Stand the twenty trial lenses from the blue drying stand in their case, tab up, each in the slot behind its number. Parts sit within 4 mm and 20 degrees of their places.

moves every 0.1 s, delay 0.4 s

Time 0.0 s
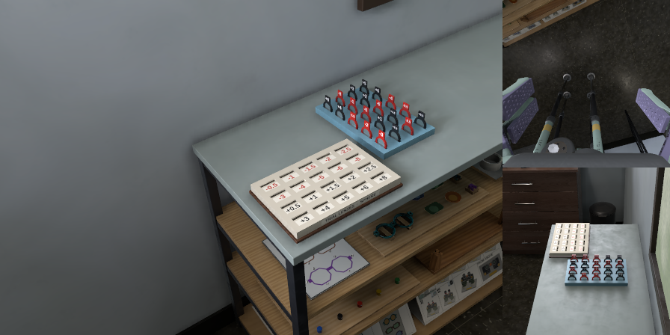C539 R708624461500600500599500512120e772606414

hold
B503502503
B511508512
B521516525
B531524537
B540530547
B546536554
B548538557
B549539559
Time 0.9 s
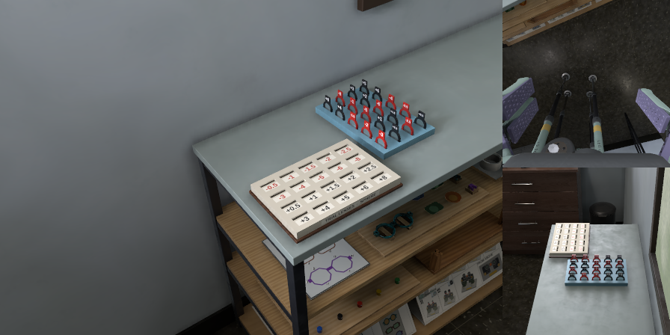C539 R697623466500600500599500517120e765606420

B549539559
B545536554
B540532548
B532525539
B524517528
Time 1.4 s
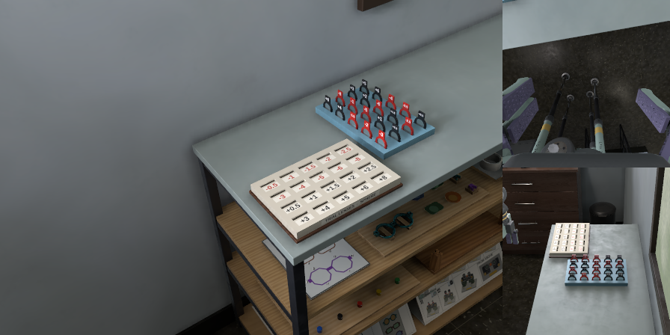C539 R639624484500600500592500539120e713606456

B512508514
hold
hold
hold
hold
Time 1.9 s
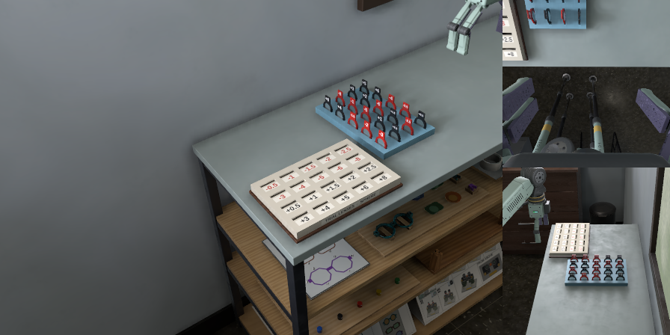C539 R605624488501600500587500550120e684606469

hold
hold
R490505501500500500460
R479512502500500500460
R469518502500500500460
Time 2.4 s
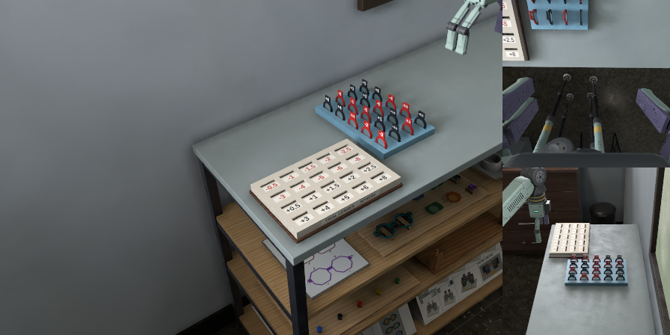C539 R606624488500600500586500550120e683606469

R464521502500500500460
R462524502500500500460e476496515
R462526503500500501460e476497514
R464526503501500501460
R464527502501500501460
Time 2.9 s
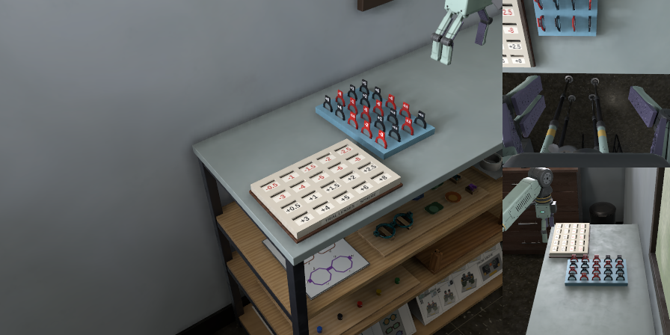C539 R596629489500600500587500550102e678605473

R465529502500500501460
R467531503500500501461
R470534503e475523522
R473537502e477528522
R477540501
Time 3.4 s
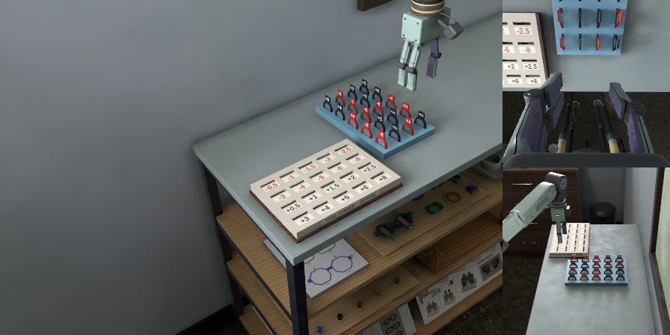C539 R576643490501600500587500550056e665604482

R483540501
R490534501
R495527500
R498514500
hold
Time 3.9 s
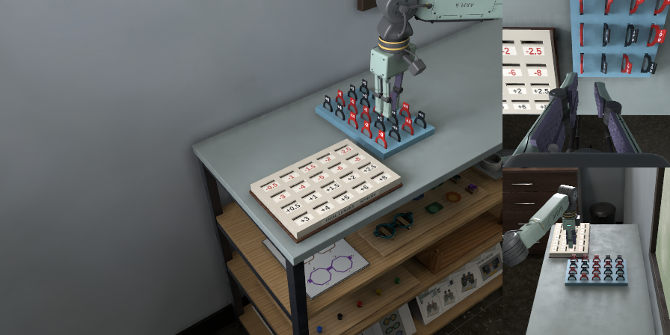C539 R562662492500600500587500550022e652614492

hold
R501500500
R501502500
R501511501
R501520502500500500478
R501517501
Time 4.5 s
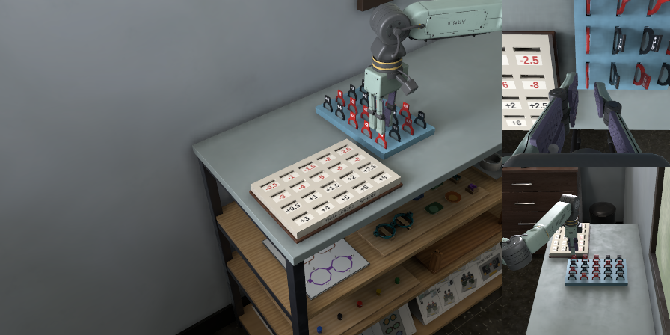C539 R560672492500600500587500550022e650619494

R500508500
hold
hold
hold
R500490500
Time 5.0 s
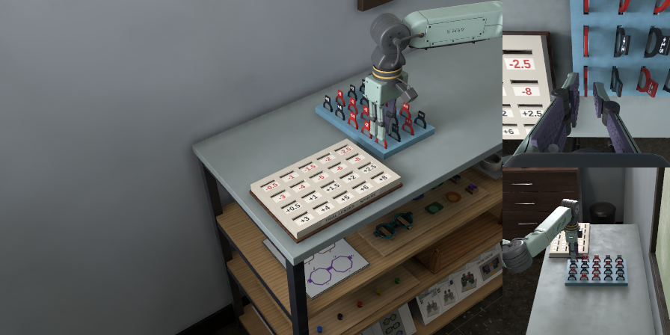C539 R560678492500600500587500550015e651622495

R500479500500501500500
R498467499500505500500
R495461497500510500500
R487465492500514499500
R480475487500516500500e477486499
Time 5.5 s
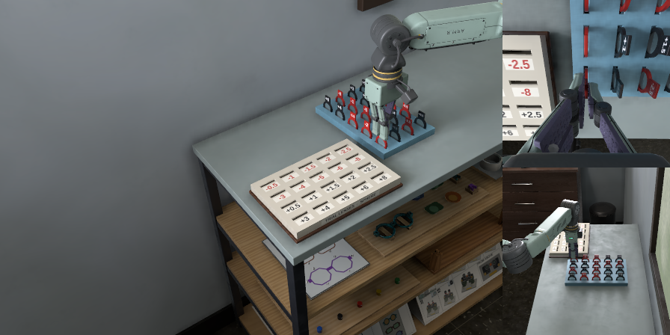C539 R560677492500600500587500550003e651621495

R474485484500518500500e471495503
R471492483500519500500
R469496482500519500500e467494501
R470499481500518500500e467503503
R470501481500518501500e467504502
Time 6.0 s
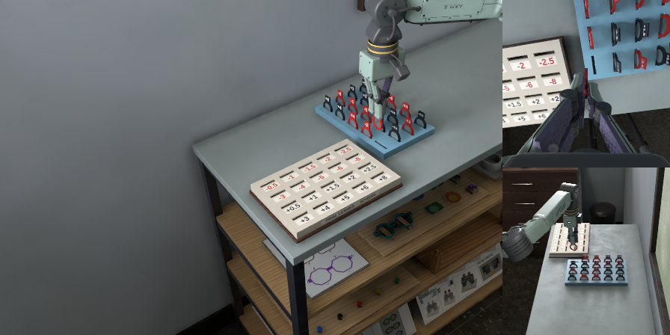C539 R554659488500600500596500529003e642612493

R469500482500518501500e468498498
R469499481500518501500e466501498
R470500481500518500500e466504498
R470501482500518500500e467500494
R469500481500518501500
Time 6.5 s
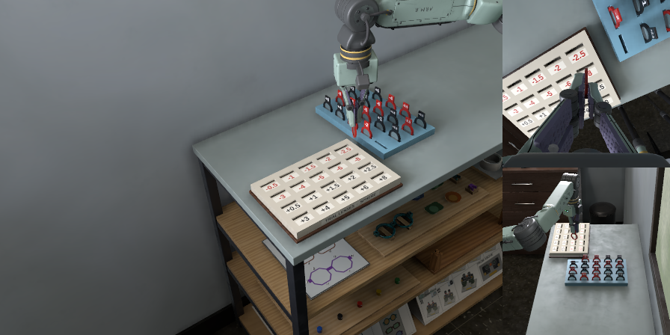C539 R539658480501600500600499498003e627611494

R469500480500518501500e469497490
R470500481500518501500e467506493
R470500482500518501500e468506492
R469500481500519500500e468500487
R470500481500518500500
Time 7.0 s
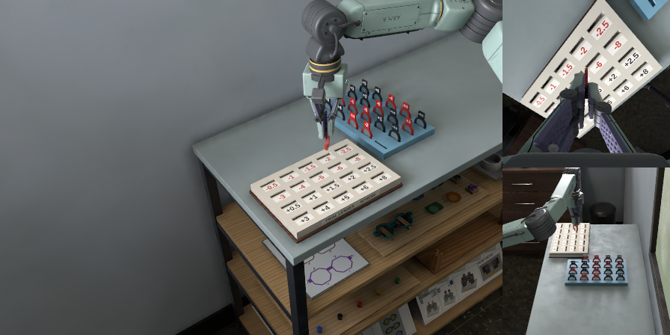C539 R522658470501600500594499465003e608610492

R470501481501518501500
R472503483501518501500
R476505486500518501500
R482507489500517501500
R488507492500514501500
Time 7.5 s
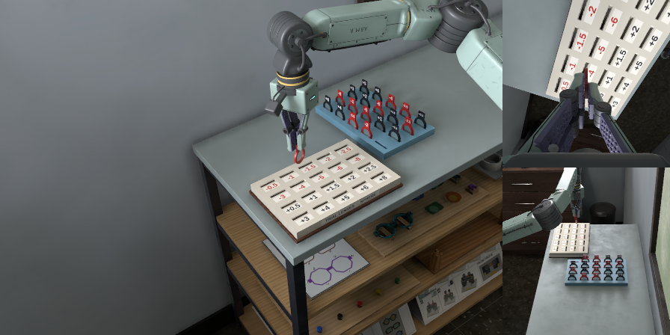C539 R506658460501600500576499435003e590611486

R494505496500508501500
R498502499500503500500
hold
hold
hold
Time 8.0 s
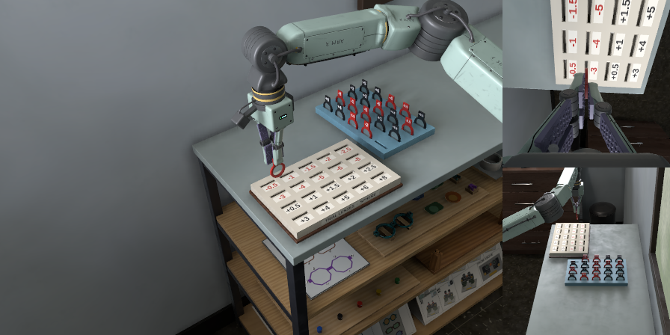C539 R493661453500600500551500414003e579611479

hold
hold
R501500500
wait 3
R499512500
R498524500
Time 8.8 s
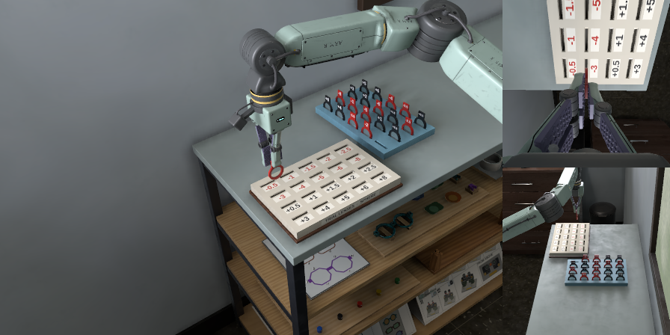C539 R493661453500600500550500413003e579611479

R499527500
R499523500
R500518500
R500515500
R500510500
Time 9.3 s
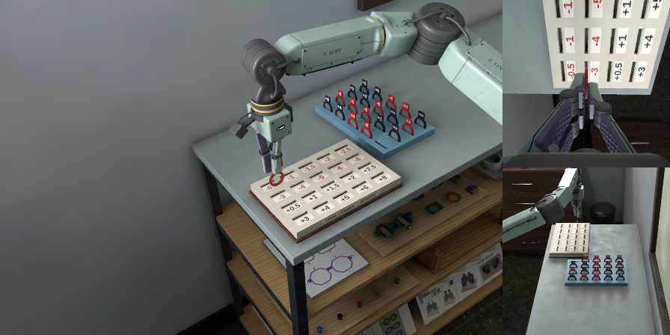C539 R493667453501600500550500413003e579613480

R500507500
hold
hold
hold
R500500500500501500515
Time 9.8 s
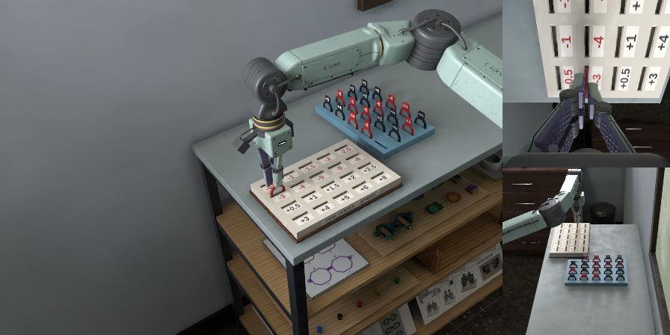C539 R493675453500600500550500413003e579617482

hold
R500500500500500500500
hold
hold
hold
R501495500
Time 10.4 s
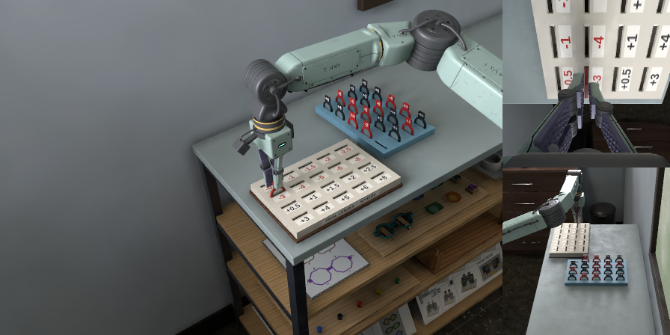C539 R493676454500600500549500413010e579617482

R502485501
R509479508500497500500
R521480519500493500500
R529487526500489500500
R528494525500485500500
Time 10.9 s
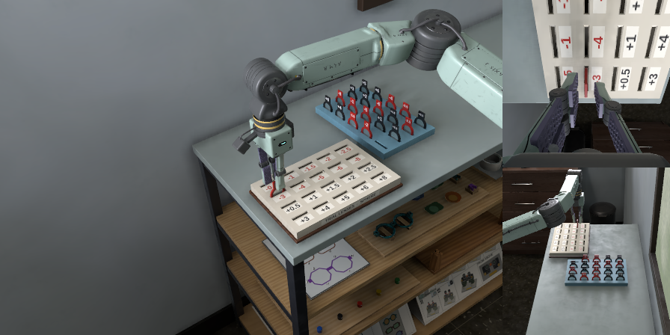C539 R493675454500600500550500413021e579617482

R524499521500482500500
R523500520500481499500
R524500521500481499500
R525500522500482499500
R524500521500482500500
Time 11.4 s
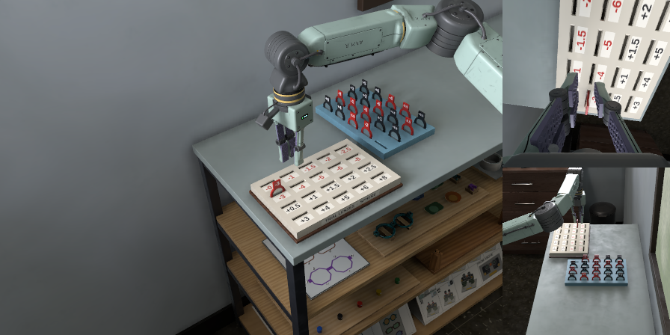C539 R505667464499600501565501424021e591614487

R524500521500481500500
R524500521500482499500
R523500521500482499500
R523500521500482499500
R524501521500482500500
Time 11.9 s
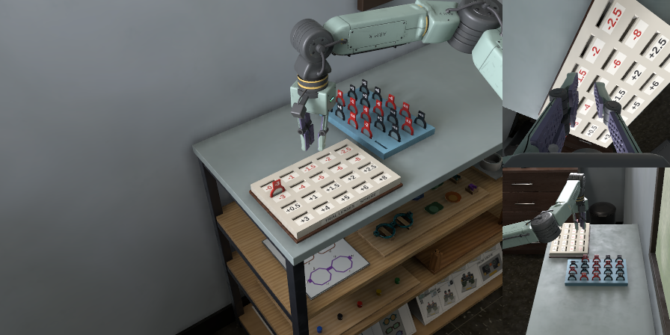C539 R518667475499600500587501451021e605617494

R525501521500482500500
R524500520500482499500
R524500521500481499500
R524500522500481500500
R524501522500481500500
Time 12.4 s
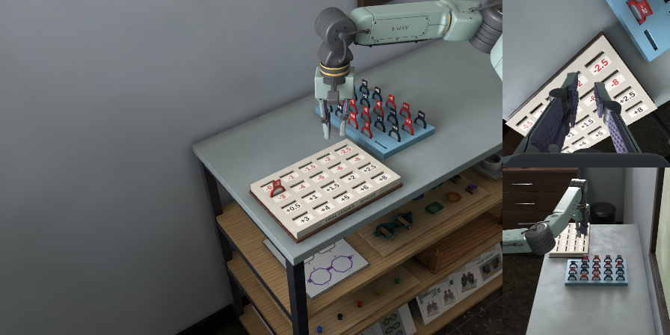C539 R532667486499600500599501483021e619621498

R524502521500482499500e523504500
R522504520500482499500e523495497
R520507517500482500500e521496497
R516509514500482500500
R511511510500483500500
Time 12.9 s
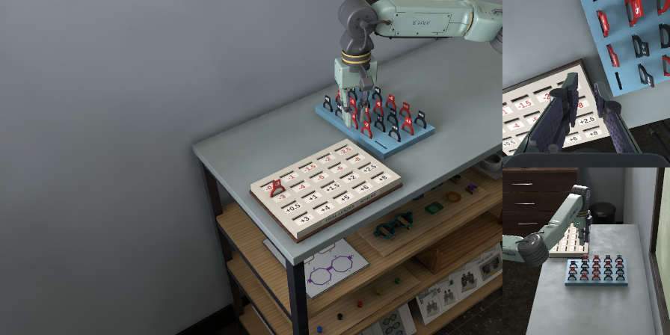C539 R545668496499600500598501518021e632625499

R505508505501488500500
R502504501
hold
hold
R500500501
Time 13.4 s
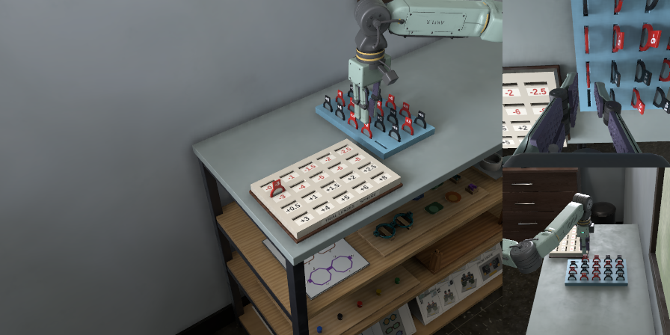C539 R553672504500600500588501548021e642627498

R500505501
R501515501
R501518500500500500479
R500512500
R500504500
R500501500
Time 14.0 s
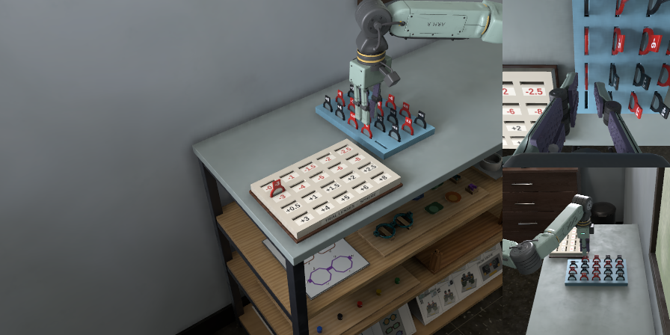C539 R554673504500600501587500550021e643628498

hold
hold
hold
hold
R500490500
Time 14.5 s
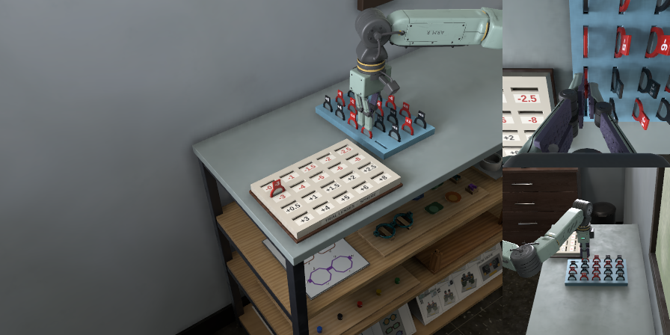C539 R554678504500600501587500550004e643630499

R500479500
R498467498500504500500
R496461497499510499500
R493468496500514499500
R491482494500517500500
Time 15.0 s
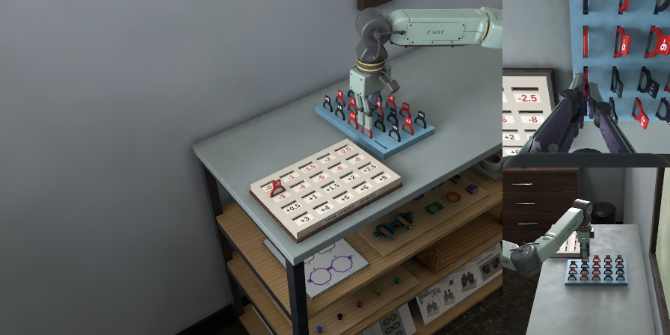C539 R554677504500600500587500550003e643629499

R489489492500518500500
R488491491500519500500
R487493490500519500500
R487495491500518501500
R486496490500518501500
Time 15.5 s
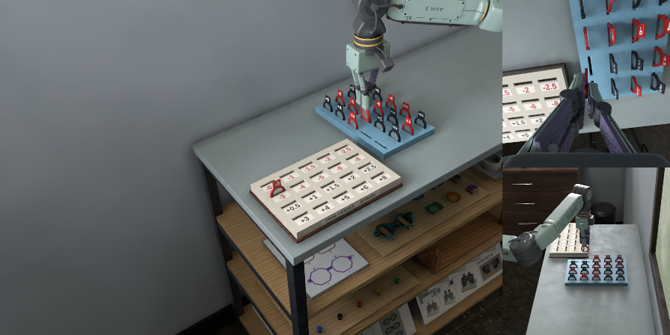C539 R551661502500600500595500532003e639620497

R486498490500518500500
R486499490500518500500
R486500490500519500500
R486500490500518500500
R485500490500518501500
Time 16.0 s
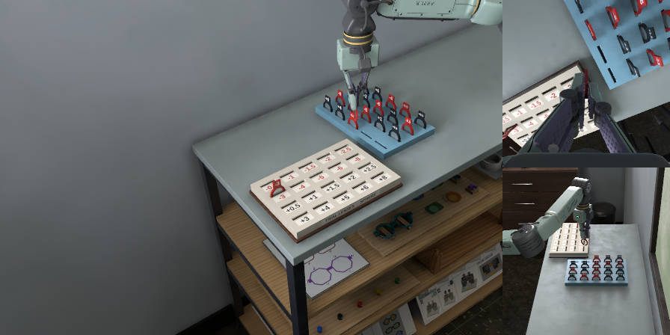C539 R544658497500600500600500498003e633615496

R485500489500518501500e486499499
R487500490500518500500e485505501
R486501490500518500500e485504500
R486502490500518500500
R486502489500519500500
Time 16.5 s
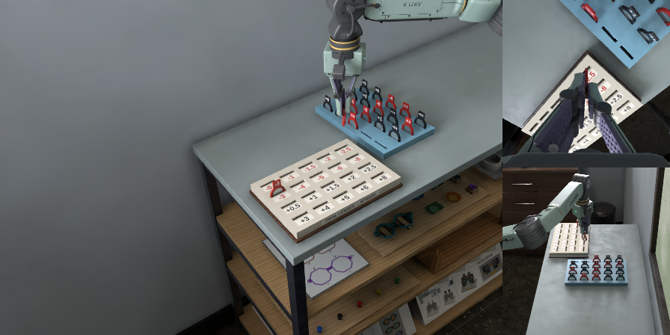C539 R536657492500600500593500464003e625610494

R486502490500519500500
R487503491500518501500e487503500
R489504492500518501500e488510503
R492506494500517500500e491508502
R495505496500514500500
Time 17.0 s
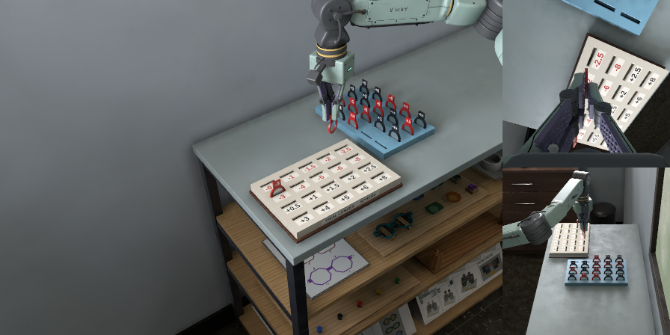C539 R529658487500600500576500435003e617610493

R498503499500508500500
hold
R500500500
hold
R500502500500500500500
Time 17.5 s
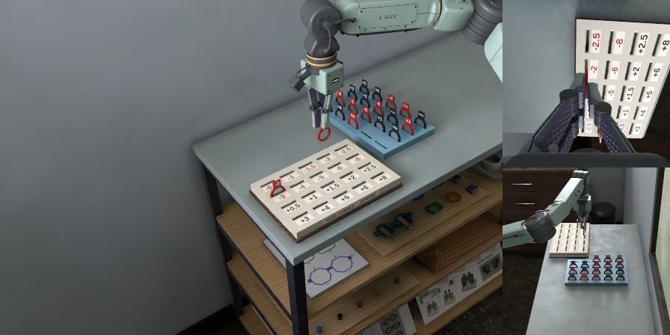C539 R523660483500600500552500415003e612612494

R499513499
R498524499
R499526500
R500523500
R500518500
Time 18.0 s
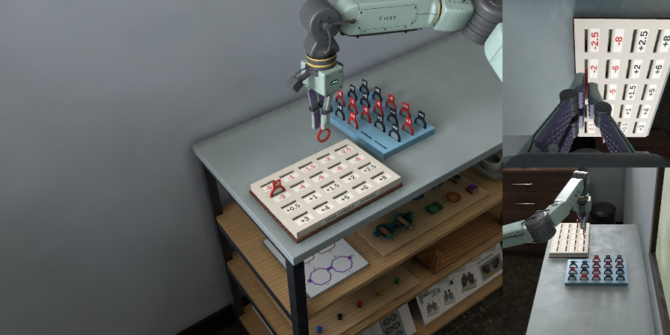C539 R523661483500600500550500413003e612612494

R500514499
R500511500
R500508500
hold
R500501500
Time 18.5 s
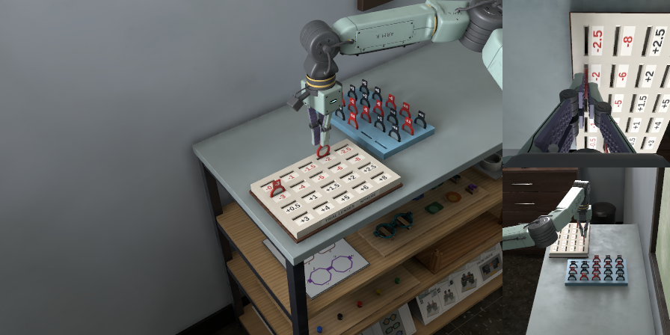C539 R523673483500600500550500413003e612618496

hold
hold
R500500500500500500515
hold
hold
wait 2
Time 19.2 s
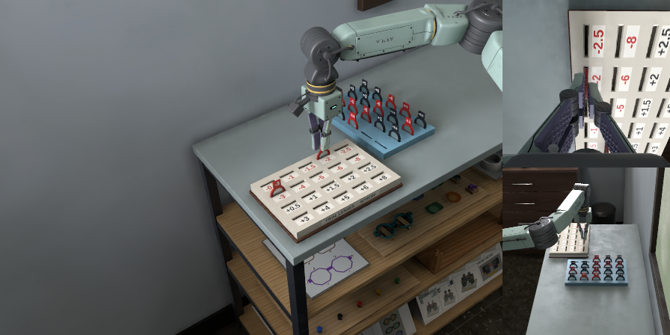C539 R523676483500600500550500413003e612619496

hold
R501494501
R501484501
R507479510500498500500
R516481524500494500500
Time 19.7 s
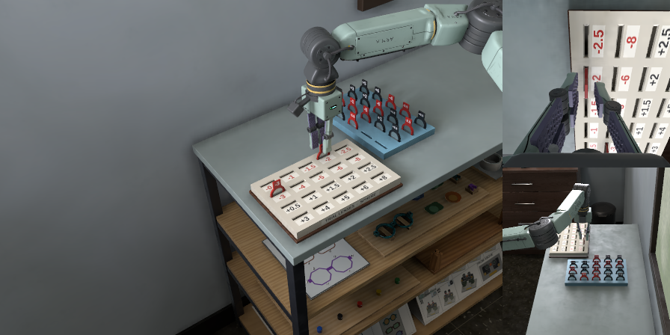C539 R523676483500600500550500413021e612619496

R520487529500489500500
R516494522500484500500
R510499514500482500500
R508500511500481500500
R508500512500482499500
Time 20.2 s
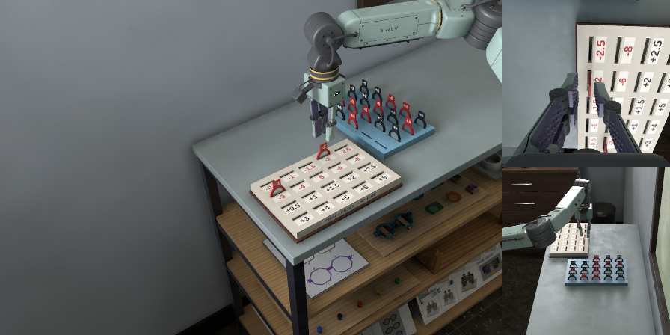C539 R526669488500600500553500415021e616617496

R508500512500482499500
R508500512500481500500
R508500512500481500500
R508500512500482500500
R508501512500482500500
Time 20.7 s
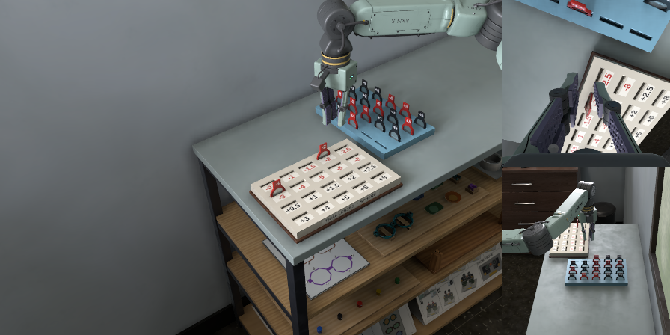C539 R533667496500600500577500436021e622619497

R509501512501482500500
R509500512501482500500
R508500512500481500500
R508501512500482500500
R508503512500482500500
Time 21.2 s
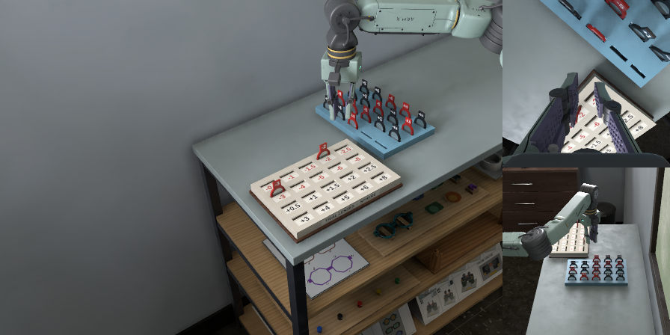C539 R537667503500600500594500467021e626623499

R508503512500482500500
R508503512500481500500e507501500
R508504511500481499500e508495498
R508506510500482499500e507494498
R506506509500482500500
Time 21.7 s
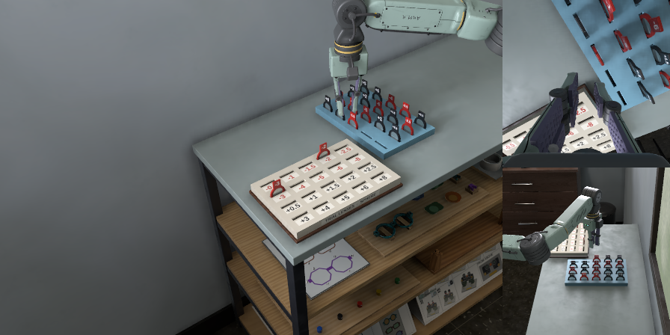C539 R542668509500600500600500500021e630626499

R504507507500482500500
R503506504500484500500
R502504502501489500500
R501502501501495500500
R500501500500498500500
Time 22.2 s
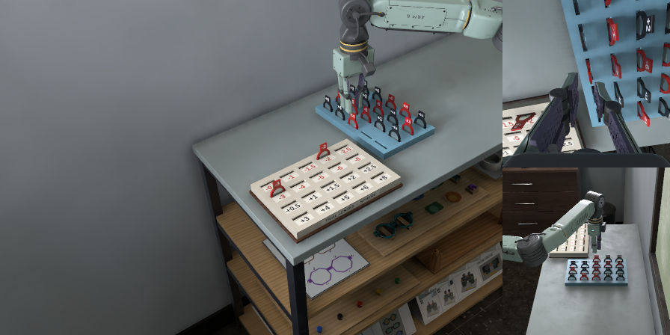C539 R546670515500600500594500534021e634625499

hold
hold
R499510500
R499518500500500500479
R500516500
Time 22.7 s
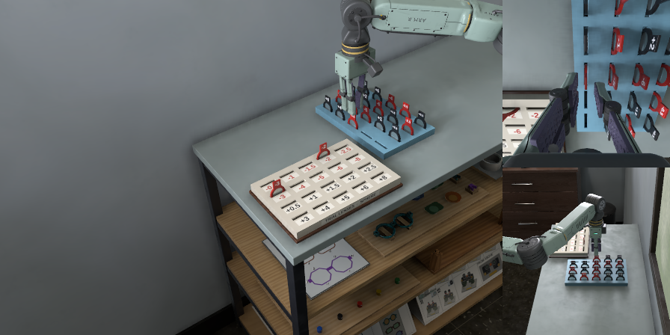C539 R547672516500600500587500550021e634627499

R500508500
hold
hold
hold
hold
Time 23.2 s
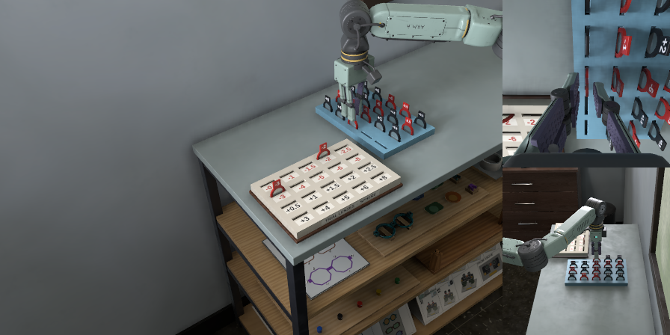C539 R547678516500600500586500550015e635630500

hold
R500490500
R500479499500501500500
R499467498500505500500
R497461496500509500500
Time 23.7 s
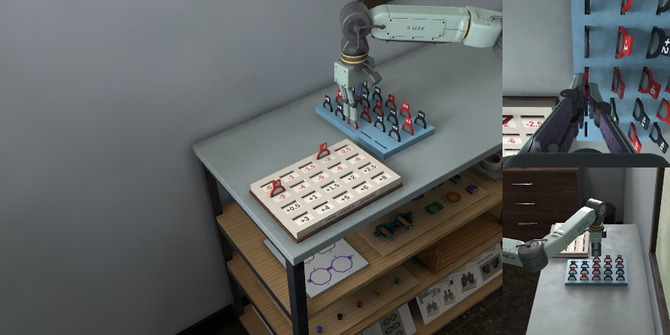C539 R547678516500600500587500550003e635630500

R493468492500514500500
R490478488500517500500
R487486485500518500500
R485490483500518500500
R484495482500518500500
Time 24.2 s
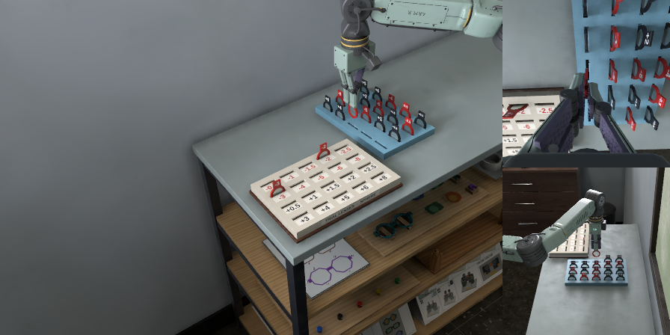C539 R546664515500600500591500541003e632621498

R484497482500519500500
R484498481500519500500
R484499481499518500500
R484500481499518501500
R484500482500518501500
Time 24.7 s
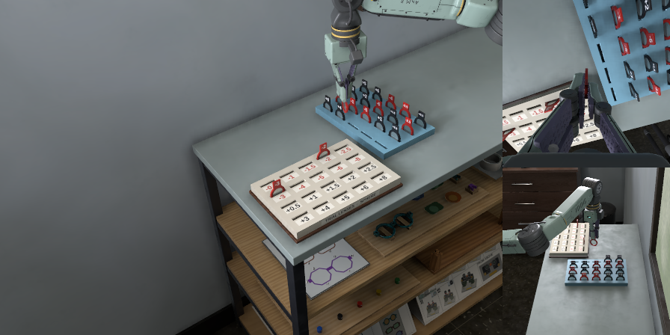C539 R539658507500600500599500512003e626617497

R484500482500518500500
R484500481500518500500
R484500481500519500500
R484500481500519500500
R484500481500518500500e483499496
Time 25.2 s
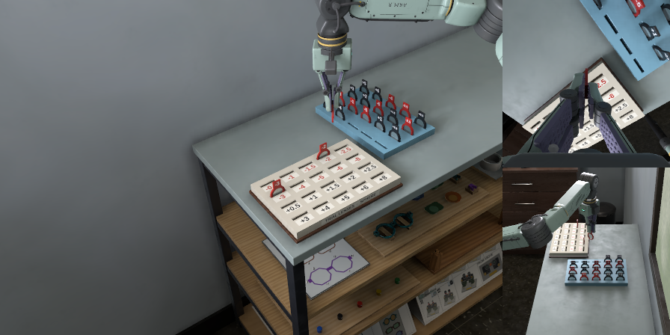C539 R529657496500600500597500475003e617612494

R484501482500518501500e483506499
R484502482500518501500e483504498
R485502482500518500500e484499495
R486503483500518500500
R488505485500518500500
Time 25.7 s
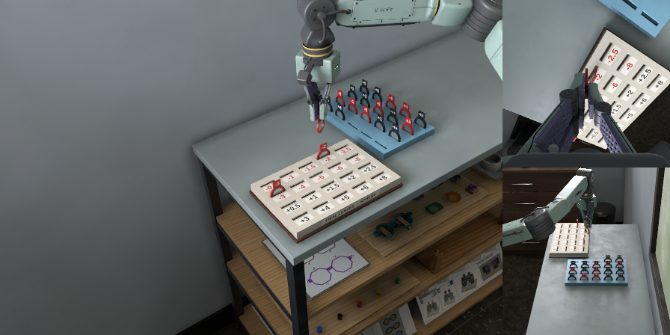C539 R521657487500600500584500446003e610610492

R491506489500517500500e490504498
R493506493500515501500e492511502
R496504497499509501500e495510503
Re498505502
R501500500500500500500
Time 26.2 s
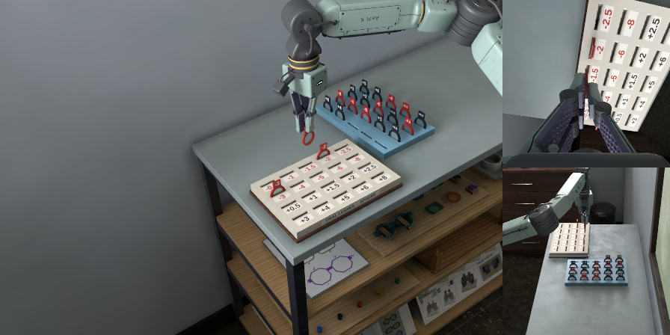C539 R513659478500600500562500421003e602610490

hold
R500502500
R500512500
R500524500
R500527500
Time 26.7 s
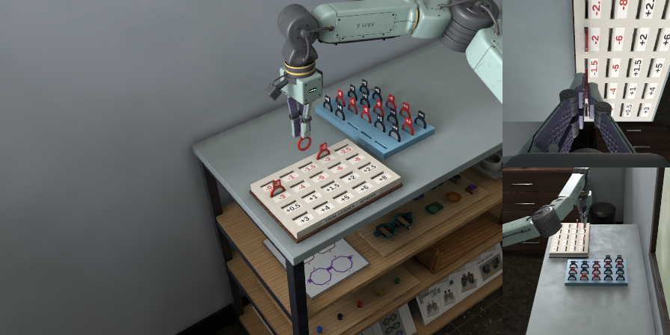C539 R511661477500600500550500413003e600614491

R500523500
R500518500
R500514500
R500510500
R500507500
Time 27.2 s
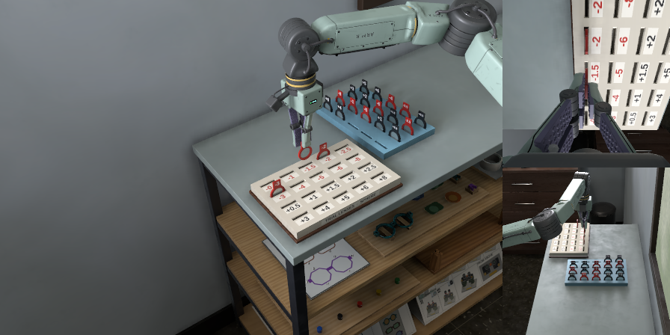C539 R511670476500600500550500413003e600618493

R500504500
hold
hold
R500500500500500500515
hold
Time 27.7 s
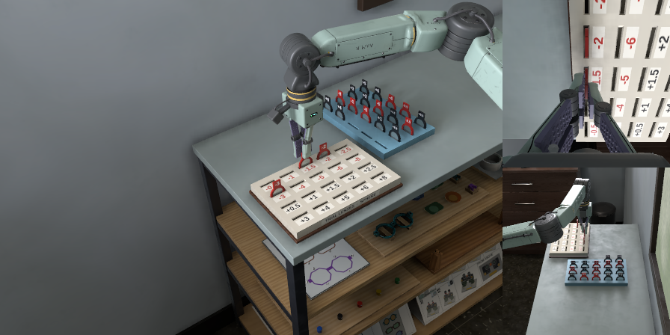C539 R511676476500600500550500413003e600620494

hold
hold
hold
hold
R500498500
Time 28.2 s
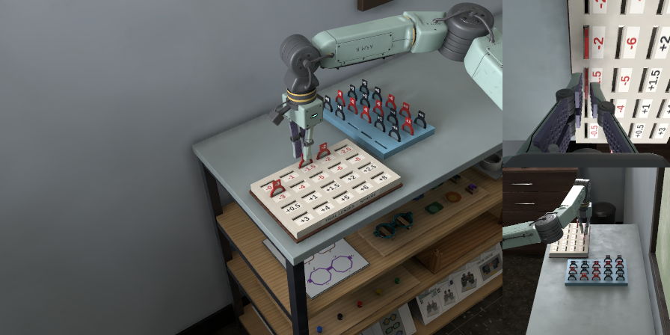C539 R511676476500600500550500413014e600621494

R501489501
R502481504500499500500
R509479518500495500500
R516483531500491500500
R517490532500487500500
R513497524500483499500
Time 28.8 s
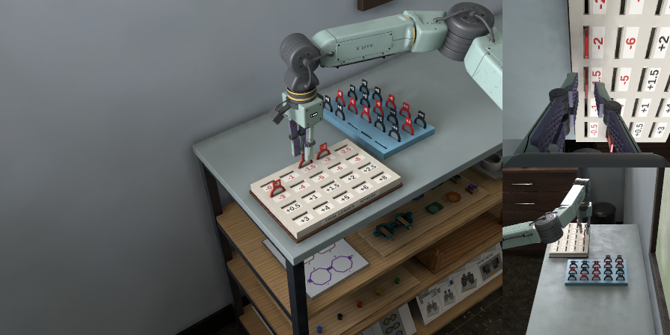C539 R511675477500600500550500413021e600620493

R510500519501482499500
R511500520501481500500
R511500520500481500500
R511501521500482500500
R510500520500482500500
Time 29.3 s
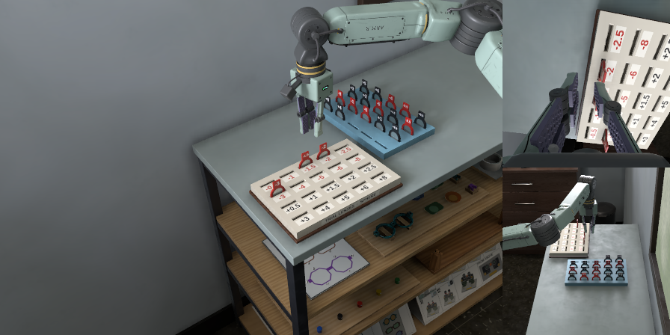C539 R518667489500600500565500424021e608619495

R510500519500482500500
R511500520500481500500
R511501521500481500500
R511500521500482500500
R510500519501482500500
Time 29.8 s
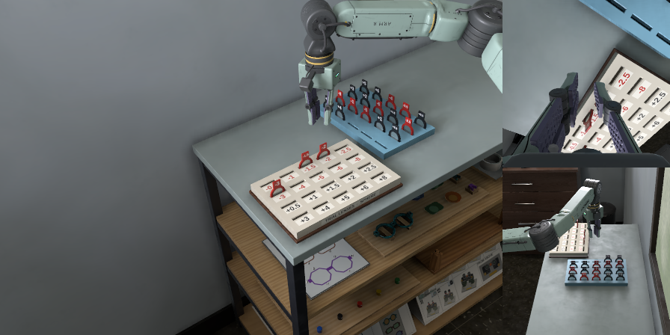C539 R524667499500600500587500451021e613622497

R510500520501481500500
R511500520500482499500
R511501520500482499500
R510502520500481500500
R510503520500482500500
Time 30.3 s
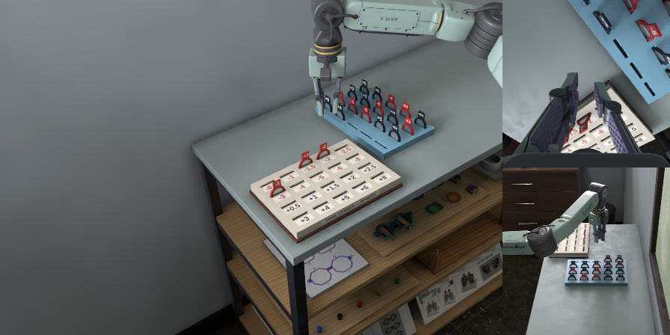C539 R530667510499600500599500483021e618624499

R510504520500482500500
R509506517501482500500
R508508514501481500500
R506509510500483500500
R503508507500485500500
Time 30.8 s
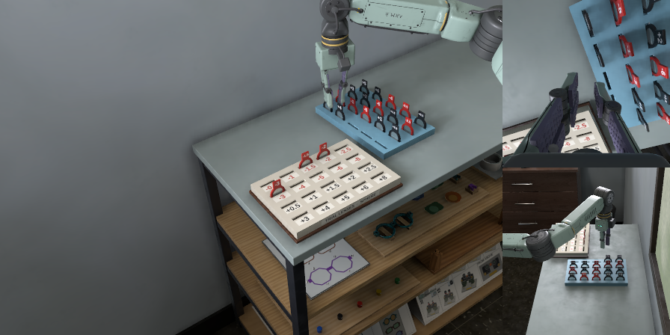C539 R536668521500600500598500518021e622627499

R501505503500491500500
hold
hold
hold
R500509499
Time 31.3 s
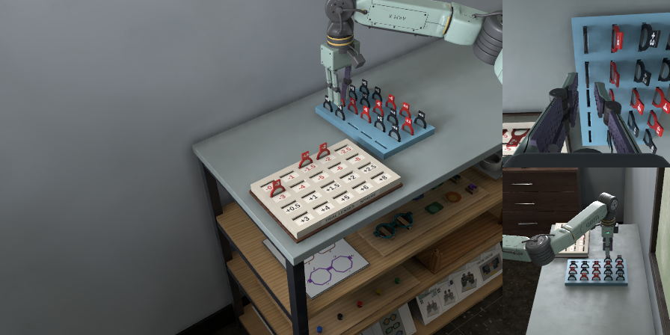C539 R540672527500600500588500548021e624630500

R500518499500501500479
R501516500
R501508501
R500502500
hold
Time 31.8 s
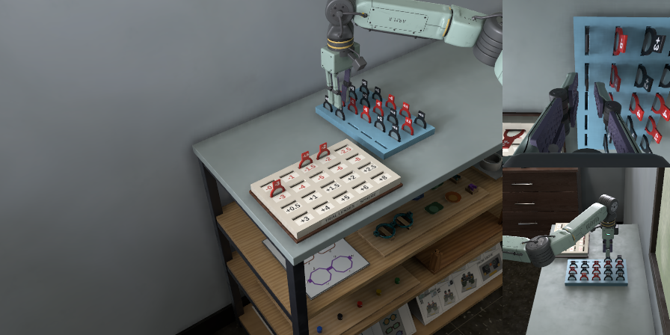C539 R540675527500600500587500550021e624631501

hold
hold
R500491500
R500479500
R499466498500504500500e496472494
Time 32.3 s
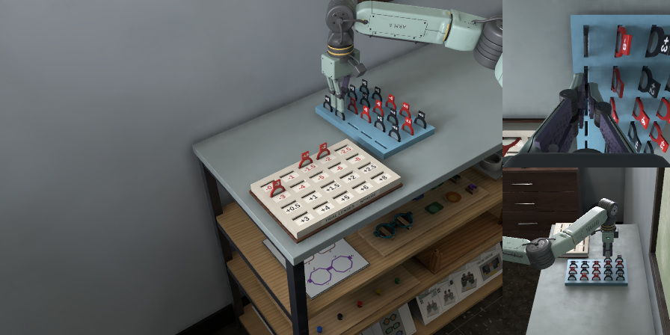C539 R540678527500600500587500549003e625633501

R498460494500509500500e495467492
R496463483501514500500e497472492
R494474473500517500500
R492485466500518500500
R490492462499519500500
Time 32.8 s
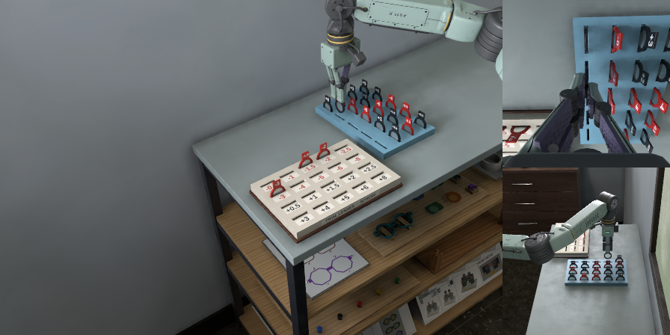C539 R540668527500600500589500546003e624627500

R490497460499519500500
R490499460499518500500
R490500460500518500500e492497498
R490500460500518500500e490498498
R489500460499519500500e490495497
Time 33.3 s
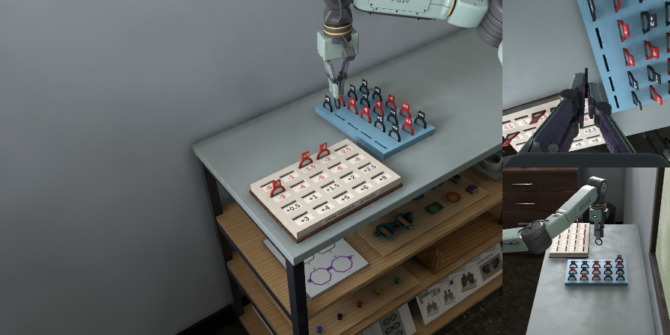C539 R535657508500600500599500512003e622616496

R489500460499519500500e489490495
R490500460499518500500
R490500459500519500500
R490500460500519500500e484496495
R490500460499518500500e481505498
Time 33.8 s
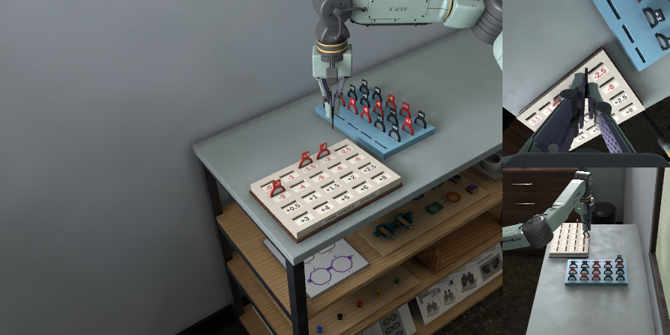C539 R529657489500600501598500481003e619614495

R490500461499518500500e479508498
R490500461500518500500e479500494
R490500460500518500500e479497492
R490501460500519500500e477503494
R491503464499519500500e478503494
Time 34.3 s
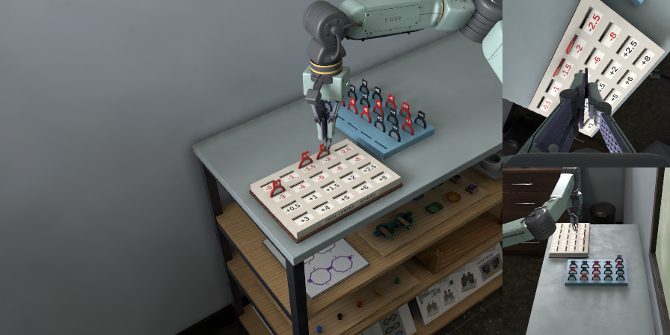C539 R523657468500600500586500449003e610611492

R491505468499518501500e481499492
R493506475500517501500e484503494
R496507483500515500500e488510499
R498506492499509500500e492510501
hold
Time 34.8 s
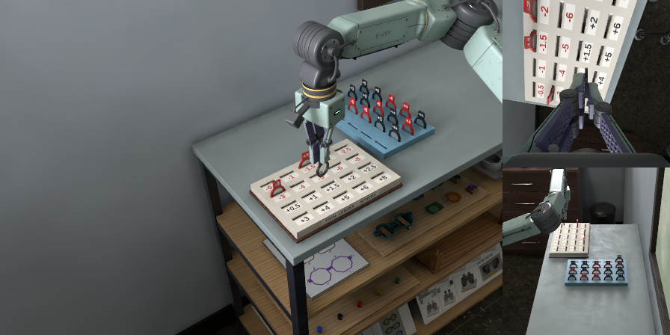C539 R518658447501600500564500423003e598611489

R500500500
hold
R500502500
R500512500
R500523500
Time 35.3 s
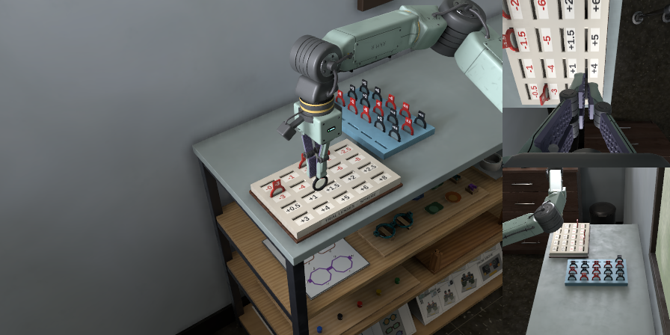C539 R516661441500600500549500413003e592614488

R500526500
R500524500
R500518500
R500514500
R500510500
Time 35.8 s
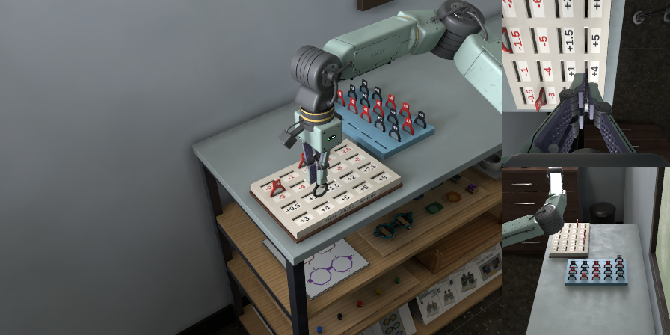C539 R516667441500600500549500413003e592616489

R500508500
hold
R500501500
hold
hold
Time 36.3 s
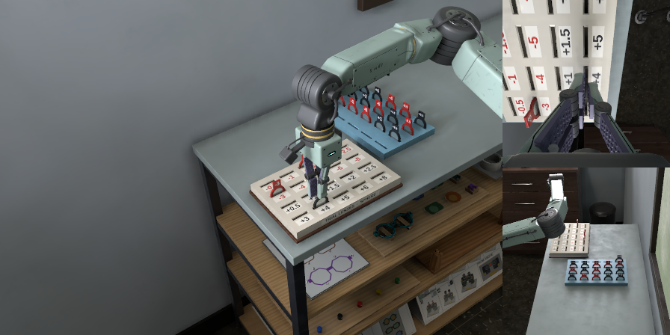C539 R516675441500600500549500413003e592620490

R500500500500500500515
hold
hold
hold
hold
hold
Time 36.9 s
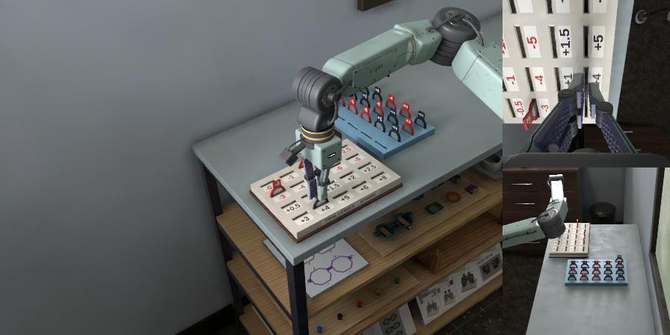C539 R516676441500600500549500413010e592621490

R500494500
R500484502
R502479512500497500500
R505481529500493500500
R506488540500489500500
R506495542500485500500
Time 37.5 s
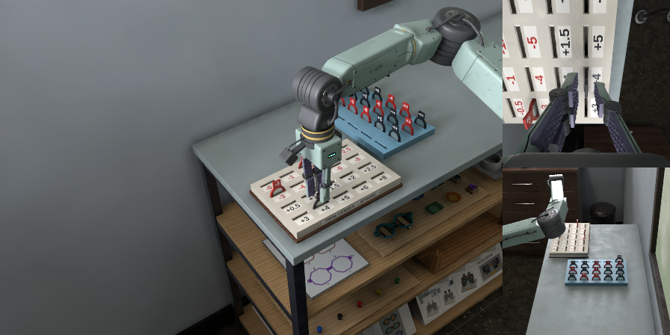C539 R516675441500600500549500413021e592620490

R506499541500482500500
R507500541501481499500
R506500541501482500500
R506500540500482500500
R506501541500482500500
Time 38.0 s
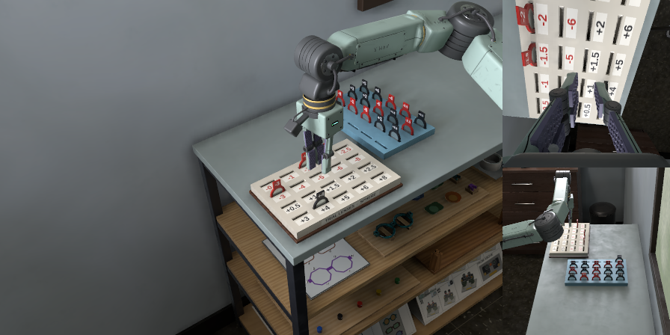C539 R518667456500600500562500422021e600620493

R506501540501482500500e514499503
R506500540501481500500e514492501
R506499540501481500500
R506500540500482500500
R506501541500482500500
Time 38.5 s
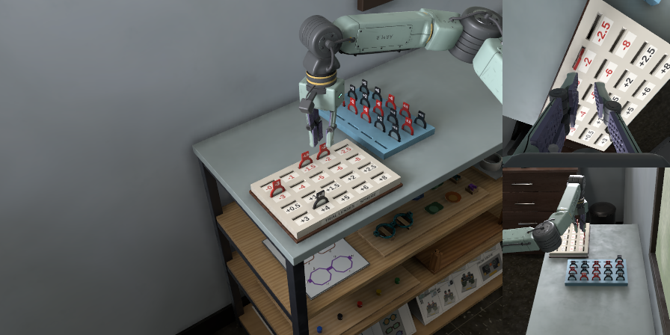C539 R522667478500600499585500448021e609625497

R506500540501482500500
R507500540501481500500
R506500540501481500500
R506500541501482500500
R506500542501482500500
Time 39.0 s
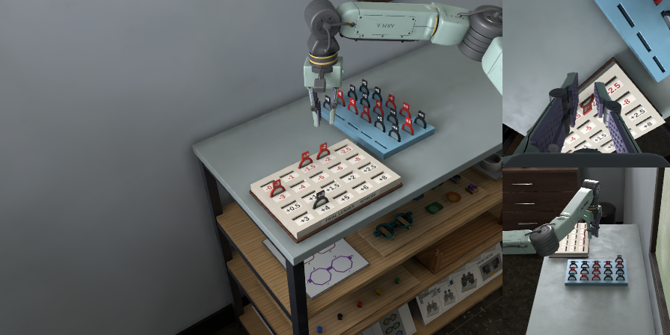C539 R526667500500600499598500480021e615625498

R507501541500481500500
R506504538500481500500
R505507534501482500500
R503509528501482500500
R502511519501484501500
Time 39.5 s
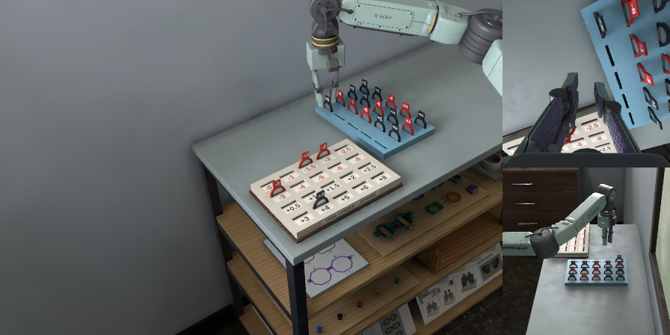C539 R531667524500600500599500517021e614628499

R501510511501488501500
R501505504501494500500
hold
hold
hold
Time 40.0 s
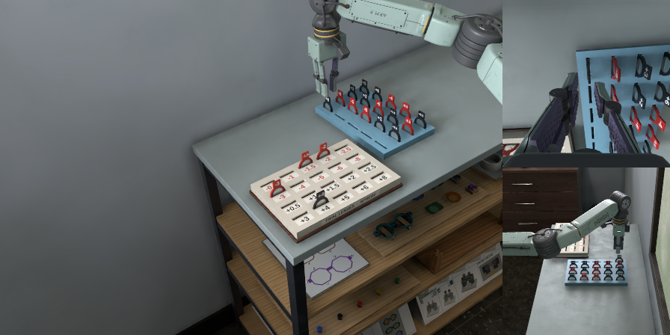C539 R533671538500600499589501545021e612630499

R500509500
R499518500500500500479
R499516500
R500507500
hold
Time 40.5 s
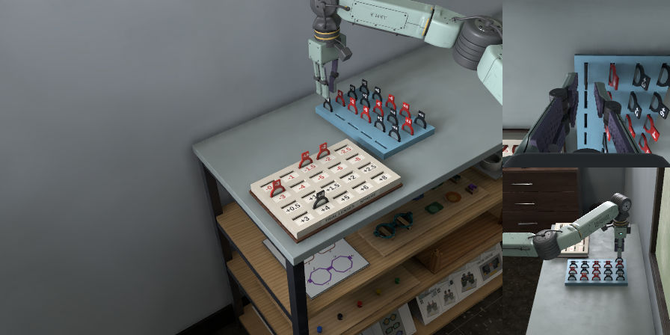C539 R533673539500600500587500550021e613631499

hold
hold
hold
hold
R500491500
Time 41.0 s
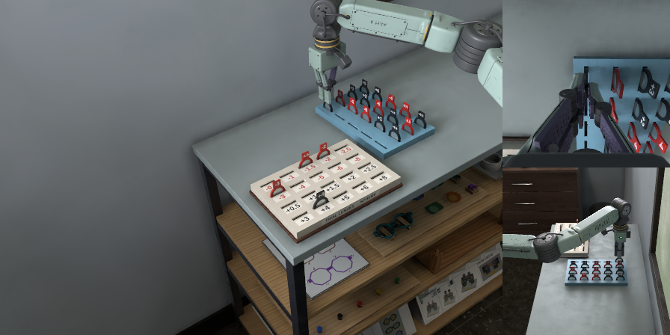C539 R533678539500600500587500550004e613633500

R500480499500501500500
R500467497500505500500
R501461495500510500500
R504464486500514500500
R506475476500516500500e514478496
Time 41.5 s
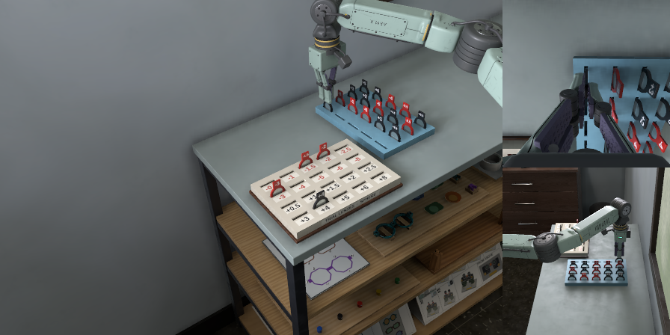C539 R533677539500600500587500550003e613633500

R508485469500518499500e519480497
R509492466499519499500e520486498
R509497465499518500500e520493500
R509499465499518500500
R509500464499519500500
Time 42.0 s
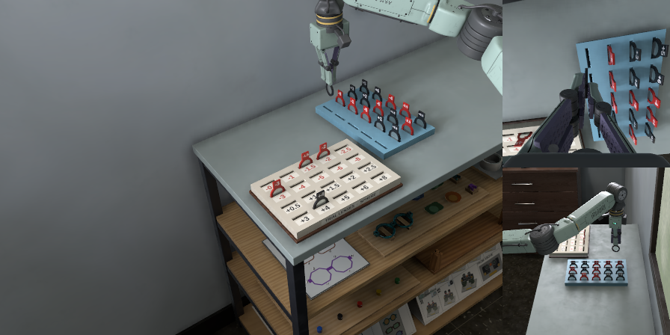C539 R535659531500600501596500529003e617620497

R510501463499519500500
R509500465499518500500
R509500464499519500500
R509500464499518500500e511498499
R509500464499518500500e510498499
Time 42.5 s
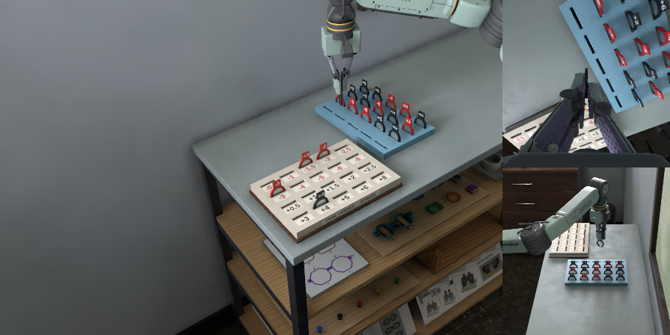C539 R539657512500600501600500495003e627617497

R509500464499519500500
R509500465499518500500
R509500464499518500500
R509501465499518500500e505494497
R509501465499518500500e502500500
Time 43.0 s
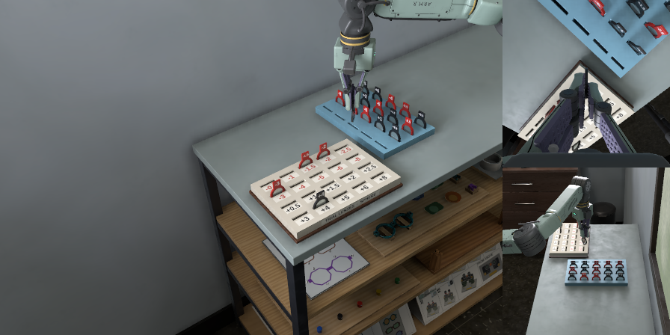C539 R543657495500600501593500465003e632614496

R509501464499519500500e498507503
R508503468499519500500e498503501
R507505471500518499500e499495498
R505506478500517499500e498500501
R504507485499515500500e496509504
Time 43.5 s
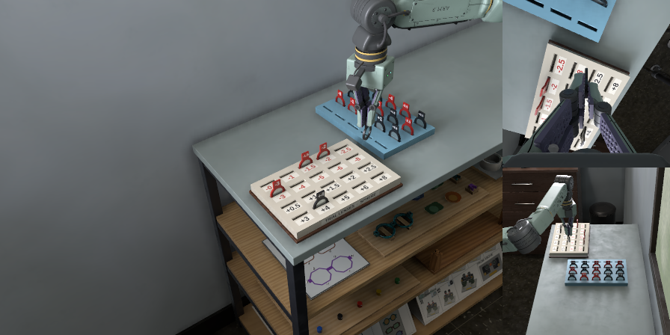C539 R548658475500600501576501435003e635610494

R502506493499509500500e498510505
hold
hold
hold
R500512501
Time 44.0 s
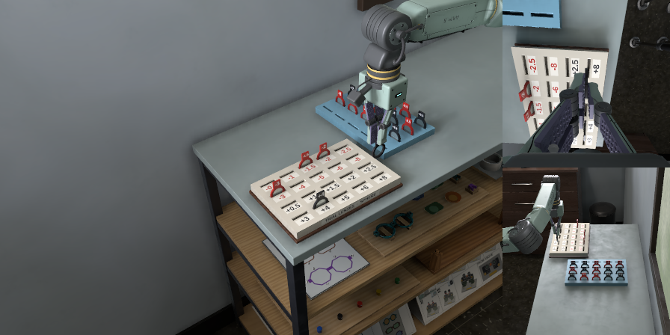C539 R551661461500600500550500414003e634613495

R499524501
R499526500
R500523500
R501518500
R500514500
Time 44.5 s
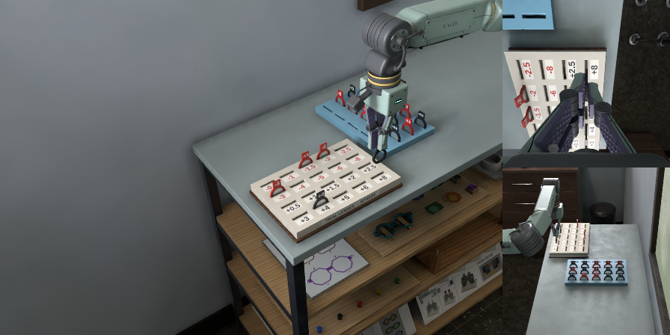C539 R551664461501600500549500413003e634614495

R500510500
R500508500
R500504500
hold
hold
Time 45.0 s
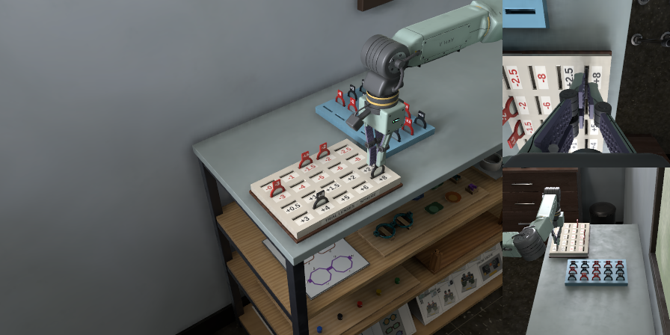C539 R551675461501600500550500413003e634618497

R500500500500500500515
hold
hold
hold
hold
hold
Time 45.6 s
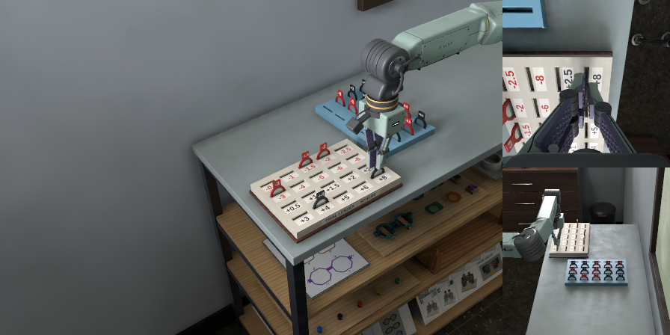C539 R551676461500600500550500413007e634619497

R500495500
R501485501
R505479511500498500500
R513480526500493500500
R515486532500488500500
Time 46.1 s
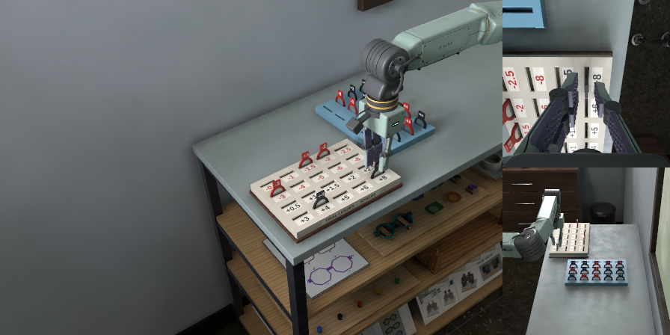C539 R551676461500600500550500413021e634619497

R511495524500484500500
R507499516500482500500
R506501513500482500500
R507500513500482500500e508507500
R506500513501482500500e510497497
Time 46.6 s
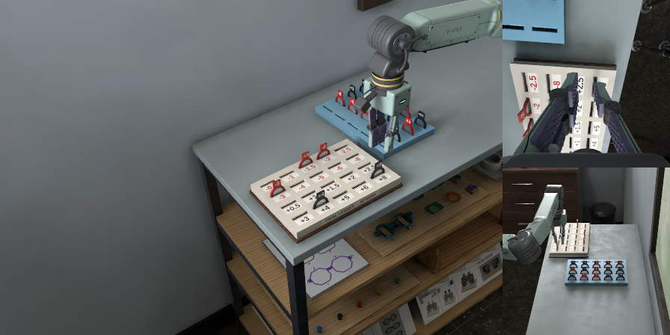C539 R556667470500600500558500418021e641619496

R506500513501481500500e510494496
R507500514500481500500
R507500513500482500500e508504499
R506500514500482500500e509495496
R506500513500482499500e509493496
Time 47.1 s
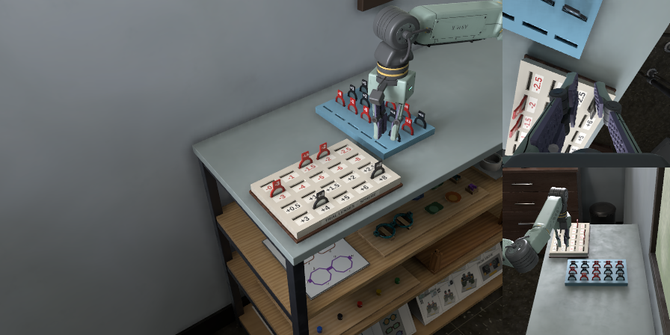C539 R559667478500600500581500442021e646623497

R507500513500482500500
R506501513501482500500
R506502513501481500500e506506500
R506502513500481500500e508498497
R506502513500482500500e509496496
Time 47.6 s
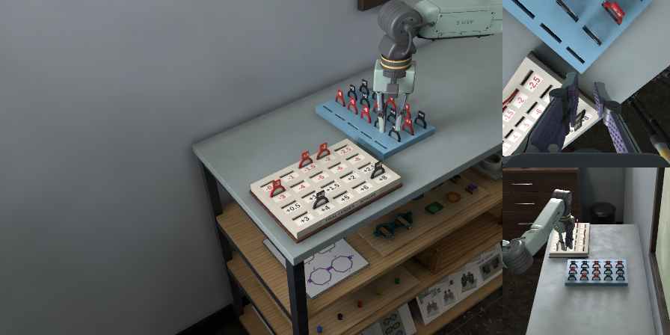C539 R563667485500600500596500473021e651622495

R506503513500482500500e507501498
R506505512500482500500e505509501
R506506512500481500500e506507500
R505506510500482500500e506497497
R503506507501483500500e505495497
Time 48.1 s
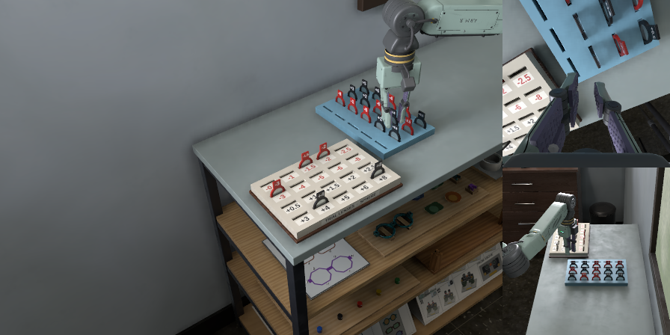C539 R566668492500600500600500507021e655624494

R502506504501484500500e503501499
R501505502500488500500
R501502501500495500500
R500500500
hold
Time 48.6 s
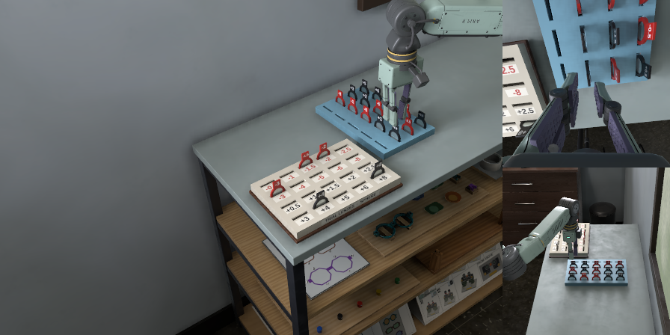C539 R569671497500600500592500540021e658625493

hold
R500511500
R500519500500500500479
R500516500
R501507500
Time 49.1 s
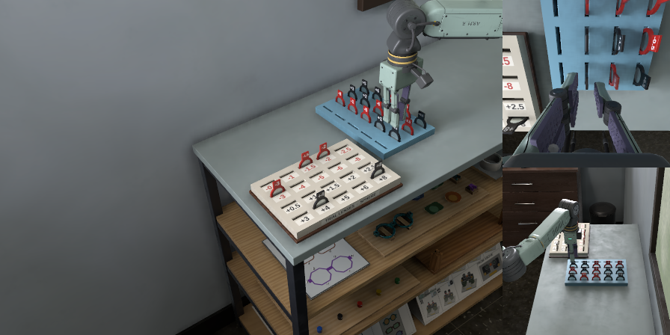C539 R570672498500600500587500550021e659626493

R500502500
hold
hold
R500491500
R500479500500501500500
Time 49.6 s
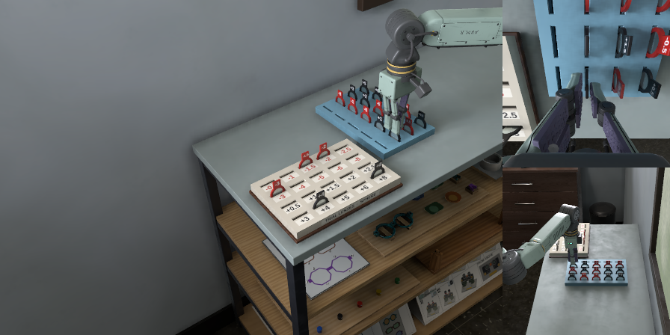C539 R570678498500600500587500550006e659629494

R499467498500505500500
R497461496500509500500
R495469494500513500500
R493482492500517500500
R491489491500519500500
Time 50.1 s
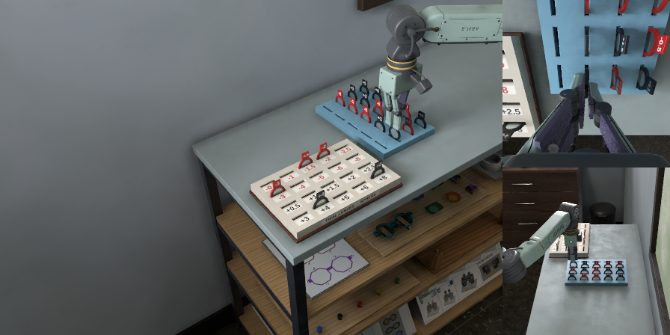C539 R570674498500600500587500549003e659627494

R491491489500518500500
R490493488499518500500
R490495488499518500500
R489496488500519500500
R489497487500519500500e489492500
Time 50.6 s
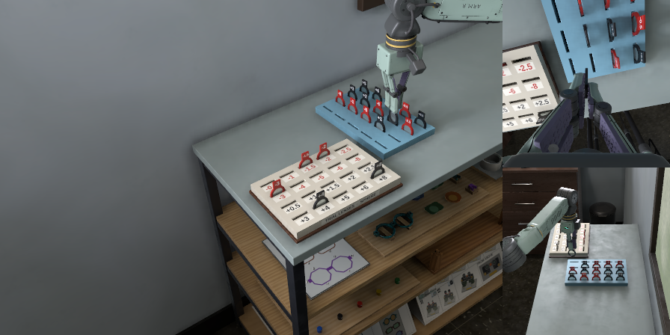C539 R567660494500600501597500525003e655617492

R489499487500518500500e488500504
R489500487500518500500e488500503
R489500487500519500500e489495500
R489500486500518500500e488497501
R489500486500518501500e487503504
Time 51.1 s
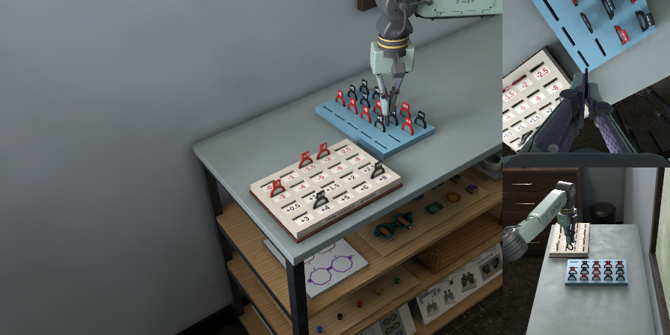C539 R561657488500600500600500491003e650610491

R488501487500518501500e487502503
R489501488499519500500e486502503
R489501487499519500500e485504504
R489502487500518500500e486501502
R489503487500518500500e485502502
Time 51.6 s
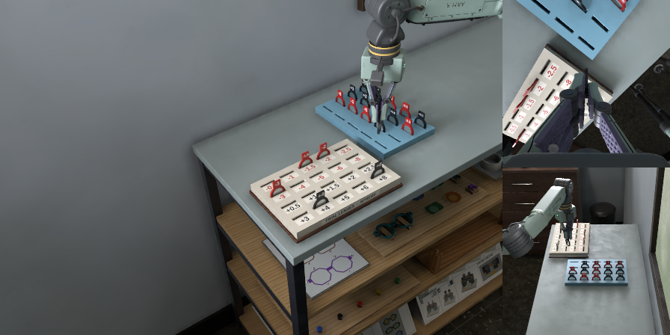C539 R555657481500600501591500458003e643610492

R490504488500518500500e486507504
R492504491500518501500e489503502
R494505493500517500500e494497499
R496505495500514500500
R498504498500508500500
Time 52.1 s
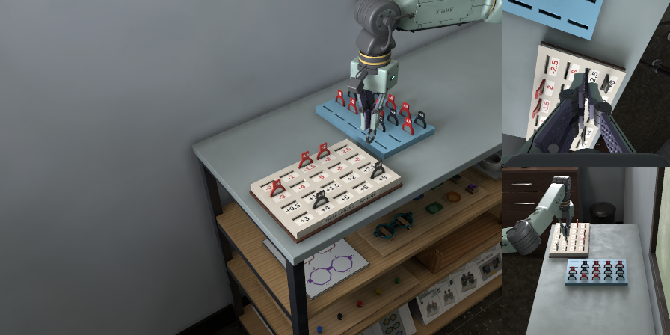C539 R549658474500600500571500430003e636611494

hold
hold
hold
R499512500
R499524499
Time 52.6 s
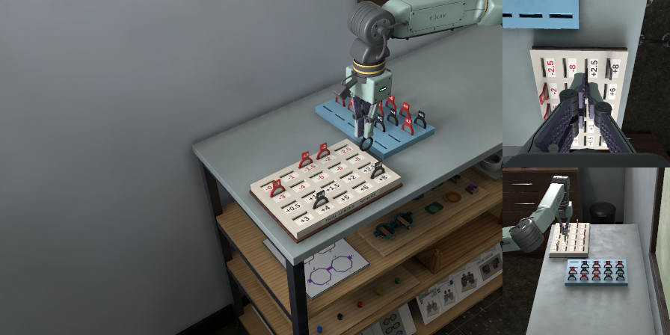C539 R546661471500600500550500413003e632611494

R500527499
R500523500
R500518500
R500514500
R500510500
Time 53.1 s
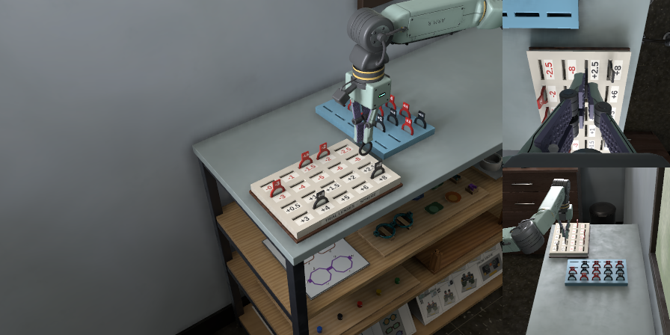C539 R545666471500600500550500413003e632613495

R500507500
R500504500500501500500
hold
hold
hold
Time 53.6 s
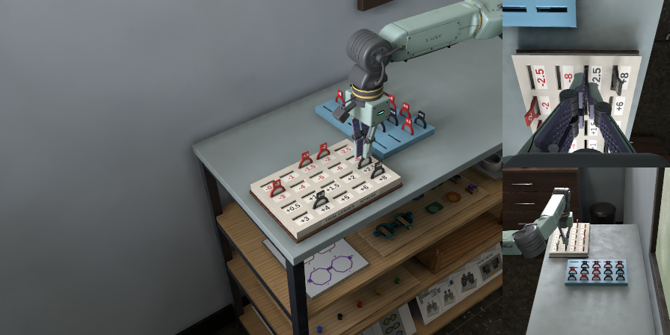C539 R545675471500600500550500413003e632617497

R501500500500500500515
hold
R500500500
hold
hold
hold
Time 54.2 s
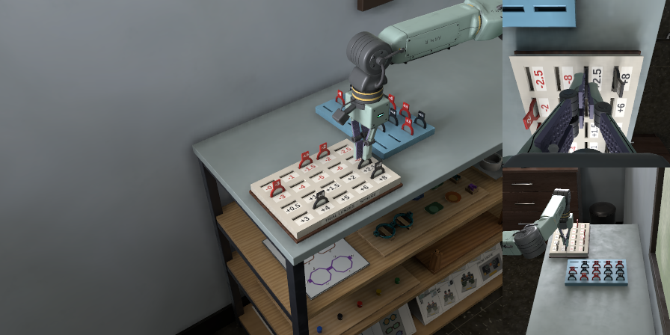C539 R545676471500600500549500413004e632617497

R500494501
R501484502
R505479511500497500500
R511480526500493500500
R513487532500489500500
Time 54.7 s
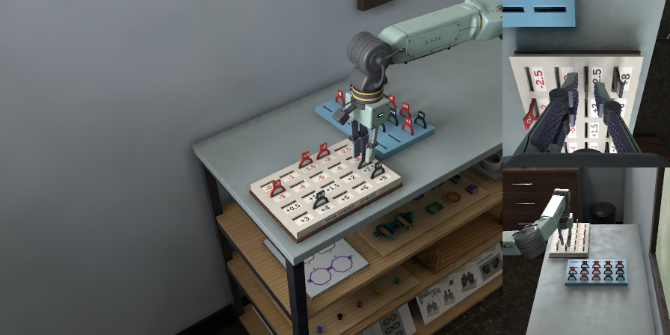C539 R545676471500600500549500413021e632617497

R510495524500485500500
R507499517500482500500
R506500514500481500500
R506500515501481500500
R506500515501481500500
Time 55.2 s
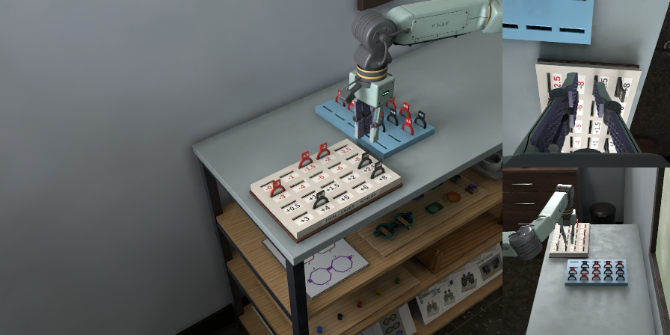C539 R550667481500600500560500420021e639617496

R506500514500482499500
R506500514500482499500
R506500514500482500500
R506501514500482500500e507504500
R506500514501482500500e508495497
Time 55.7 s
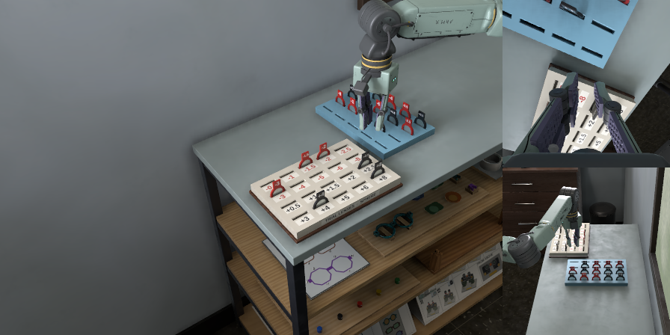C539 R553667488500600500582500442021e642622497

R506500514501481500500e507494497
R506500514500481500500e507500499
R506502515500481500500
R506503515500482500500e505504500
R506502514500482500500e507495497
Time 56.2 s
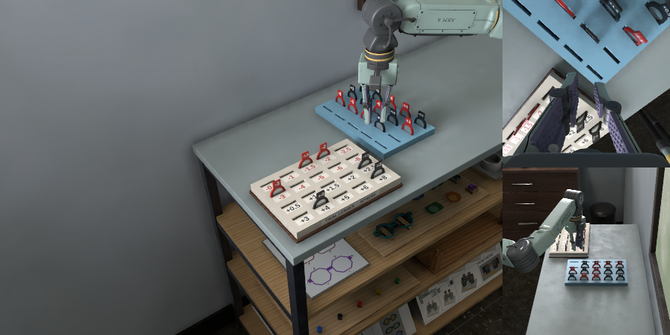C539 R557667495500600500596500473021e645624497

R506503513500482500500e507495497
R506504513500482500500e505501499
R505506512500482500500
R505506511501481500500
R504506508501482500500
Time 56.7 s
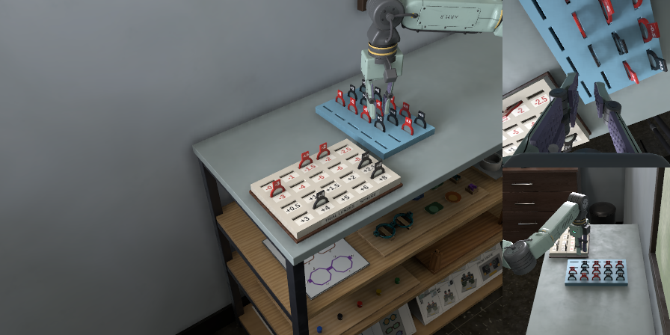C539 R560668504500600500599500511021e649624496

R502506505500484500500
R501505503500489500500
R500502501500495500500
hold
hold
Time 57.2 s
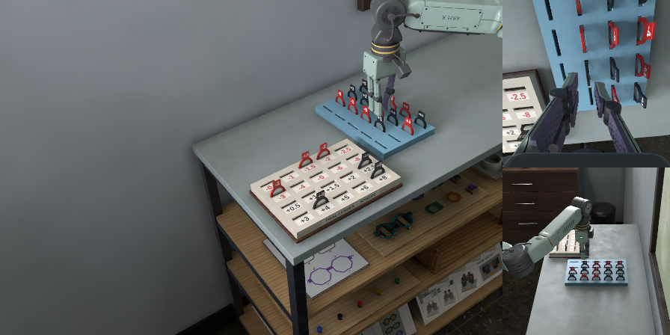C539 R563671509500600500592500540021e651627496

hold
R500511500
R500519500500500500479
R500517500
R500508500
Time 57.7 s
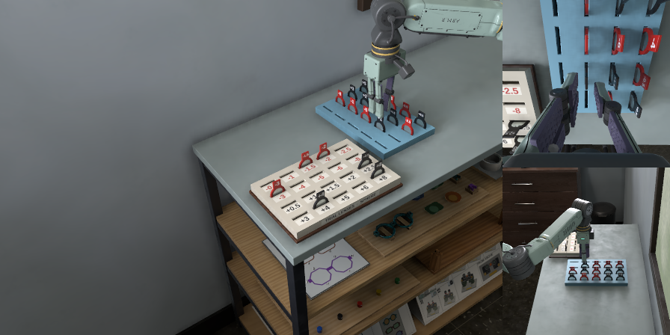C539 R563672510500600500587500550021e651628497

hold
hold
hold
R500490500
R500479500500501500500
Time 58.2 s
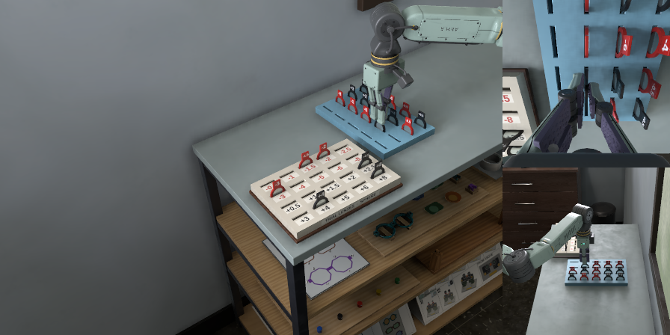C539 R563678509500600500587500550004e651631497

R499466499500504500500
R496460496500509500500
R490465489500514500500
R484474481500517499500
R480485476500518499500
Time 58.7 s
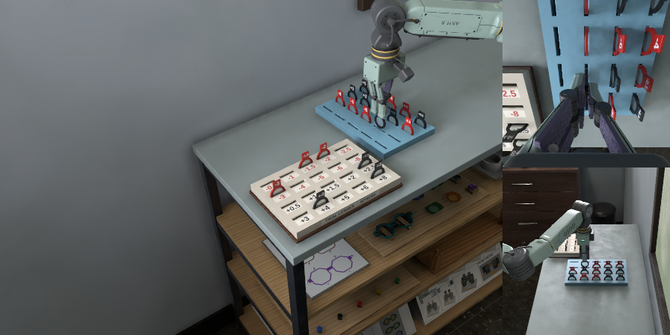C539 R563672509500600500588500548003e651629497

R477491473500519500500
R477496473500519501500
R476499472500519501500
R476500472500518500500
R476500472499518500500
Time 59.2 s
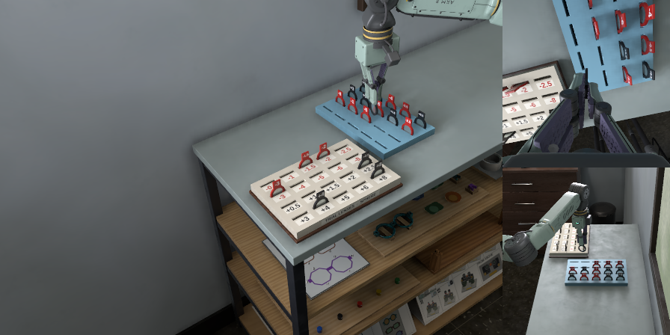C539 R555658501501600500597499522003e644618495

R477500472499518500500
R477500472500518501500e474500500
R476500473500519501500e473502500
R476501473500519500500e472498497
R477500473500518500500e470502497
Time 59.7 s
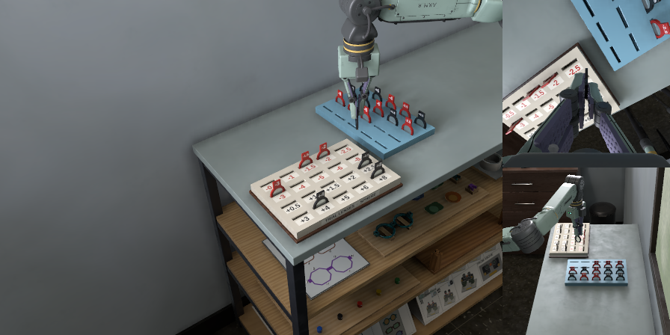C539 R542657486500600500599500488003e632611494

R476499472500518501500e470504497
R476500472500519501500e471498494
R477500472500518500500e471499493
R477500471500518500500e468506494
R477502473500518500500
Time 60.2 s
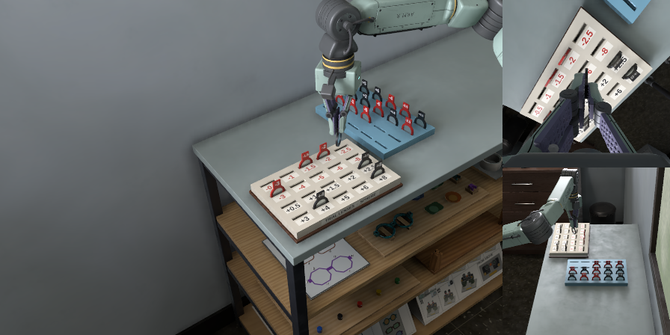C539 R529657472500600500589500455003e617611494

R478503475500519501500
R481504477500519501500
R486506483500517501500e482505494
R490508489499514500500e485515500
R494506494499508500500e492511501
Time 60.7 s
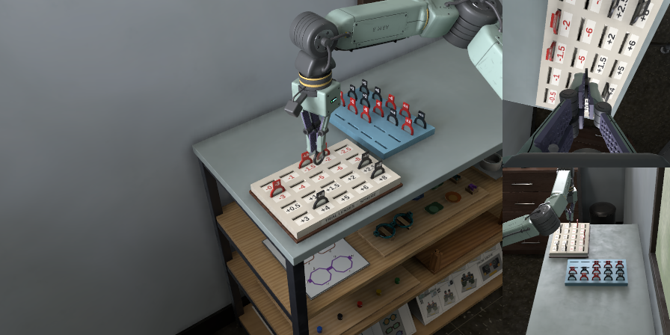C539 R516658457501600500569500428003e600611490

R498502498500503500500e498504501
hold
hold
R500513500
R500525500
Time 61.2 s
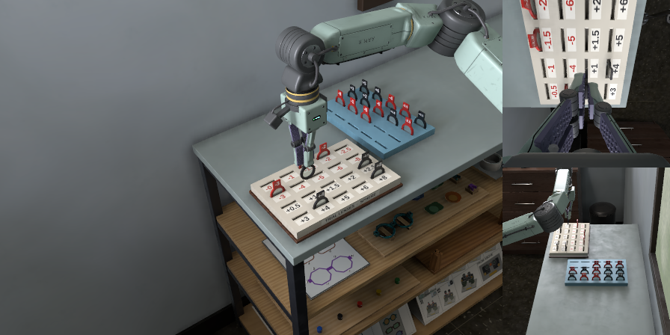C539 R510661451500600500550500413003e592614488

R500527500
R500523500
R500518500
R500514500
R500511500
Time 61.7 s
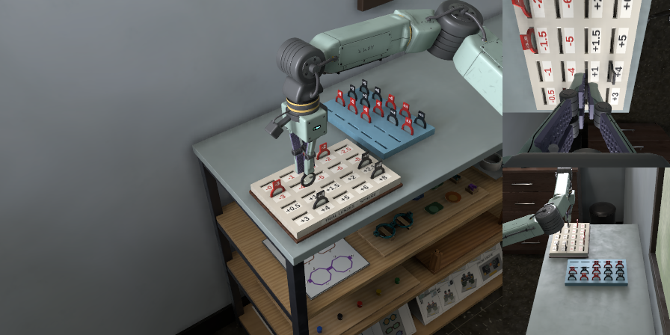C539 R510667451501600500550500413003e591616489

R500507500
R500503500
R500501500
hold
hold
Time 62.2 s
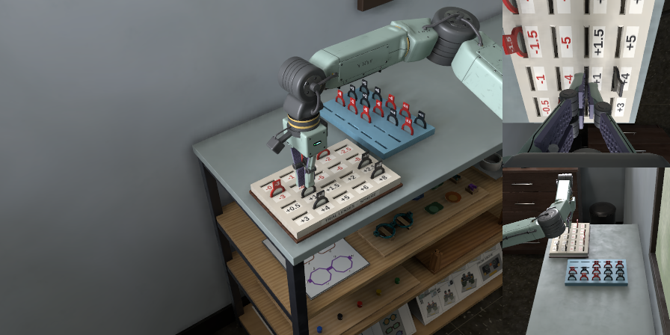C539 R510676451500600500550500413003e591620490

R500500500500500500515
hold
hold
hold
hold
hold
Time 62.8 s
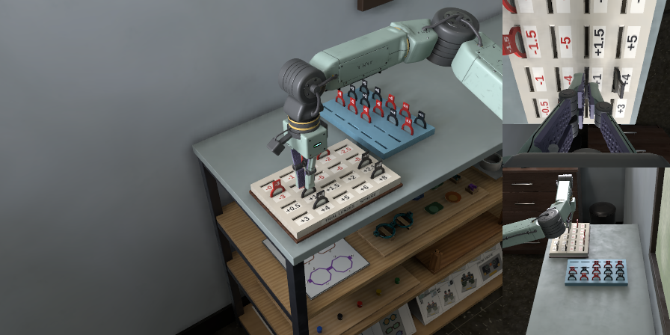C539 R510676451500600500550500413008e591621490

R500498500
R501489501
R503480504500499500500
R511479517500495500500
R519484531500491500500
R521491535500486500500
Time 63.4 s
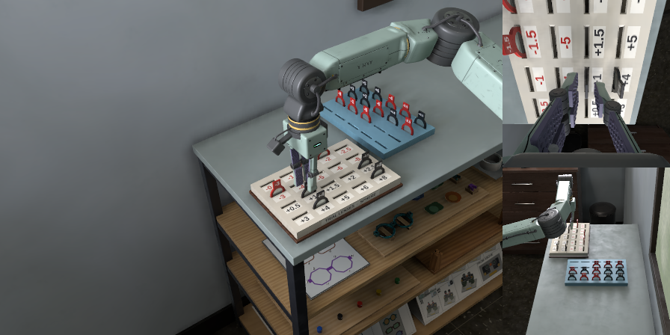C539 R510676451500600500550500413021e591621490

R519497531500483500500
R518500529500482500500
R518500529500482500500
R518500530500481499500
R518500529500482499500
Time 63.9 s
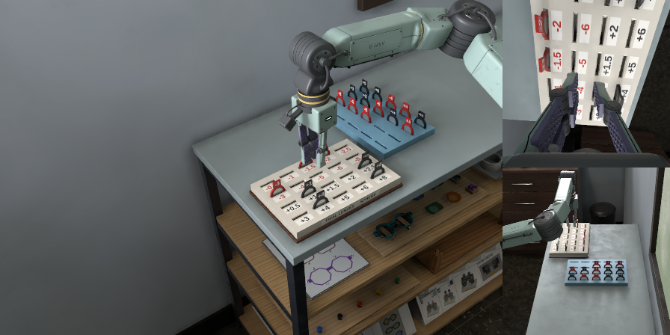C539 R517667461500600500560500420021e601619493

R517500529501482500500
R518500530501481500500
R518501529500482500500e523497502
R518500528500482499500e523492500
R518499529500481499500e521499501
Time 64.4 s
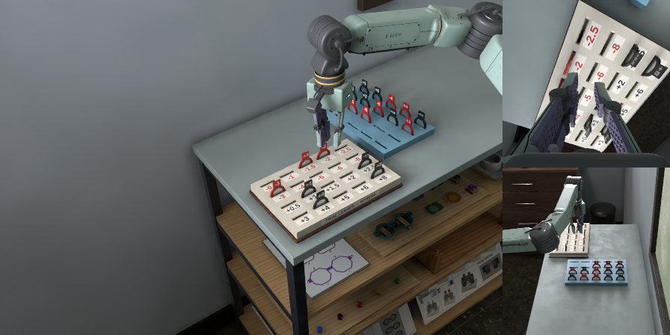C539 R528667478500600500585500448021e616624498

R518500530500481500500e519506502
R518501530500482500500
R518500529501482500500e518500500
R518500529501481500500e520491497
R518500529500482500500
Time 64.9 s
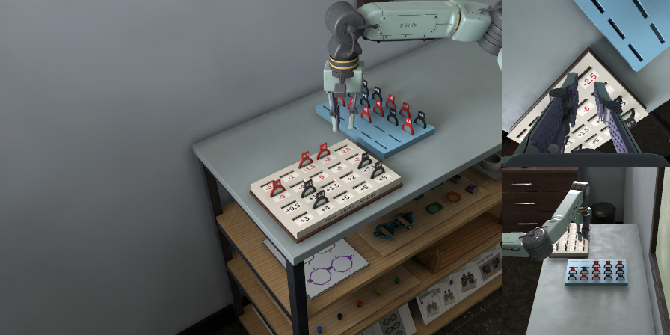C539 R537667492500600500597500476021e626624499

R518501529500482500500
R518503529500481500500
R516506526501481500500
R514507523501482500500e510500499
R510510517500483499500e508493497
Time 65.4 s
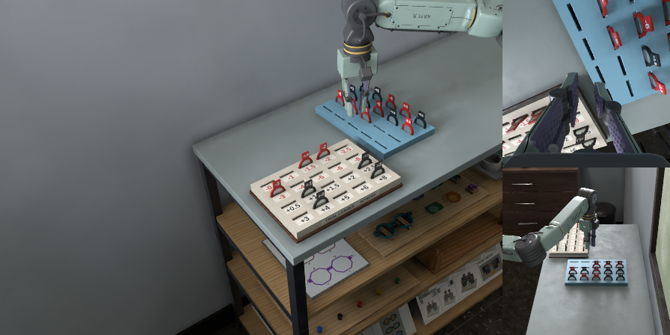C539 R547667507500600500599500510021e636624498

R506510511500485499500
R502506504500491500500
R501502501
hold
hold
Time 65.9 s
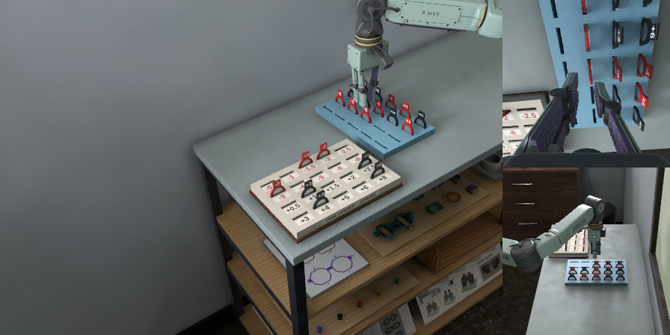C539 R556671520500600500590500543021e642625498

R500510500
R500519500501500500479
R500516500
R500507500
R500502500
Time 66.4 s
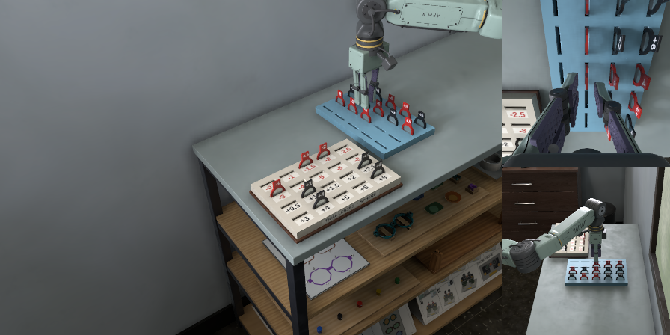C539 R556672521500600500587500550021e642626498

hold
hold
hold
hold
R500491500
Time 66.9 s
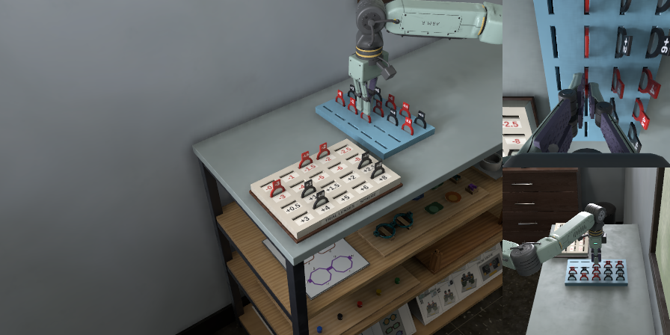C539 R556678521500600500587500550004e643629499

R500479500500501500500
R499466498500505500500
R497461496500509500500
R493466489499514500500
R488476483499517500500
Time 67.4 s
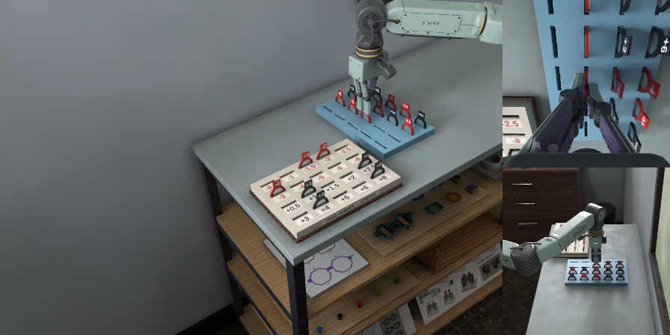C539 R556677521500600500587500550003e643628499

R485485478500518500500
R483491476500518500500
R482496475500519500500
R483498475500519500500
R483500474500518500500
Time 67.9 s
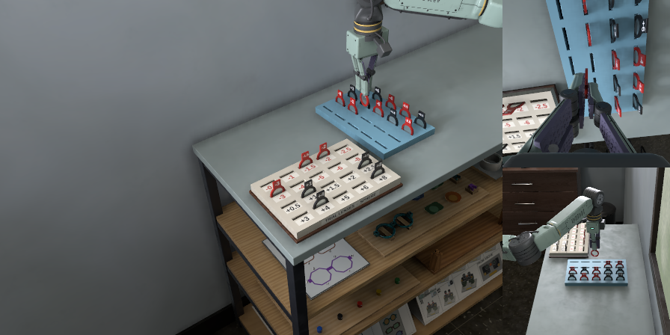C539 R552659516500600500596500529003e638617496

R482500474499518500500
R482500474499518500500
R482500475500518500500e484496498
R482500475500519500500e482503501
R482500474500519501500e482501500
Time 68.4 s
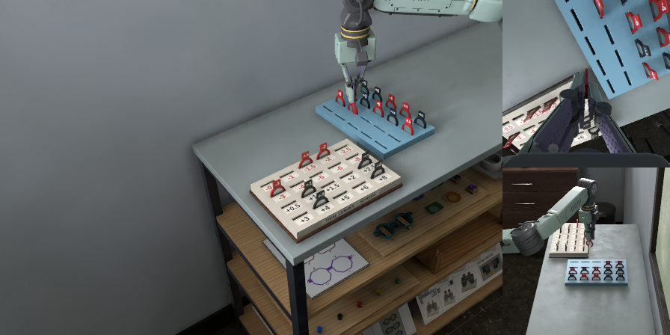C539 R544657504500600501600500498003e632613495

R482500475500518501500
R482499474500518500500e480499497
R482500474499519500500e478506499
R482501474499519500500e479503498
R482501474500518500500
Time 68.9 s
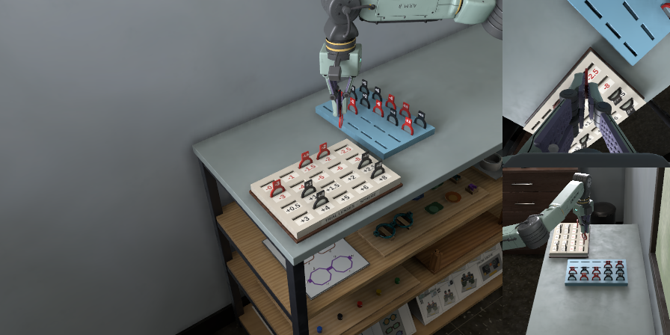C539 R534658490500600500593500464003e623611494

R483501475500518500500e479499495
R484503477500519501500e480508498
R486505480500518501500e482506498
R490507485500516500500
R493507489500514500500
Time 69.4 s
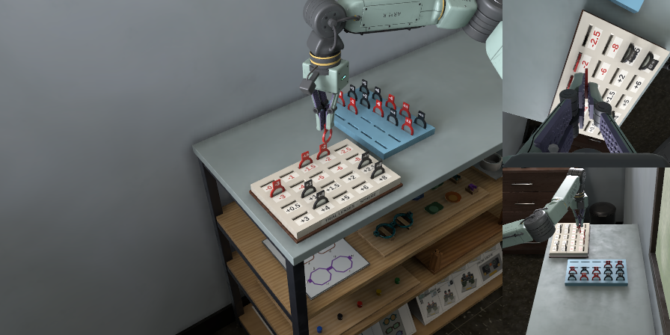C539 R523658475501600500574500433003e609611492

R497505495500509500500
R499501499
hold
hold
R500513500
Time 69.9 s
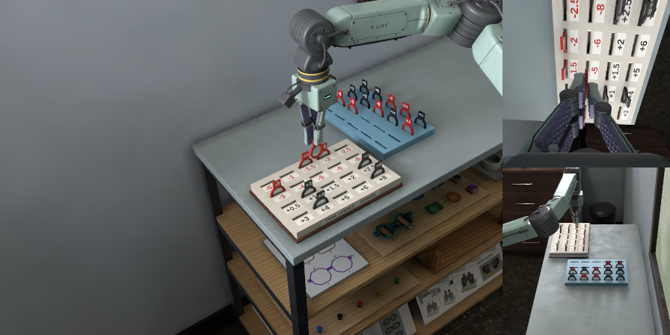C539 R517660467500600500552500415003e603612491

R500524500
R500527500
R499523500
R500518499
R500514500
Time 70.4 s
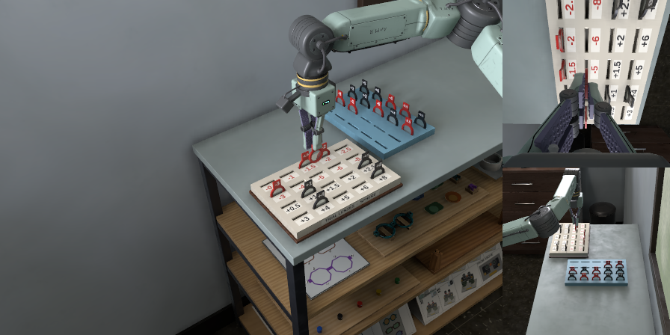C539 R517664467500600500550500413003e603612491

R500510500
R500507500
R500504500
hold
hold
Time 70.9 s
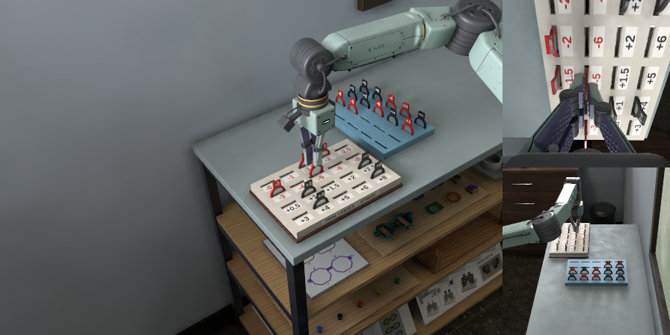C539 R517675467500600500550500413003e603618494

R500500500500501500515
hold
R500500500500500500500
hold
hold
hold
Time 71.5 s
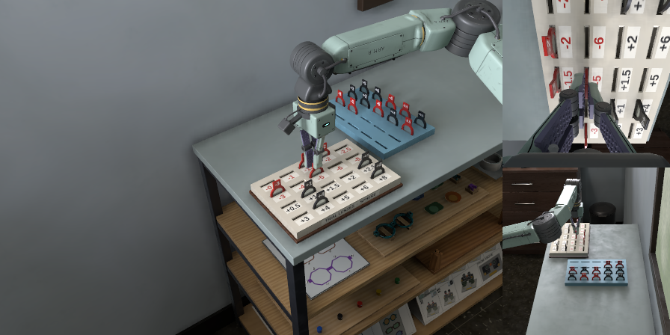C539 R517676467500600500550500413003e603618494

R500498500
R500490501
R502481504500499500500
R509478518500495500500
R515482532500491500500
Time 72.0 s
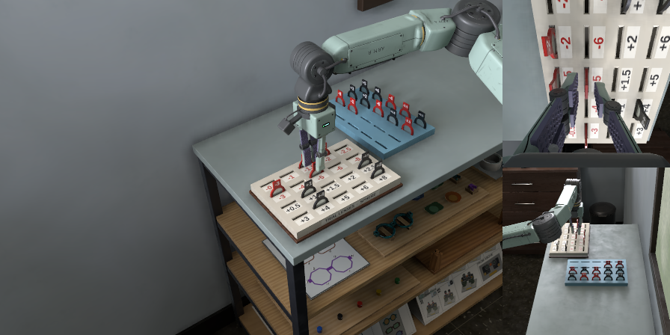C539 R517676467500600500550500413021e603618494

R516491535500487500500
R514498531500483500500
R513500527500481500500
R513500526500481499500
R513500527500482499500
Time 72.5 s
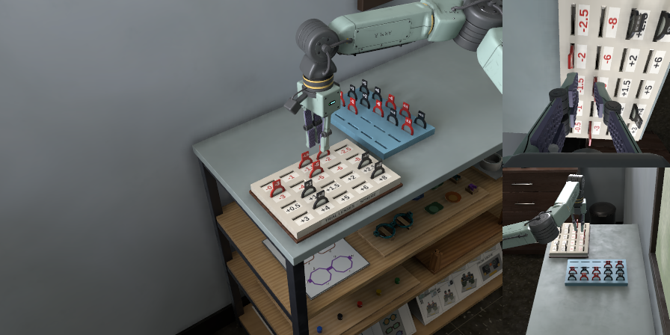C539 R521667476500600500557500418021e608616494

R512500527500482500500
R512500528500482500500
R513500527501481500500
R513501527501481500500
R513500527500482500500
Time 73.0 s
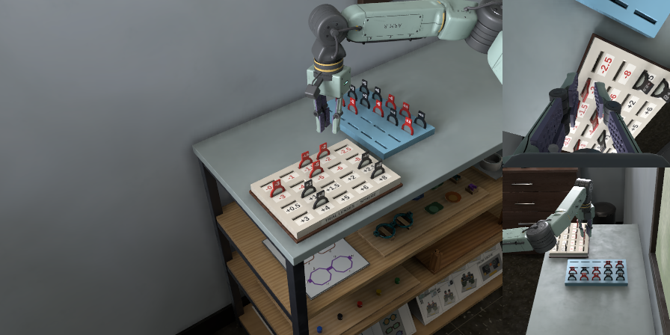C539 R528667491500600500581500442021e617620497

R512500527500482500500
R512500527501481500500
R513500527501481500500
R513500527500482500500
R513500527500482500500e508495499
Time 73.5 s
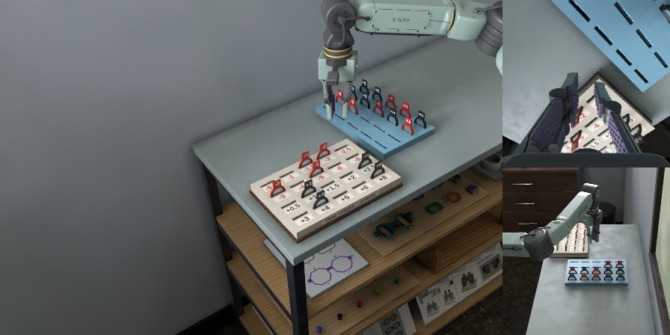C539 R536667505500600500596500473021e624624499

R512501527500481500500e508492498
R512502526501481500500e507496499
R512504526501482500500e505503501
R511506524500482500500
R510508520500482500500
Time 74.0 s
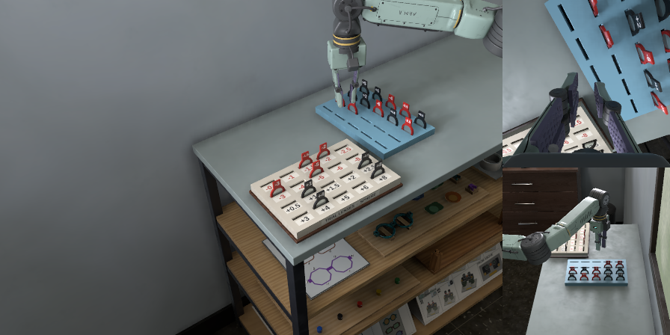C539 R543667521500600500599500511021e629624499

R507509515501482500500
R504509509501485500500
R502506504500491500500
hold
hold
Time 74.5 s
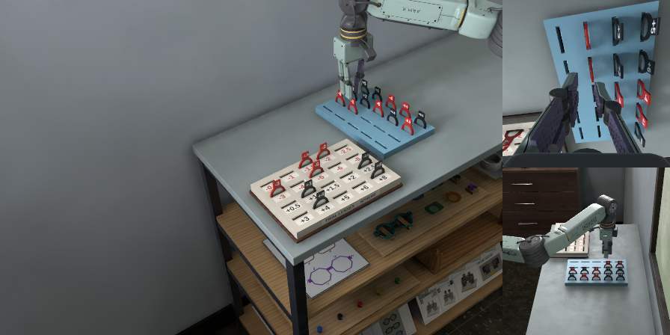C539 R549670531500600500592501540021e631627500

R500500500
R500502500
R500510500
R500518500500500500479
R500516500
R500507500
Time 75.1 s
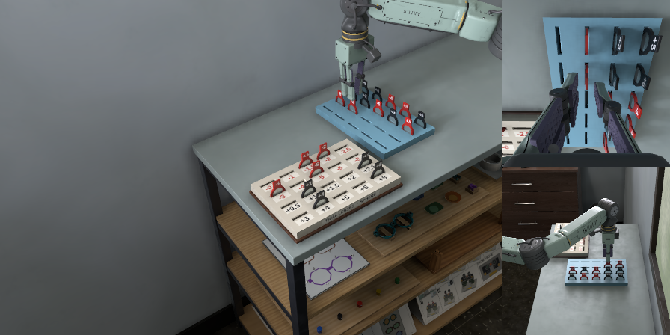C539 R550672533499600500587501550021e632629500

hold
R500500500
hold
hold
hold
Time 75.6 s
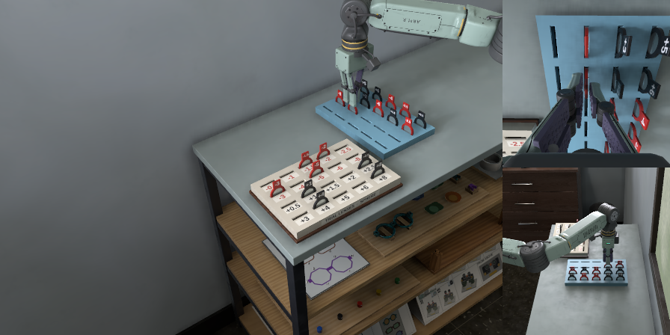C539 R550678533500600500587500550005e633631500

hold
R500491500
R500479500500501500500
R498466498500505500500
R496461495500509499500
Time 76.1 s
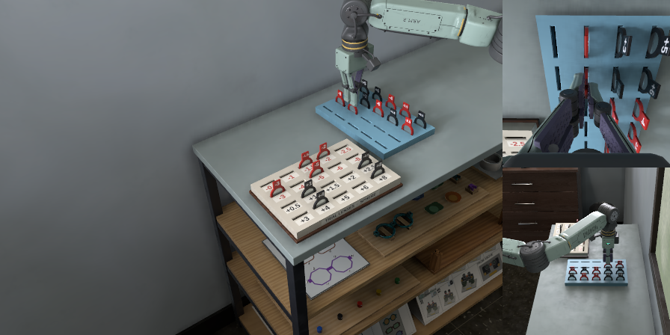C539 R550678533500600500587501550003e633631500

R491466488500514499500
R485474480500517500500
R481484474500518500500
R478491472500518500500
R477497471500518500500
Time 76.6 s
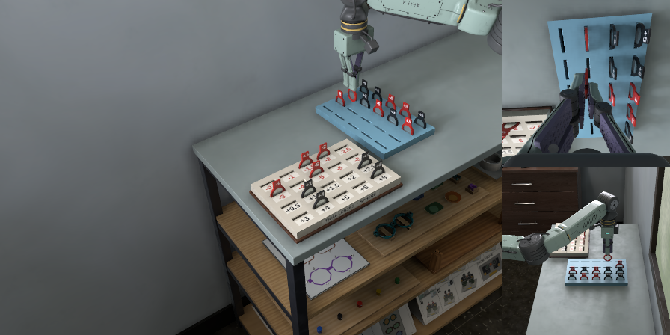C539 R548664532500600500591500541003e631625499

R477499470500519500500
R478500470500519500500
R478500470500518500500
R477500470500519500500
R478500470499518501500
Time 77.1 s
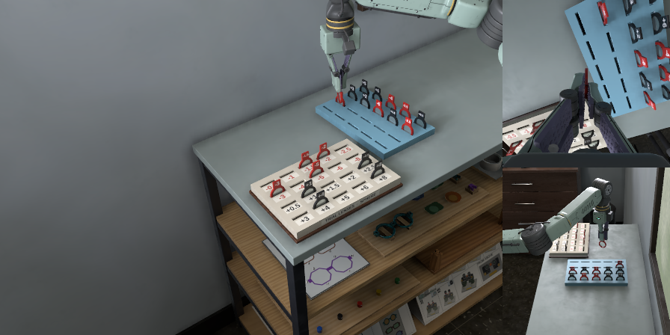C539 R537657518500600500600500509003e623618497

R477500469499518501500
R478500470500518500500
R477500470500519500500
R477500471500519500500
R478500471500519500500
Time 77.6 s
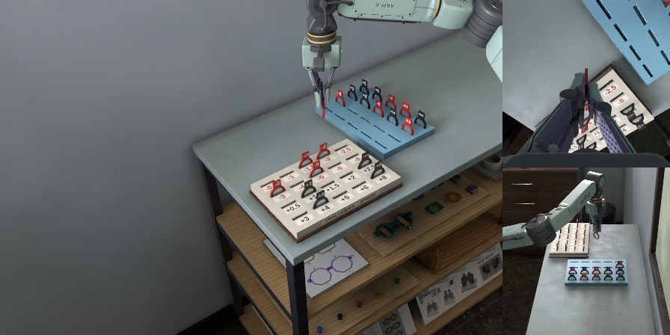C539 R525657502500600500597500475003e614615495

R478500470500519501500
R478500470500518501500
R478501471500518500500
R479503472500519500500
R482504476500518501500e480508494
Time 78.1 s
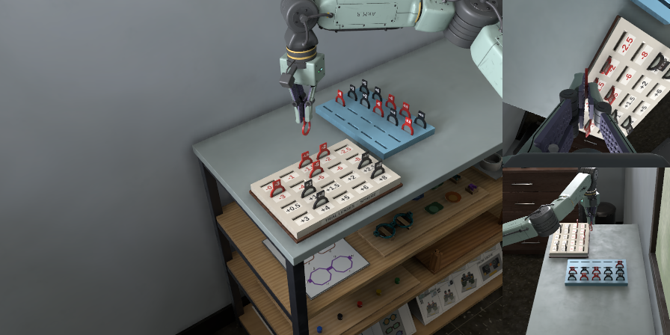C539 R511657485500600500580500440003e600611490

R487507482500516501500e485512498
R491508488499514500500
R495505493499509500500
hold
hold
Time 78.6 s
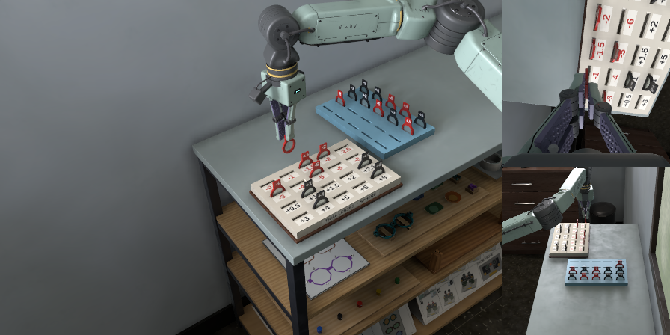C539 R501659472500600500559500419003e590611486

hold
R500512501
R500524501
R500528501
R500523500
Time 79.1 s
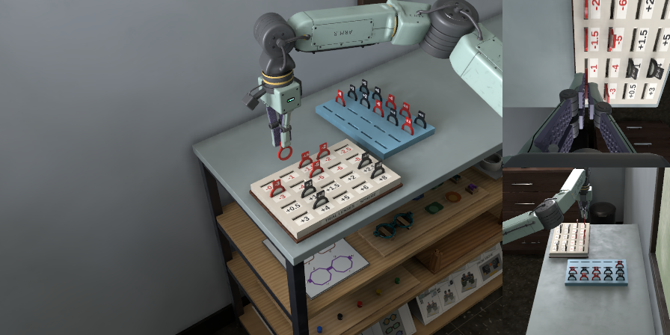C539 R500661470500600500549500413003e587613485

R500518500
R500514500
R500511500
R500507500
R500504500
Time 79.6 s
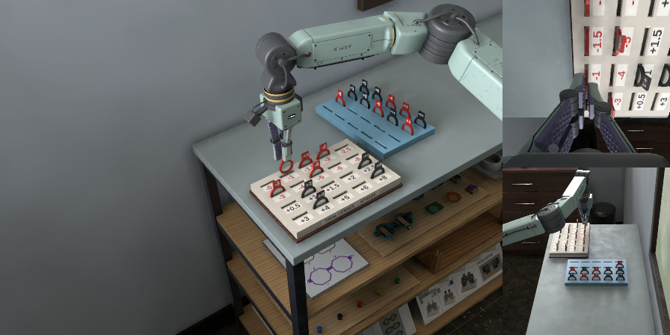C539 R499672470500600500550500413003e588617487

hold
hold
R500500500500500500515
hold
hold
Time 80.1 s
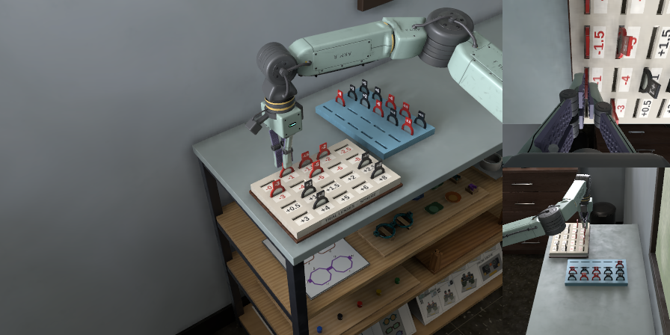C539 R499676470500600500550500413003e588620488

hold
R500498500
R501490501
R503481504500499500500
R510479518500496500500
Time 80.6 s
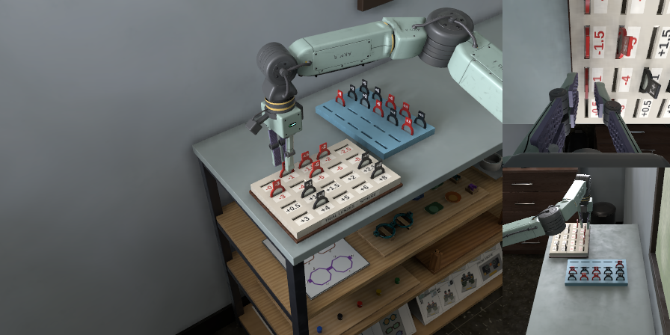C539 R499676470500600500550500413021e588620488

R517482531500491500500
R520490537500486500500
R517497533500483500500
R516501530500482500500
R517500531501482500500
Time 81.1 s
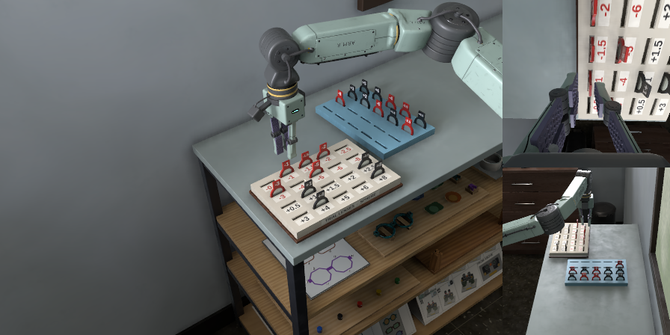C539 R503669475500600500553500415021e590617488

R517500531501482500500
R517500531500481499500
R517501531500481499500
R517500531500482500500
R516500530500482500500
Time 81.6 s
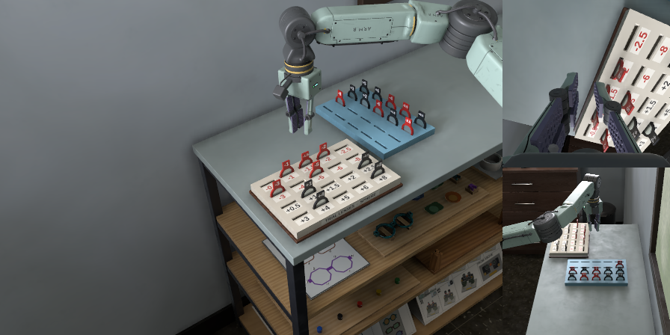C539 R513667492499600500577501436021e601619493

R517500531500482500500
R517500531501482500500
R518500532501481500500
R517500531500481500500
R517500531500481500500
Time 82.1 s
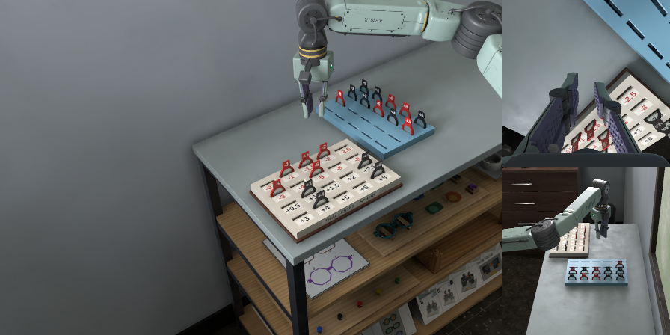C539 R522667509500600500594500466021e610622497

R517500531501481500500
R517500532501482500500
R517502531500482499500
R517503531500481499500
R515506528500481500500
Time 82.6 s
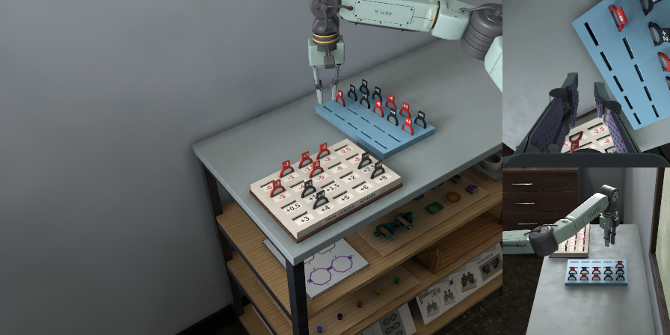C539 R532667525500600500600500501021e616624498

R513508524501482500500
R510510518501483500500
R505510510501486500500
R502507505500491500500
hold
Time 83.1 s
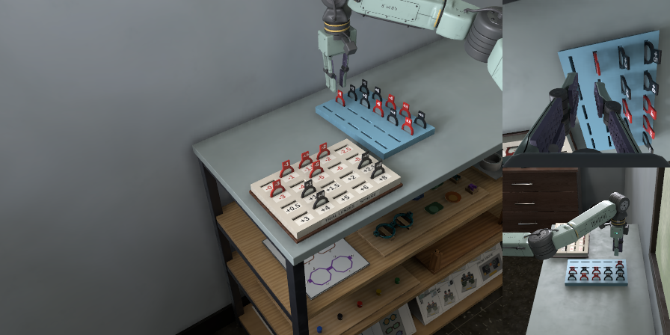C539 R541669541500600499594500534021e618627499

hold
hold
hold
R500510500
R500518500500500500479
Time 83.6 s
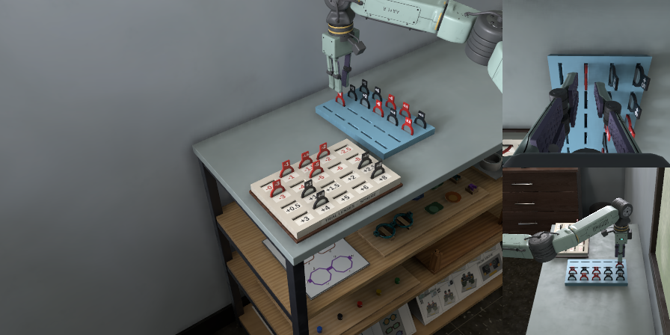C539 R543672545500600500587500550021e619629500

R500516500
R500508499
hold
hold
hold
hold
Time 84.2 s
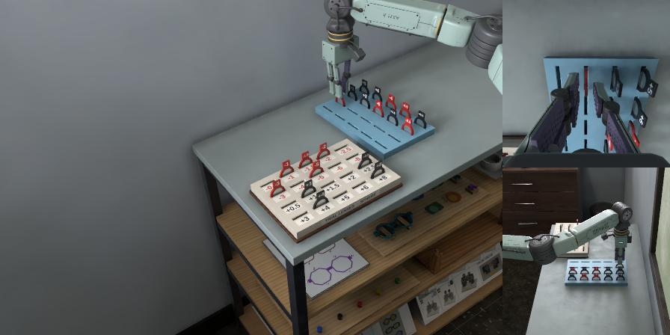C539 R543678545500600500587500550015e620631500

hold
R500490500
R500479500500501500500
R500467498501505500500
R499461495500509500500
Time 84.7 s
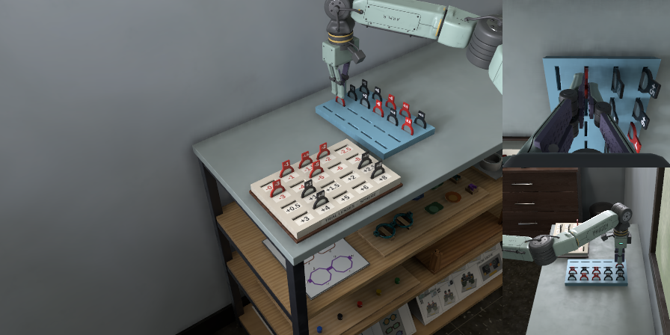C539 R543678545500600500587500550003e620632500

R499465488500514500500
R500477480500517500500
R500486475500518500500
R500490472499518500500
R500495472499518499500
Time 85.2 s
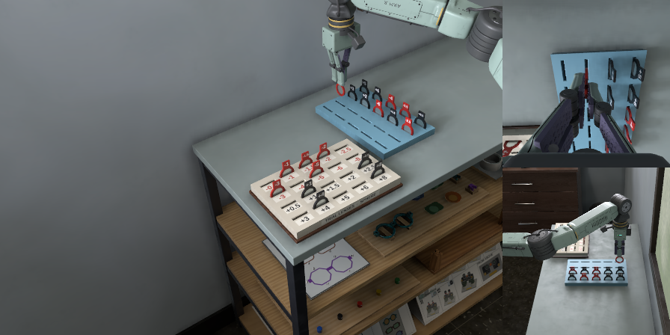C539 R543665544500600500590500544003e619625499

R499498470499519500500
R499499470500519500500
R499500470499519500500
R499500470499518500500
R500500471499518500500
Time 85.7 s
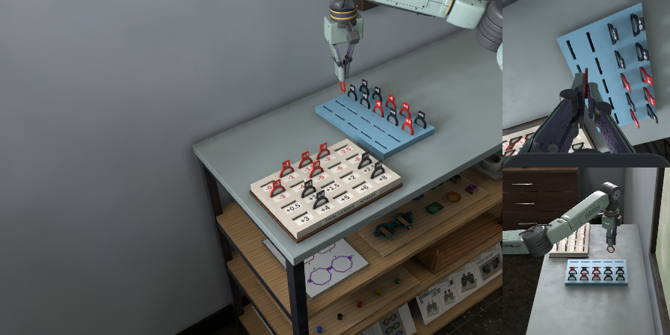C539 R542658531500600501599500512003e623620498

R500500471500518500500
R499500470499518500500
R499500470499519500500
R500500470499519500500
R500499470500518500500
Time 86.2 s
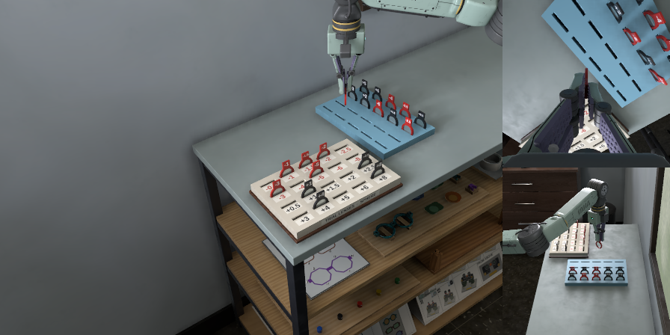C539 R542657515500600501597500478003e628617497

R499500470500518500500
R499501470499518500500
R499502470499519500500e499497499
R500503473499519500500e497505502
R500505477499518500500e497504502
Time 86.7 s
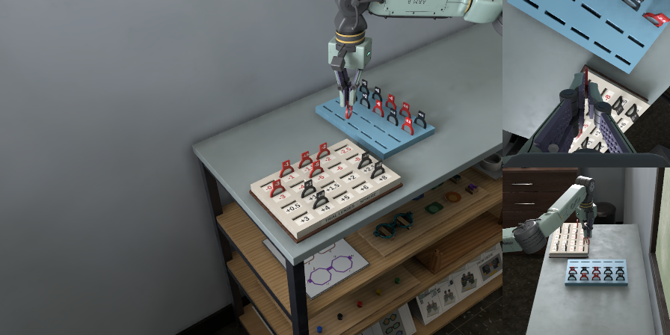C539 R541657497500600501583500444003e630611494

R499507482500517500500e498500500
R499506488500514500500e498503501
R500504494500509500500e498506502
Re500504502
hold
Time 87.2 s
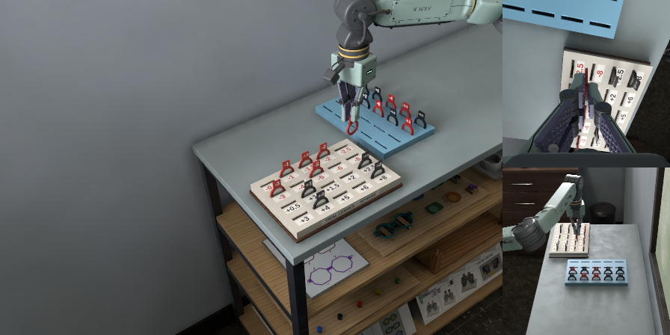C539 R540659484500600500561500421003e629611494

hold
R500513500
R499525500
R499528500
R500524500
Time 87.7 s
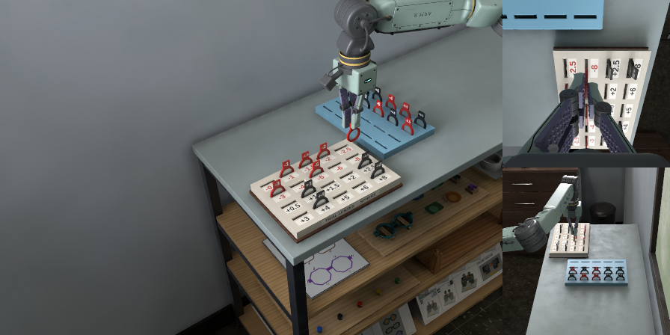C539 R540660480500600500549500413003e628613495

R500518500
R501514500
R500510500
R500507500
R500504500
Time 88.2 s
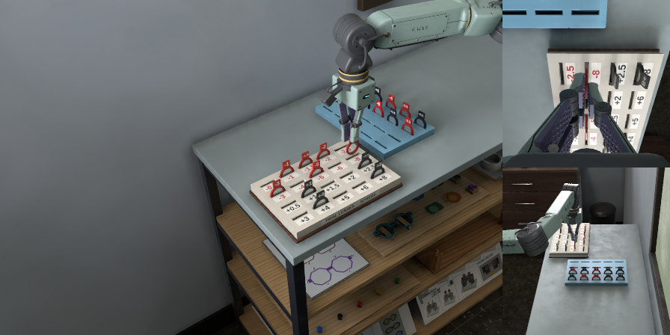C539 R540672480500600500550500413003e628618497

hold
hold
R500500500500500500515
hold
hold
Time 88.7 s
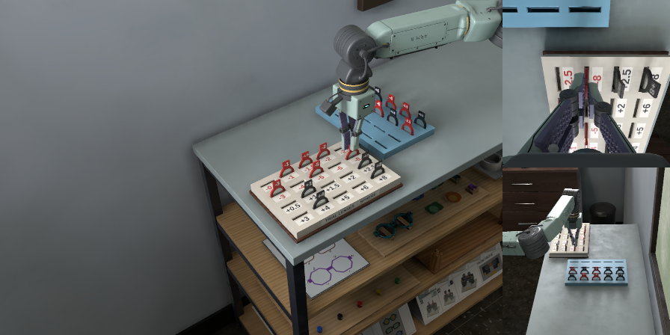C539 R540676480500600500550500413003e628619498

hold
hold
hold
R500498500
R501490500
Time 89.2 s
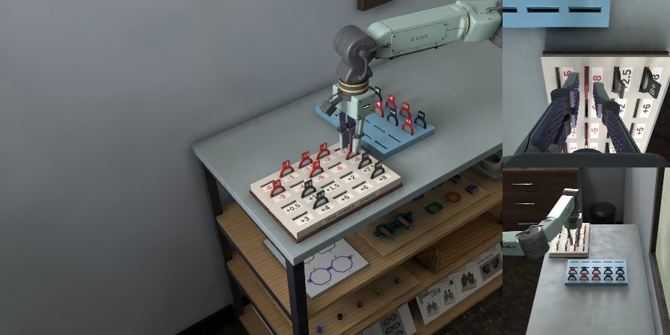C539 R540676480500600500550500413021e628619498

R505481503500499500500
R517478511500495500500
R528482518500491500500
R528490517499486500500
R519497512499483500500
R514501509500482499500
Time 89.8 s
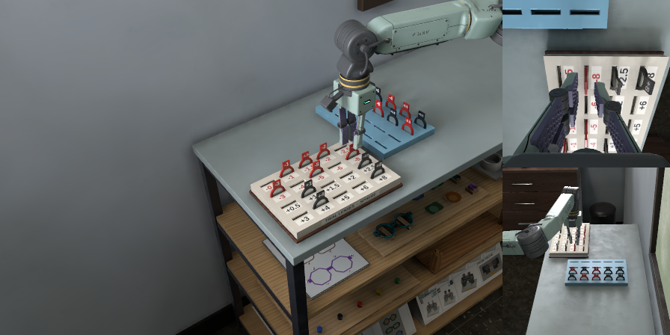C539 R541672481500600500550500413021e629618497

R514501508501482499500
R515500508500481500500
R514500509500482500500
R514500509500482500500
R514500509500482499500
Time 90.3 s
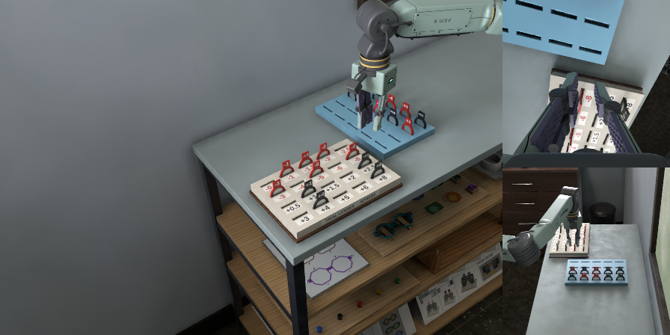C539 R553667488500600500570500429021e642620497

R514500509500481499500e514500497
R514500509500481500500e515493494
R514500508500482500500e516495494
R514500509500482500500e514501496
R514501509500482500500e515499495
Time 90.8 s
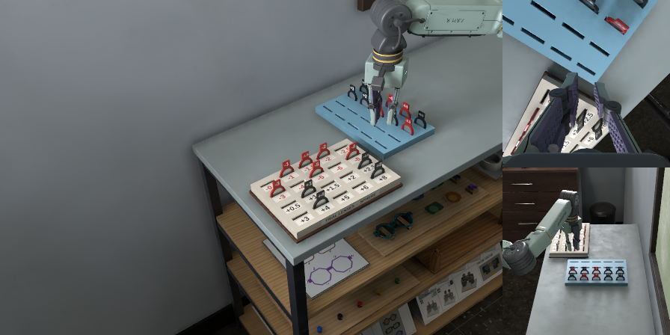C539 R561667492500600500590500457021e649625496

R514502509500482500500e516494493
R515502509500481500500
R514502508500482500500
R513504508500482500500
R514505508501482499500e512501495
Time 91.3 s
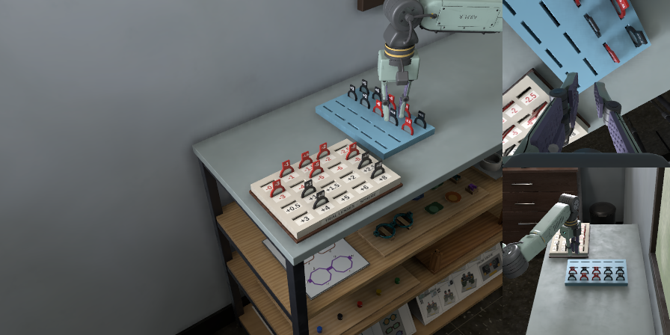C539 R568667497500600500599500490021e657624494

R512506507501482500500e511494493
R510507506500482500500e510498495
R506507505500483500500e506505499
R504507503500485500500
R502504501500492500500
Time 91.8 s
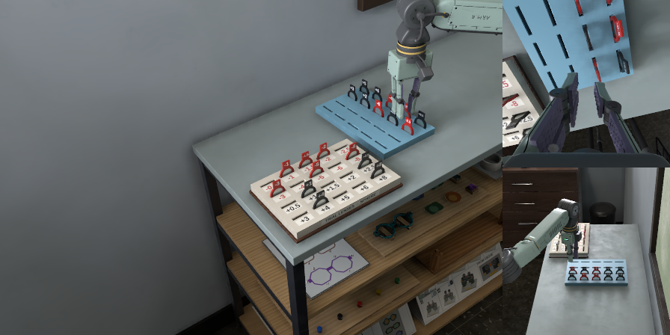C539 R577669502500600500596500527021e666625490

R500501500500497500500
hold
hold
R501509500
R502518500500500500479
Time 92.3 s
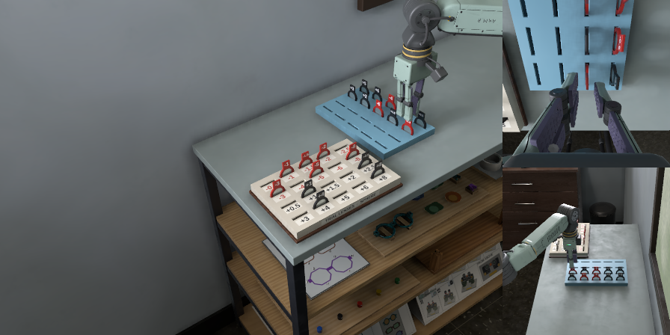C539 R579672503499600500587500549021e668627490

R501516500
R500508500
hold
hold
hold
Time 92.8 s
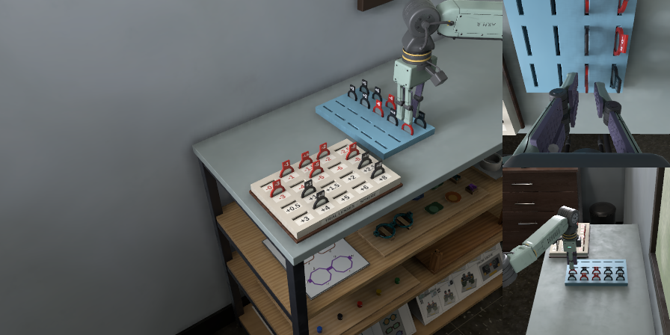C539 R579676503500600500587500550021e668629490

hold
hold
R500490500
R500479500
R498467499500504499500
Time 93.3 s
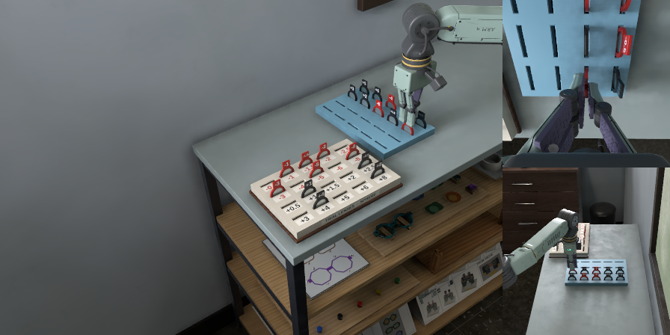C539 R579678503500600500587500550003e668630490

R495461498500510500500
R491468497500514500500
R487480496500517500500
R484488495500518500500
R481491494500519500500
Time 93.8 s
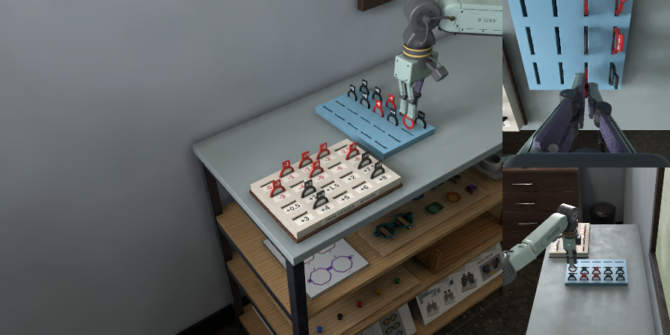C539 R579670503500600500588500548003e667626490

R481494493500518500500
R480496494500518500500
R479498493500518501500
R479499493500518501500
R479499494500519501500e481495503
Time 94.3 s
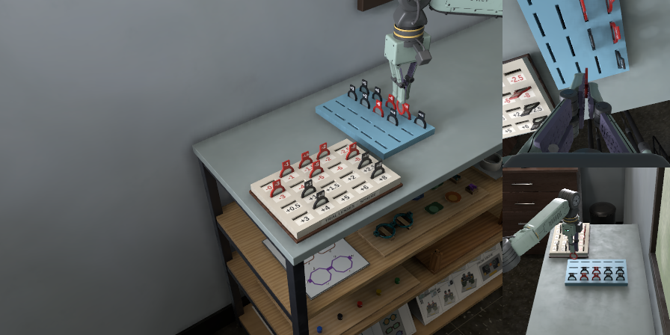C539 R572659501500600500598500519003e660616490

R480500494500519500500e480502506
R480501493500518500500e480501505
R479500493500518500500e480496502
R479499493500518500500e480499503
R479500493500519501500e479506505
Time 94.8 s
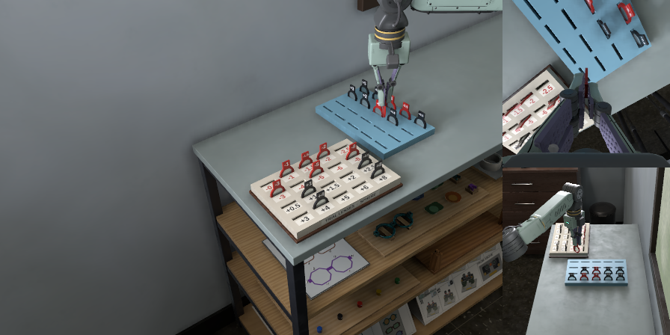C539 R561657498500600500599500484003e650610491

R479501493500519501500e480503503
R479501493500518500500e480498501
R480501493500518500500e479501502
R480503493500518500500e479507504
R481505494500519501500e481505502
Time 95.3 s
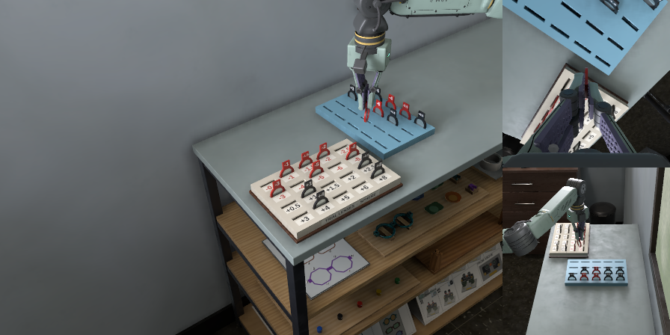C539 R548657494500600500586500449003e636611494

R484505495500518501500e485499499
R488505496500517500500
R492505498500514500500
R496504499500509501500
hold
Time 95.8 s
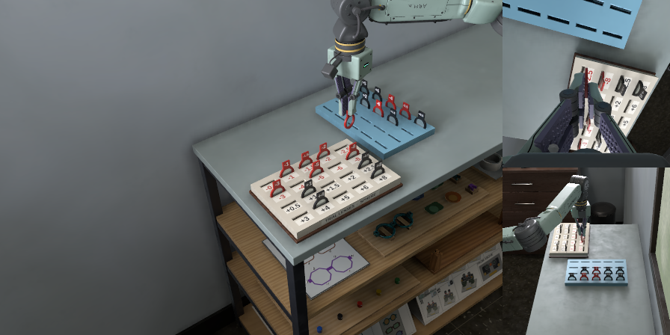C539 R538659491500600500563500423003e626612495

R501500500500500500500
R500500500
R500502500
R500512500
R499523500
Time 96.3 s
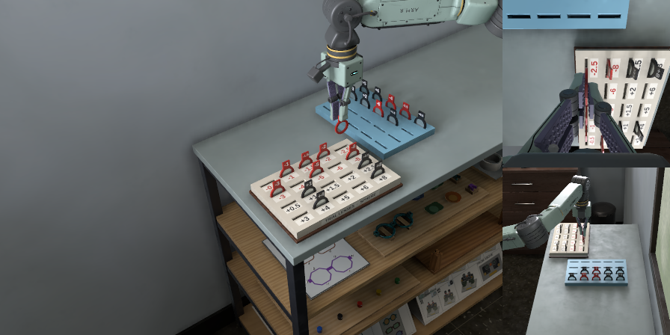C539 R535661490499600500549500413003e625611494

R499526500
R500524500
R500518500
R500514500
R500510500
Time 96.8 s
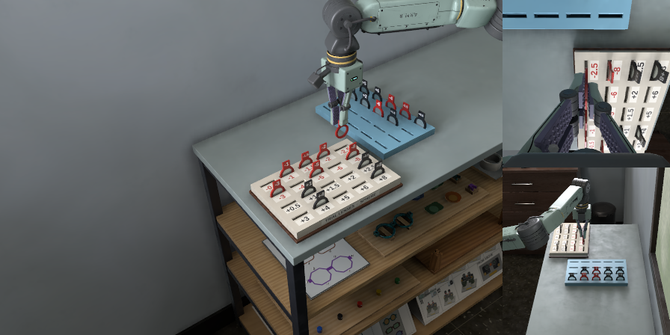C539 R535666490500600500550500413003e625613495

R500508500
hold
hold
hold
R500500500500500500515
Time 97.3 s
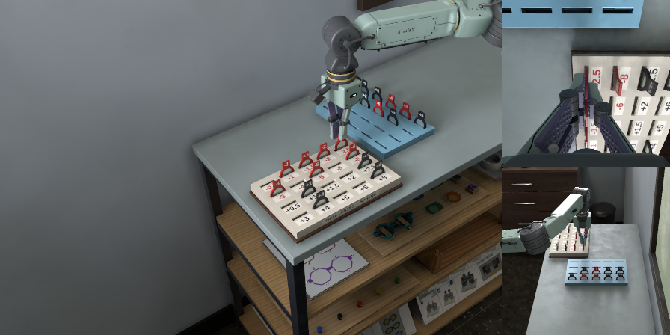C539 R535675490500600500550500413003e625618497

hold
hold
hold
hold
hold
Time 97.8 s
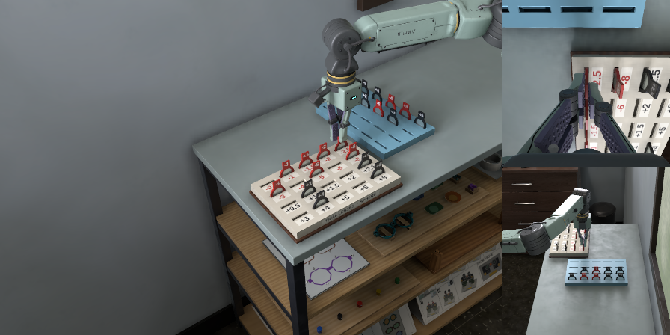C539 R535676490500600500550500413007e625618497

R501495500
R502485501
R510478507500498500500
R523479516500493500500
R529486520500488500500
R523494516500484500500
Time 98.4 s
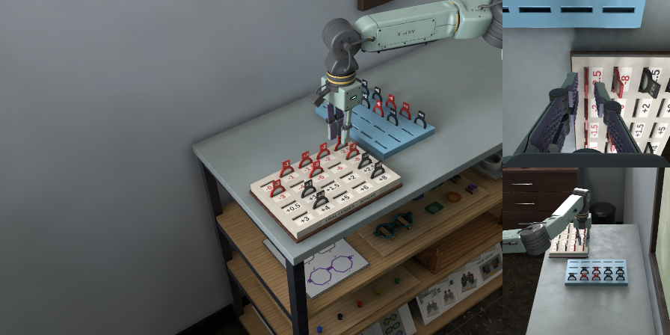C539 R535675490500600500550500413021e625617497

R516499512500482499500
R513501510500481499500
R514501510500482500500
R514500510500482500500
R513500509500482500500
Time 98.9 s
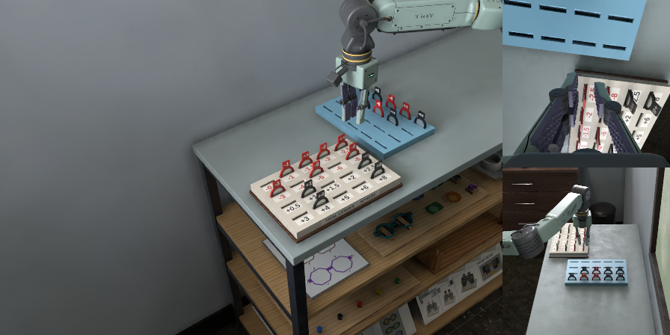C539 R546667497500600500565500424021e636617496

R513500509500482500500
R514500509501482499500
R514500510501481499500
R513500510500481500500
R514500510500482500500
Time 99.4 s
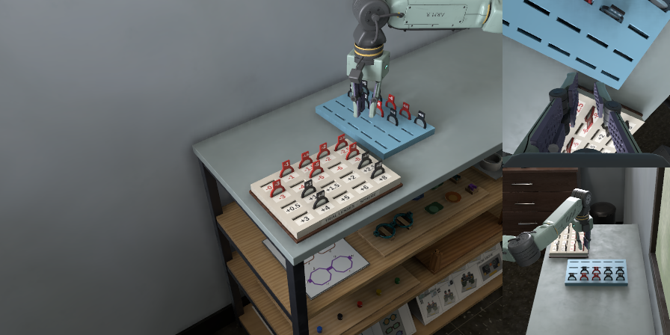C539 R552667502500600500585500448021e642620497

R514501509500482500500
R514501509500481500500e512503498
R514501510500482500500e512493495
R514502510500482499500e512493495
R513503510500482500500e511501497
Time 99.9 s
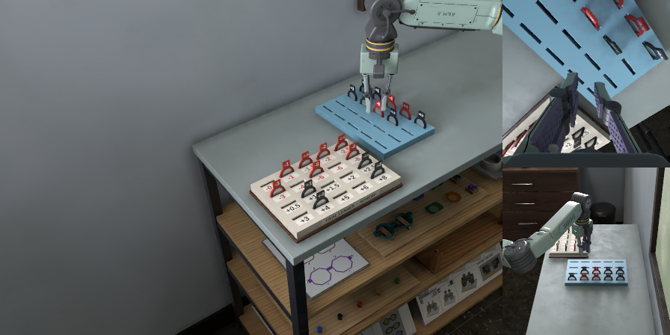C539 R560667507500600500598500480021e648624496

R513505509500481500500
R512506509500481500500
R511507507500482500500e510504498
R508507505500483500500e508495496
R505507503500484500500e504494497
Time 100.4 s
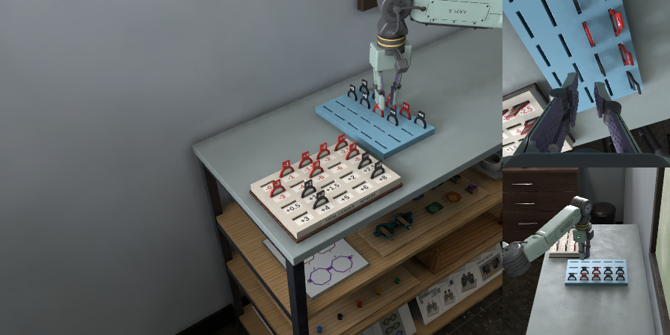C539 R567668511500600500599500514021e655624495

R502505502500489500500
R501502501500495500500
hold
hold
hold
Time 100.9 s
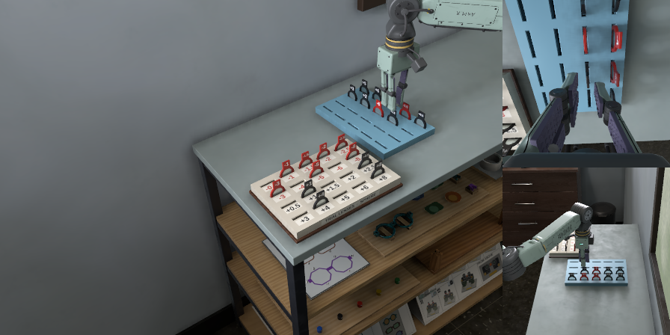C539 R572672515500600500589500546021e659625493

R499510500
R500519500500500500479
R500516500
R500507500
R500502500
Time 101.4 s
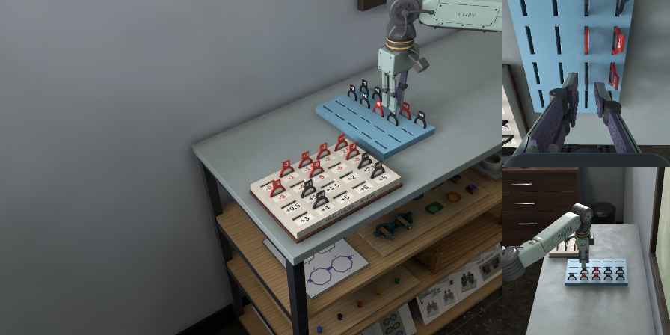C539 R573674515500600500587500550021e659626493

hold
hold
hold
hold
R500490500
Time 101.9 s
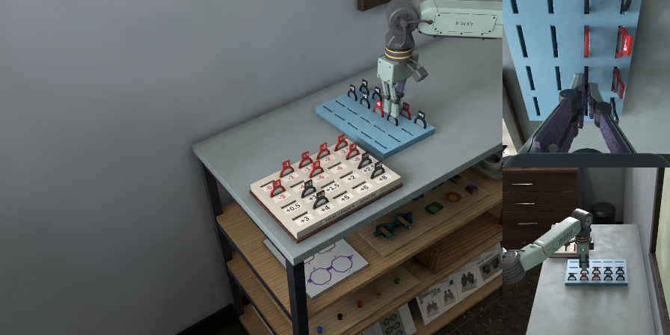C539 R573678515500600500587500550004e660628494

R500479500501501500500
R499467498501505500500
R496461495500509500500
R490465489499513499500
R485474482499517499500
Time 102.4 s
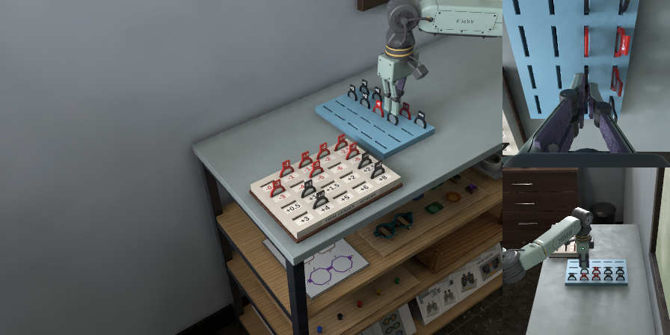C539 R573675515500600500587501550003e660628494

R481485477500519500500
R479491474500519500500
R477496473500518500500
R477499473500518500500
R478500473500518501500e481497503
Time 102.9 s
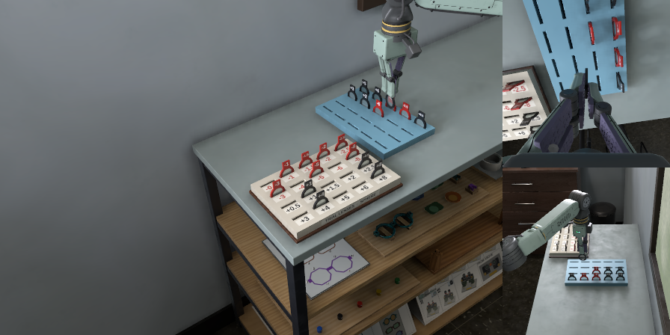C539 R568659509500600500596500529003e655617492

R477500472500519501500e479501504
R477500472499519500500
R477500473499518500500e476498502
R478500474500518501500e476503504
R478500473500518501500e475502503
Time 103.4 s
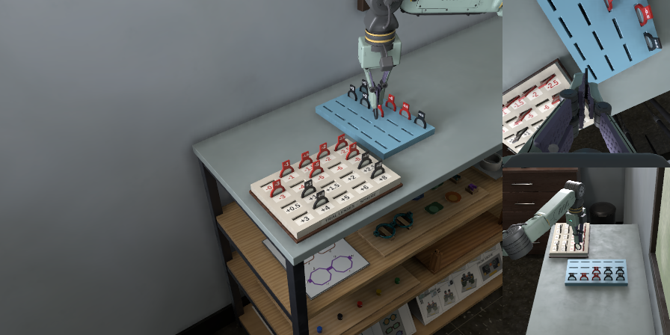C539 R555657495500600501600500495003e645611492

R478500473500519500500e473504503
R477500472500519500500e471502501
R477500473500518500500e473496497
R478500473500518500500e473498497
R478501473500518501500e471504498
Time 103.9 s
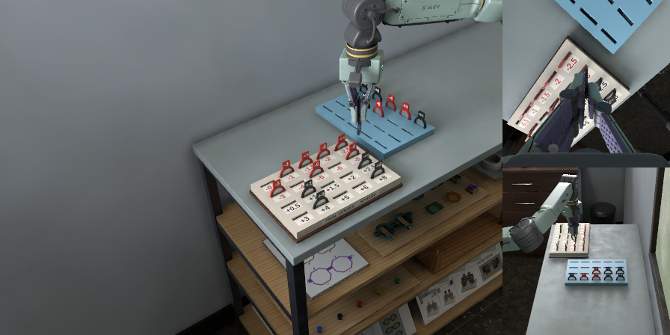C539 R542657479500600500591500458003e629611494

R477502473500519501500e471503497
R479503476500519500500e473503496
R482504478500518500500e475506497
R487507484499516501500e483505498
R490507489499514501500e490501498
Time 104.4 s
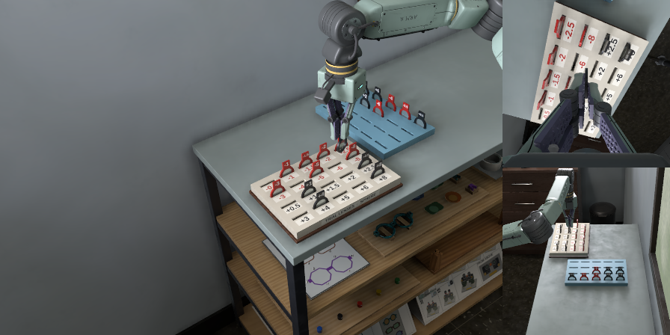C539 R530658466500600501574500433003e617611493

R495505494500509500500
hold
hold
hold
R500512500
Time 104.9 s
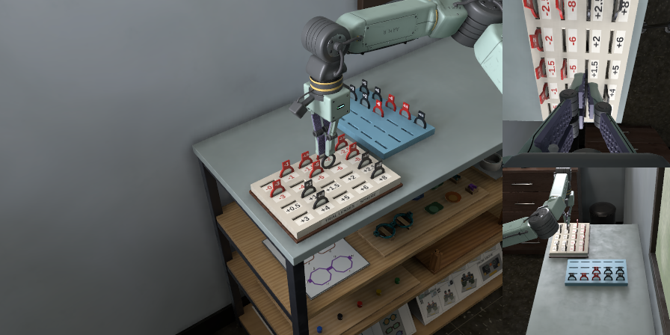C539 R522661458500600500551500414003e605612492

R500524500
R500527501
R500524500
R500519500
R500514500
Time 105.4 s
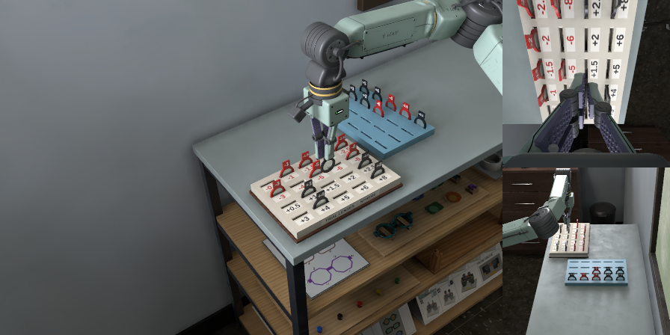C539 R522664457501600500550500413003e604613492

R500510500
R500507500
R500504500
hold
hold
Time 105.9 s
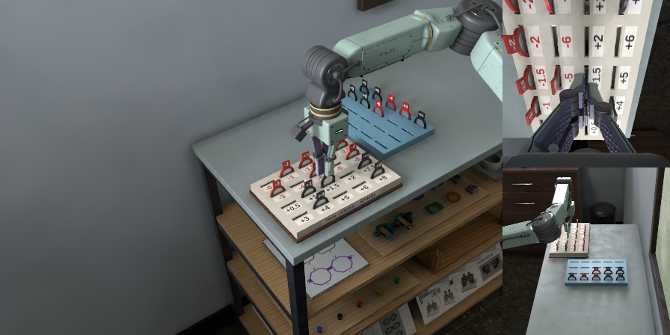C539 R522675457501600500550500413003e604618494

R500500500500500500515
hold
hold
hold
hold
hold
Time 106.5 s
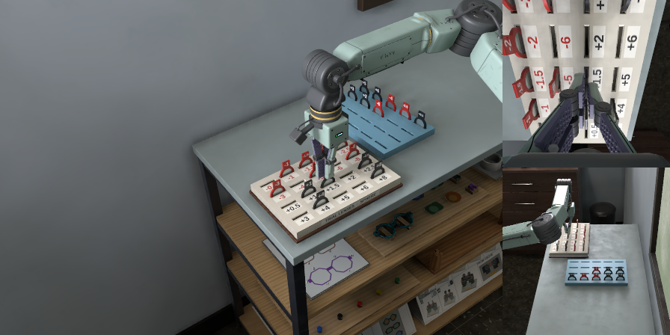C539 R522676457500600500550500413004e604619494

R501498500
R501489501
R503481504500499500500
R510479517500495500500
R518483531500491500500
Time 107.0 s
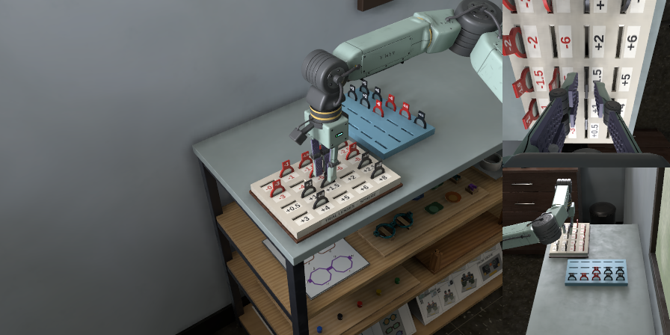C539 R522676457500600500550500413021e604619494

R520491534500487500500
R518497530500483500500
R517500529500481500500
R517501529500482500500
R518500529500482500500
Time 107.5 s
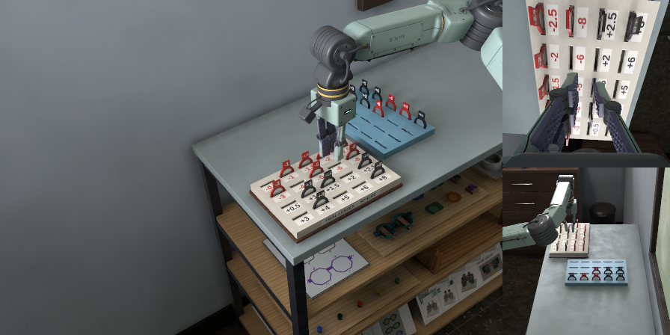C539 R528668466500600500557500418021e611616495

R517500529500481499500
R517500529501481499500
R517500529501482500500
R517500528500482500500e521498499
R517500529500481500500e521493497
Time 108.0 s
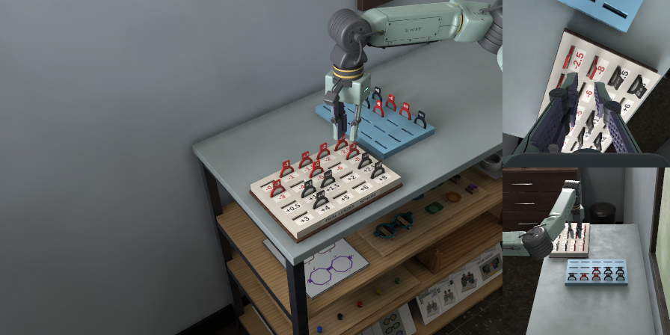C539 R537667481499600500581500442021e624622498

R517500528501481500500
R518500529500481500500
R517500528500482500500e515502499
R517500529501482499500e515492496
R517500528501482499500e514493496
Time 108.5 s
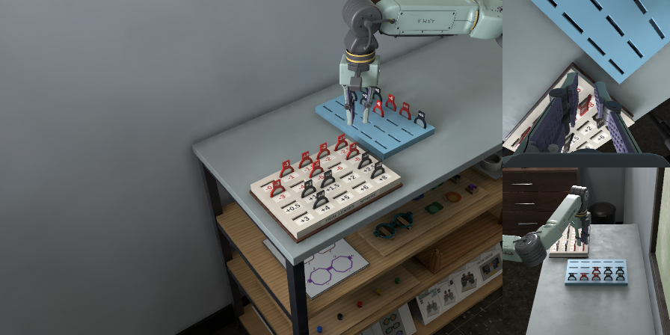C539 R548667498500600500597500477021e637624498

R517500529500482500500
R517502529500481500500
R517503528500481500500
R515505526501481500500e510501498
R513508522501482500500e509495497
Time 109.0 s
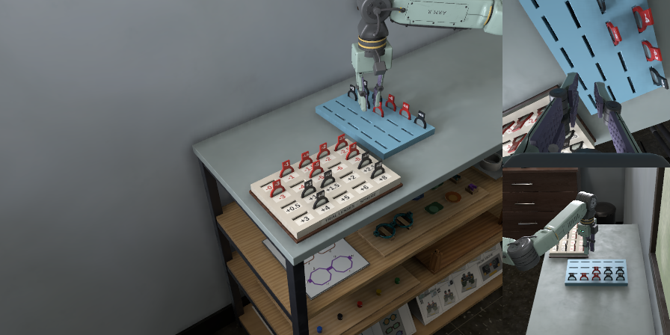C539 R556667512500600500600500507021e643623497

R510510515500483500500e507498498
R506510510500486500500
R502507505501491500500
hold
R500500499500500500500
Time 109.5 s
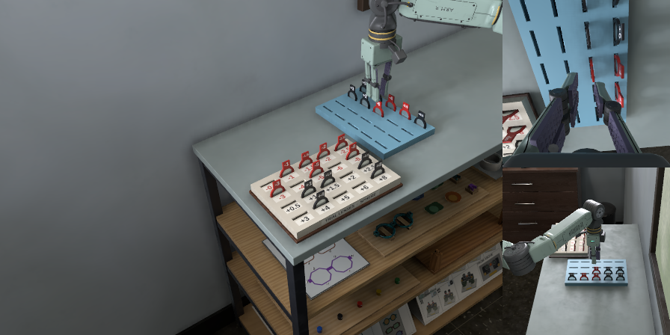C539 R565670525500600500592500540021e649625497

hold
R500501500
R500509500
R500517500500500500479
R500516500
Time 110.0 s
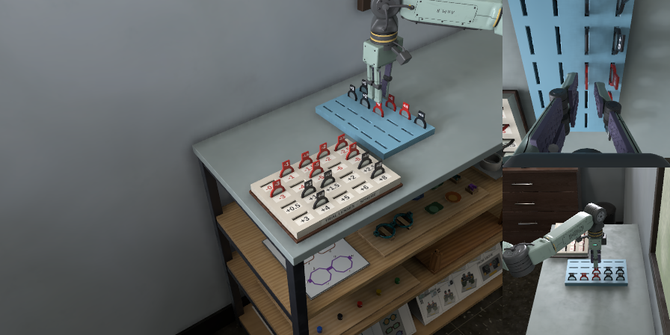C539 R566672527500600500587500550021e650626496

R500508500
hold
hold
R500501500
hold
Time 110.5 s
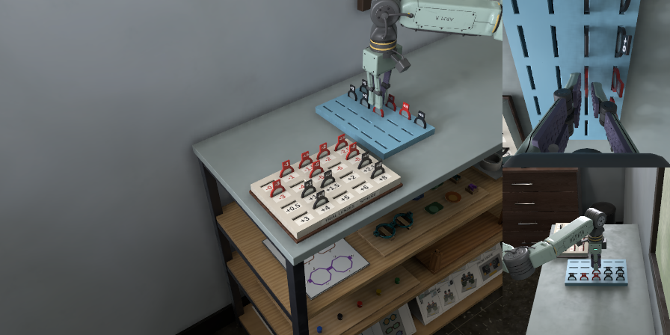C539 R566678527500600500587500550005e650629497

hold
hold
R500491500
R500479500500501500500
R499467498500505500500
R497460495500509500500
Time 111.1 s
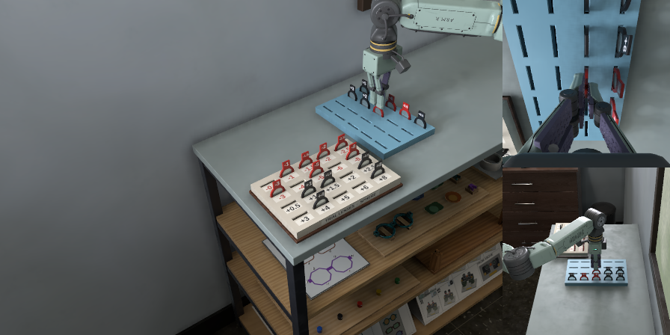C539 R566678527500600500587500550003e651629497

R493466489500513500500
R489477484500517500500
R486486479500519499500
R484491477500518500500
R483495476500518500500
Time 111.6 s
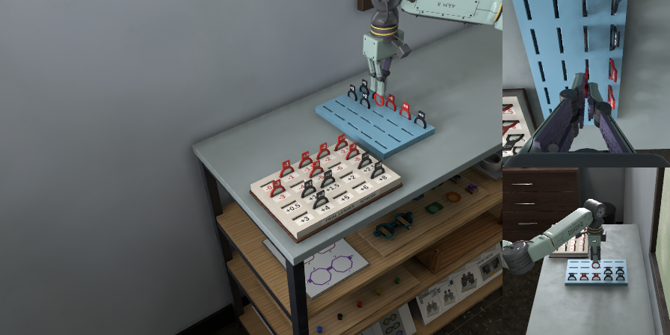C539 R565665526500600500590500543003e649623496

R484498475499518500500
R483500475499519500500
R483500475500518500500
R484500475500518500500
R483500474500519501500e487497500
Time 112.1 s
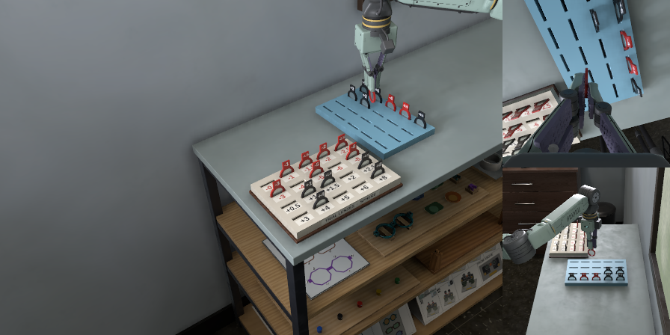C539 R558658515500600501599500512003e644615494

R483499475500519501500e485504503
R483500475499518500500
R483500475499518500500
R483500475500519500500e483498500
R484500475500518500500e482505503
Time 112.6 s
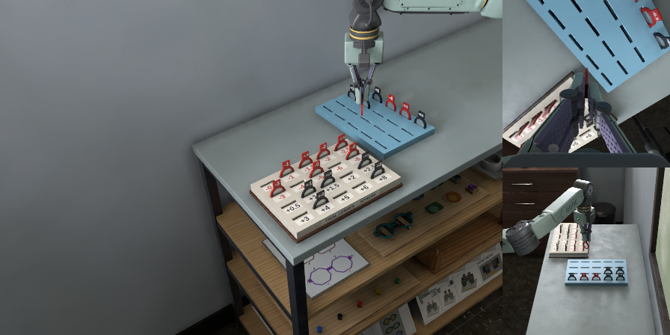C539 R548657502500600501597500478003e637611494

R483501476500518500500e482501500
R483501475500519501500e481498498
R483501475500519501500e480505501
R485503477499518500500e481505501
R487505480499518500500e484499498
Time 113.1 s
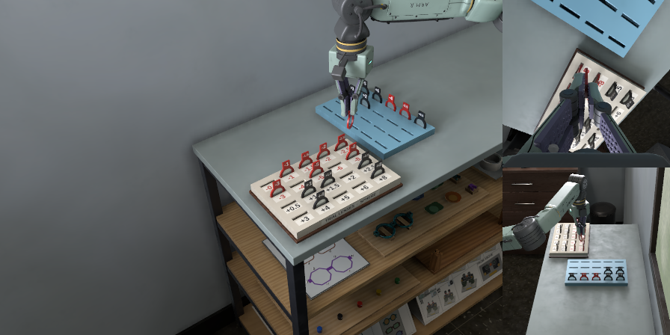C539 R539657488500600500584500446003e628611494

R490506485500517500500e489496496
R493507490500514500500
R496505495500509500500
hold
hold
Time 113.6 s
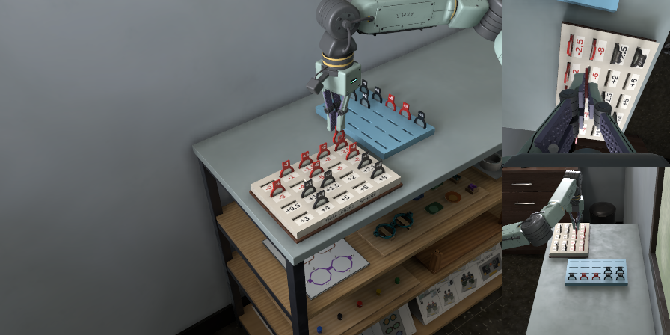C539 R530659476500600500561500421003e618611494

hold
R500513501
R500525501
R500528500
R500522500
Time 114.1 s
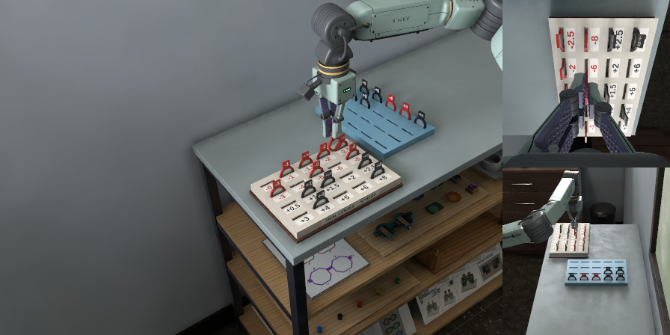C539 R528661474500600500549500413003e616610493

R500517500
R500514500
R500511500
R500508500
hold
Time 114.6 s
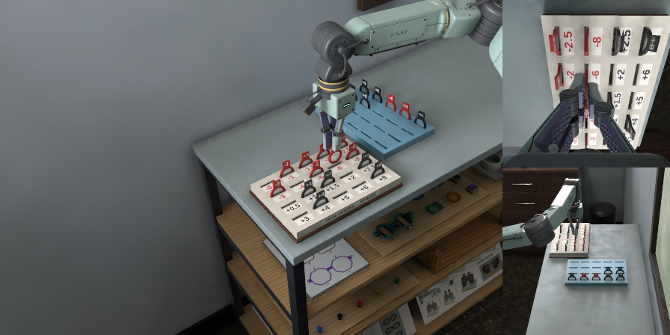C539 R528671474501600500550500413003e616615495

hold
R500501500500500500515
hold
hold
hold
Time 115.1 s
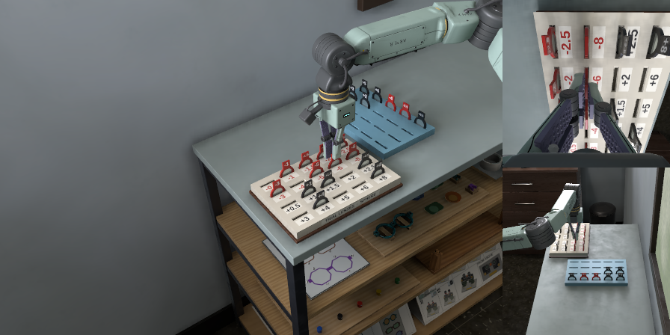C539 R528676474500600500550500413003e616617496

hold
hold
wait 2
R500498500
R501489501
R502480505500499500500
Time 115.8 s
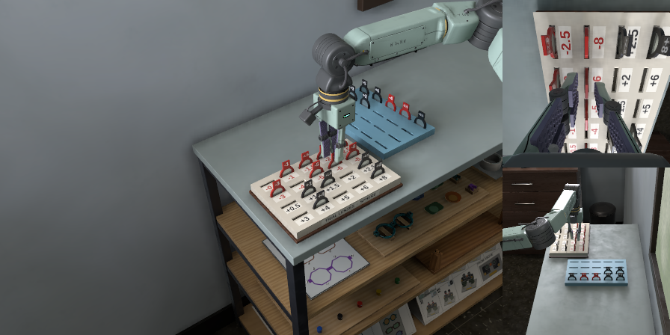C539 R528676474500600500550500413021e616617496

R508479518500495500500
R514483532500491500500
R515491534500487500500
R513497529500483500500
R512500526500481500500
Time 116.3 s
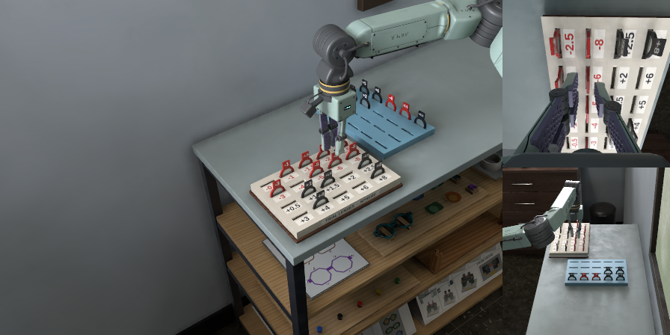C539 R529671475500600500551500414021e617615495

R512500526500482500500
R512500527500482500500
R512501526500482500500
R511501526501481500500
R511500526501481500500
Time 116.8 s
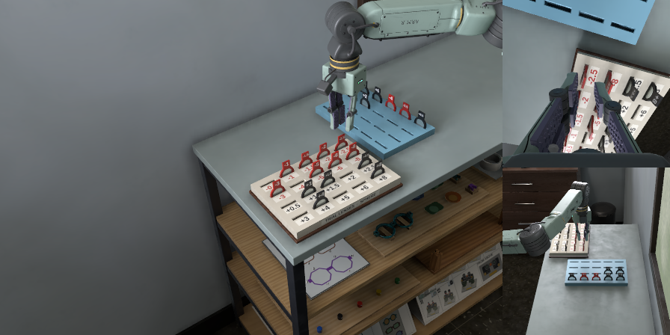C539 R538667493500600500575500434021e627619497

R512500526500481499500
R512500526500482499500
R511500526501482500500
R512500526501481500500
R512500526500482500500
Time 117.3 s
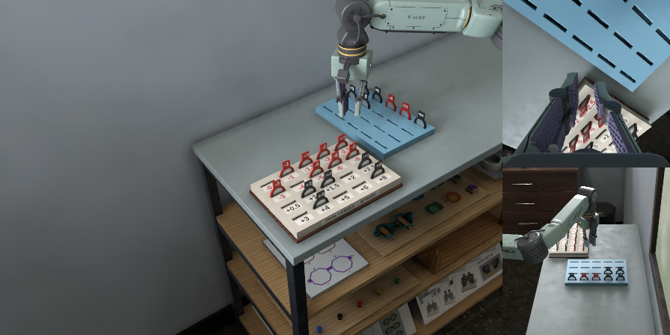C539 R544667507500600500593500464021e633623499

R511500526500482500500e507497499
R512500527501481500500e508491497
R512500526501482500500e506495498
R512502526500482500500e504502500
R511504525500482500500
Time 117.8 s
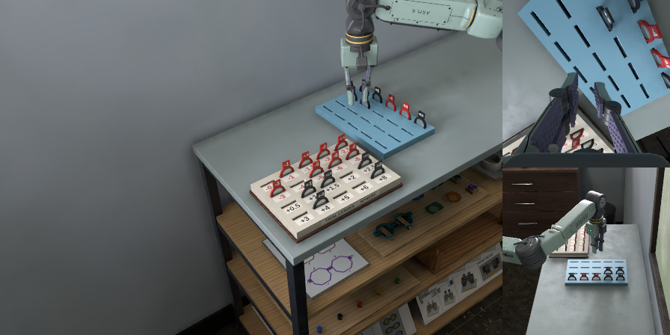C539 R550667519500600499600500493021e636626499

R510507523500482500500
R508508520501482500500
R506509514501482500500
R504509508501485500500
R502506503500491500500
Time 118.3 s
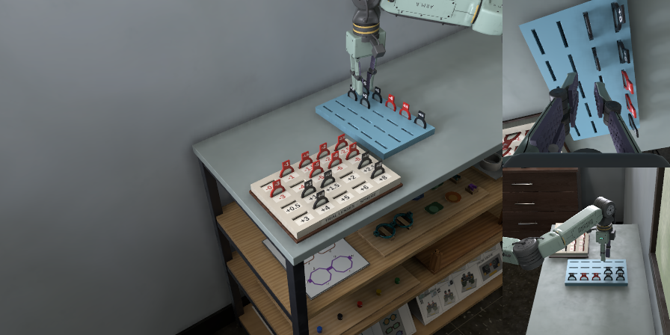C539 R557669534500600499595500530021e638626499

R500502501
hold
hold
R500510500
R500518500500500500479
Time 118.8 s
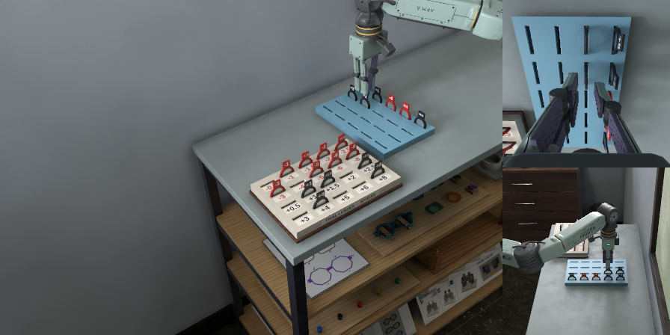C539 R559672538500600500587500550021e639629499

R500516501
R500508500
hold
R500500500
hold
hold
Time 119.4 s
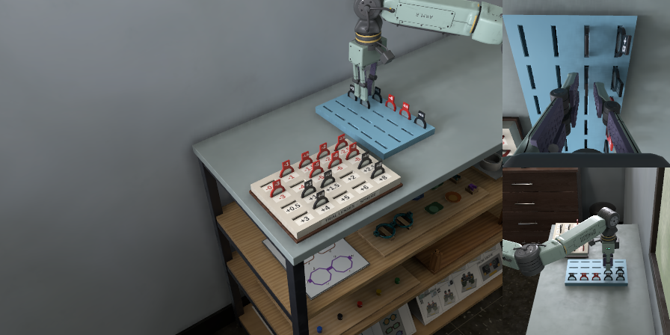C539 R559678539500600500587500550017e640631500

hold
hold
R500490500
R500479500500501500500
R499466498500505500500
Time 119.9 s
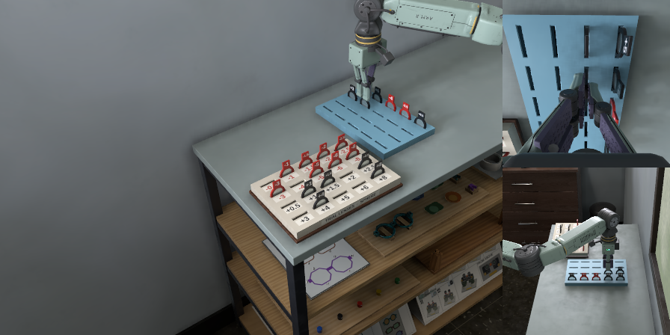C539 R559678538500600500587500550003e640632500

R498461494500509500500
R496466485500514500500
R493475477500517499500
R491485471500518499500
R489491467500518500500
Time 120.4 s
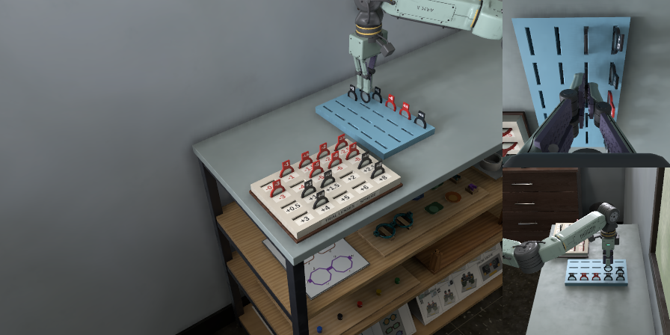C539 R559670538500600500588500547003e639627499

R489496466500519500500
R489499466499519500500
R489500466499518500500
R490500465499518501500
R489500465500519501500
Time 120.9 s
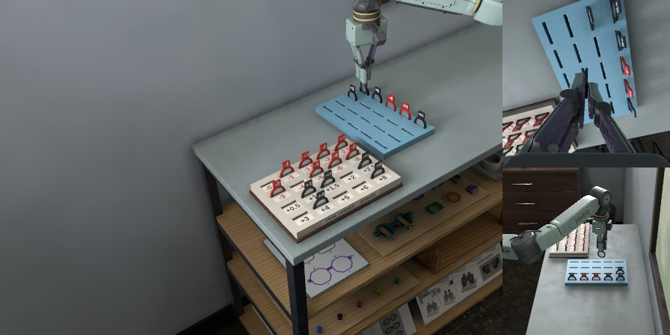C539 R555658526500600501598500519003e638619497

R489500466500519500500
R489500466499518500500
R489500465499518500500
R490500465499518500500e491492497
R490500466499518500500e488502501
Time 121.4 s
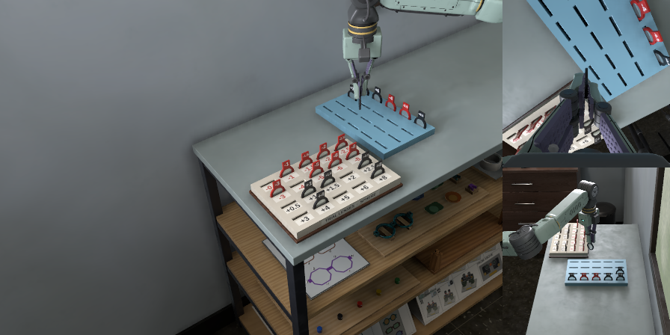C539 R549657507500600501599500484003e636615495

R489500465499519500500e486502501
R489500465500519500500e485497499
R489500466500518500500e483500500
R489501466500518500500e483503501
R490503469499519500500e483503500
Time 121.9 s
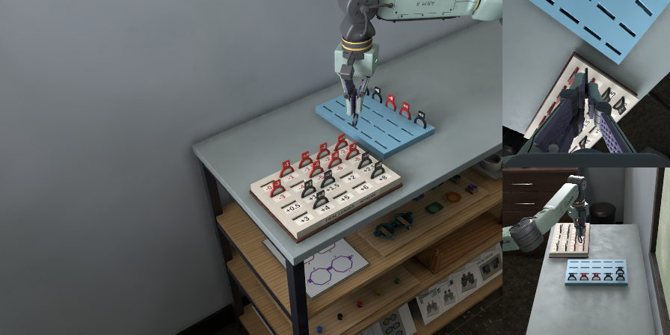C539 R542657489500600500588500452003e631611494

R491504472500519500500e483507502
R494506479500517500500e487507502
R495508486500514500500
R498505493499509501500
hold
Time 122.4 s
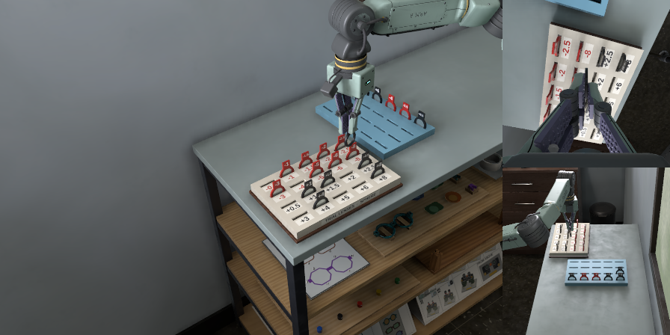C539 R536658471501600500567500425003e622611494

R500500500
hold
hold
hold
R500512500
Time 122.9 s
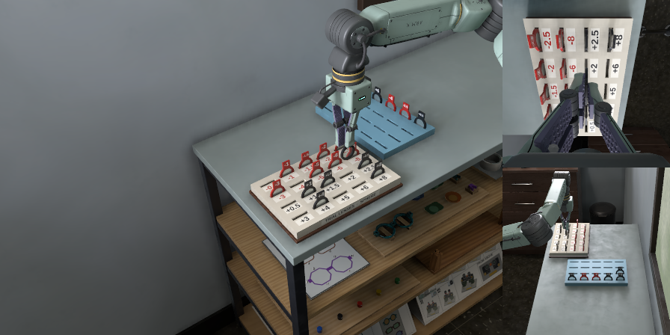C539 R534661464500600500549500413003e619612494

R499525500
R499528500
R500523500
R500518499
R500514500
R500511500
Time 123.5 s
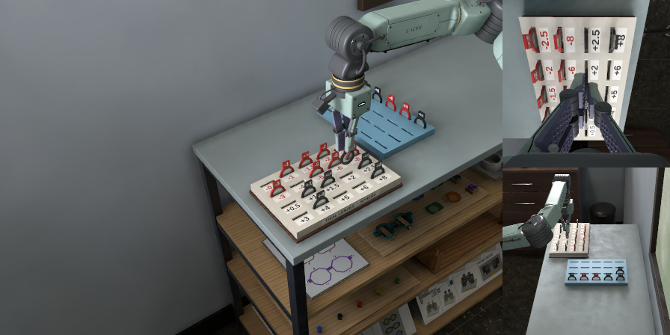C539 R534666464500600500550500413003e618614495

R500508500
hold
hold
hold
R500500500500500500515
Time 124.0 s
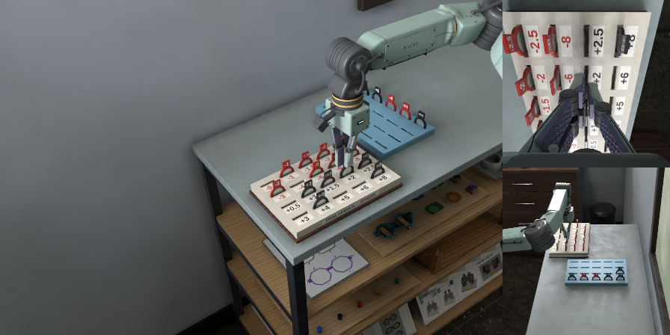C539 R534675464500600500550500413003e618618497

hold
hold
hold
hold
hold
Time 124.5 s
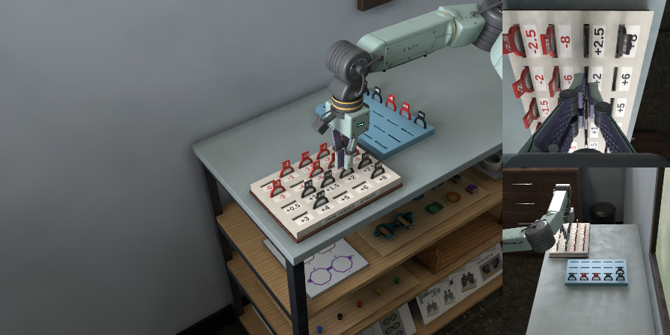C539 R534676464500600500550500413006e618619497

R500494501
R501484502
R503479512500497500500
R506480528500493499500
R507486539500488499500
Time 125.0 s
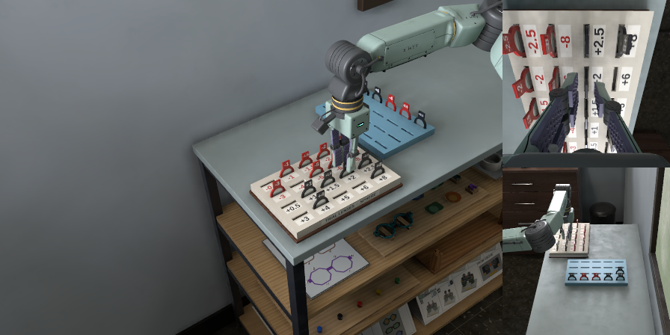C539 R534675464500600500550500413021e618618497

R507495539500485500500
R507500537501482500500
R507500535501481500500
R507500535500482500500
R507500535500482500500
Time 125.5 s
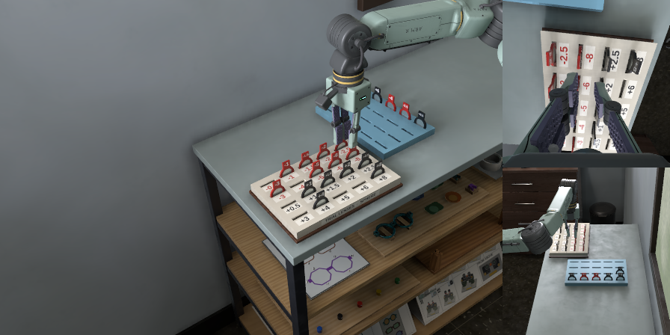C539 R536667476500600500560500420021e623618497

R507500536501481500500
R506500535501482500500
R507500535501482500500e506501500
R507500536500481500500e506493498
R507500535501481500500e505493498
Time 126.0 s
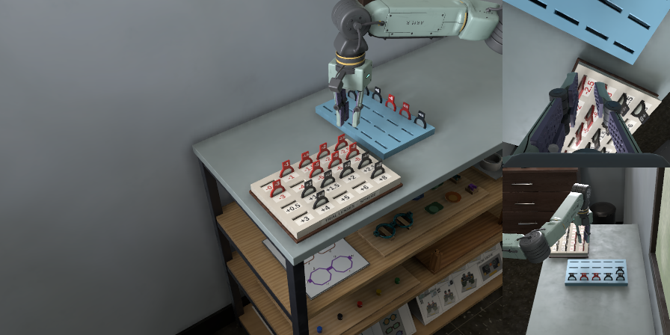C539 R541667495500600499584500445021e629623499

R507500535501482500500e502500500
R507500535501482500500
R506501535500482500500
R506501535500481500500
R507500535501481500500
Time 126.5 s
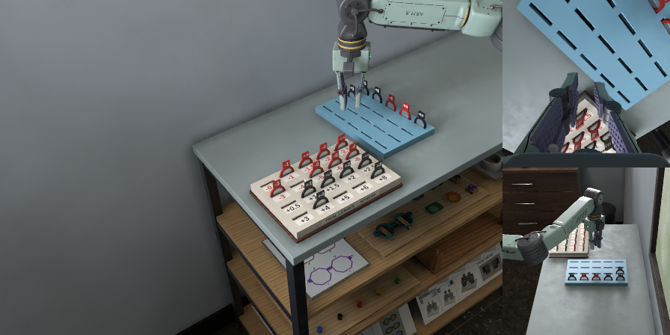C539 R545667514500600500597500477021e632623499

R507500535501481500500
R506502535501482500500
R506504533501482500500
R506507530501481500500
R504509523501482500500
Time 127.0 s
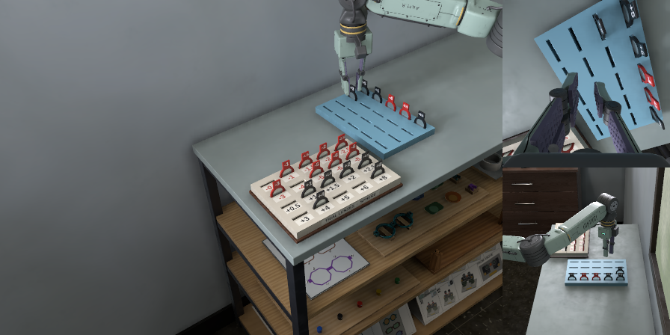C539 R549667533500600500599500511021e631626499

R503511516501484500500
R502508509501488500500
R500504503
hold
R500500500
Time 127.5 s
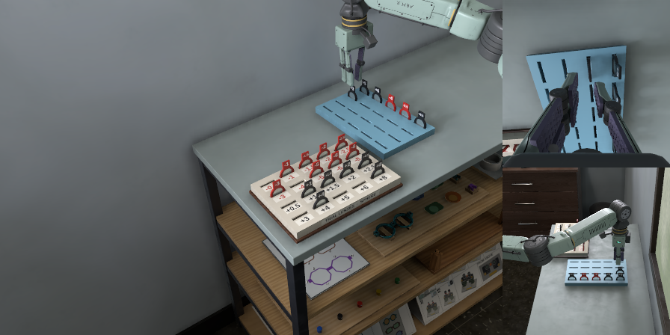C539 R552671549500600500590500543021e626629500

hold
R500505500
R499515500
R500518500500500500479
R500511500
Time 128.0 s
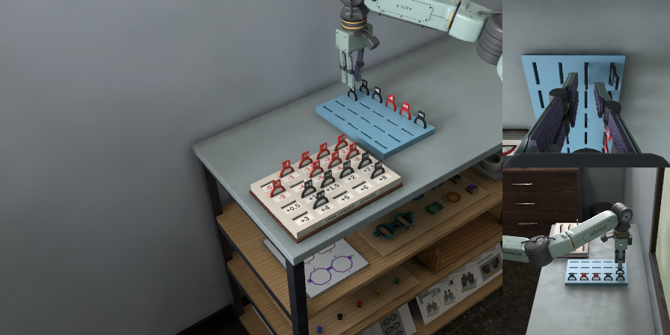C539 R553672550500600500587500550021e626630500

R500504500
hold
hold
hold
hold
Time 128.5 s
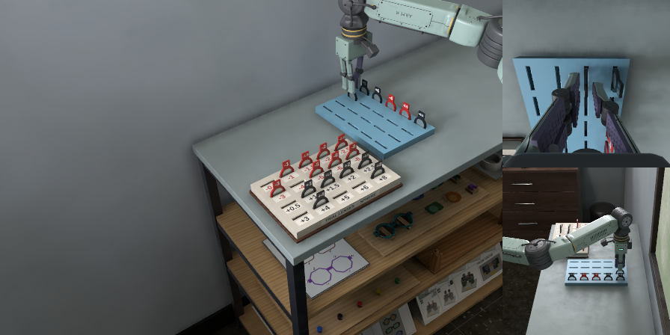C539 R552678550500600501587500550013e627633501

hold
R500490500
R500479500500501500500
R499466498500505500500
R498460493500509500500
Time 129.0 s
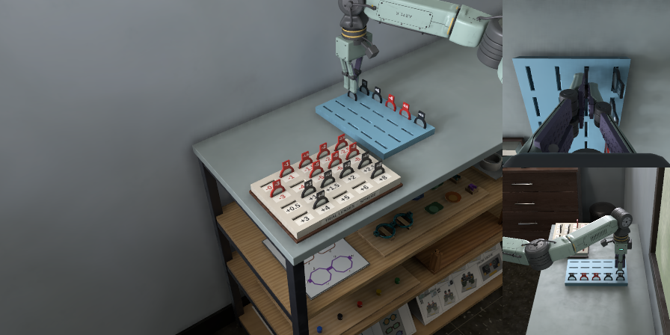C539 R552678550500600500587500550003e627633501

R491462478500514500500
R485472462500517500500
R481484452499518500500
R480494448499518500500
R480499447499518500500
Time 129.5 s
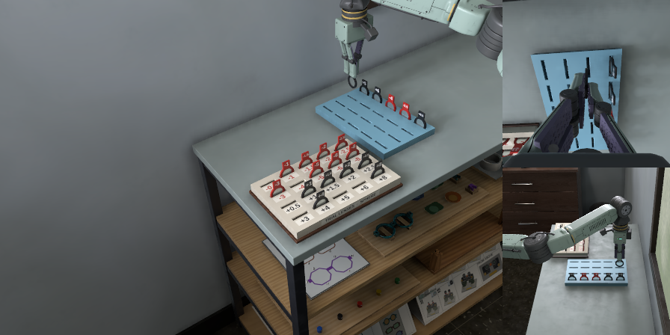C539 R552663548500600501591500541003e625626499

R479500445499519500500
R479500447499518500500
R479500447499518500500
R479501445499519500500
R479501445499519500500
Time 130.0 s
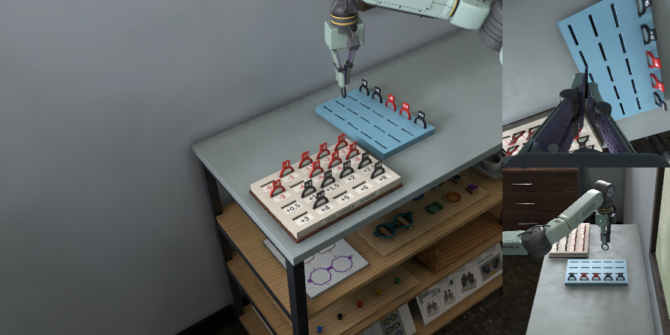C539 R541657522500600501600500508003e625620498

R479500447499518500500
R479500446499518500500
R480500447500518501500
R479500447500519501500
R479500447499519500500
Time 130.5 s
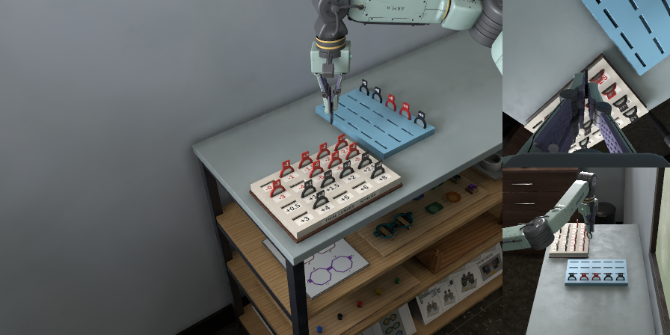C539 R529657493500600501597500474003e618616496

R479500447499518500500e466503490
R479500447499518500500e465505489
R479500446500519501500e465500485
R481501450500519501500e466504485
R483504455500519500500e468506485
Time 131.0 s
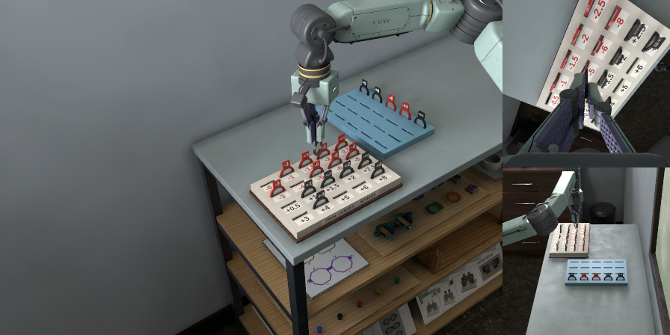C539 R517657465501600501582500443003e604610490

R487508468499517500500
R491509477499514500500
R496506488500509501500
hold
R500500500
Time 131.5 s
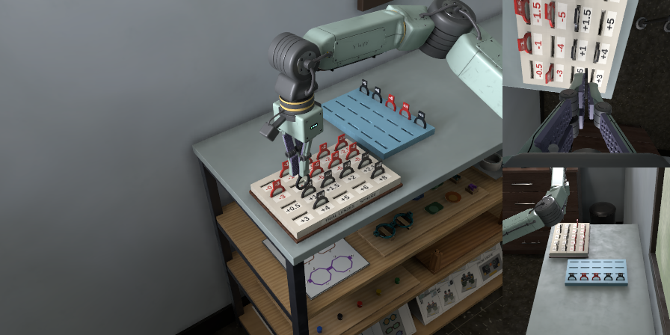C539 R506659439501600501558500419003e585612483

hold
R500502500
R500512500
R500523500
R499526500
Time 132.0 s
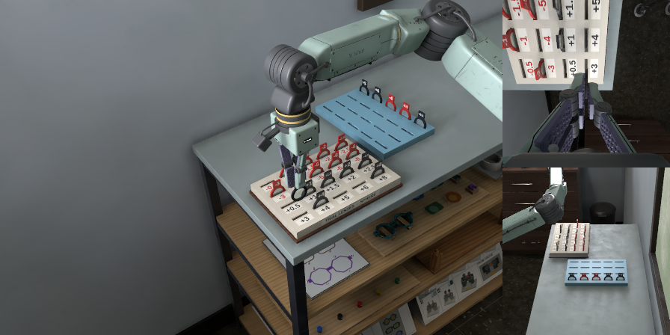C539 R504661434500600500549500413003e581611481

R499523500
R500518500
R500514500
R501511500
R500508500
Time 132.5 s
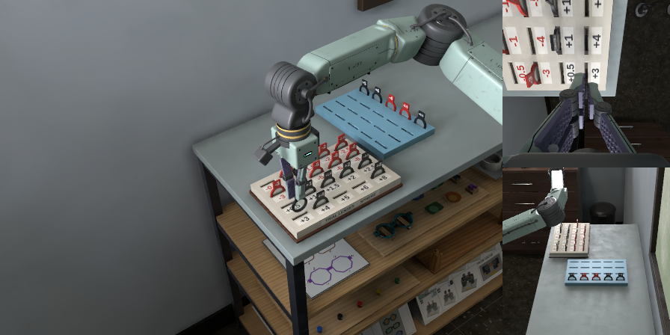C539 R504670434500600500549500413003e581615482

R500504500
hold
hold
R500500500500500500515
hold
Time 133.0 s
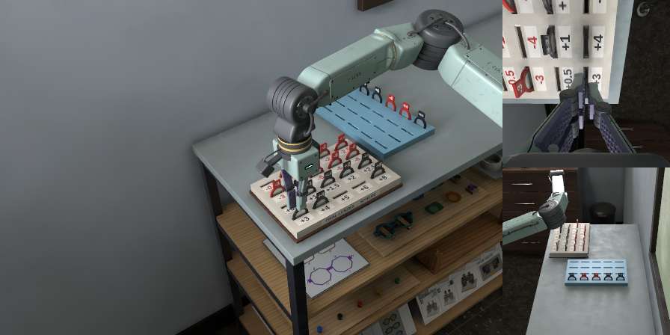C539 R504676434500600500549500413003e580618483

hold
hold
hold
hold
R500498500
R501489501
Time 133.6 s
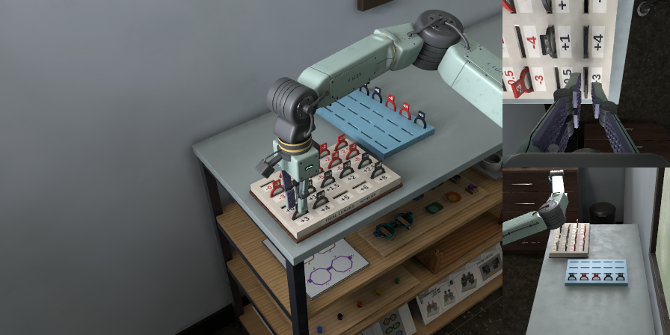C539 R504676434500600500550500413018e580618483

R504480504500499500500
R515479514500495500500
R527484525500491500500
R533491530499486500500
R535496532500483499500
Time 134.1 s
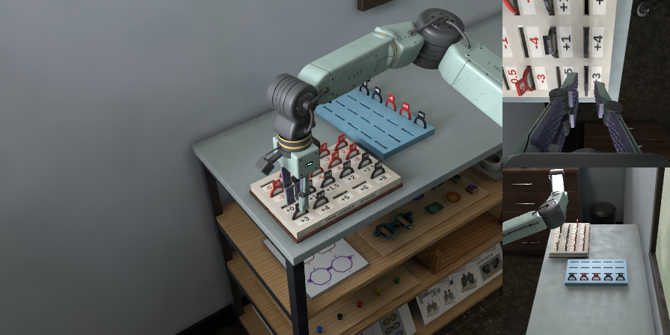C539 R505673435500600501550501413021e580617483

R535500533500482499500
R534501531500482499500
R535501532500481499500
R535500532500481499500
R534500532500482499500
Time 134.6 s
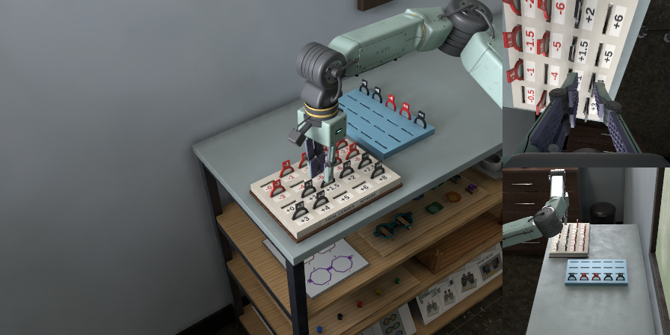C539 R520667448499600500568501426021e597616491

R535500533500481499500
R534500533500481500500e545503503
R535501532500482499500e545500500
R534500531501482499500e544496496
R534500532501481500500e544495493
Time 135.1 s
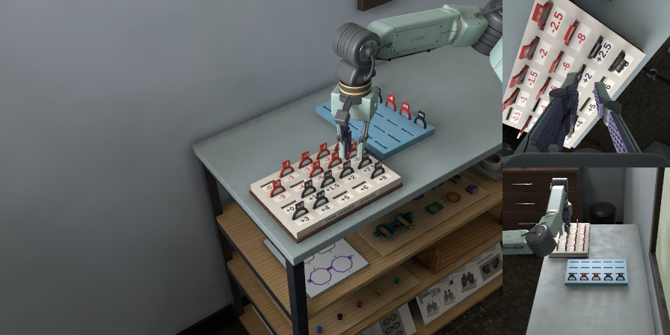C539 R541667467500600500590500457021e624624499

R535499533500481500500e542501493
R535500532500482499500e541497490
R535501532500482499500e538499489
R535500532500481499500e535505490
R535500533500481500500e533501487
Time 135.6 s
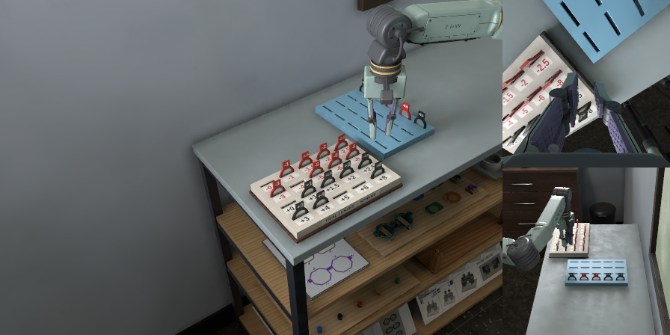C539 R558667482499600500599501487021e644623497

R534501532501482500500e531500486
R531504529501482499500e526502488
R528507526501481499500e523498487
R521511520500482500500e517500490
R513511512500486500500
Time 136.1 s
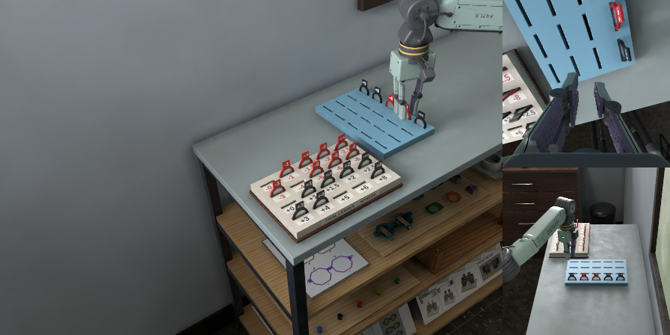C539 R579667500499600500597501524021e667624489

R506508506500491500500
hold
hold
hold
hold
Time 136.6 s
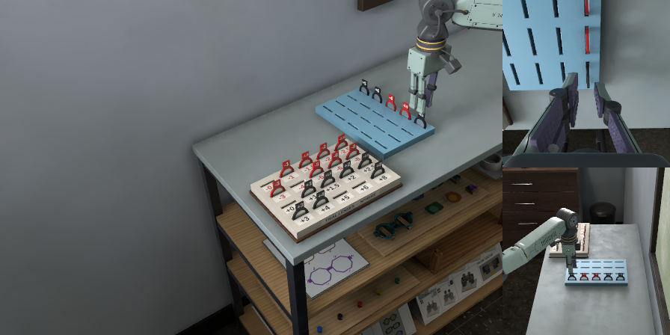C539 R589672509499600500587501549021e675626485

R500510500
R501519500500500500479
R501516500
R500508500
hold
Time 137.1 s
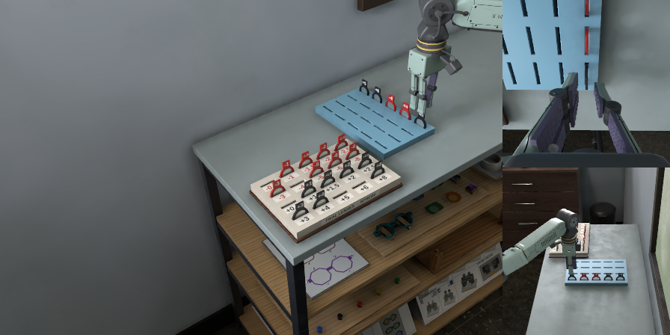C539 R589672509500600500587500550021e675626485

hold
hold
hold
hold
R500490500
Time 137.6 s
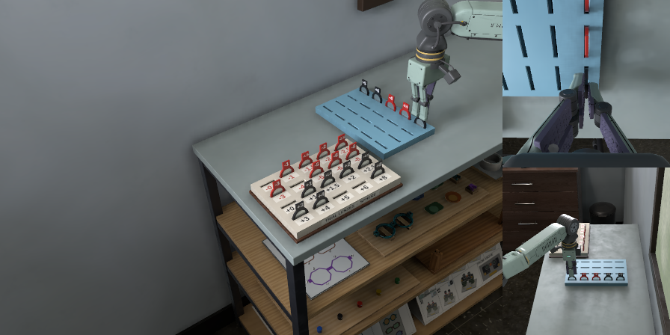C539 R589678509500600500587500550004e676629486

R500479500500501500500
R499467499500505500500
R495461496500509499500
R483464487500514499500
R471473479500517500500
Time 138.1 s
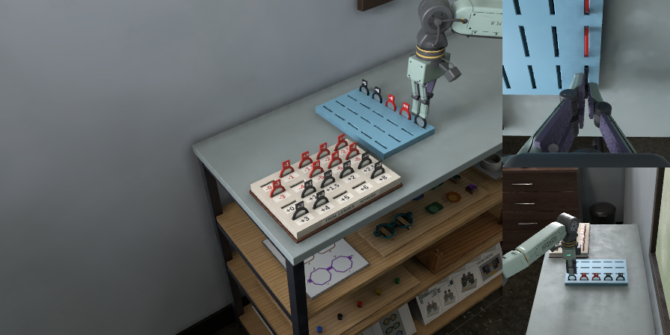C539 R589675509499600500587501550003e676629486

R463483473500518500500
R461493470500518500500
R460499469500518500500e466487509
R459500469500519501500e463495511
R460500470500519501500e461502513
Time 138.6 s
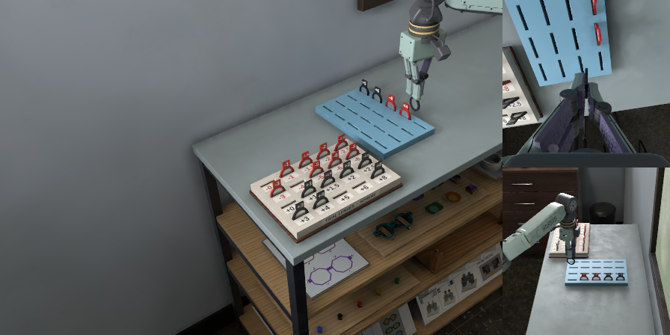C539 R580658502500600500596500529003e668617486

R459500469500519501500e457503512
R459500469500518501500e457498507
R460500469500518501500e455501505
R459500469499519500500e454499502
R460501470499518500500e454501500
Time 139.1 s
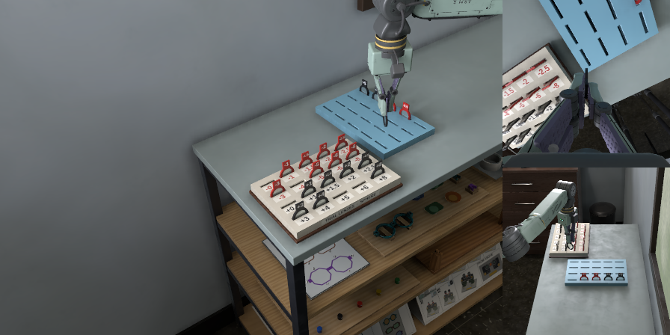C539 R556657485500600501600500491003e644611493

R460500469500518501500e453503498
R460500469500518501500e455499494
R459500469500519501500e453501491
R460500470500519501500e453505490
R460501470500518501500e456502486
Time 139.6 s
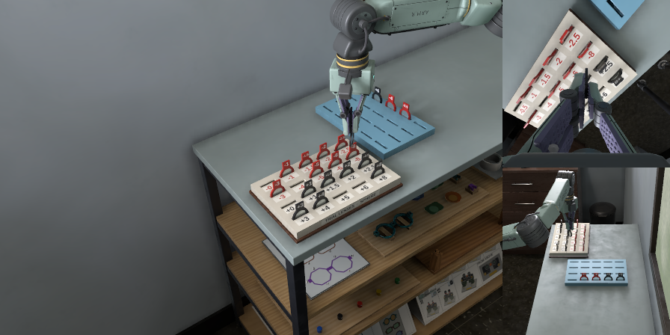C539 R534657469501600500591499459003e619611494

R459500469500518501500e457495480
R463502471501518501500e462495479
R467504475500519501500e465502482
R474507482500517501500e472512489
R483509488500514501500e481511493
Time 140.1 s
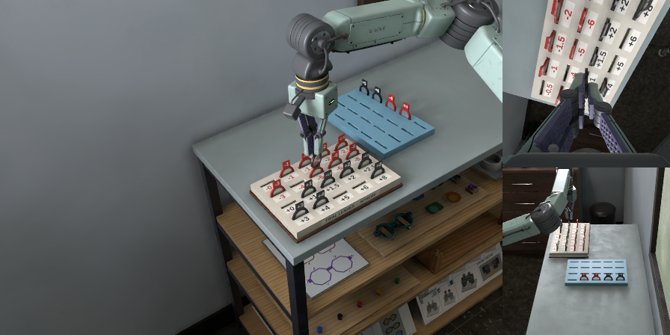C539 R514658454501600500574499433003e598611489

R492506493500509500500e491505496
R497502498
hold
hold
R500512500
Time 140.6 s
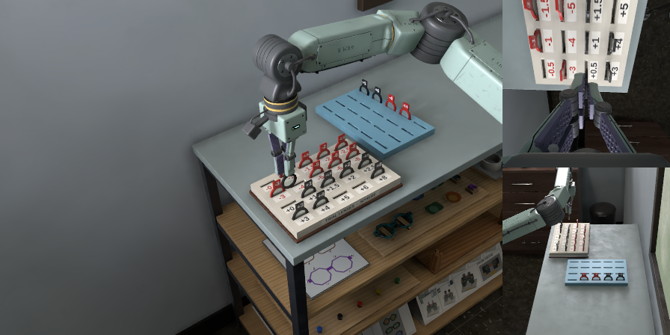C539 R499661444500600500551500414003e581613481

R500524500
R499528500
R499524500
R500518500
R500513500500500501500
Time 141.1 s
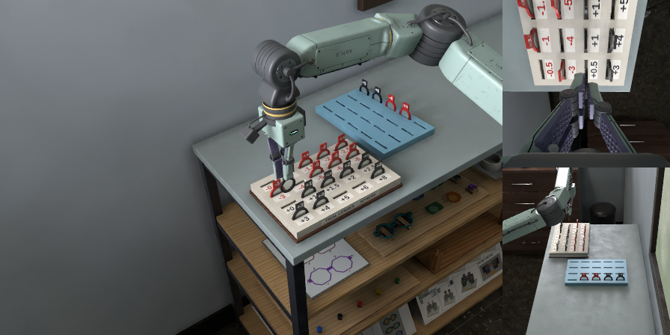C539 R499664444501600500550500413003e580614481

R501511500
R500508500
R500504500
hold
hold
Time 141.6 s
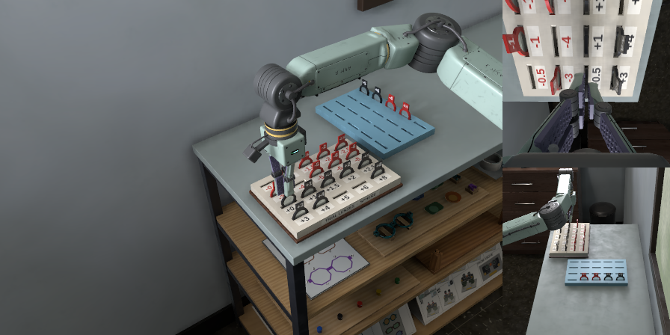C539 R499675444500600500550500413003e580619483

R500500501500500500515
hold
R500500500
hold
hold
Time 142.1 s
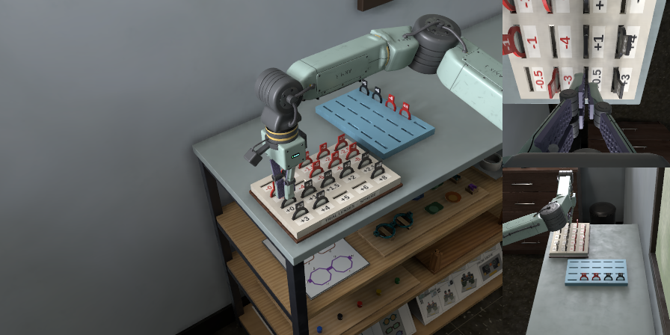C539 R499676444500600500550500413005e580620484

hold
R500498500
R501490501
R504481504500499500500
R514478514500496500500
R526482525500491500500
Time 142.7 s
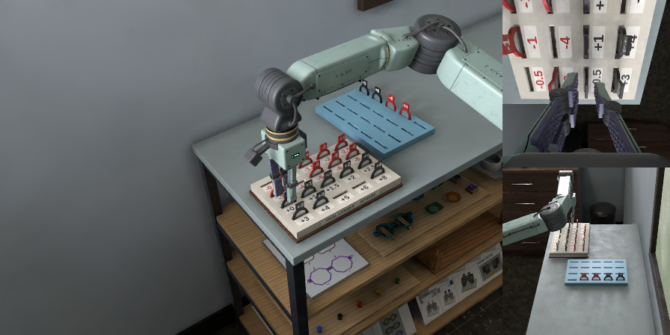C539 R499676444500600500550500413021e580620484

R533490531500486500500
R534497534500483499500
R534500533500482499500
R535501534500481499500
R534500533500481499500
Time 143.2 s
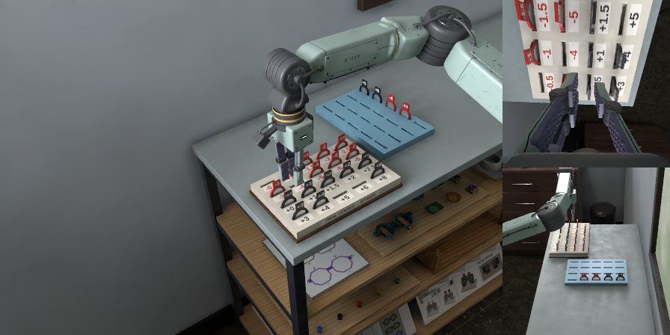C539 R505668449500600500555501417021e587617487

R533500532500482499500
R534500533500482499500
R534500533500482500500
R534500533500482500500e541505505
R534500533500481499500e541497501
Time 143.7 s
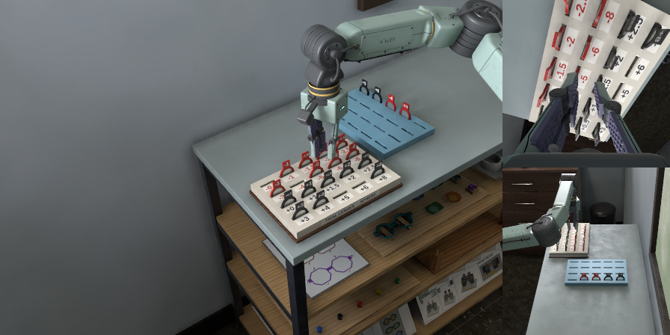C539 R524667467500600500580500440021e608620496

R533500532500482499500e537499499
R533500533500482499500e537498497
R534501534500481499500e538495494
R535500534501481500500e536499494
R534500533501482500500e533506495
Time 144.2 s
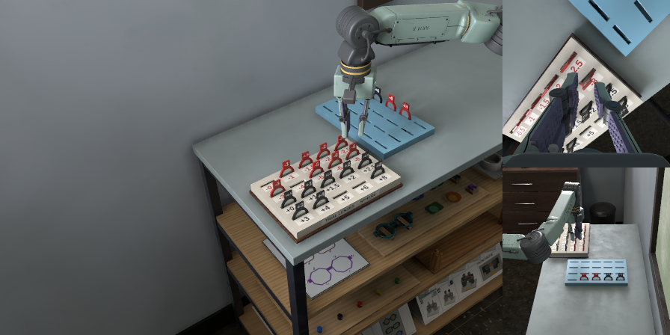C539 R543667484499600500595501470021e630624499

R534500533500482500500e532497491
R534501533500481499500e530496490
R534501532501481499500
R531504530500482500500e523505493
R527507526500482500500e521498491
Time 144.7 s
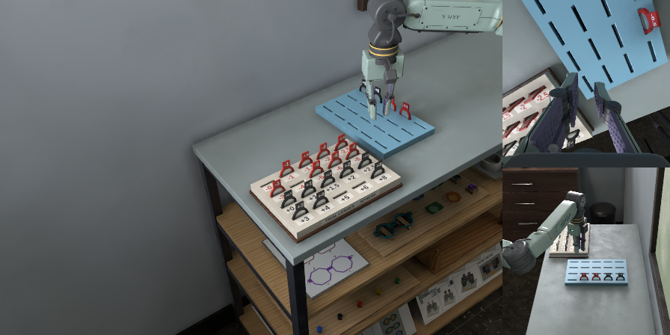C539 R561667501499600500600501504021e650624496

R520510519501483499500e514499494
R513512513501485499500e510505497
R506509507500491500500
R502503502
hold
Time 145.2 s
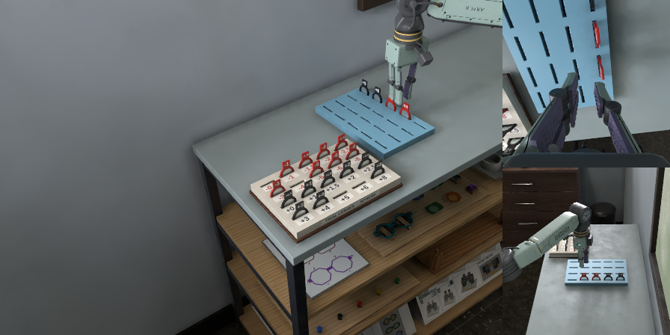C539 R579669517499600500593501537021e664624491

hold
hold
hold
R500510500
R500519499500500500479
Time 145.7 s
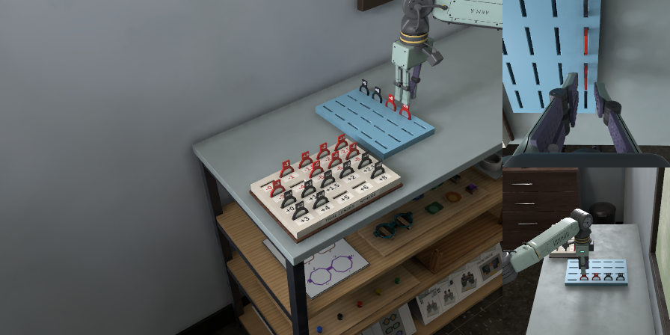C539 R582672521500600500587500550021e666626490

R500516500
R500507500
hold
hold
hold
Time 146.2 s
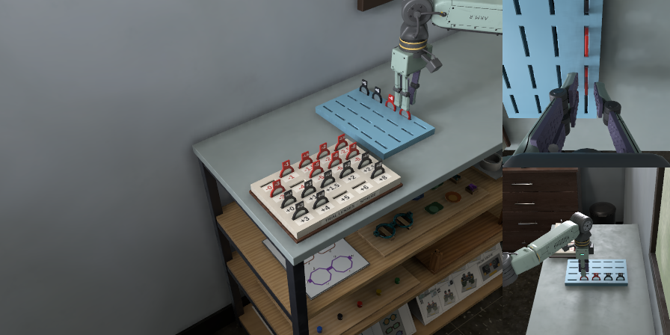C539 R582677521500600500587500550019e667628491

hold
hold
R500491500
R500479500
R498466499500504500500
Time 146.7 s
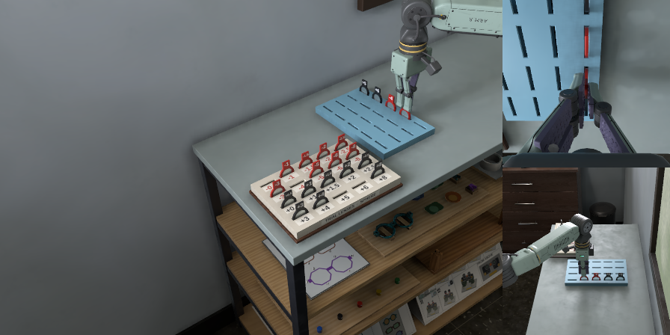C539 R582678521500600500587500550003e667629491

R495460497500510500500
R483463489500514500500
R470472480500517500500
R461484475500518499500
R458493473500519500500
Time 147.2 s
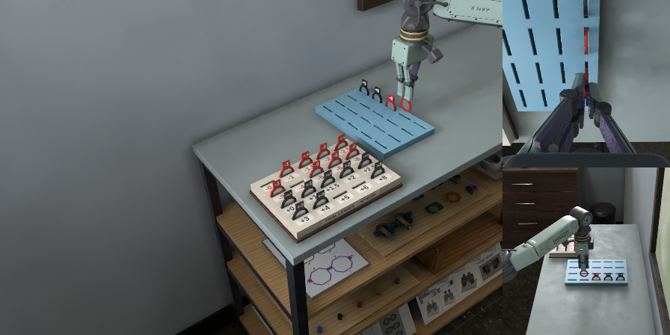C539 R582668520499600500589500546003e666625490

R456498472500519500500
R457500472500518501500
R458500473500518501500e464495504
R457500472500519501500e460501506
R458500473500518500500
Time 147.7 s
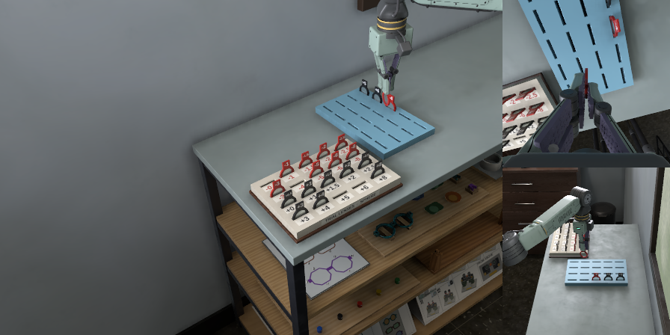C539 R564657509500600500599500515003e652614491

R458501473500518501500
R457500472500519501500e457504500
R457500472500519501500e456507499
R457501473500518501500
R457500473500518501500
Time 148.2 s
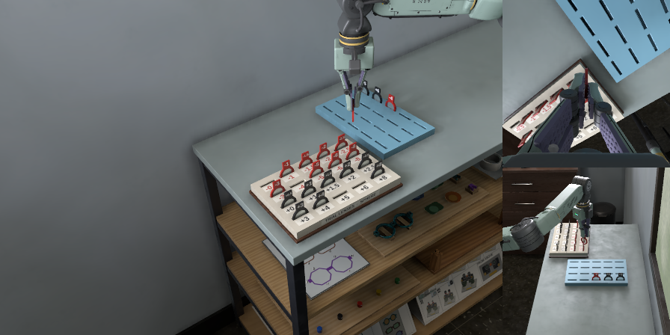C539 R540657495501600500598499482003e632610494

R457499472500519501500
R457500473500519500500e455507488
R457500472500518500500e454510486
R458501473500518501500
R460502474501519501500
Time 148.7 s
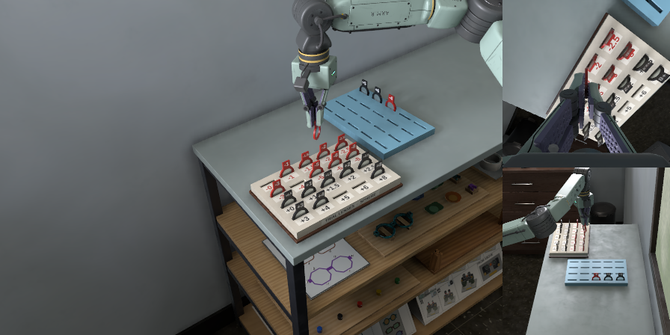C539 R517657481500600500586500449003e608610492

R466504478501518501500
R473507483500517501500
R482509489500514501500
R491506494500509501500
hold
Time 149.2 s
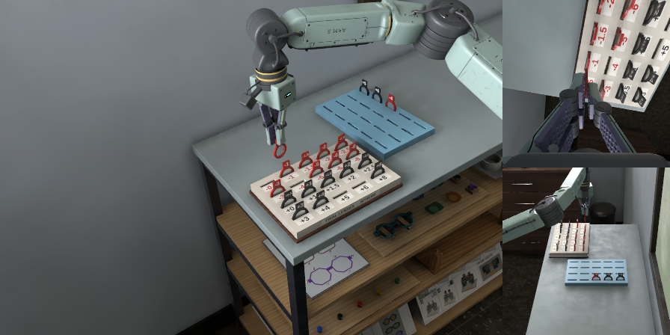C539 R495658467501600500564499423003e584612483

R500500500
hold
hold
hold
R500512500
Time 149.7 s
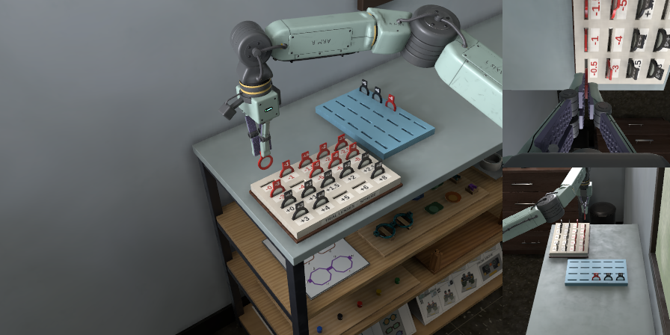C539 R488661463500600500550500413003e576613478

R500524501
R500527501
R500523501
R500517500
R500514500
R500511500
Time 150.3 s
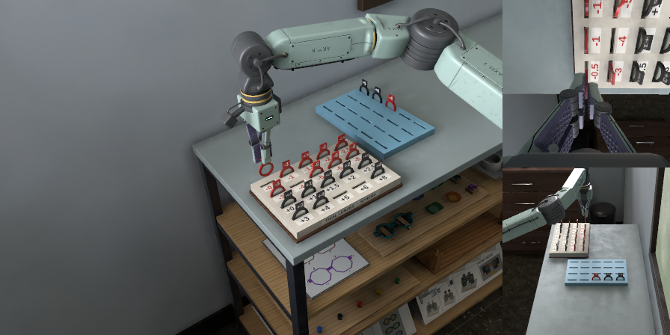C539 R488667463500600500550500413003e576615479

R500508500
hold
hold
hold
R500500500500500500515
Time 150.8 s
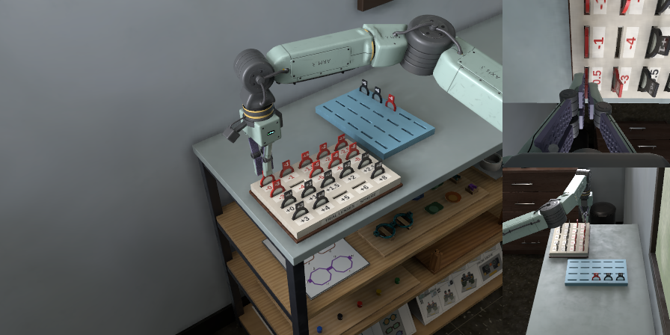C539 R488675463500600500550500413003e576619481

hold
hold
hold
hold
hold
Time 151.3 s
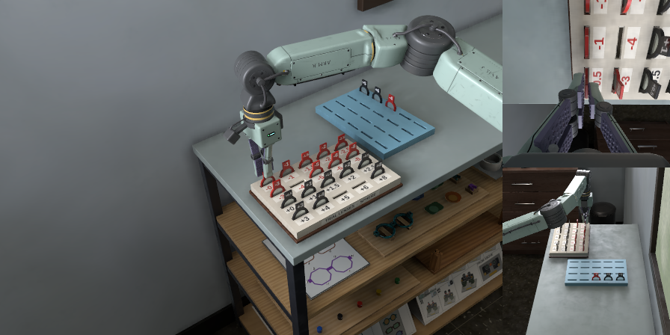C539 R488676463500600500550500413012e576620481

R501494500
R502484501
R509479508500498500500
R522480518500493500500
R532487526500488500500
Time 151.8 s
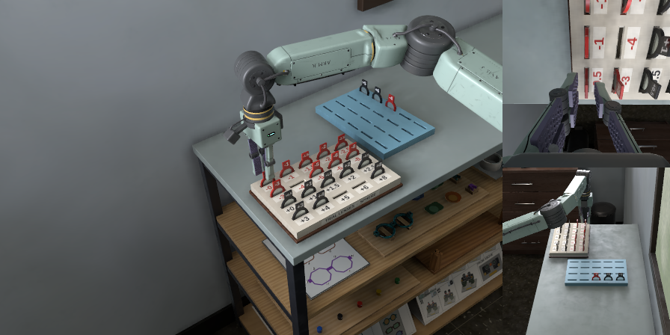C539 R488676463500600500550500413021e576620481

R536494530500484499500
R535499530500482499500
R535501530500482499500
R536500530500482500500
R537500530500481500500
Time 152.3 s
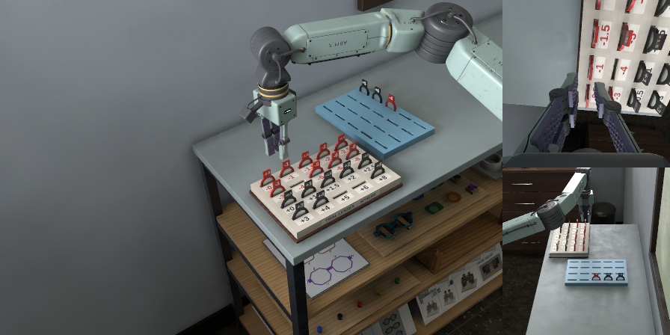C539 R498667471499600500560501420021e585616485

R536500530500481499500
R536500530500482499500
R536500530500482499500
R536500530500481499500
R536501530500481499500
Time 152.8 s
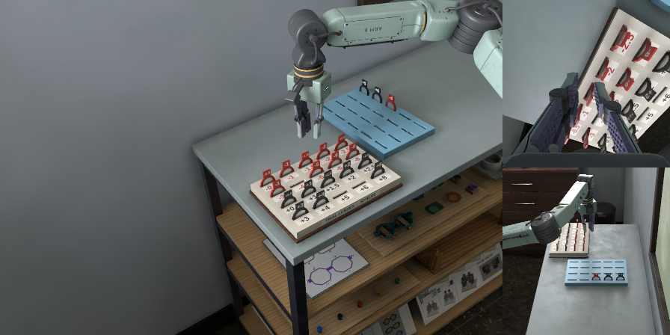C539 R518667487499600501584501445021e606617494

R535500530500482500500
R536500530500482500500
R536500529500482499500
R536500530500482499500
R536500530500482499500
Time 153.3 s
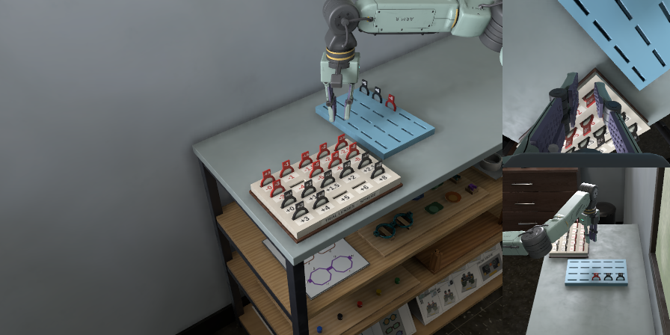C539 R538667502500600500597500477021e625621498

R537501531500481499500e529499495
R536501530500481500500e528492492
R534502528500481500500
R530505525500482500500
R524509521501483500500
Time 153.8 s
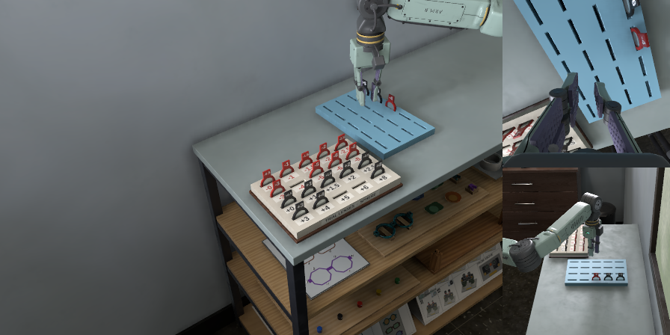C539 R558667518500600500599500511021e642625498

R516512514501484499500
R509511507500488499500
R504506503
hold
hold
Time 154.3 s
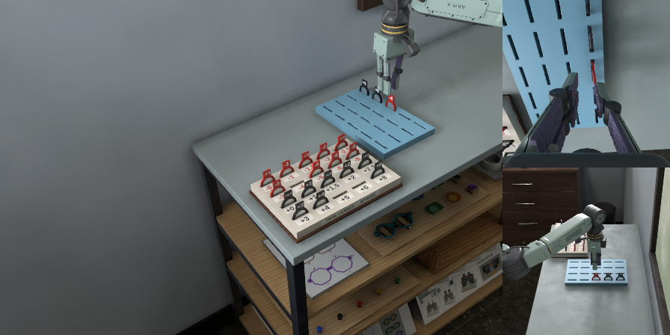C539 R574670531499600500590501543021e655626495

hold
R500510500
R500519500500500500479
R500517500
R500508500
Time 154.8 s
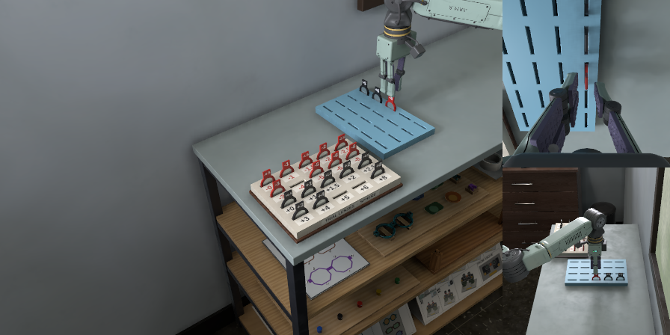C539 R575672532500600500587500550021e656628495

hold
hold
hold
hold
hold
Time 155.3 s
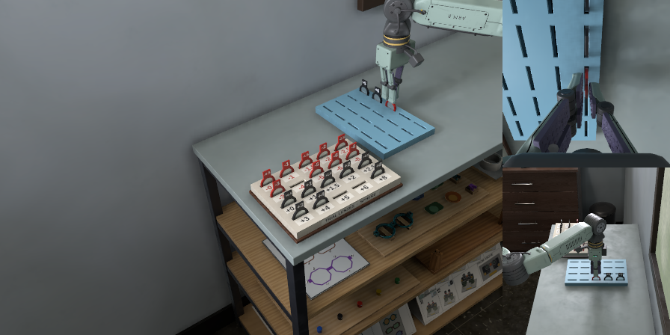C539 R575678532500600500587500550004e657631495

R500490500
R500479500
R498467499500504500500
R495461496500510500500
R487463486500514500500
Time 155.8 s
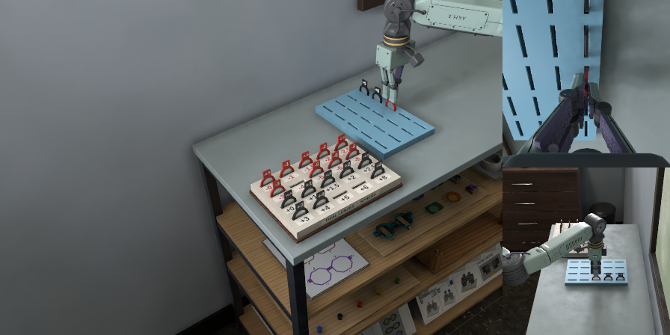C539 R575678532500600500587500550003e657631495

R478472476500517500500
R472484470500518500500
R470493467500518500500
R469499467500518500500
R468500465499519500500
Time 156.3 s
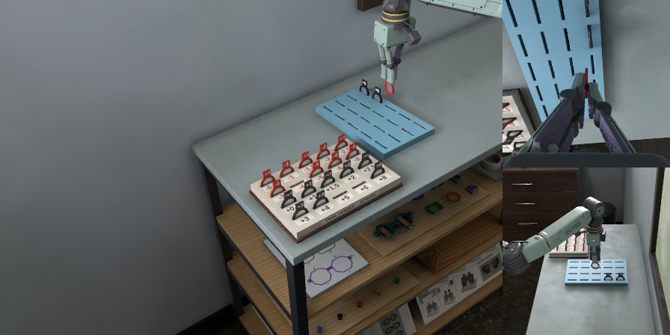C539 R571660528500600500593500536003e653622494

R468500466499519500500
R469500467500518500500
R468500466500518501500
R469500466500518501500
R468500466500519501500e470498500
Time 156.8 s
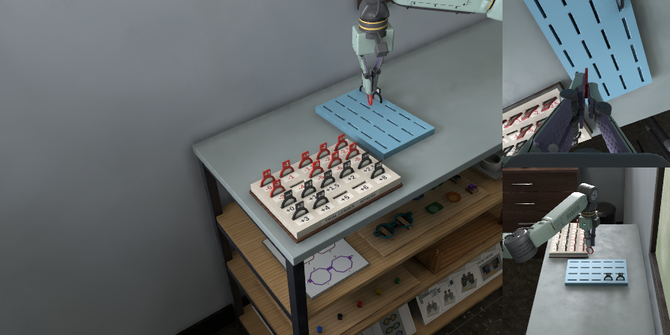C539 R555657511500600500600500502003e643615495

R468500466500519500500e468503501
R469500466499518500500e468497497
R469500467500518501500e467499496
R469499466500519501500e465505497
R469500467500518500500e465503494
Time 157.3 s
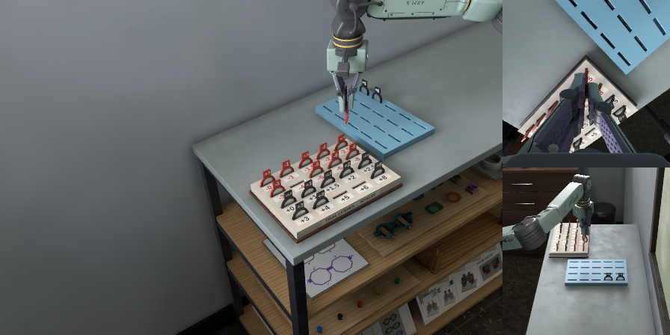C539 R537657493500600501595500468003e628611494

R469501467500518500500e466495489
R469501466500518501500e465499489
R471502469500518501500e467507491
R474504472500519501500e471507491
R480507479500517500500e479502491
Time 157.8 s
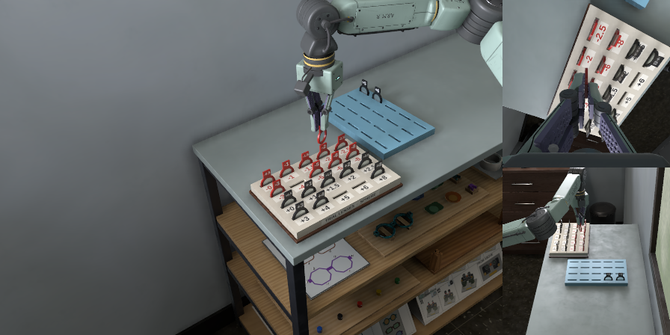C539 R520657475501600500578500438003e609611492

R487508486500514500500
R493506493500509501500
R498502498
hold
hold
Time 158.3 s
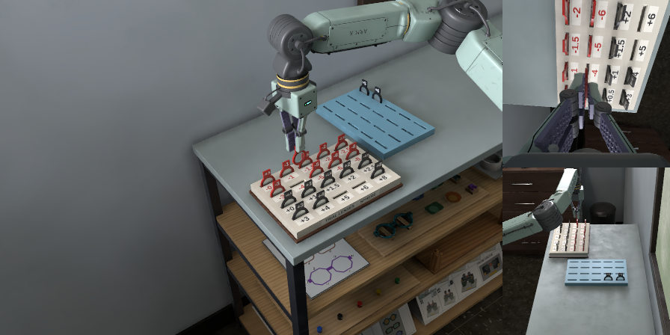C539 R506660461501600500552500415003e591612486

R500513500
R500525499
R500528500
R500523500
R500518500
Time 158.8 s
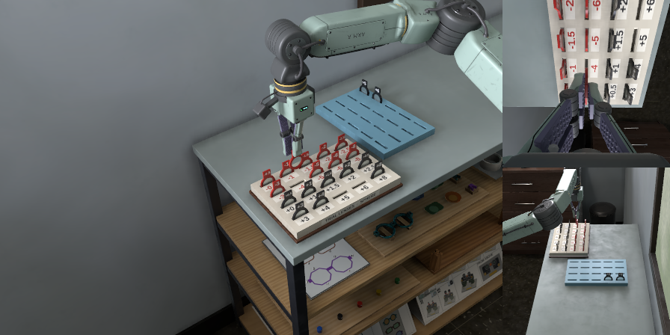C539 R505661460500600501550501413003e591612486

R500514500
R500510500
R500508500
hold
hold
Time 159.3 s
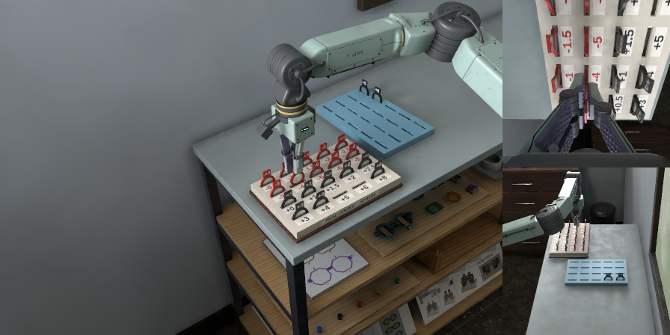C539 R505673460500600501550500413003e591617489

hold
R500500500500500500515
hold
hold
hold
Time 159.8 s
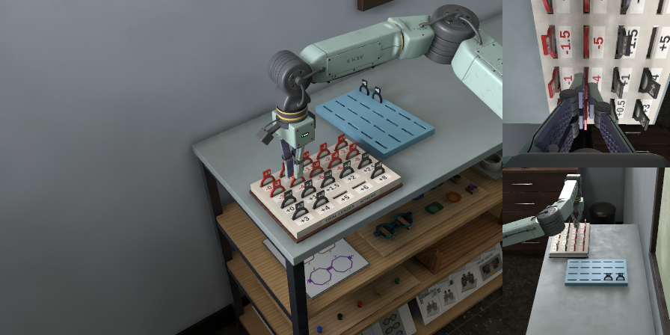C539 R505676460500600500550500413003e591619489

hold
hold
R500494500
R501484501
R507479510500498500500
R517480524500493500500
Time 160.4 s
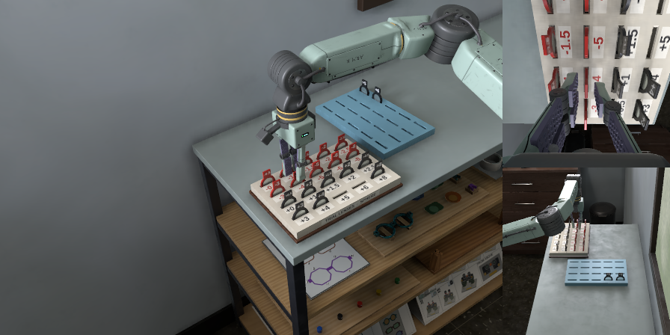C539 R505676460500600501550500413021e591619489

R524487533499488500500
R527494536500484499500
R526499536500482499500
R525501535500482500500
R525500535500482500500
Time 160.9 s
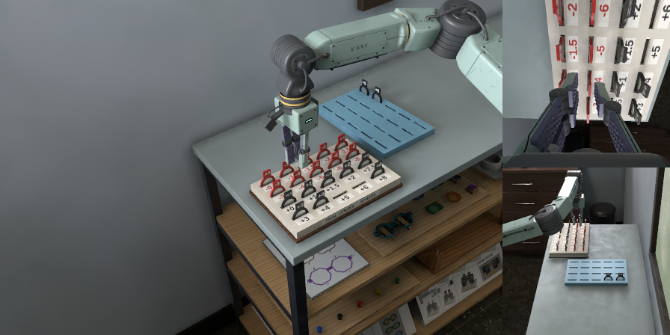C539 R508669465500600501554501416021e595616490

R526500536500482499500
R526500536500482499500
R525500536500482500500
R526500536500481500500
R526501535501481500500
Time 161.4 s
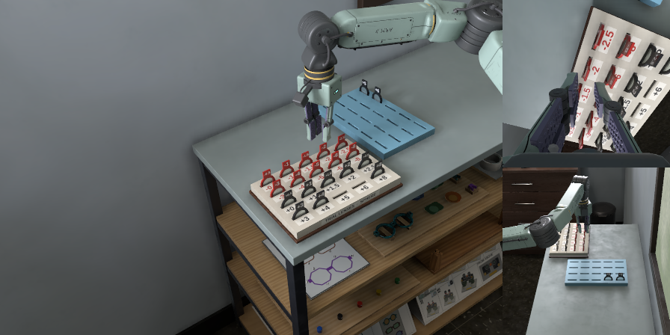C539 R523667483499600500578500437021e612619496

R526500536501481500500
R525500535500482499500
R526500536500482499500
R526500535500481500500e522493497
R525500535501481500500e520491496
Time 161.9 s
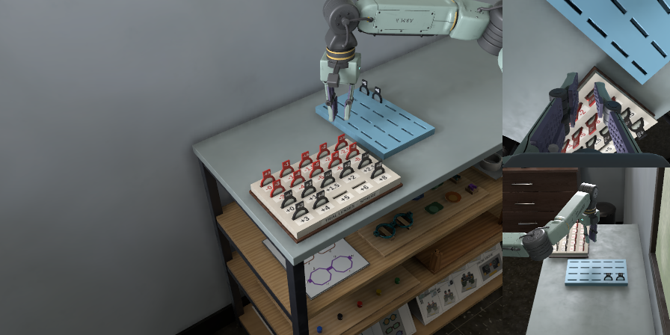C539 R539667504499600500595501470021e629625499

R526500536501482500500
R525501536500482500500
R526501536500481500500
R525503534501481499500
R522506531501482499500
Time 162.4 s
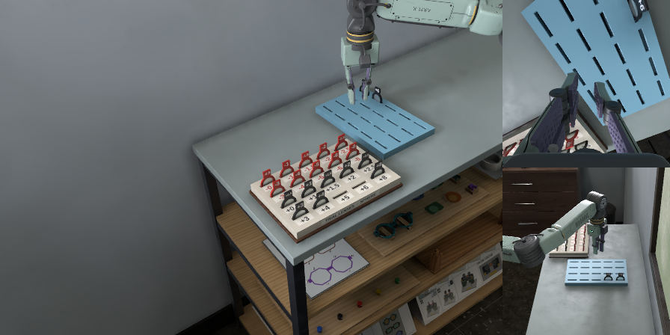C539 R552667521500600500600500501021e637624498

R517509525501482500500
R512512517500483500500
R507510509500488500500
hold
hold
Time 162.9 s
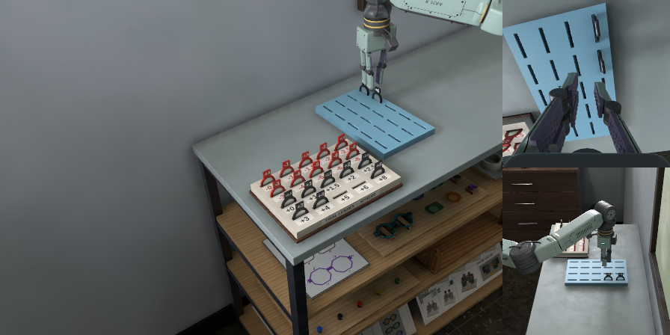C539 R565668539500600500594500534021e643627498

hold
hold
R499510500
R499519500500500500479
R500517500
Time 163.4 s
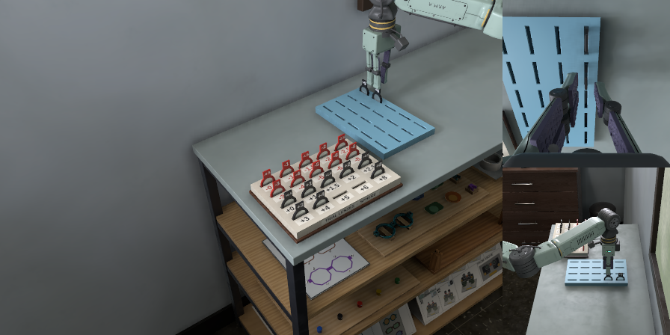C539 R569672544500600500587500550021e645630499

R501508501
hold
hold
hold
R500490500
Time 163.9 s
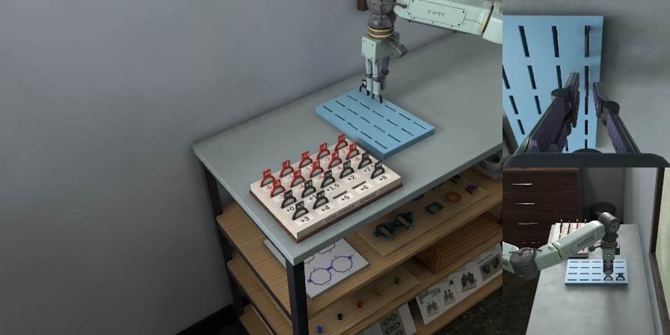C539 R568678544500600500587500550015e645633499

R500479499
R499466497501504500500
R498460494500510500500
R494463484500514500500
R491474472500517499500
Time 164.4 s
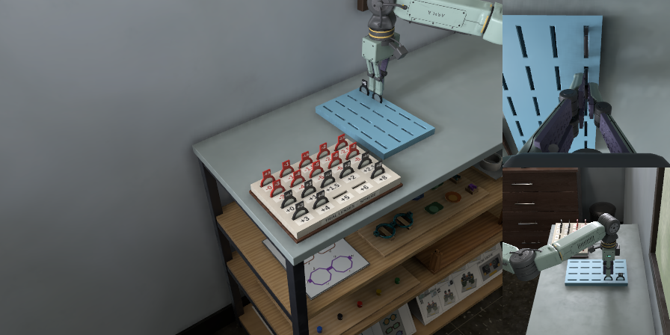C539 R569675544500600500587500550003e645631499

R489484463500518499500
R488492459499519500500
R488497459499518501500
R488499458499518500500
R488500458499519500500
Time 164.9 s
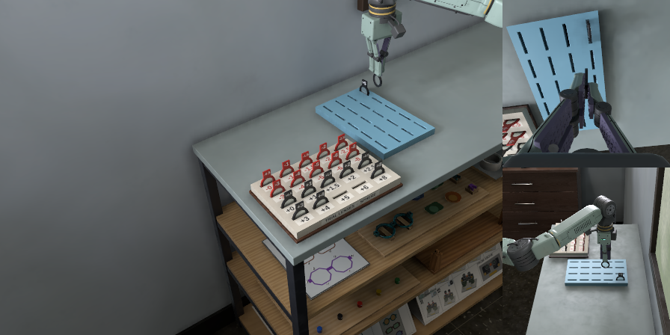C539 R566660537500600501595500532003e644622497

R487500458499519500500
R487500458499519500500
R487500458499518501500
R487500457499518501500
R487500459499518500500
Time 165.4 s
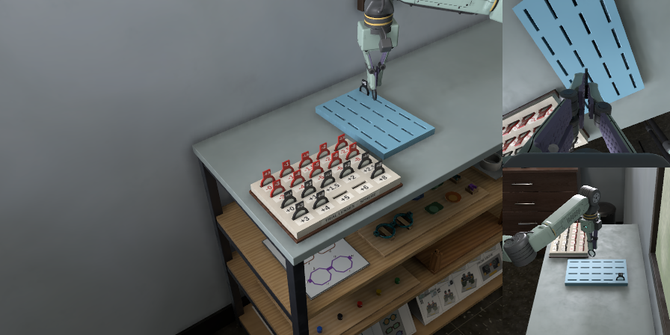C539 R559657515500600501600500499003e645618495

R487500459500519500500
R488500459500519500500e485498501
R488500458499519500500e481506505
R488501459499518500500e479507505
R487501459499518500500e478499501
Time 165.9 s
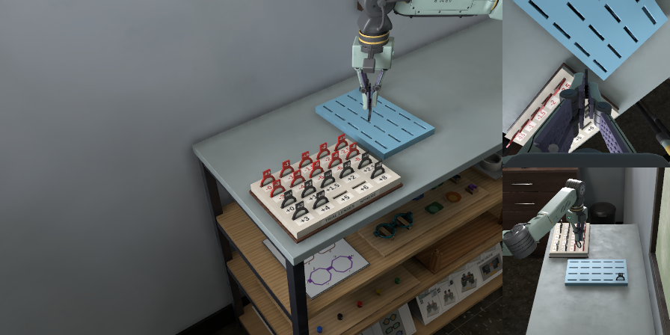C539 R552657493500600500594500465003e641611493

R487501459500519500500e476498500
R489502463500519500500e476501500
R490504466499518501500e479501499
R492507475499517501500e483503500
R495508482500515500500e486507502
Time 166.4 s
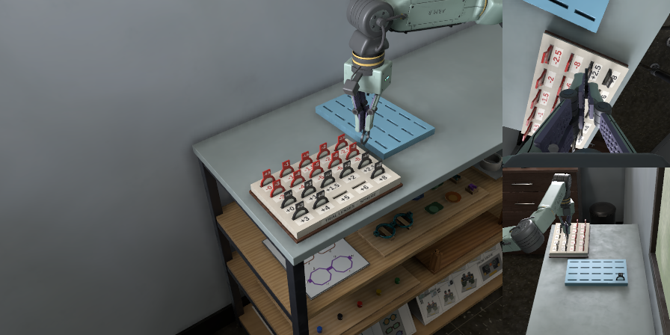C539 R545658471500600500576500435003e631611494

R497506491500509500500e491508502
hold
hold
hold
R500512500
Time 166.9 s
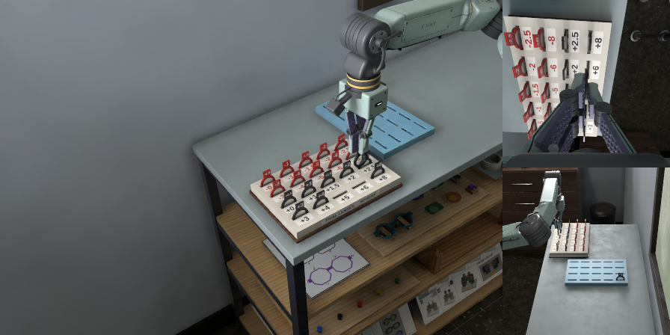C539 R539661455500600501550500414003e619612494

R501524500
R501527500
R500523500
R500518500
R500514500
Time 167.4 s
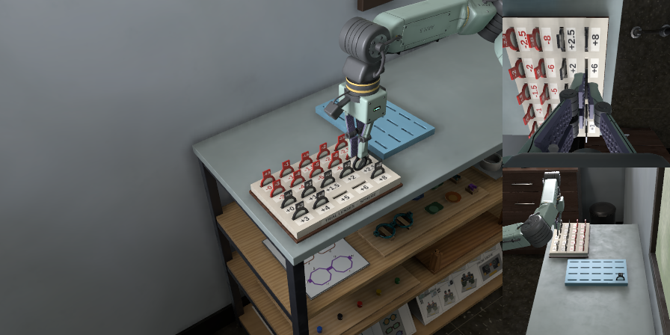C539 R539662455500600500550500413003e619613495

R500511500
R500507500
R500504500
hold
hold
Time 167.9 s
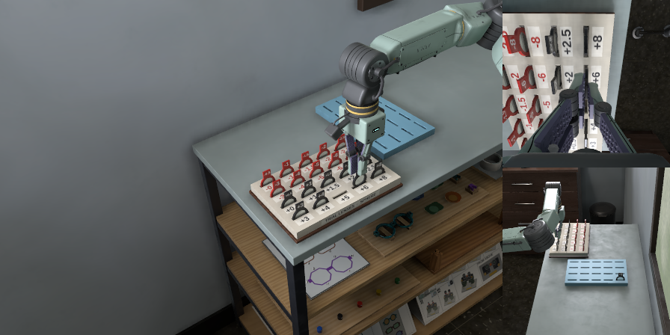C539 R539674454500600500550500413003e619618497

hold
R500500500500500500515
hold
hold
hold
hold
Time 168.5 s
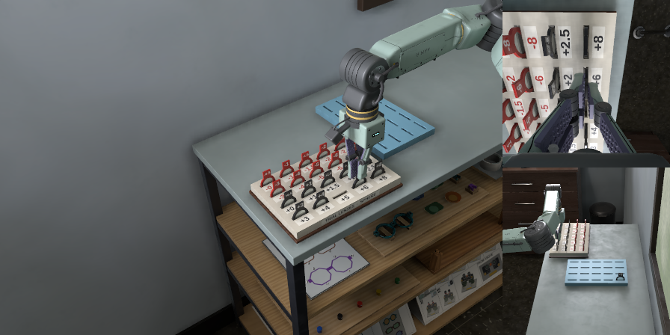C539 R539676455500600500550500413003e619619497

hold
R500494501
R500484502
R503479511500497500500
R506481528500493500500
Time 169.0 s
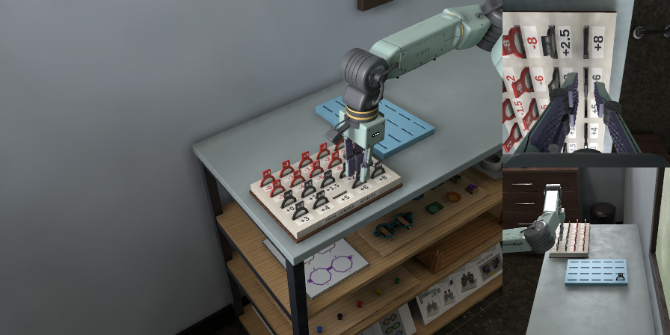C539 R539676455500600500550500413021e619619497

R508486541499489500500
R508494543500485500500
R508499543500482500500
R508501542501481500500
R509501543501481500500e516505501
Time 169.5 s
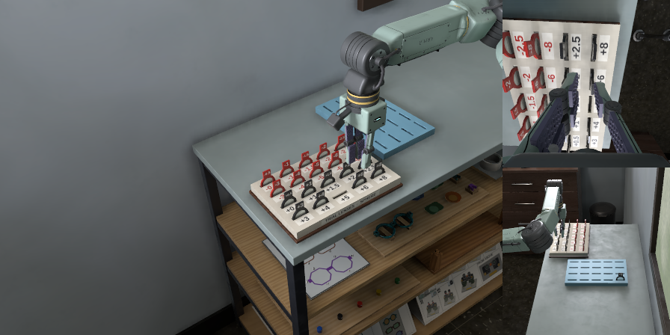C539 R541669460500600501554500416021e623618497

R508500542501482499500e516495498
R508499542501482500500e513499499
R508500542500481500500e511506501
R508501543500481500500e510503500
R508501542501482500500e509494497
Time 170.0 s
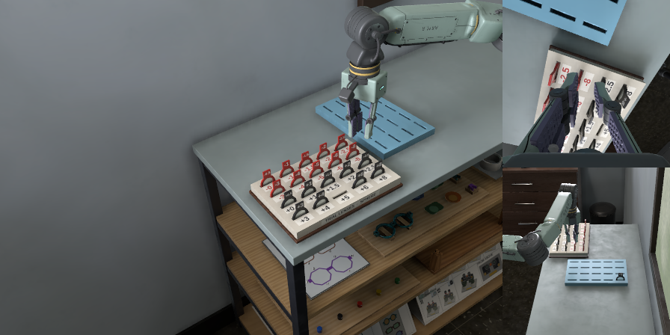C539 R546667483500600500578500437021e633624499

R509499542501481500500e506495498
R508499542501481500500
R508501543501481500500
R508501543501481500500
R509500542501482500500
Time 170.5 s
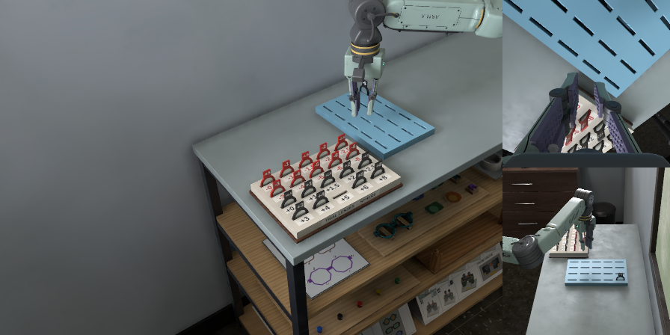C539 R551667506500600499594500466021e639624498

R508500542501482500500
R508501542501481500500
R508501542501481500500
R508503540501481500500
R506506537501481500500
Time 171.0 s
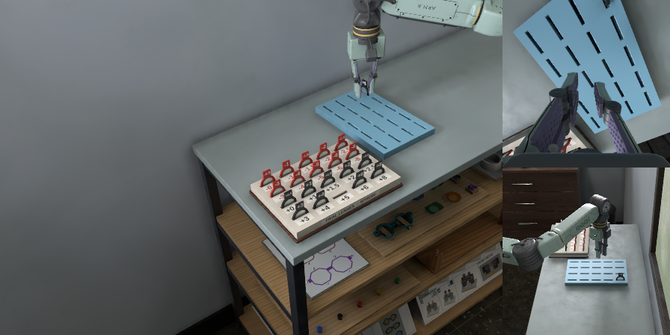C539 R556667528500600500600500500021e639626499

R504509529501482500500
R503511520501484500500
R502510511501488500500
hold
R499501501
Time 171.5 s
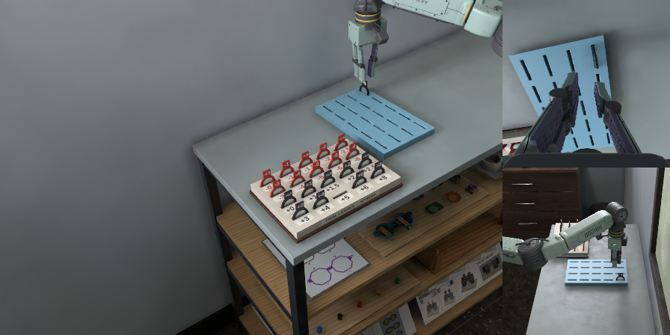C539 R561669551500600499593500537021e632629500

hold
R500500500500500500500
R500505500
R500515500
R500518500500500500479
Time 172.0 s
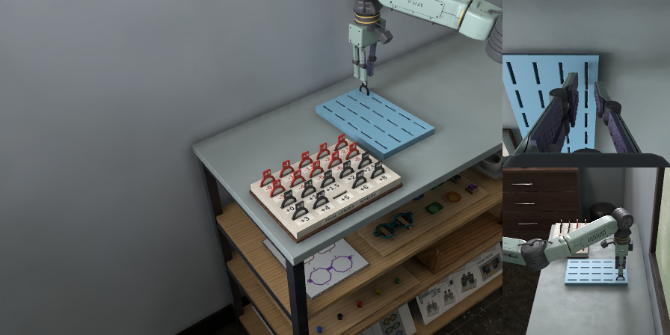C539 R562672556500600500587500550021e631630500

R500512500
hold
R500501500
hold
hold
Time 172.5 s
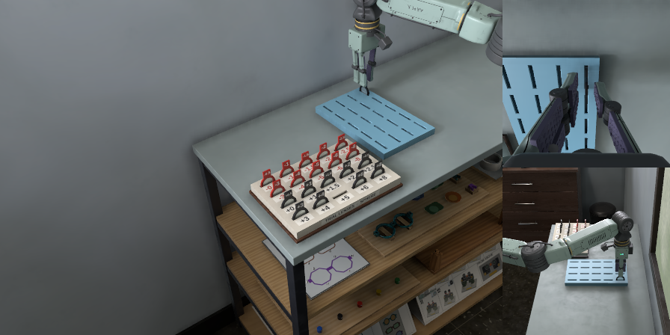C539 R562677556500600500587500550020e632633501

hold
hold
R500491500
R500480500500501500500
R499467498500504500500
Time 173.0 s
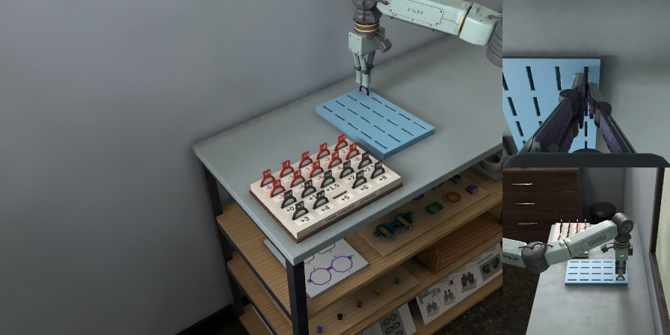C539 R562678556500600500587500550003e632633501

R498459493500509500500
R494462479500514500500
R490471465500517500500
R487484456500518499500
R486494452499519500500
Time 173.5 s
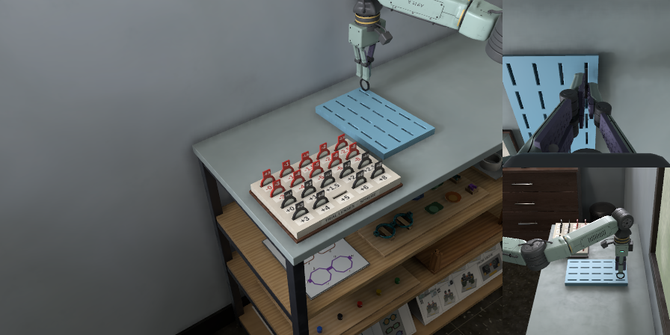C539 R562670555500600500588500548003e631629500

R485499450499519500500
R485500449499519500500
R485500449499519500500
R486500449499519501500
R486500449499518501500
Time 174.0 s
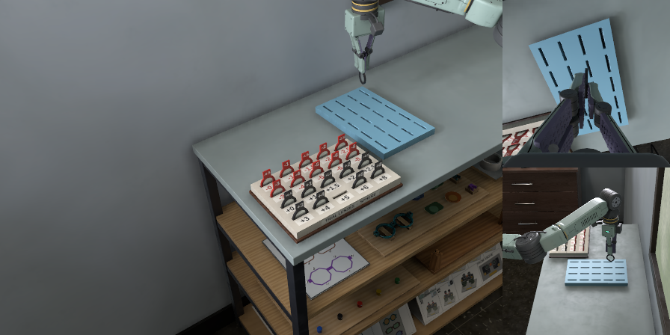C539 R556657537500600501598500519003e634622498

R485500450499518500500
R485501449499518500500
R485501449499519500500
R485500450499519500500
R485500450499519500500
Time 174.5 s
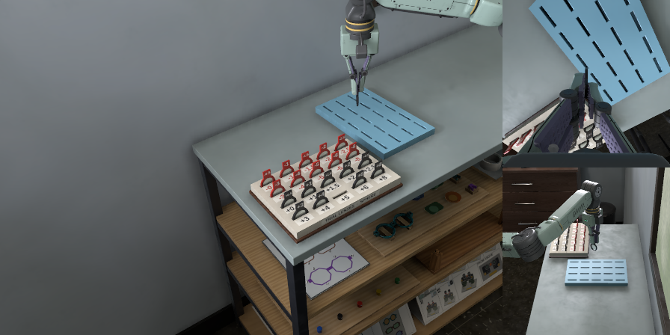C539 R548657511500600501599500485003e635618497

R485500450499518501500e480495497
R485500450499518501500e476502499
R485501450499518500500e473499497
R486501452499518500500e470502497
R487502454500519500500e471501496
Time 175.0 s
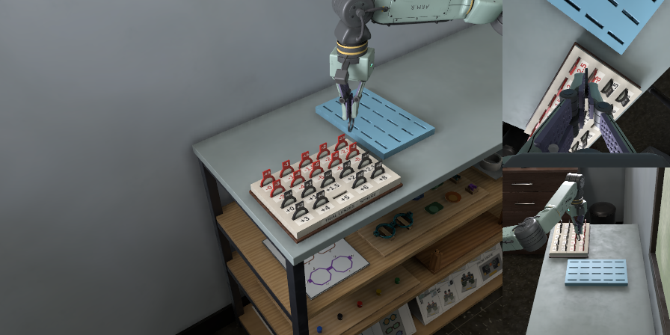C539 R539657484501600501588500452003e627611494

R488504459500519500500e472503496
R491507468499517500500e477506497
R494509478499514500500e485507499
R497507489500509501500
hold
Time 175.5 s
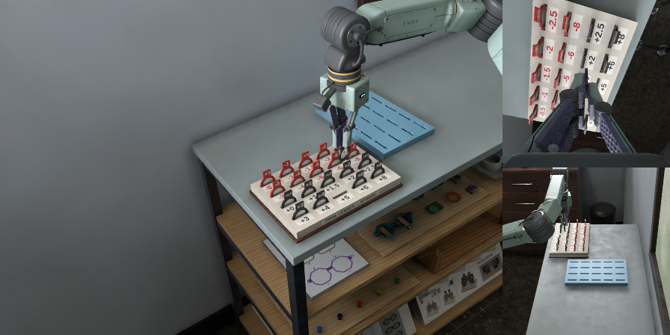C539 R531658458500600501567500425003e613611493

hold
hold
R500512501
R500524501
R500527500
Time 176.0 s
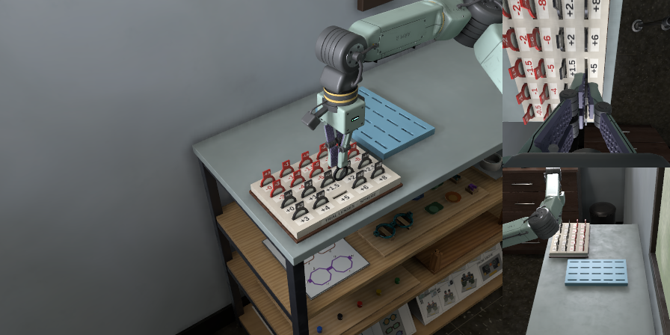C539 R528661448500600501550501413003e605612492

R500523500
R500518500
R500514500
R500510500
R500508500
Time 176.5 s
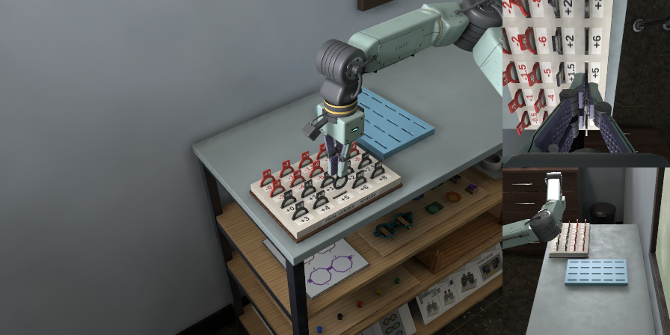C539 R528669448500600500550500413003e605616493

hold
R500501500
hold
hold
R500501500500500500515
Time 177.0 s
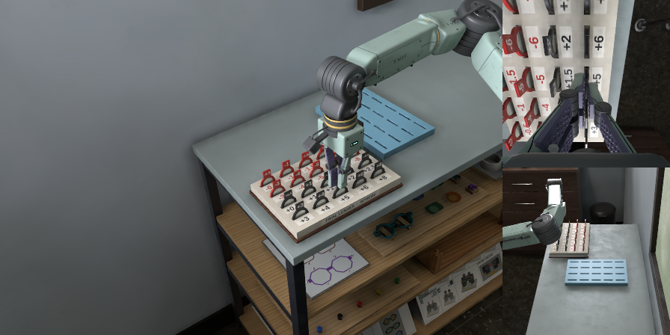C539 R528676448500600500550500413003e605619495

hold
hold
hold
hold
hold
R500494500
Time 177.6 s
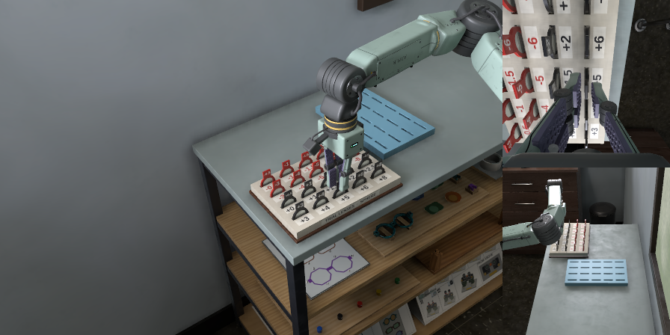C539 R528676448500600500550500413018e605619495

R500484500
R498471500500500500540
R496460499500500500540
R489455498500500500540
R481454496500500499540
R473458494500500499540
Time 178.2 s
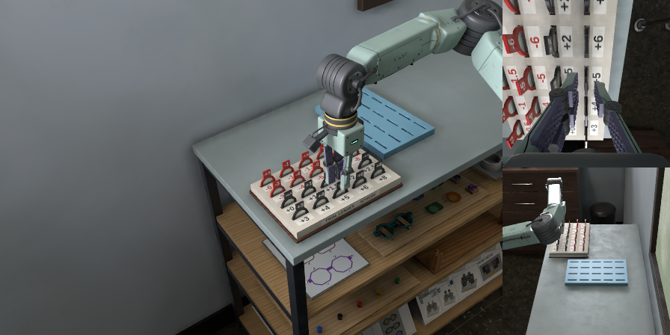C539 R528672448500600500550500413021e605616494

R465464492500500500540
R460471491500500500540
R460479491500500500540
R465486492500500500540
R471491494501500501540
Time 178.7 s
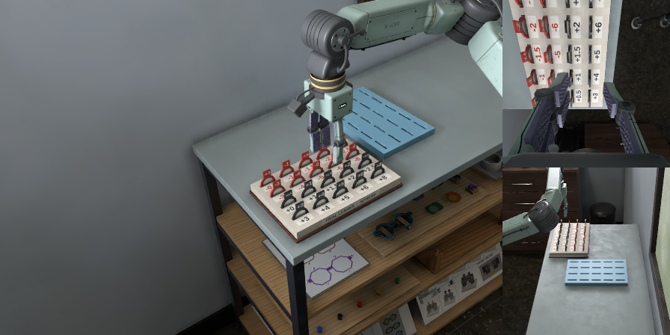C539 R520651447500600500550500413049e598608488

R481495496501500501535
R492499498
R498500500
hold
hold
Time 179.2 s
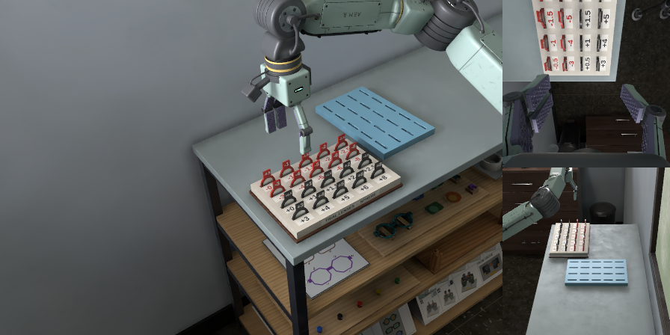C539 R501639443501600500550499413094e581604476

hold
hold
hold
hold
hold
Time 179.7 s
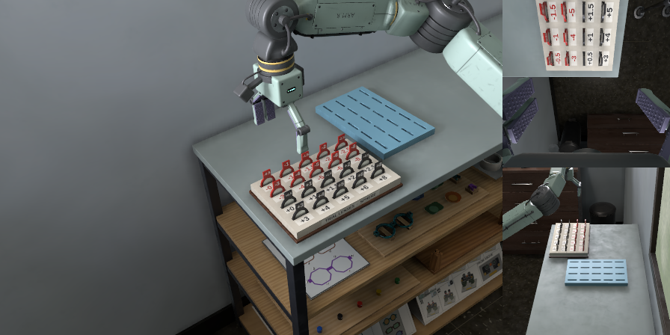C539 R499639442500600500550500413120e579604475

hold
hold
hold
hold
hold
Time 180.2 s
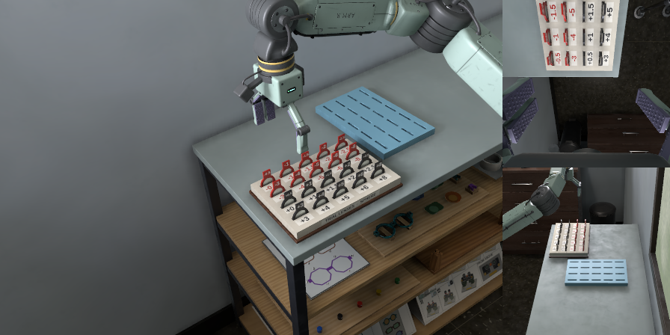C539 R499639442500600500550500413120e579604475

hold
hold
hold
hold
hold
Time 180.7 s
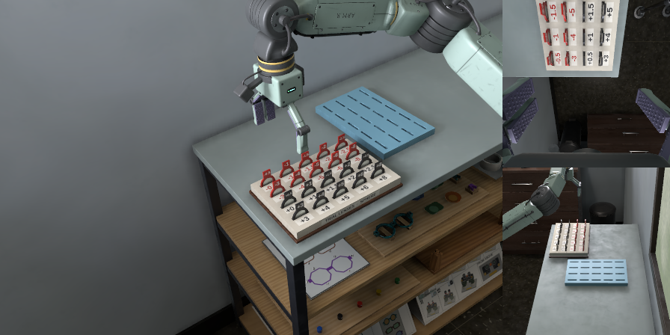C539 R499639442500600500550500413120e579604475

done
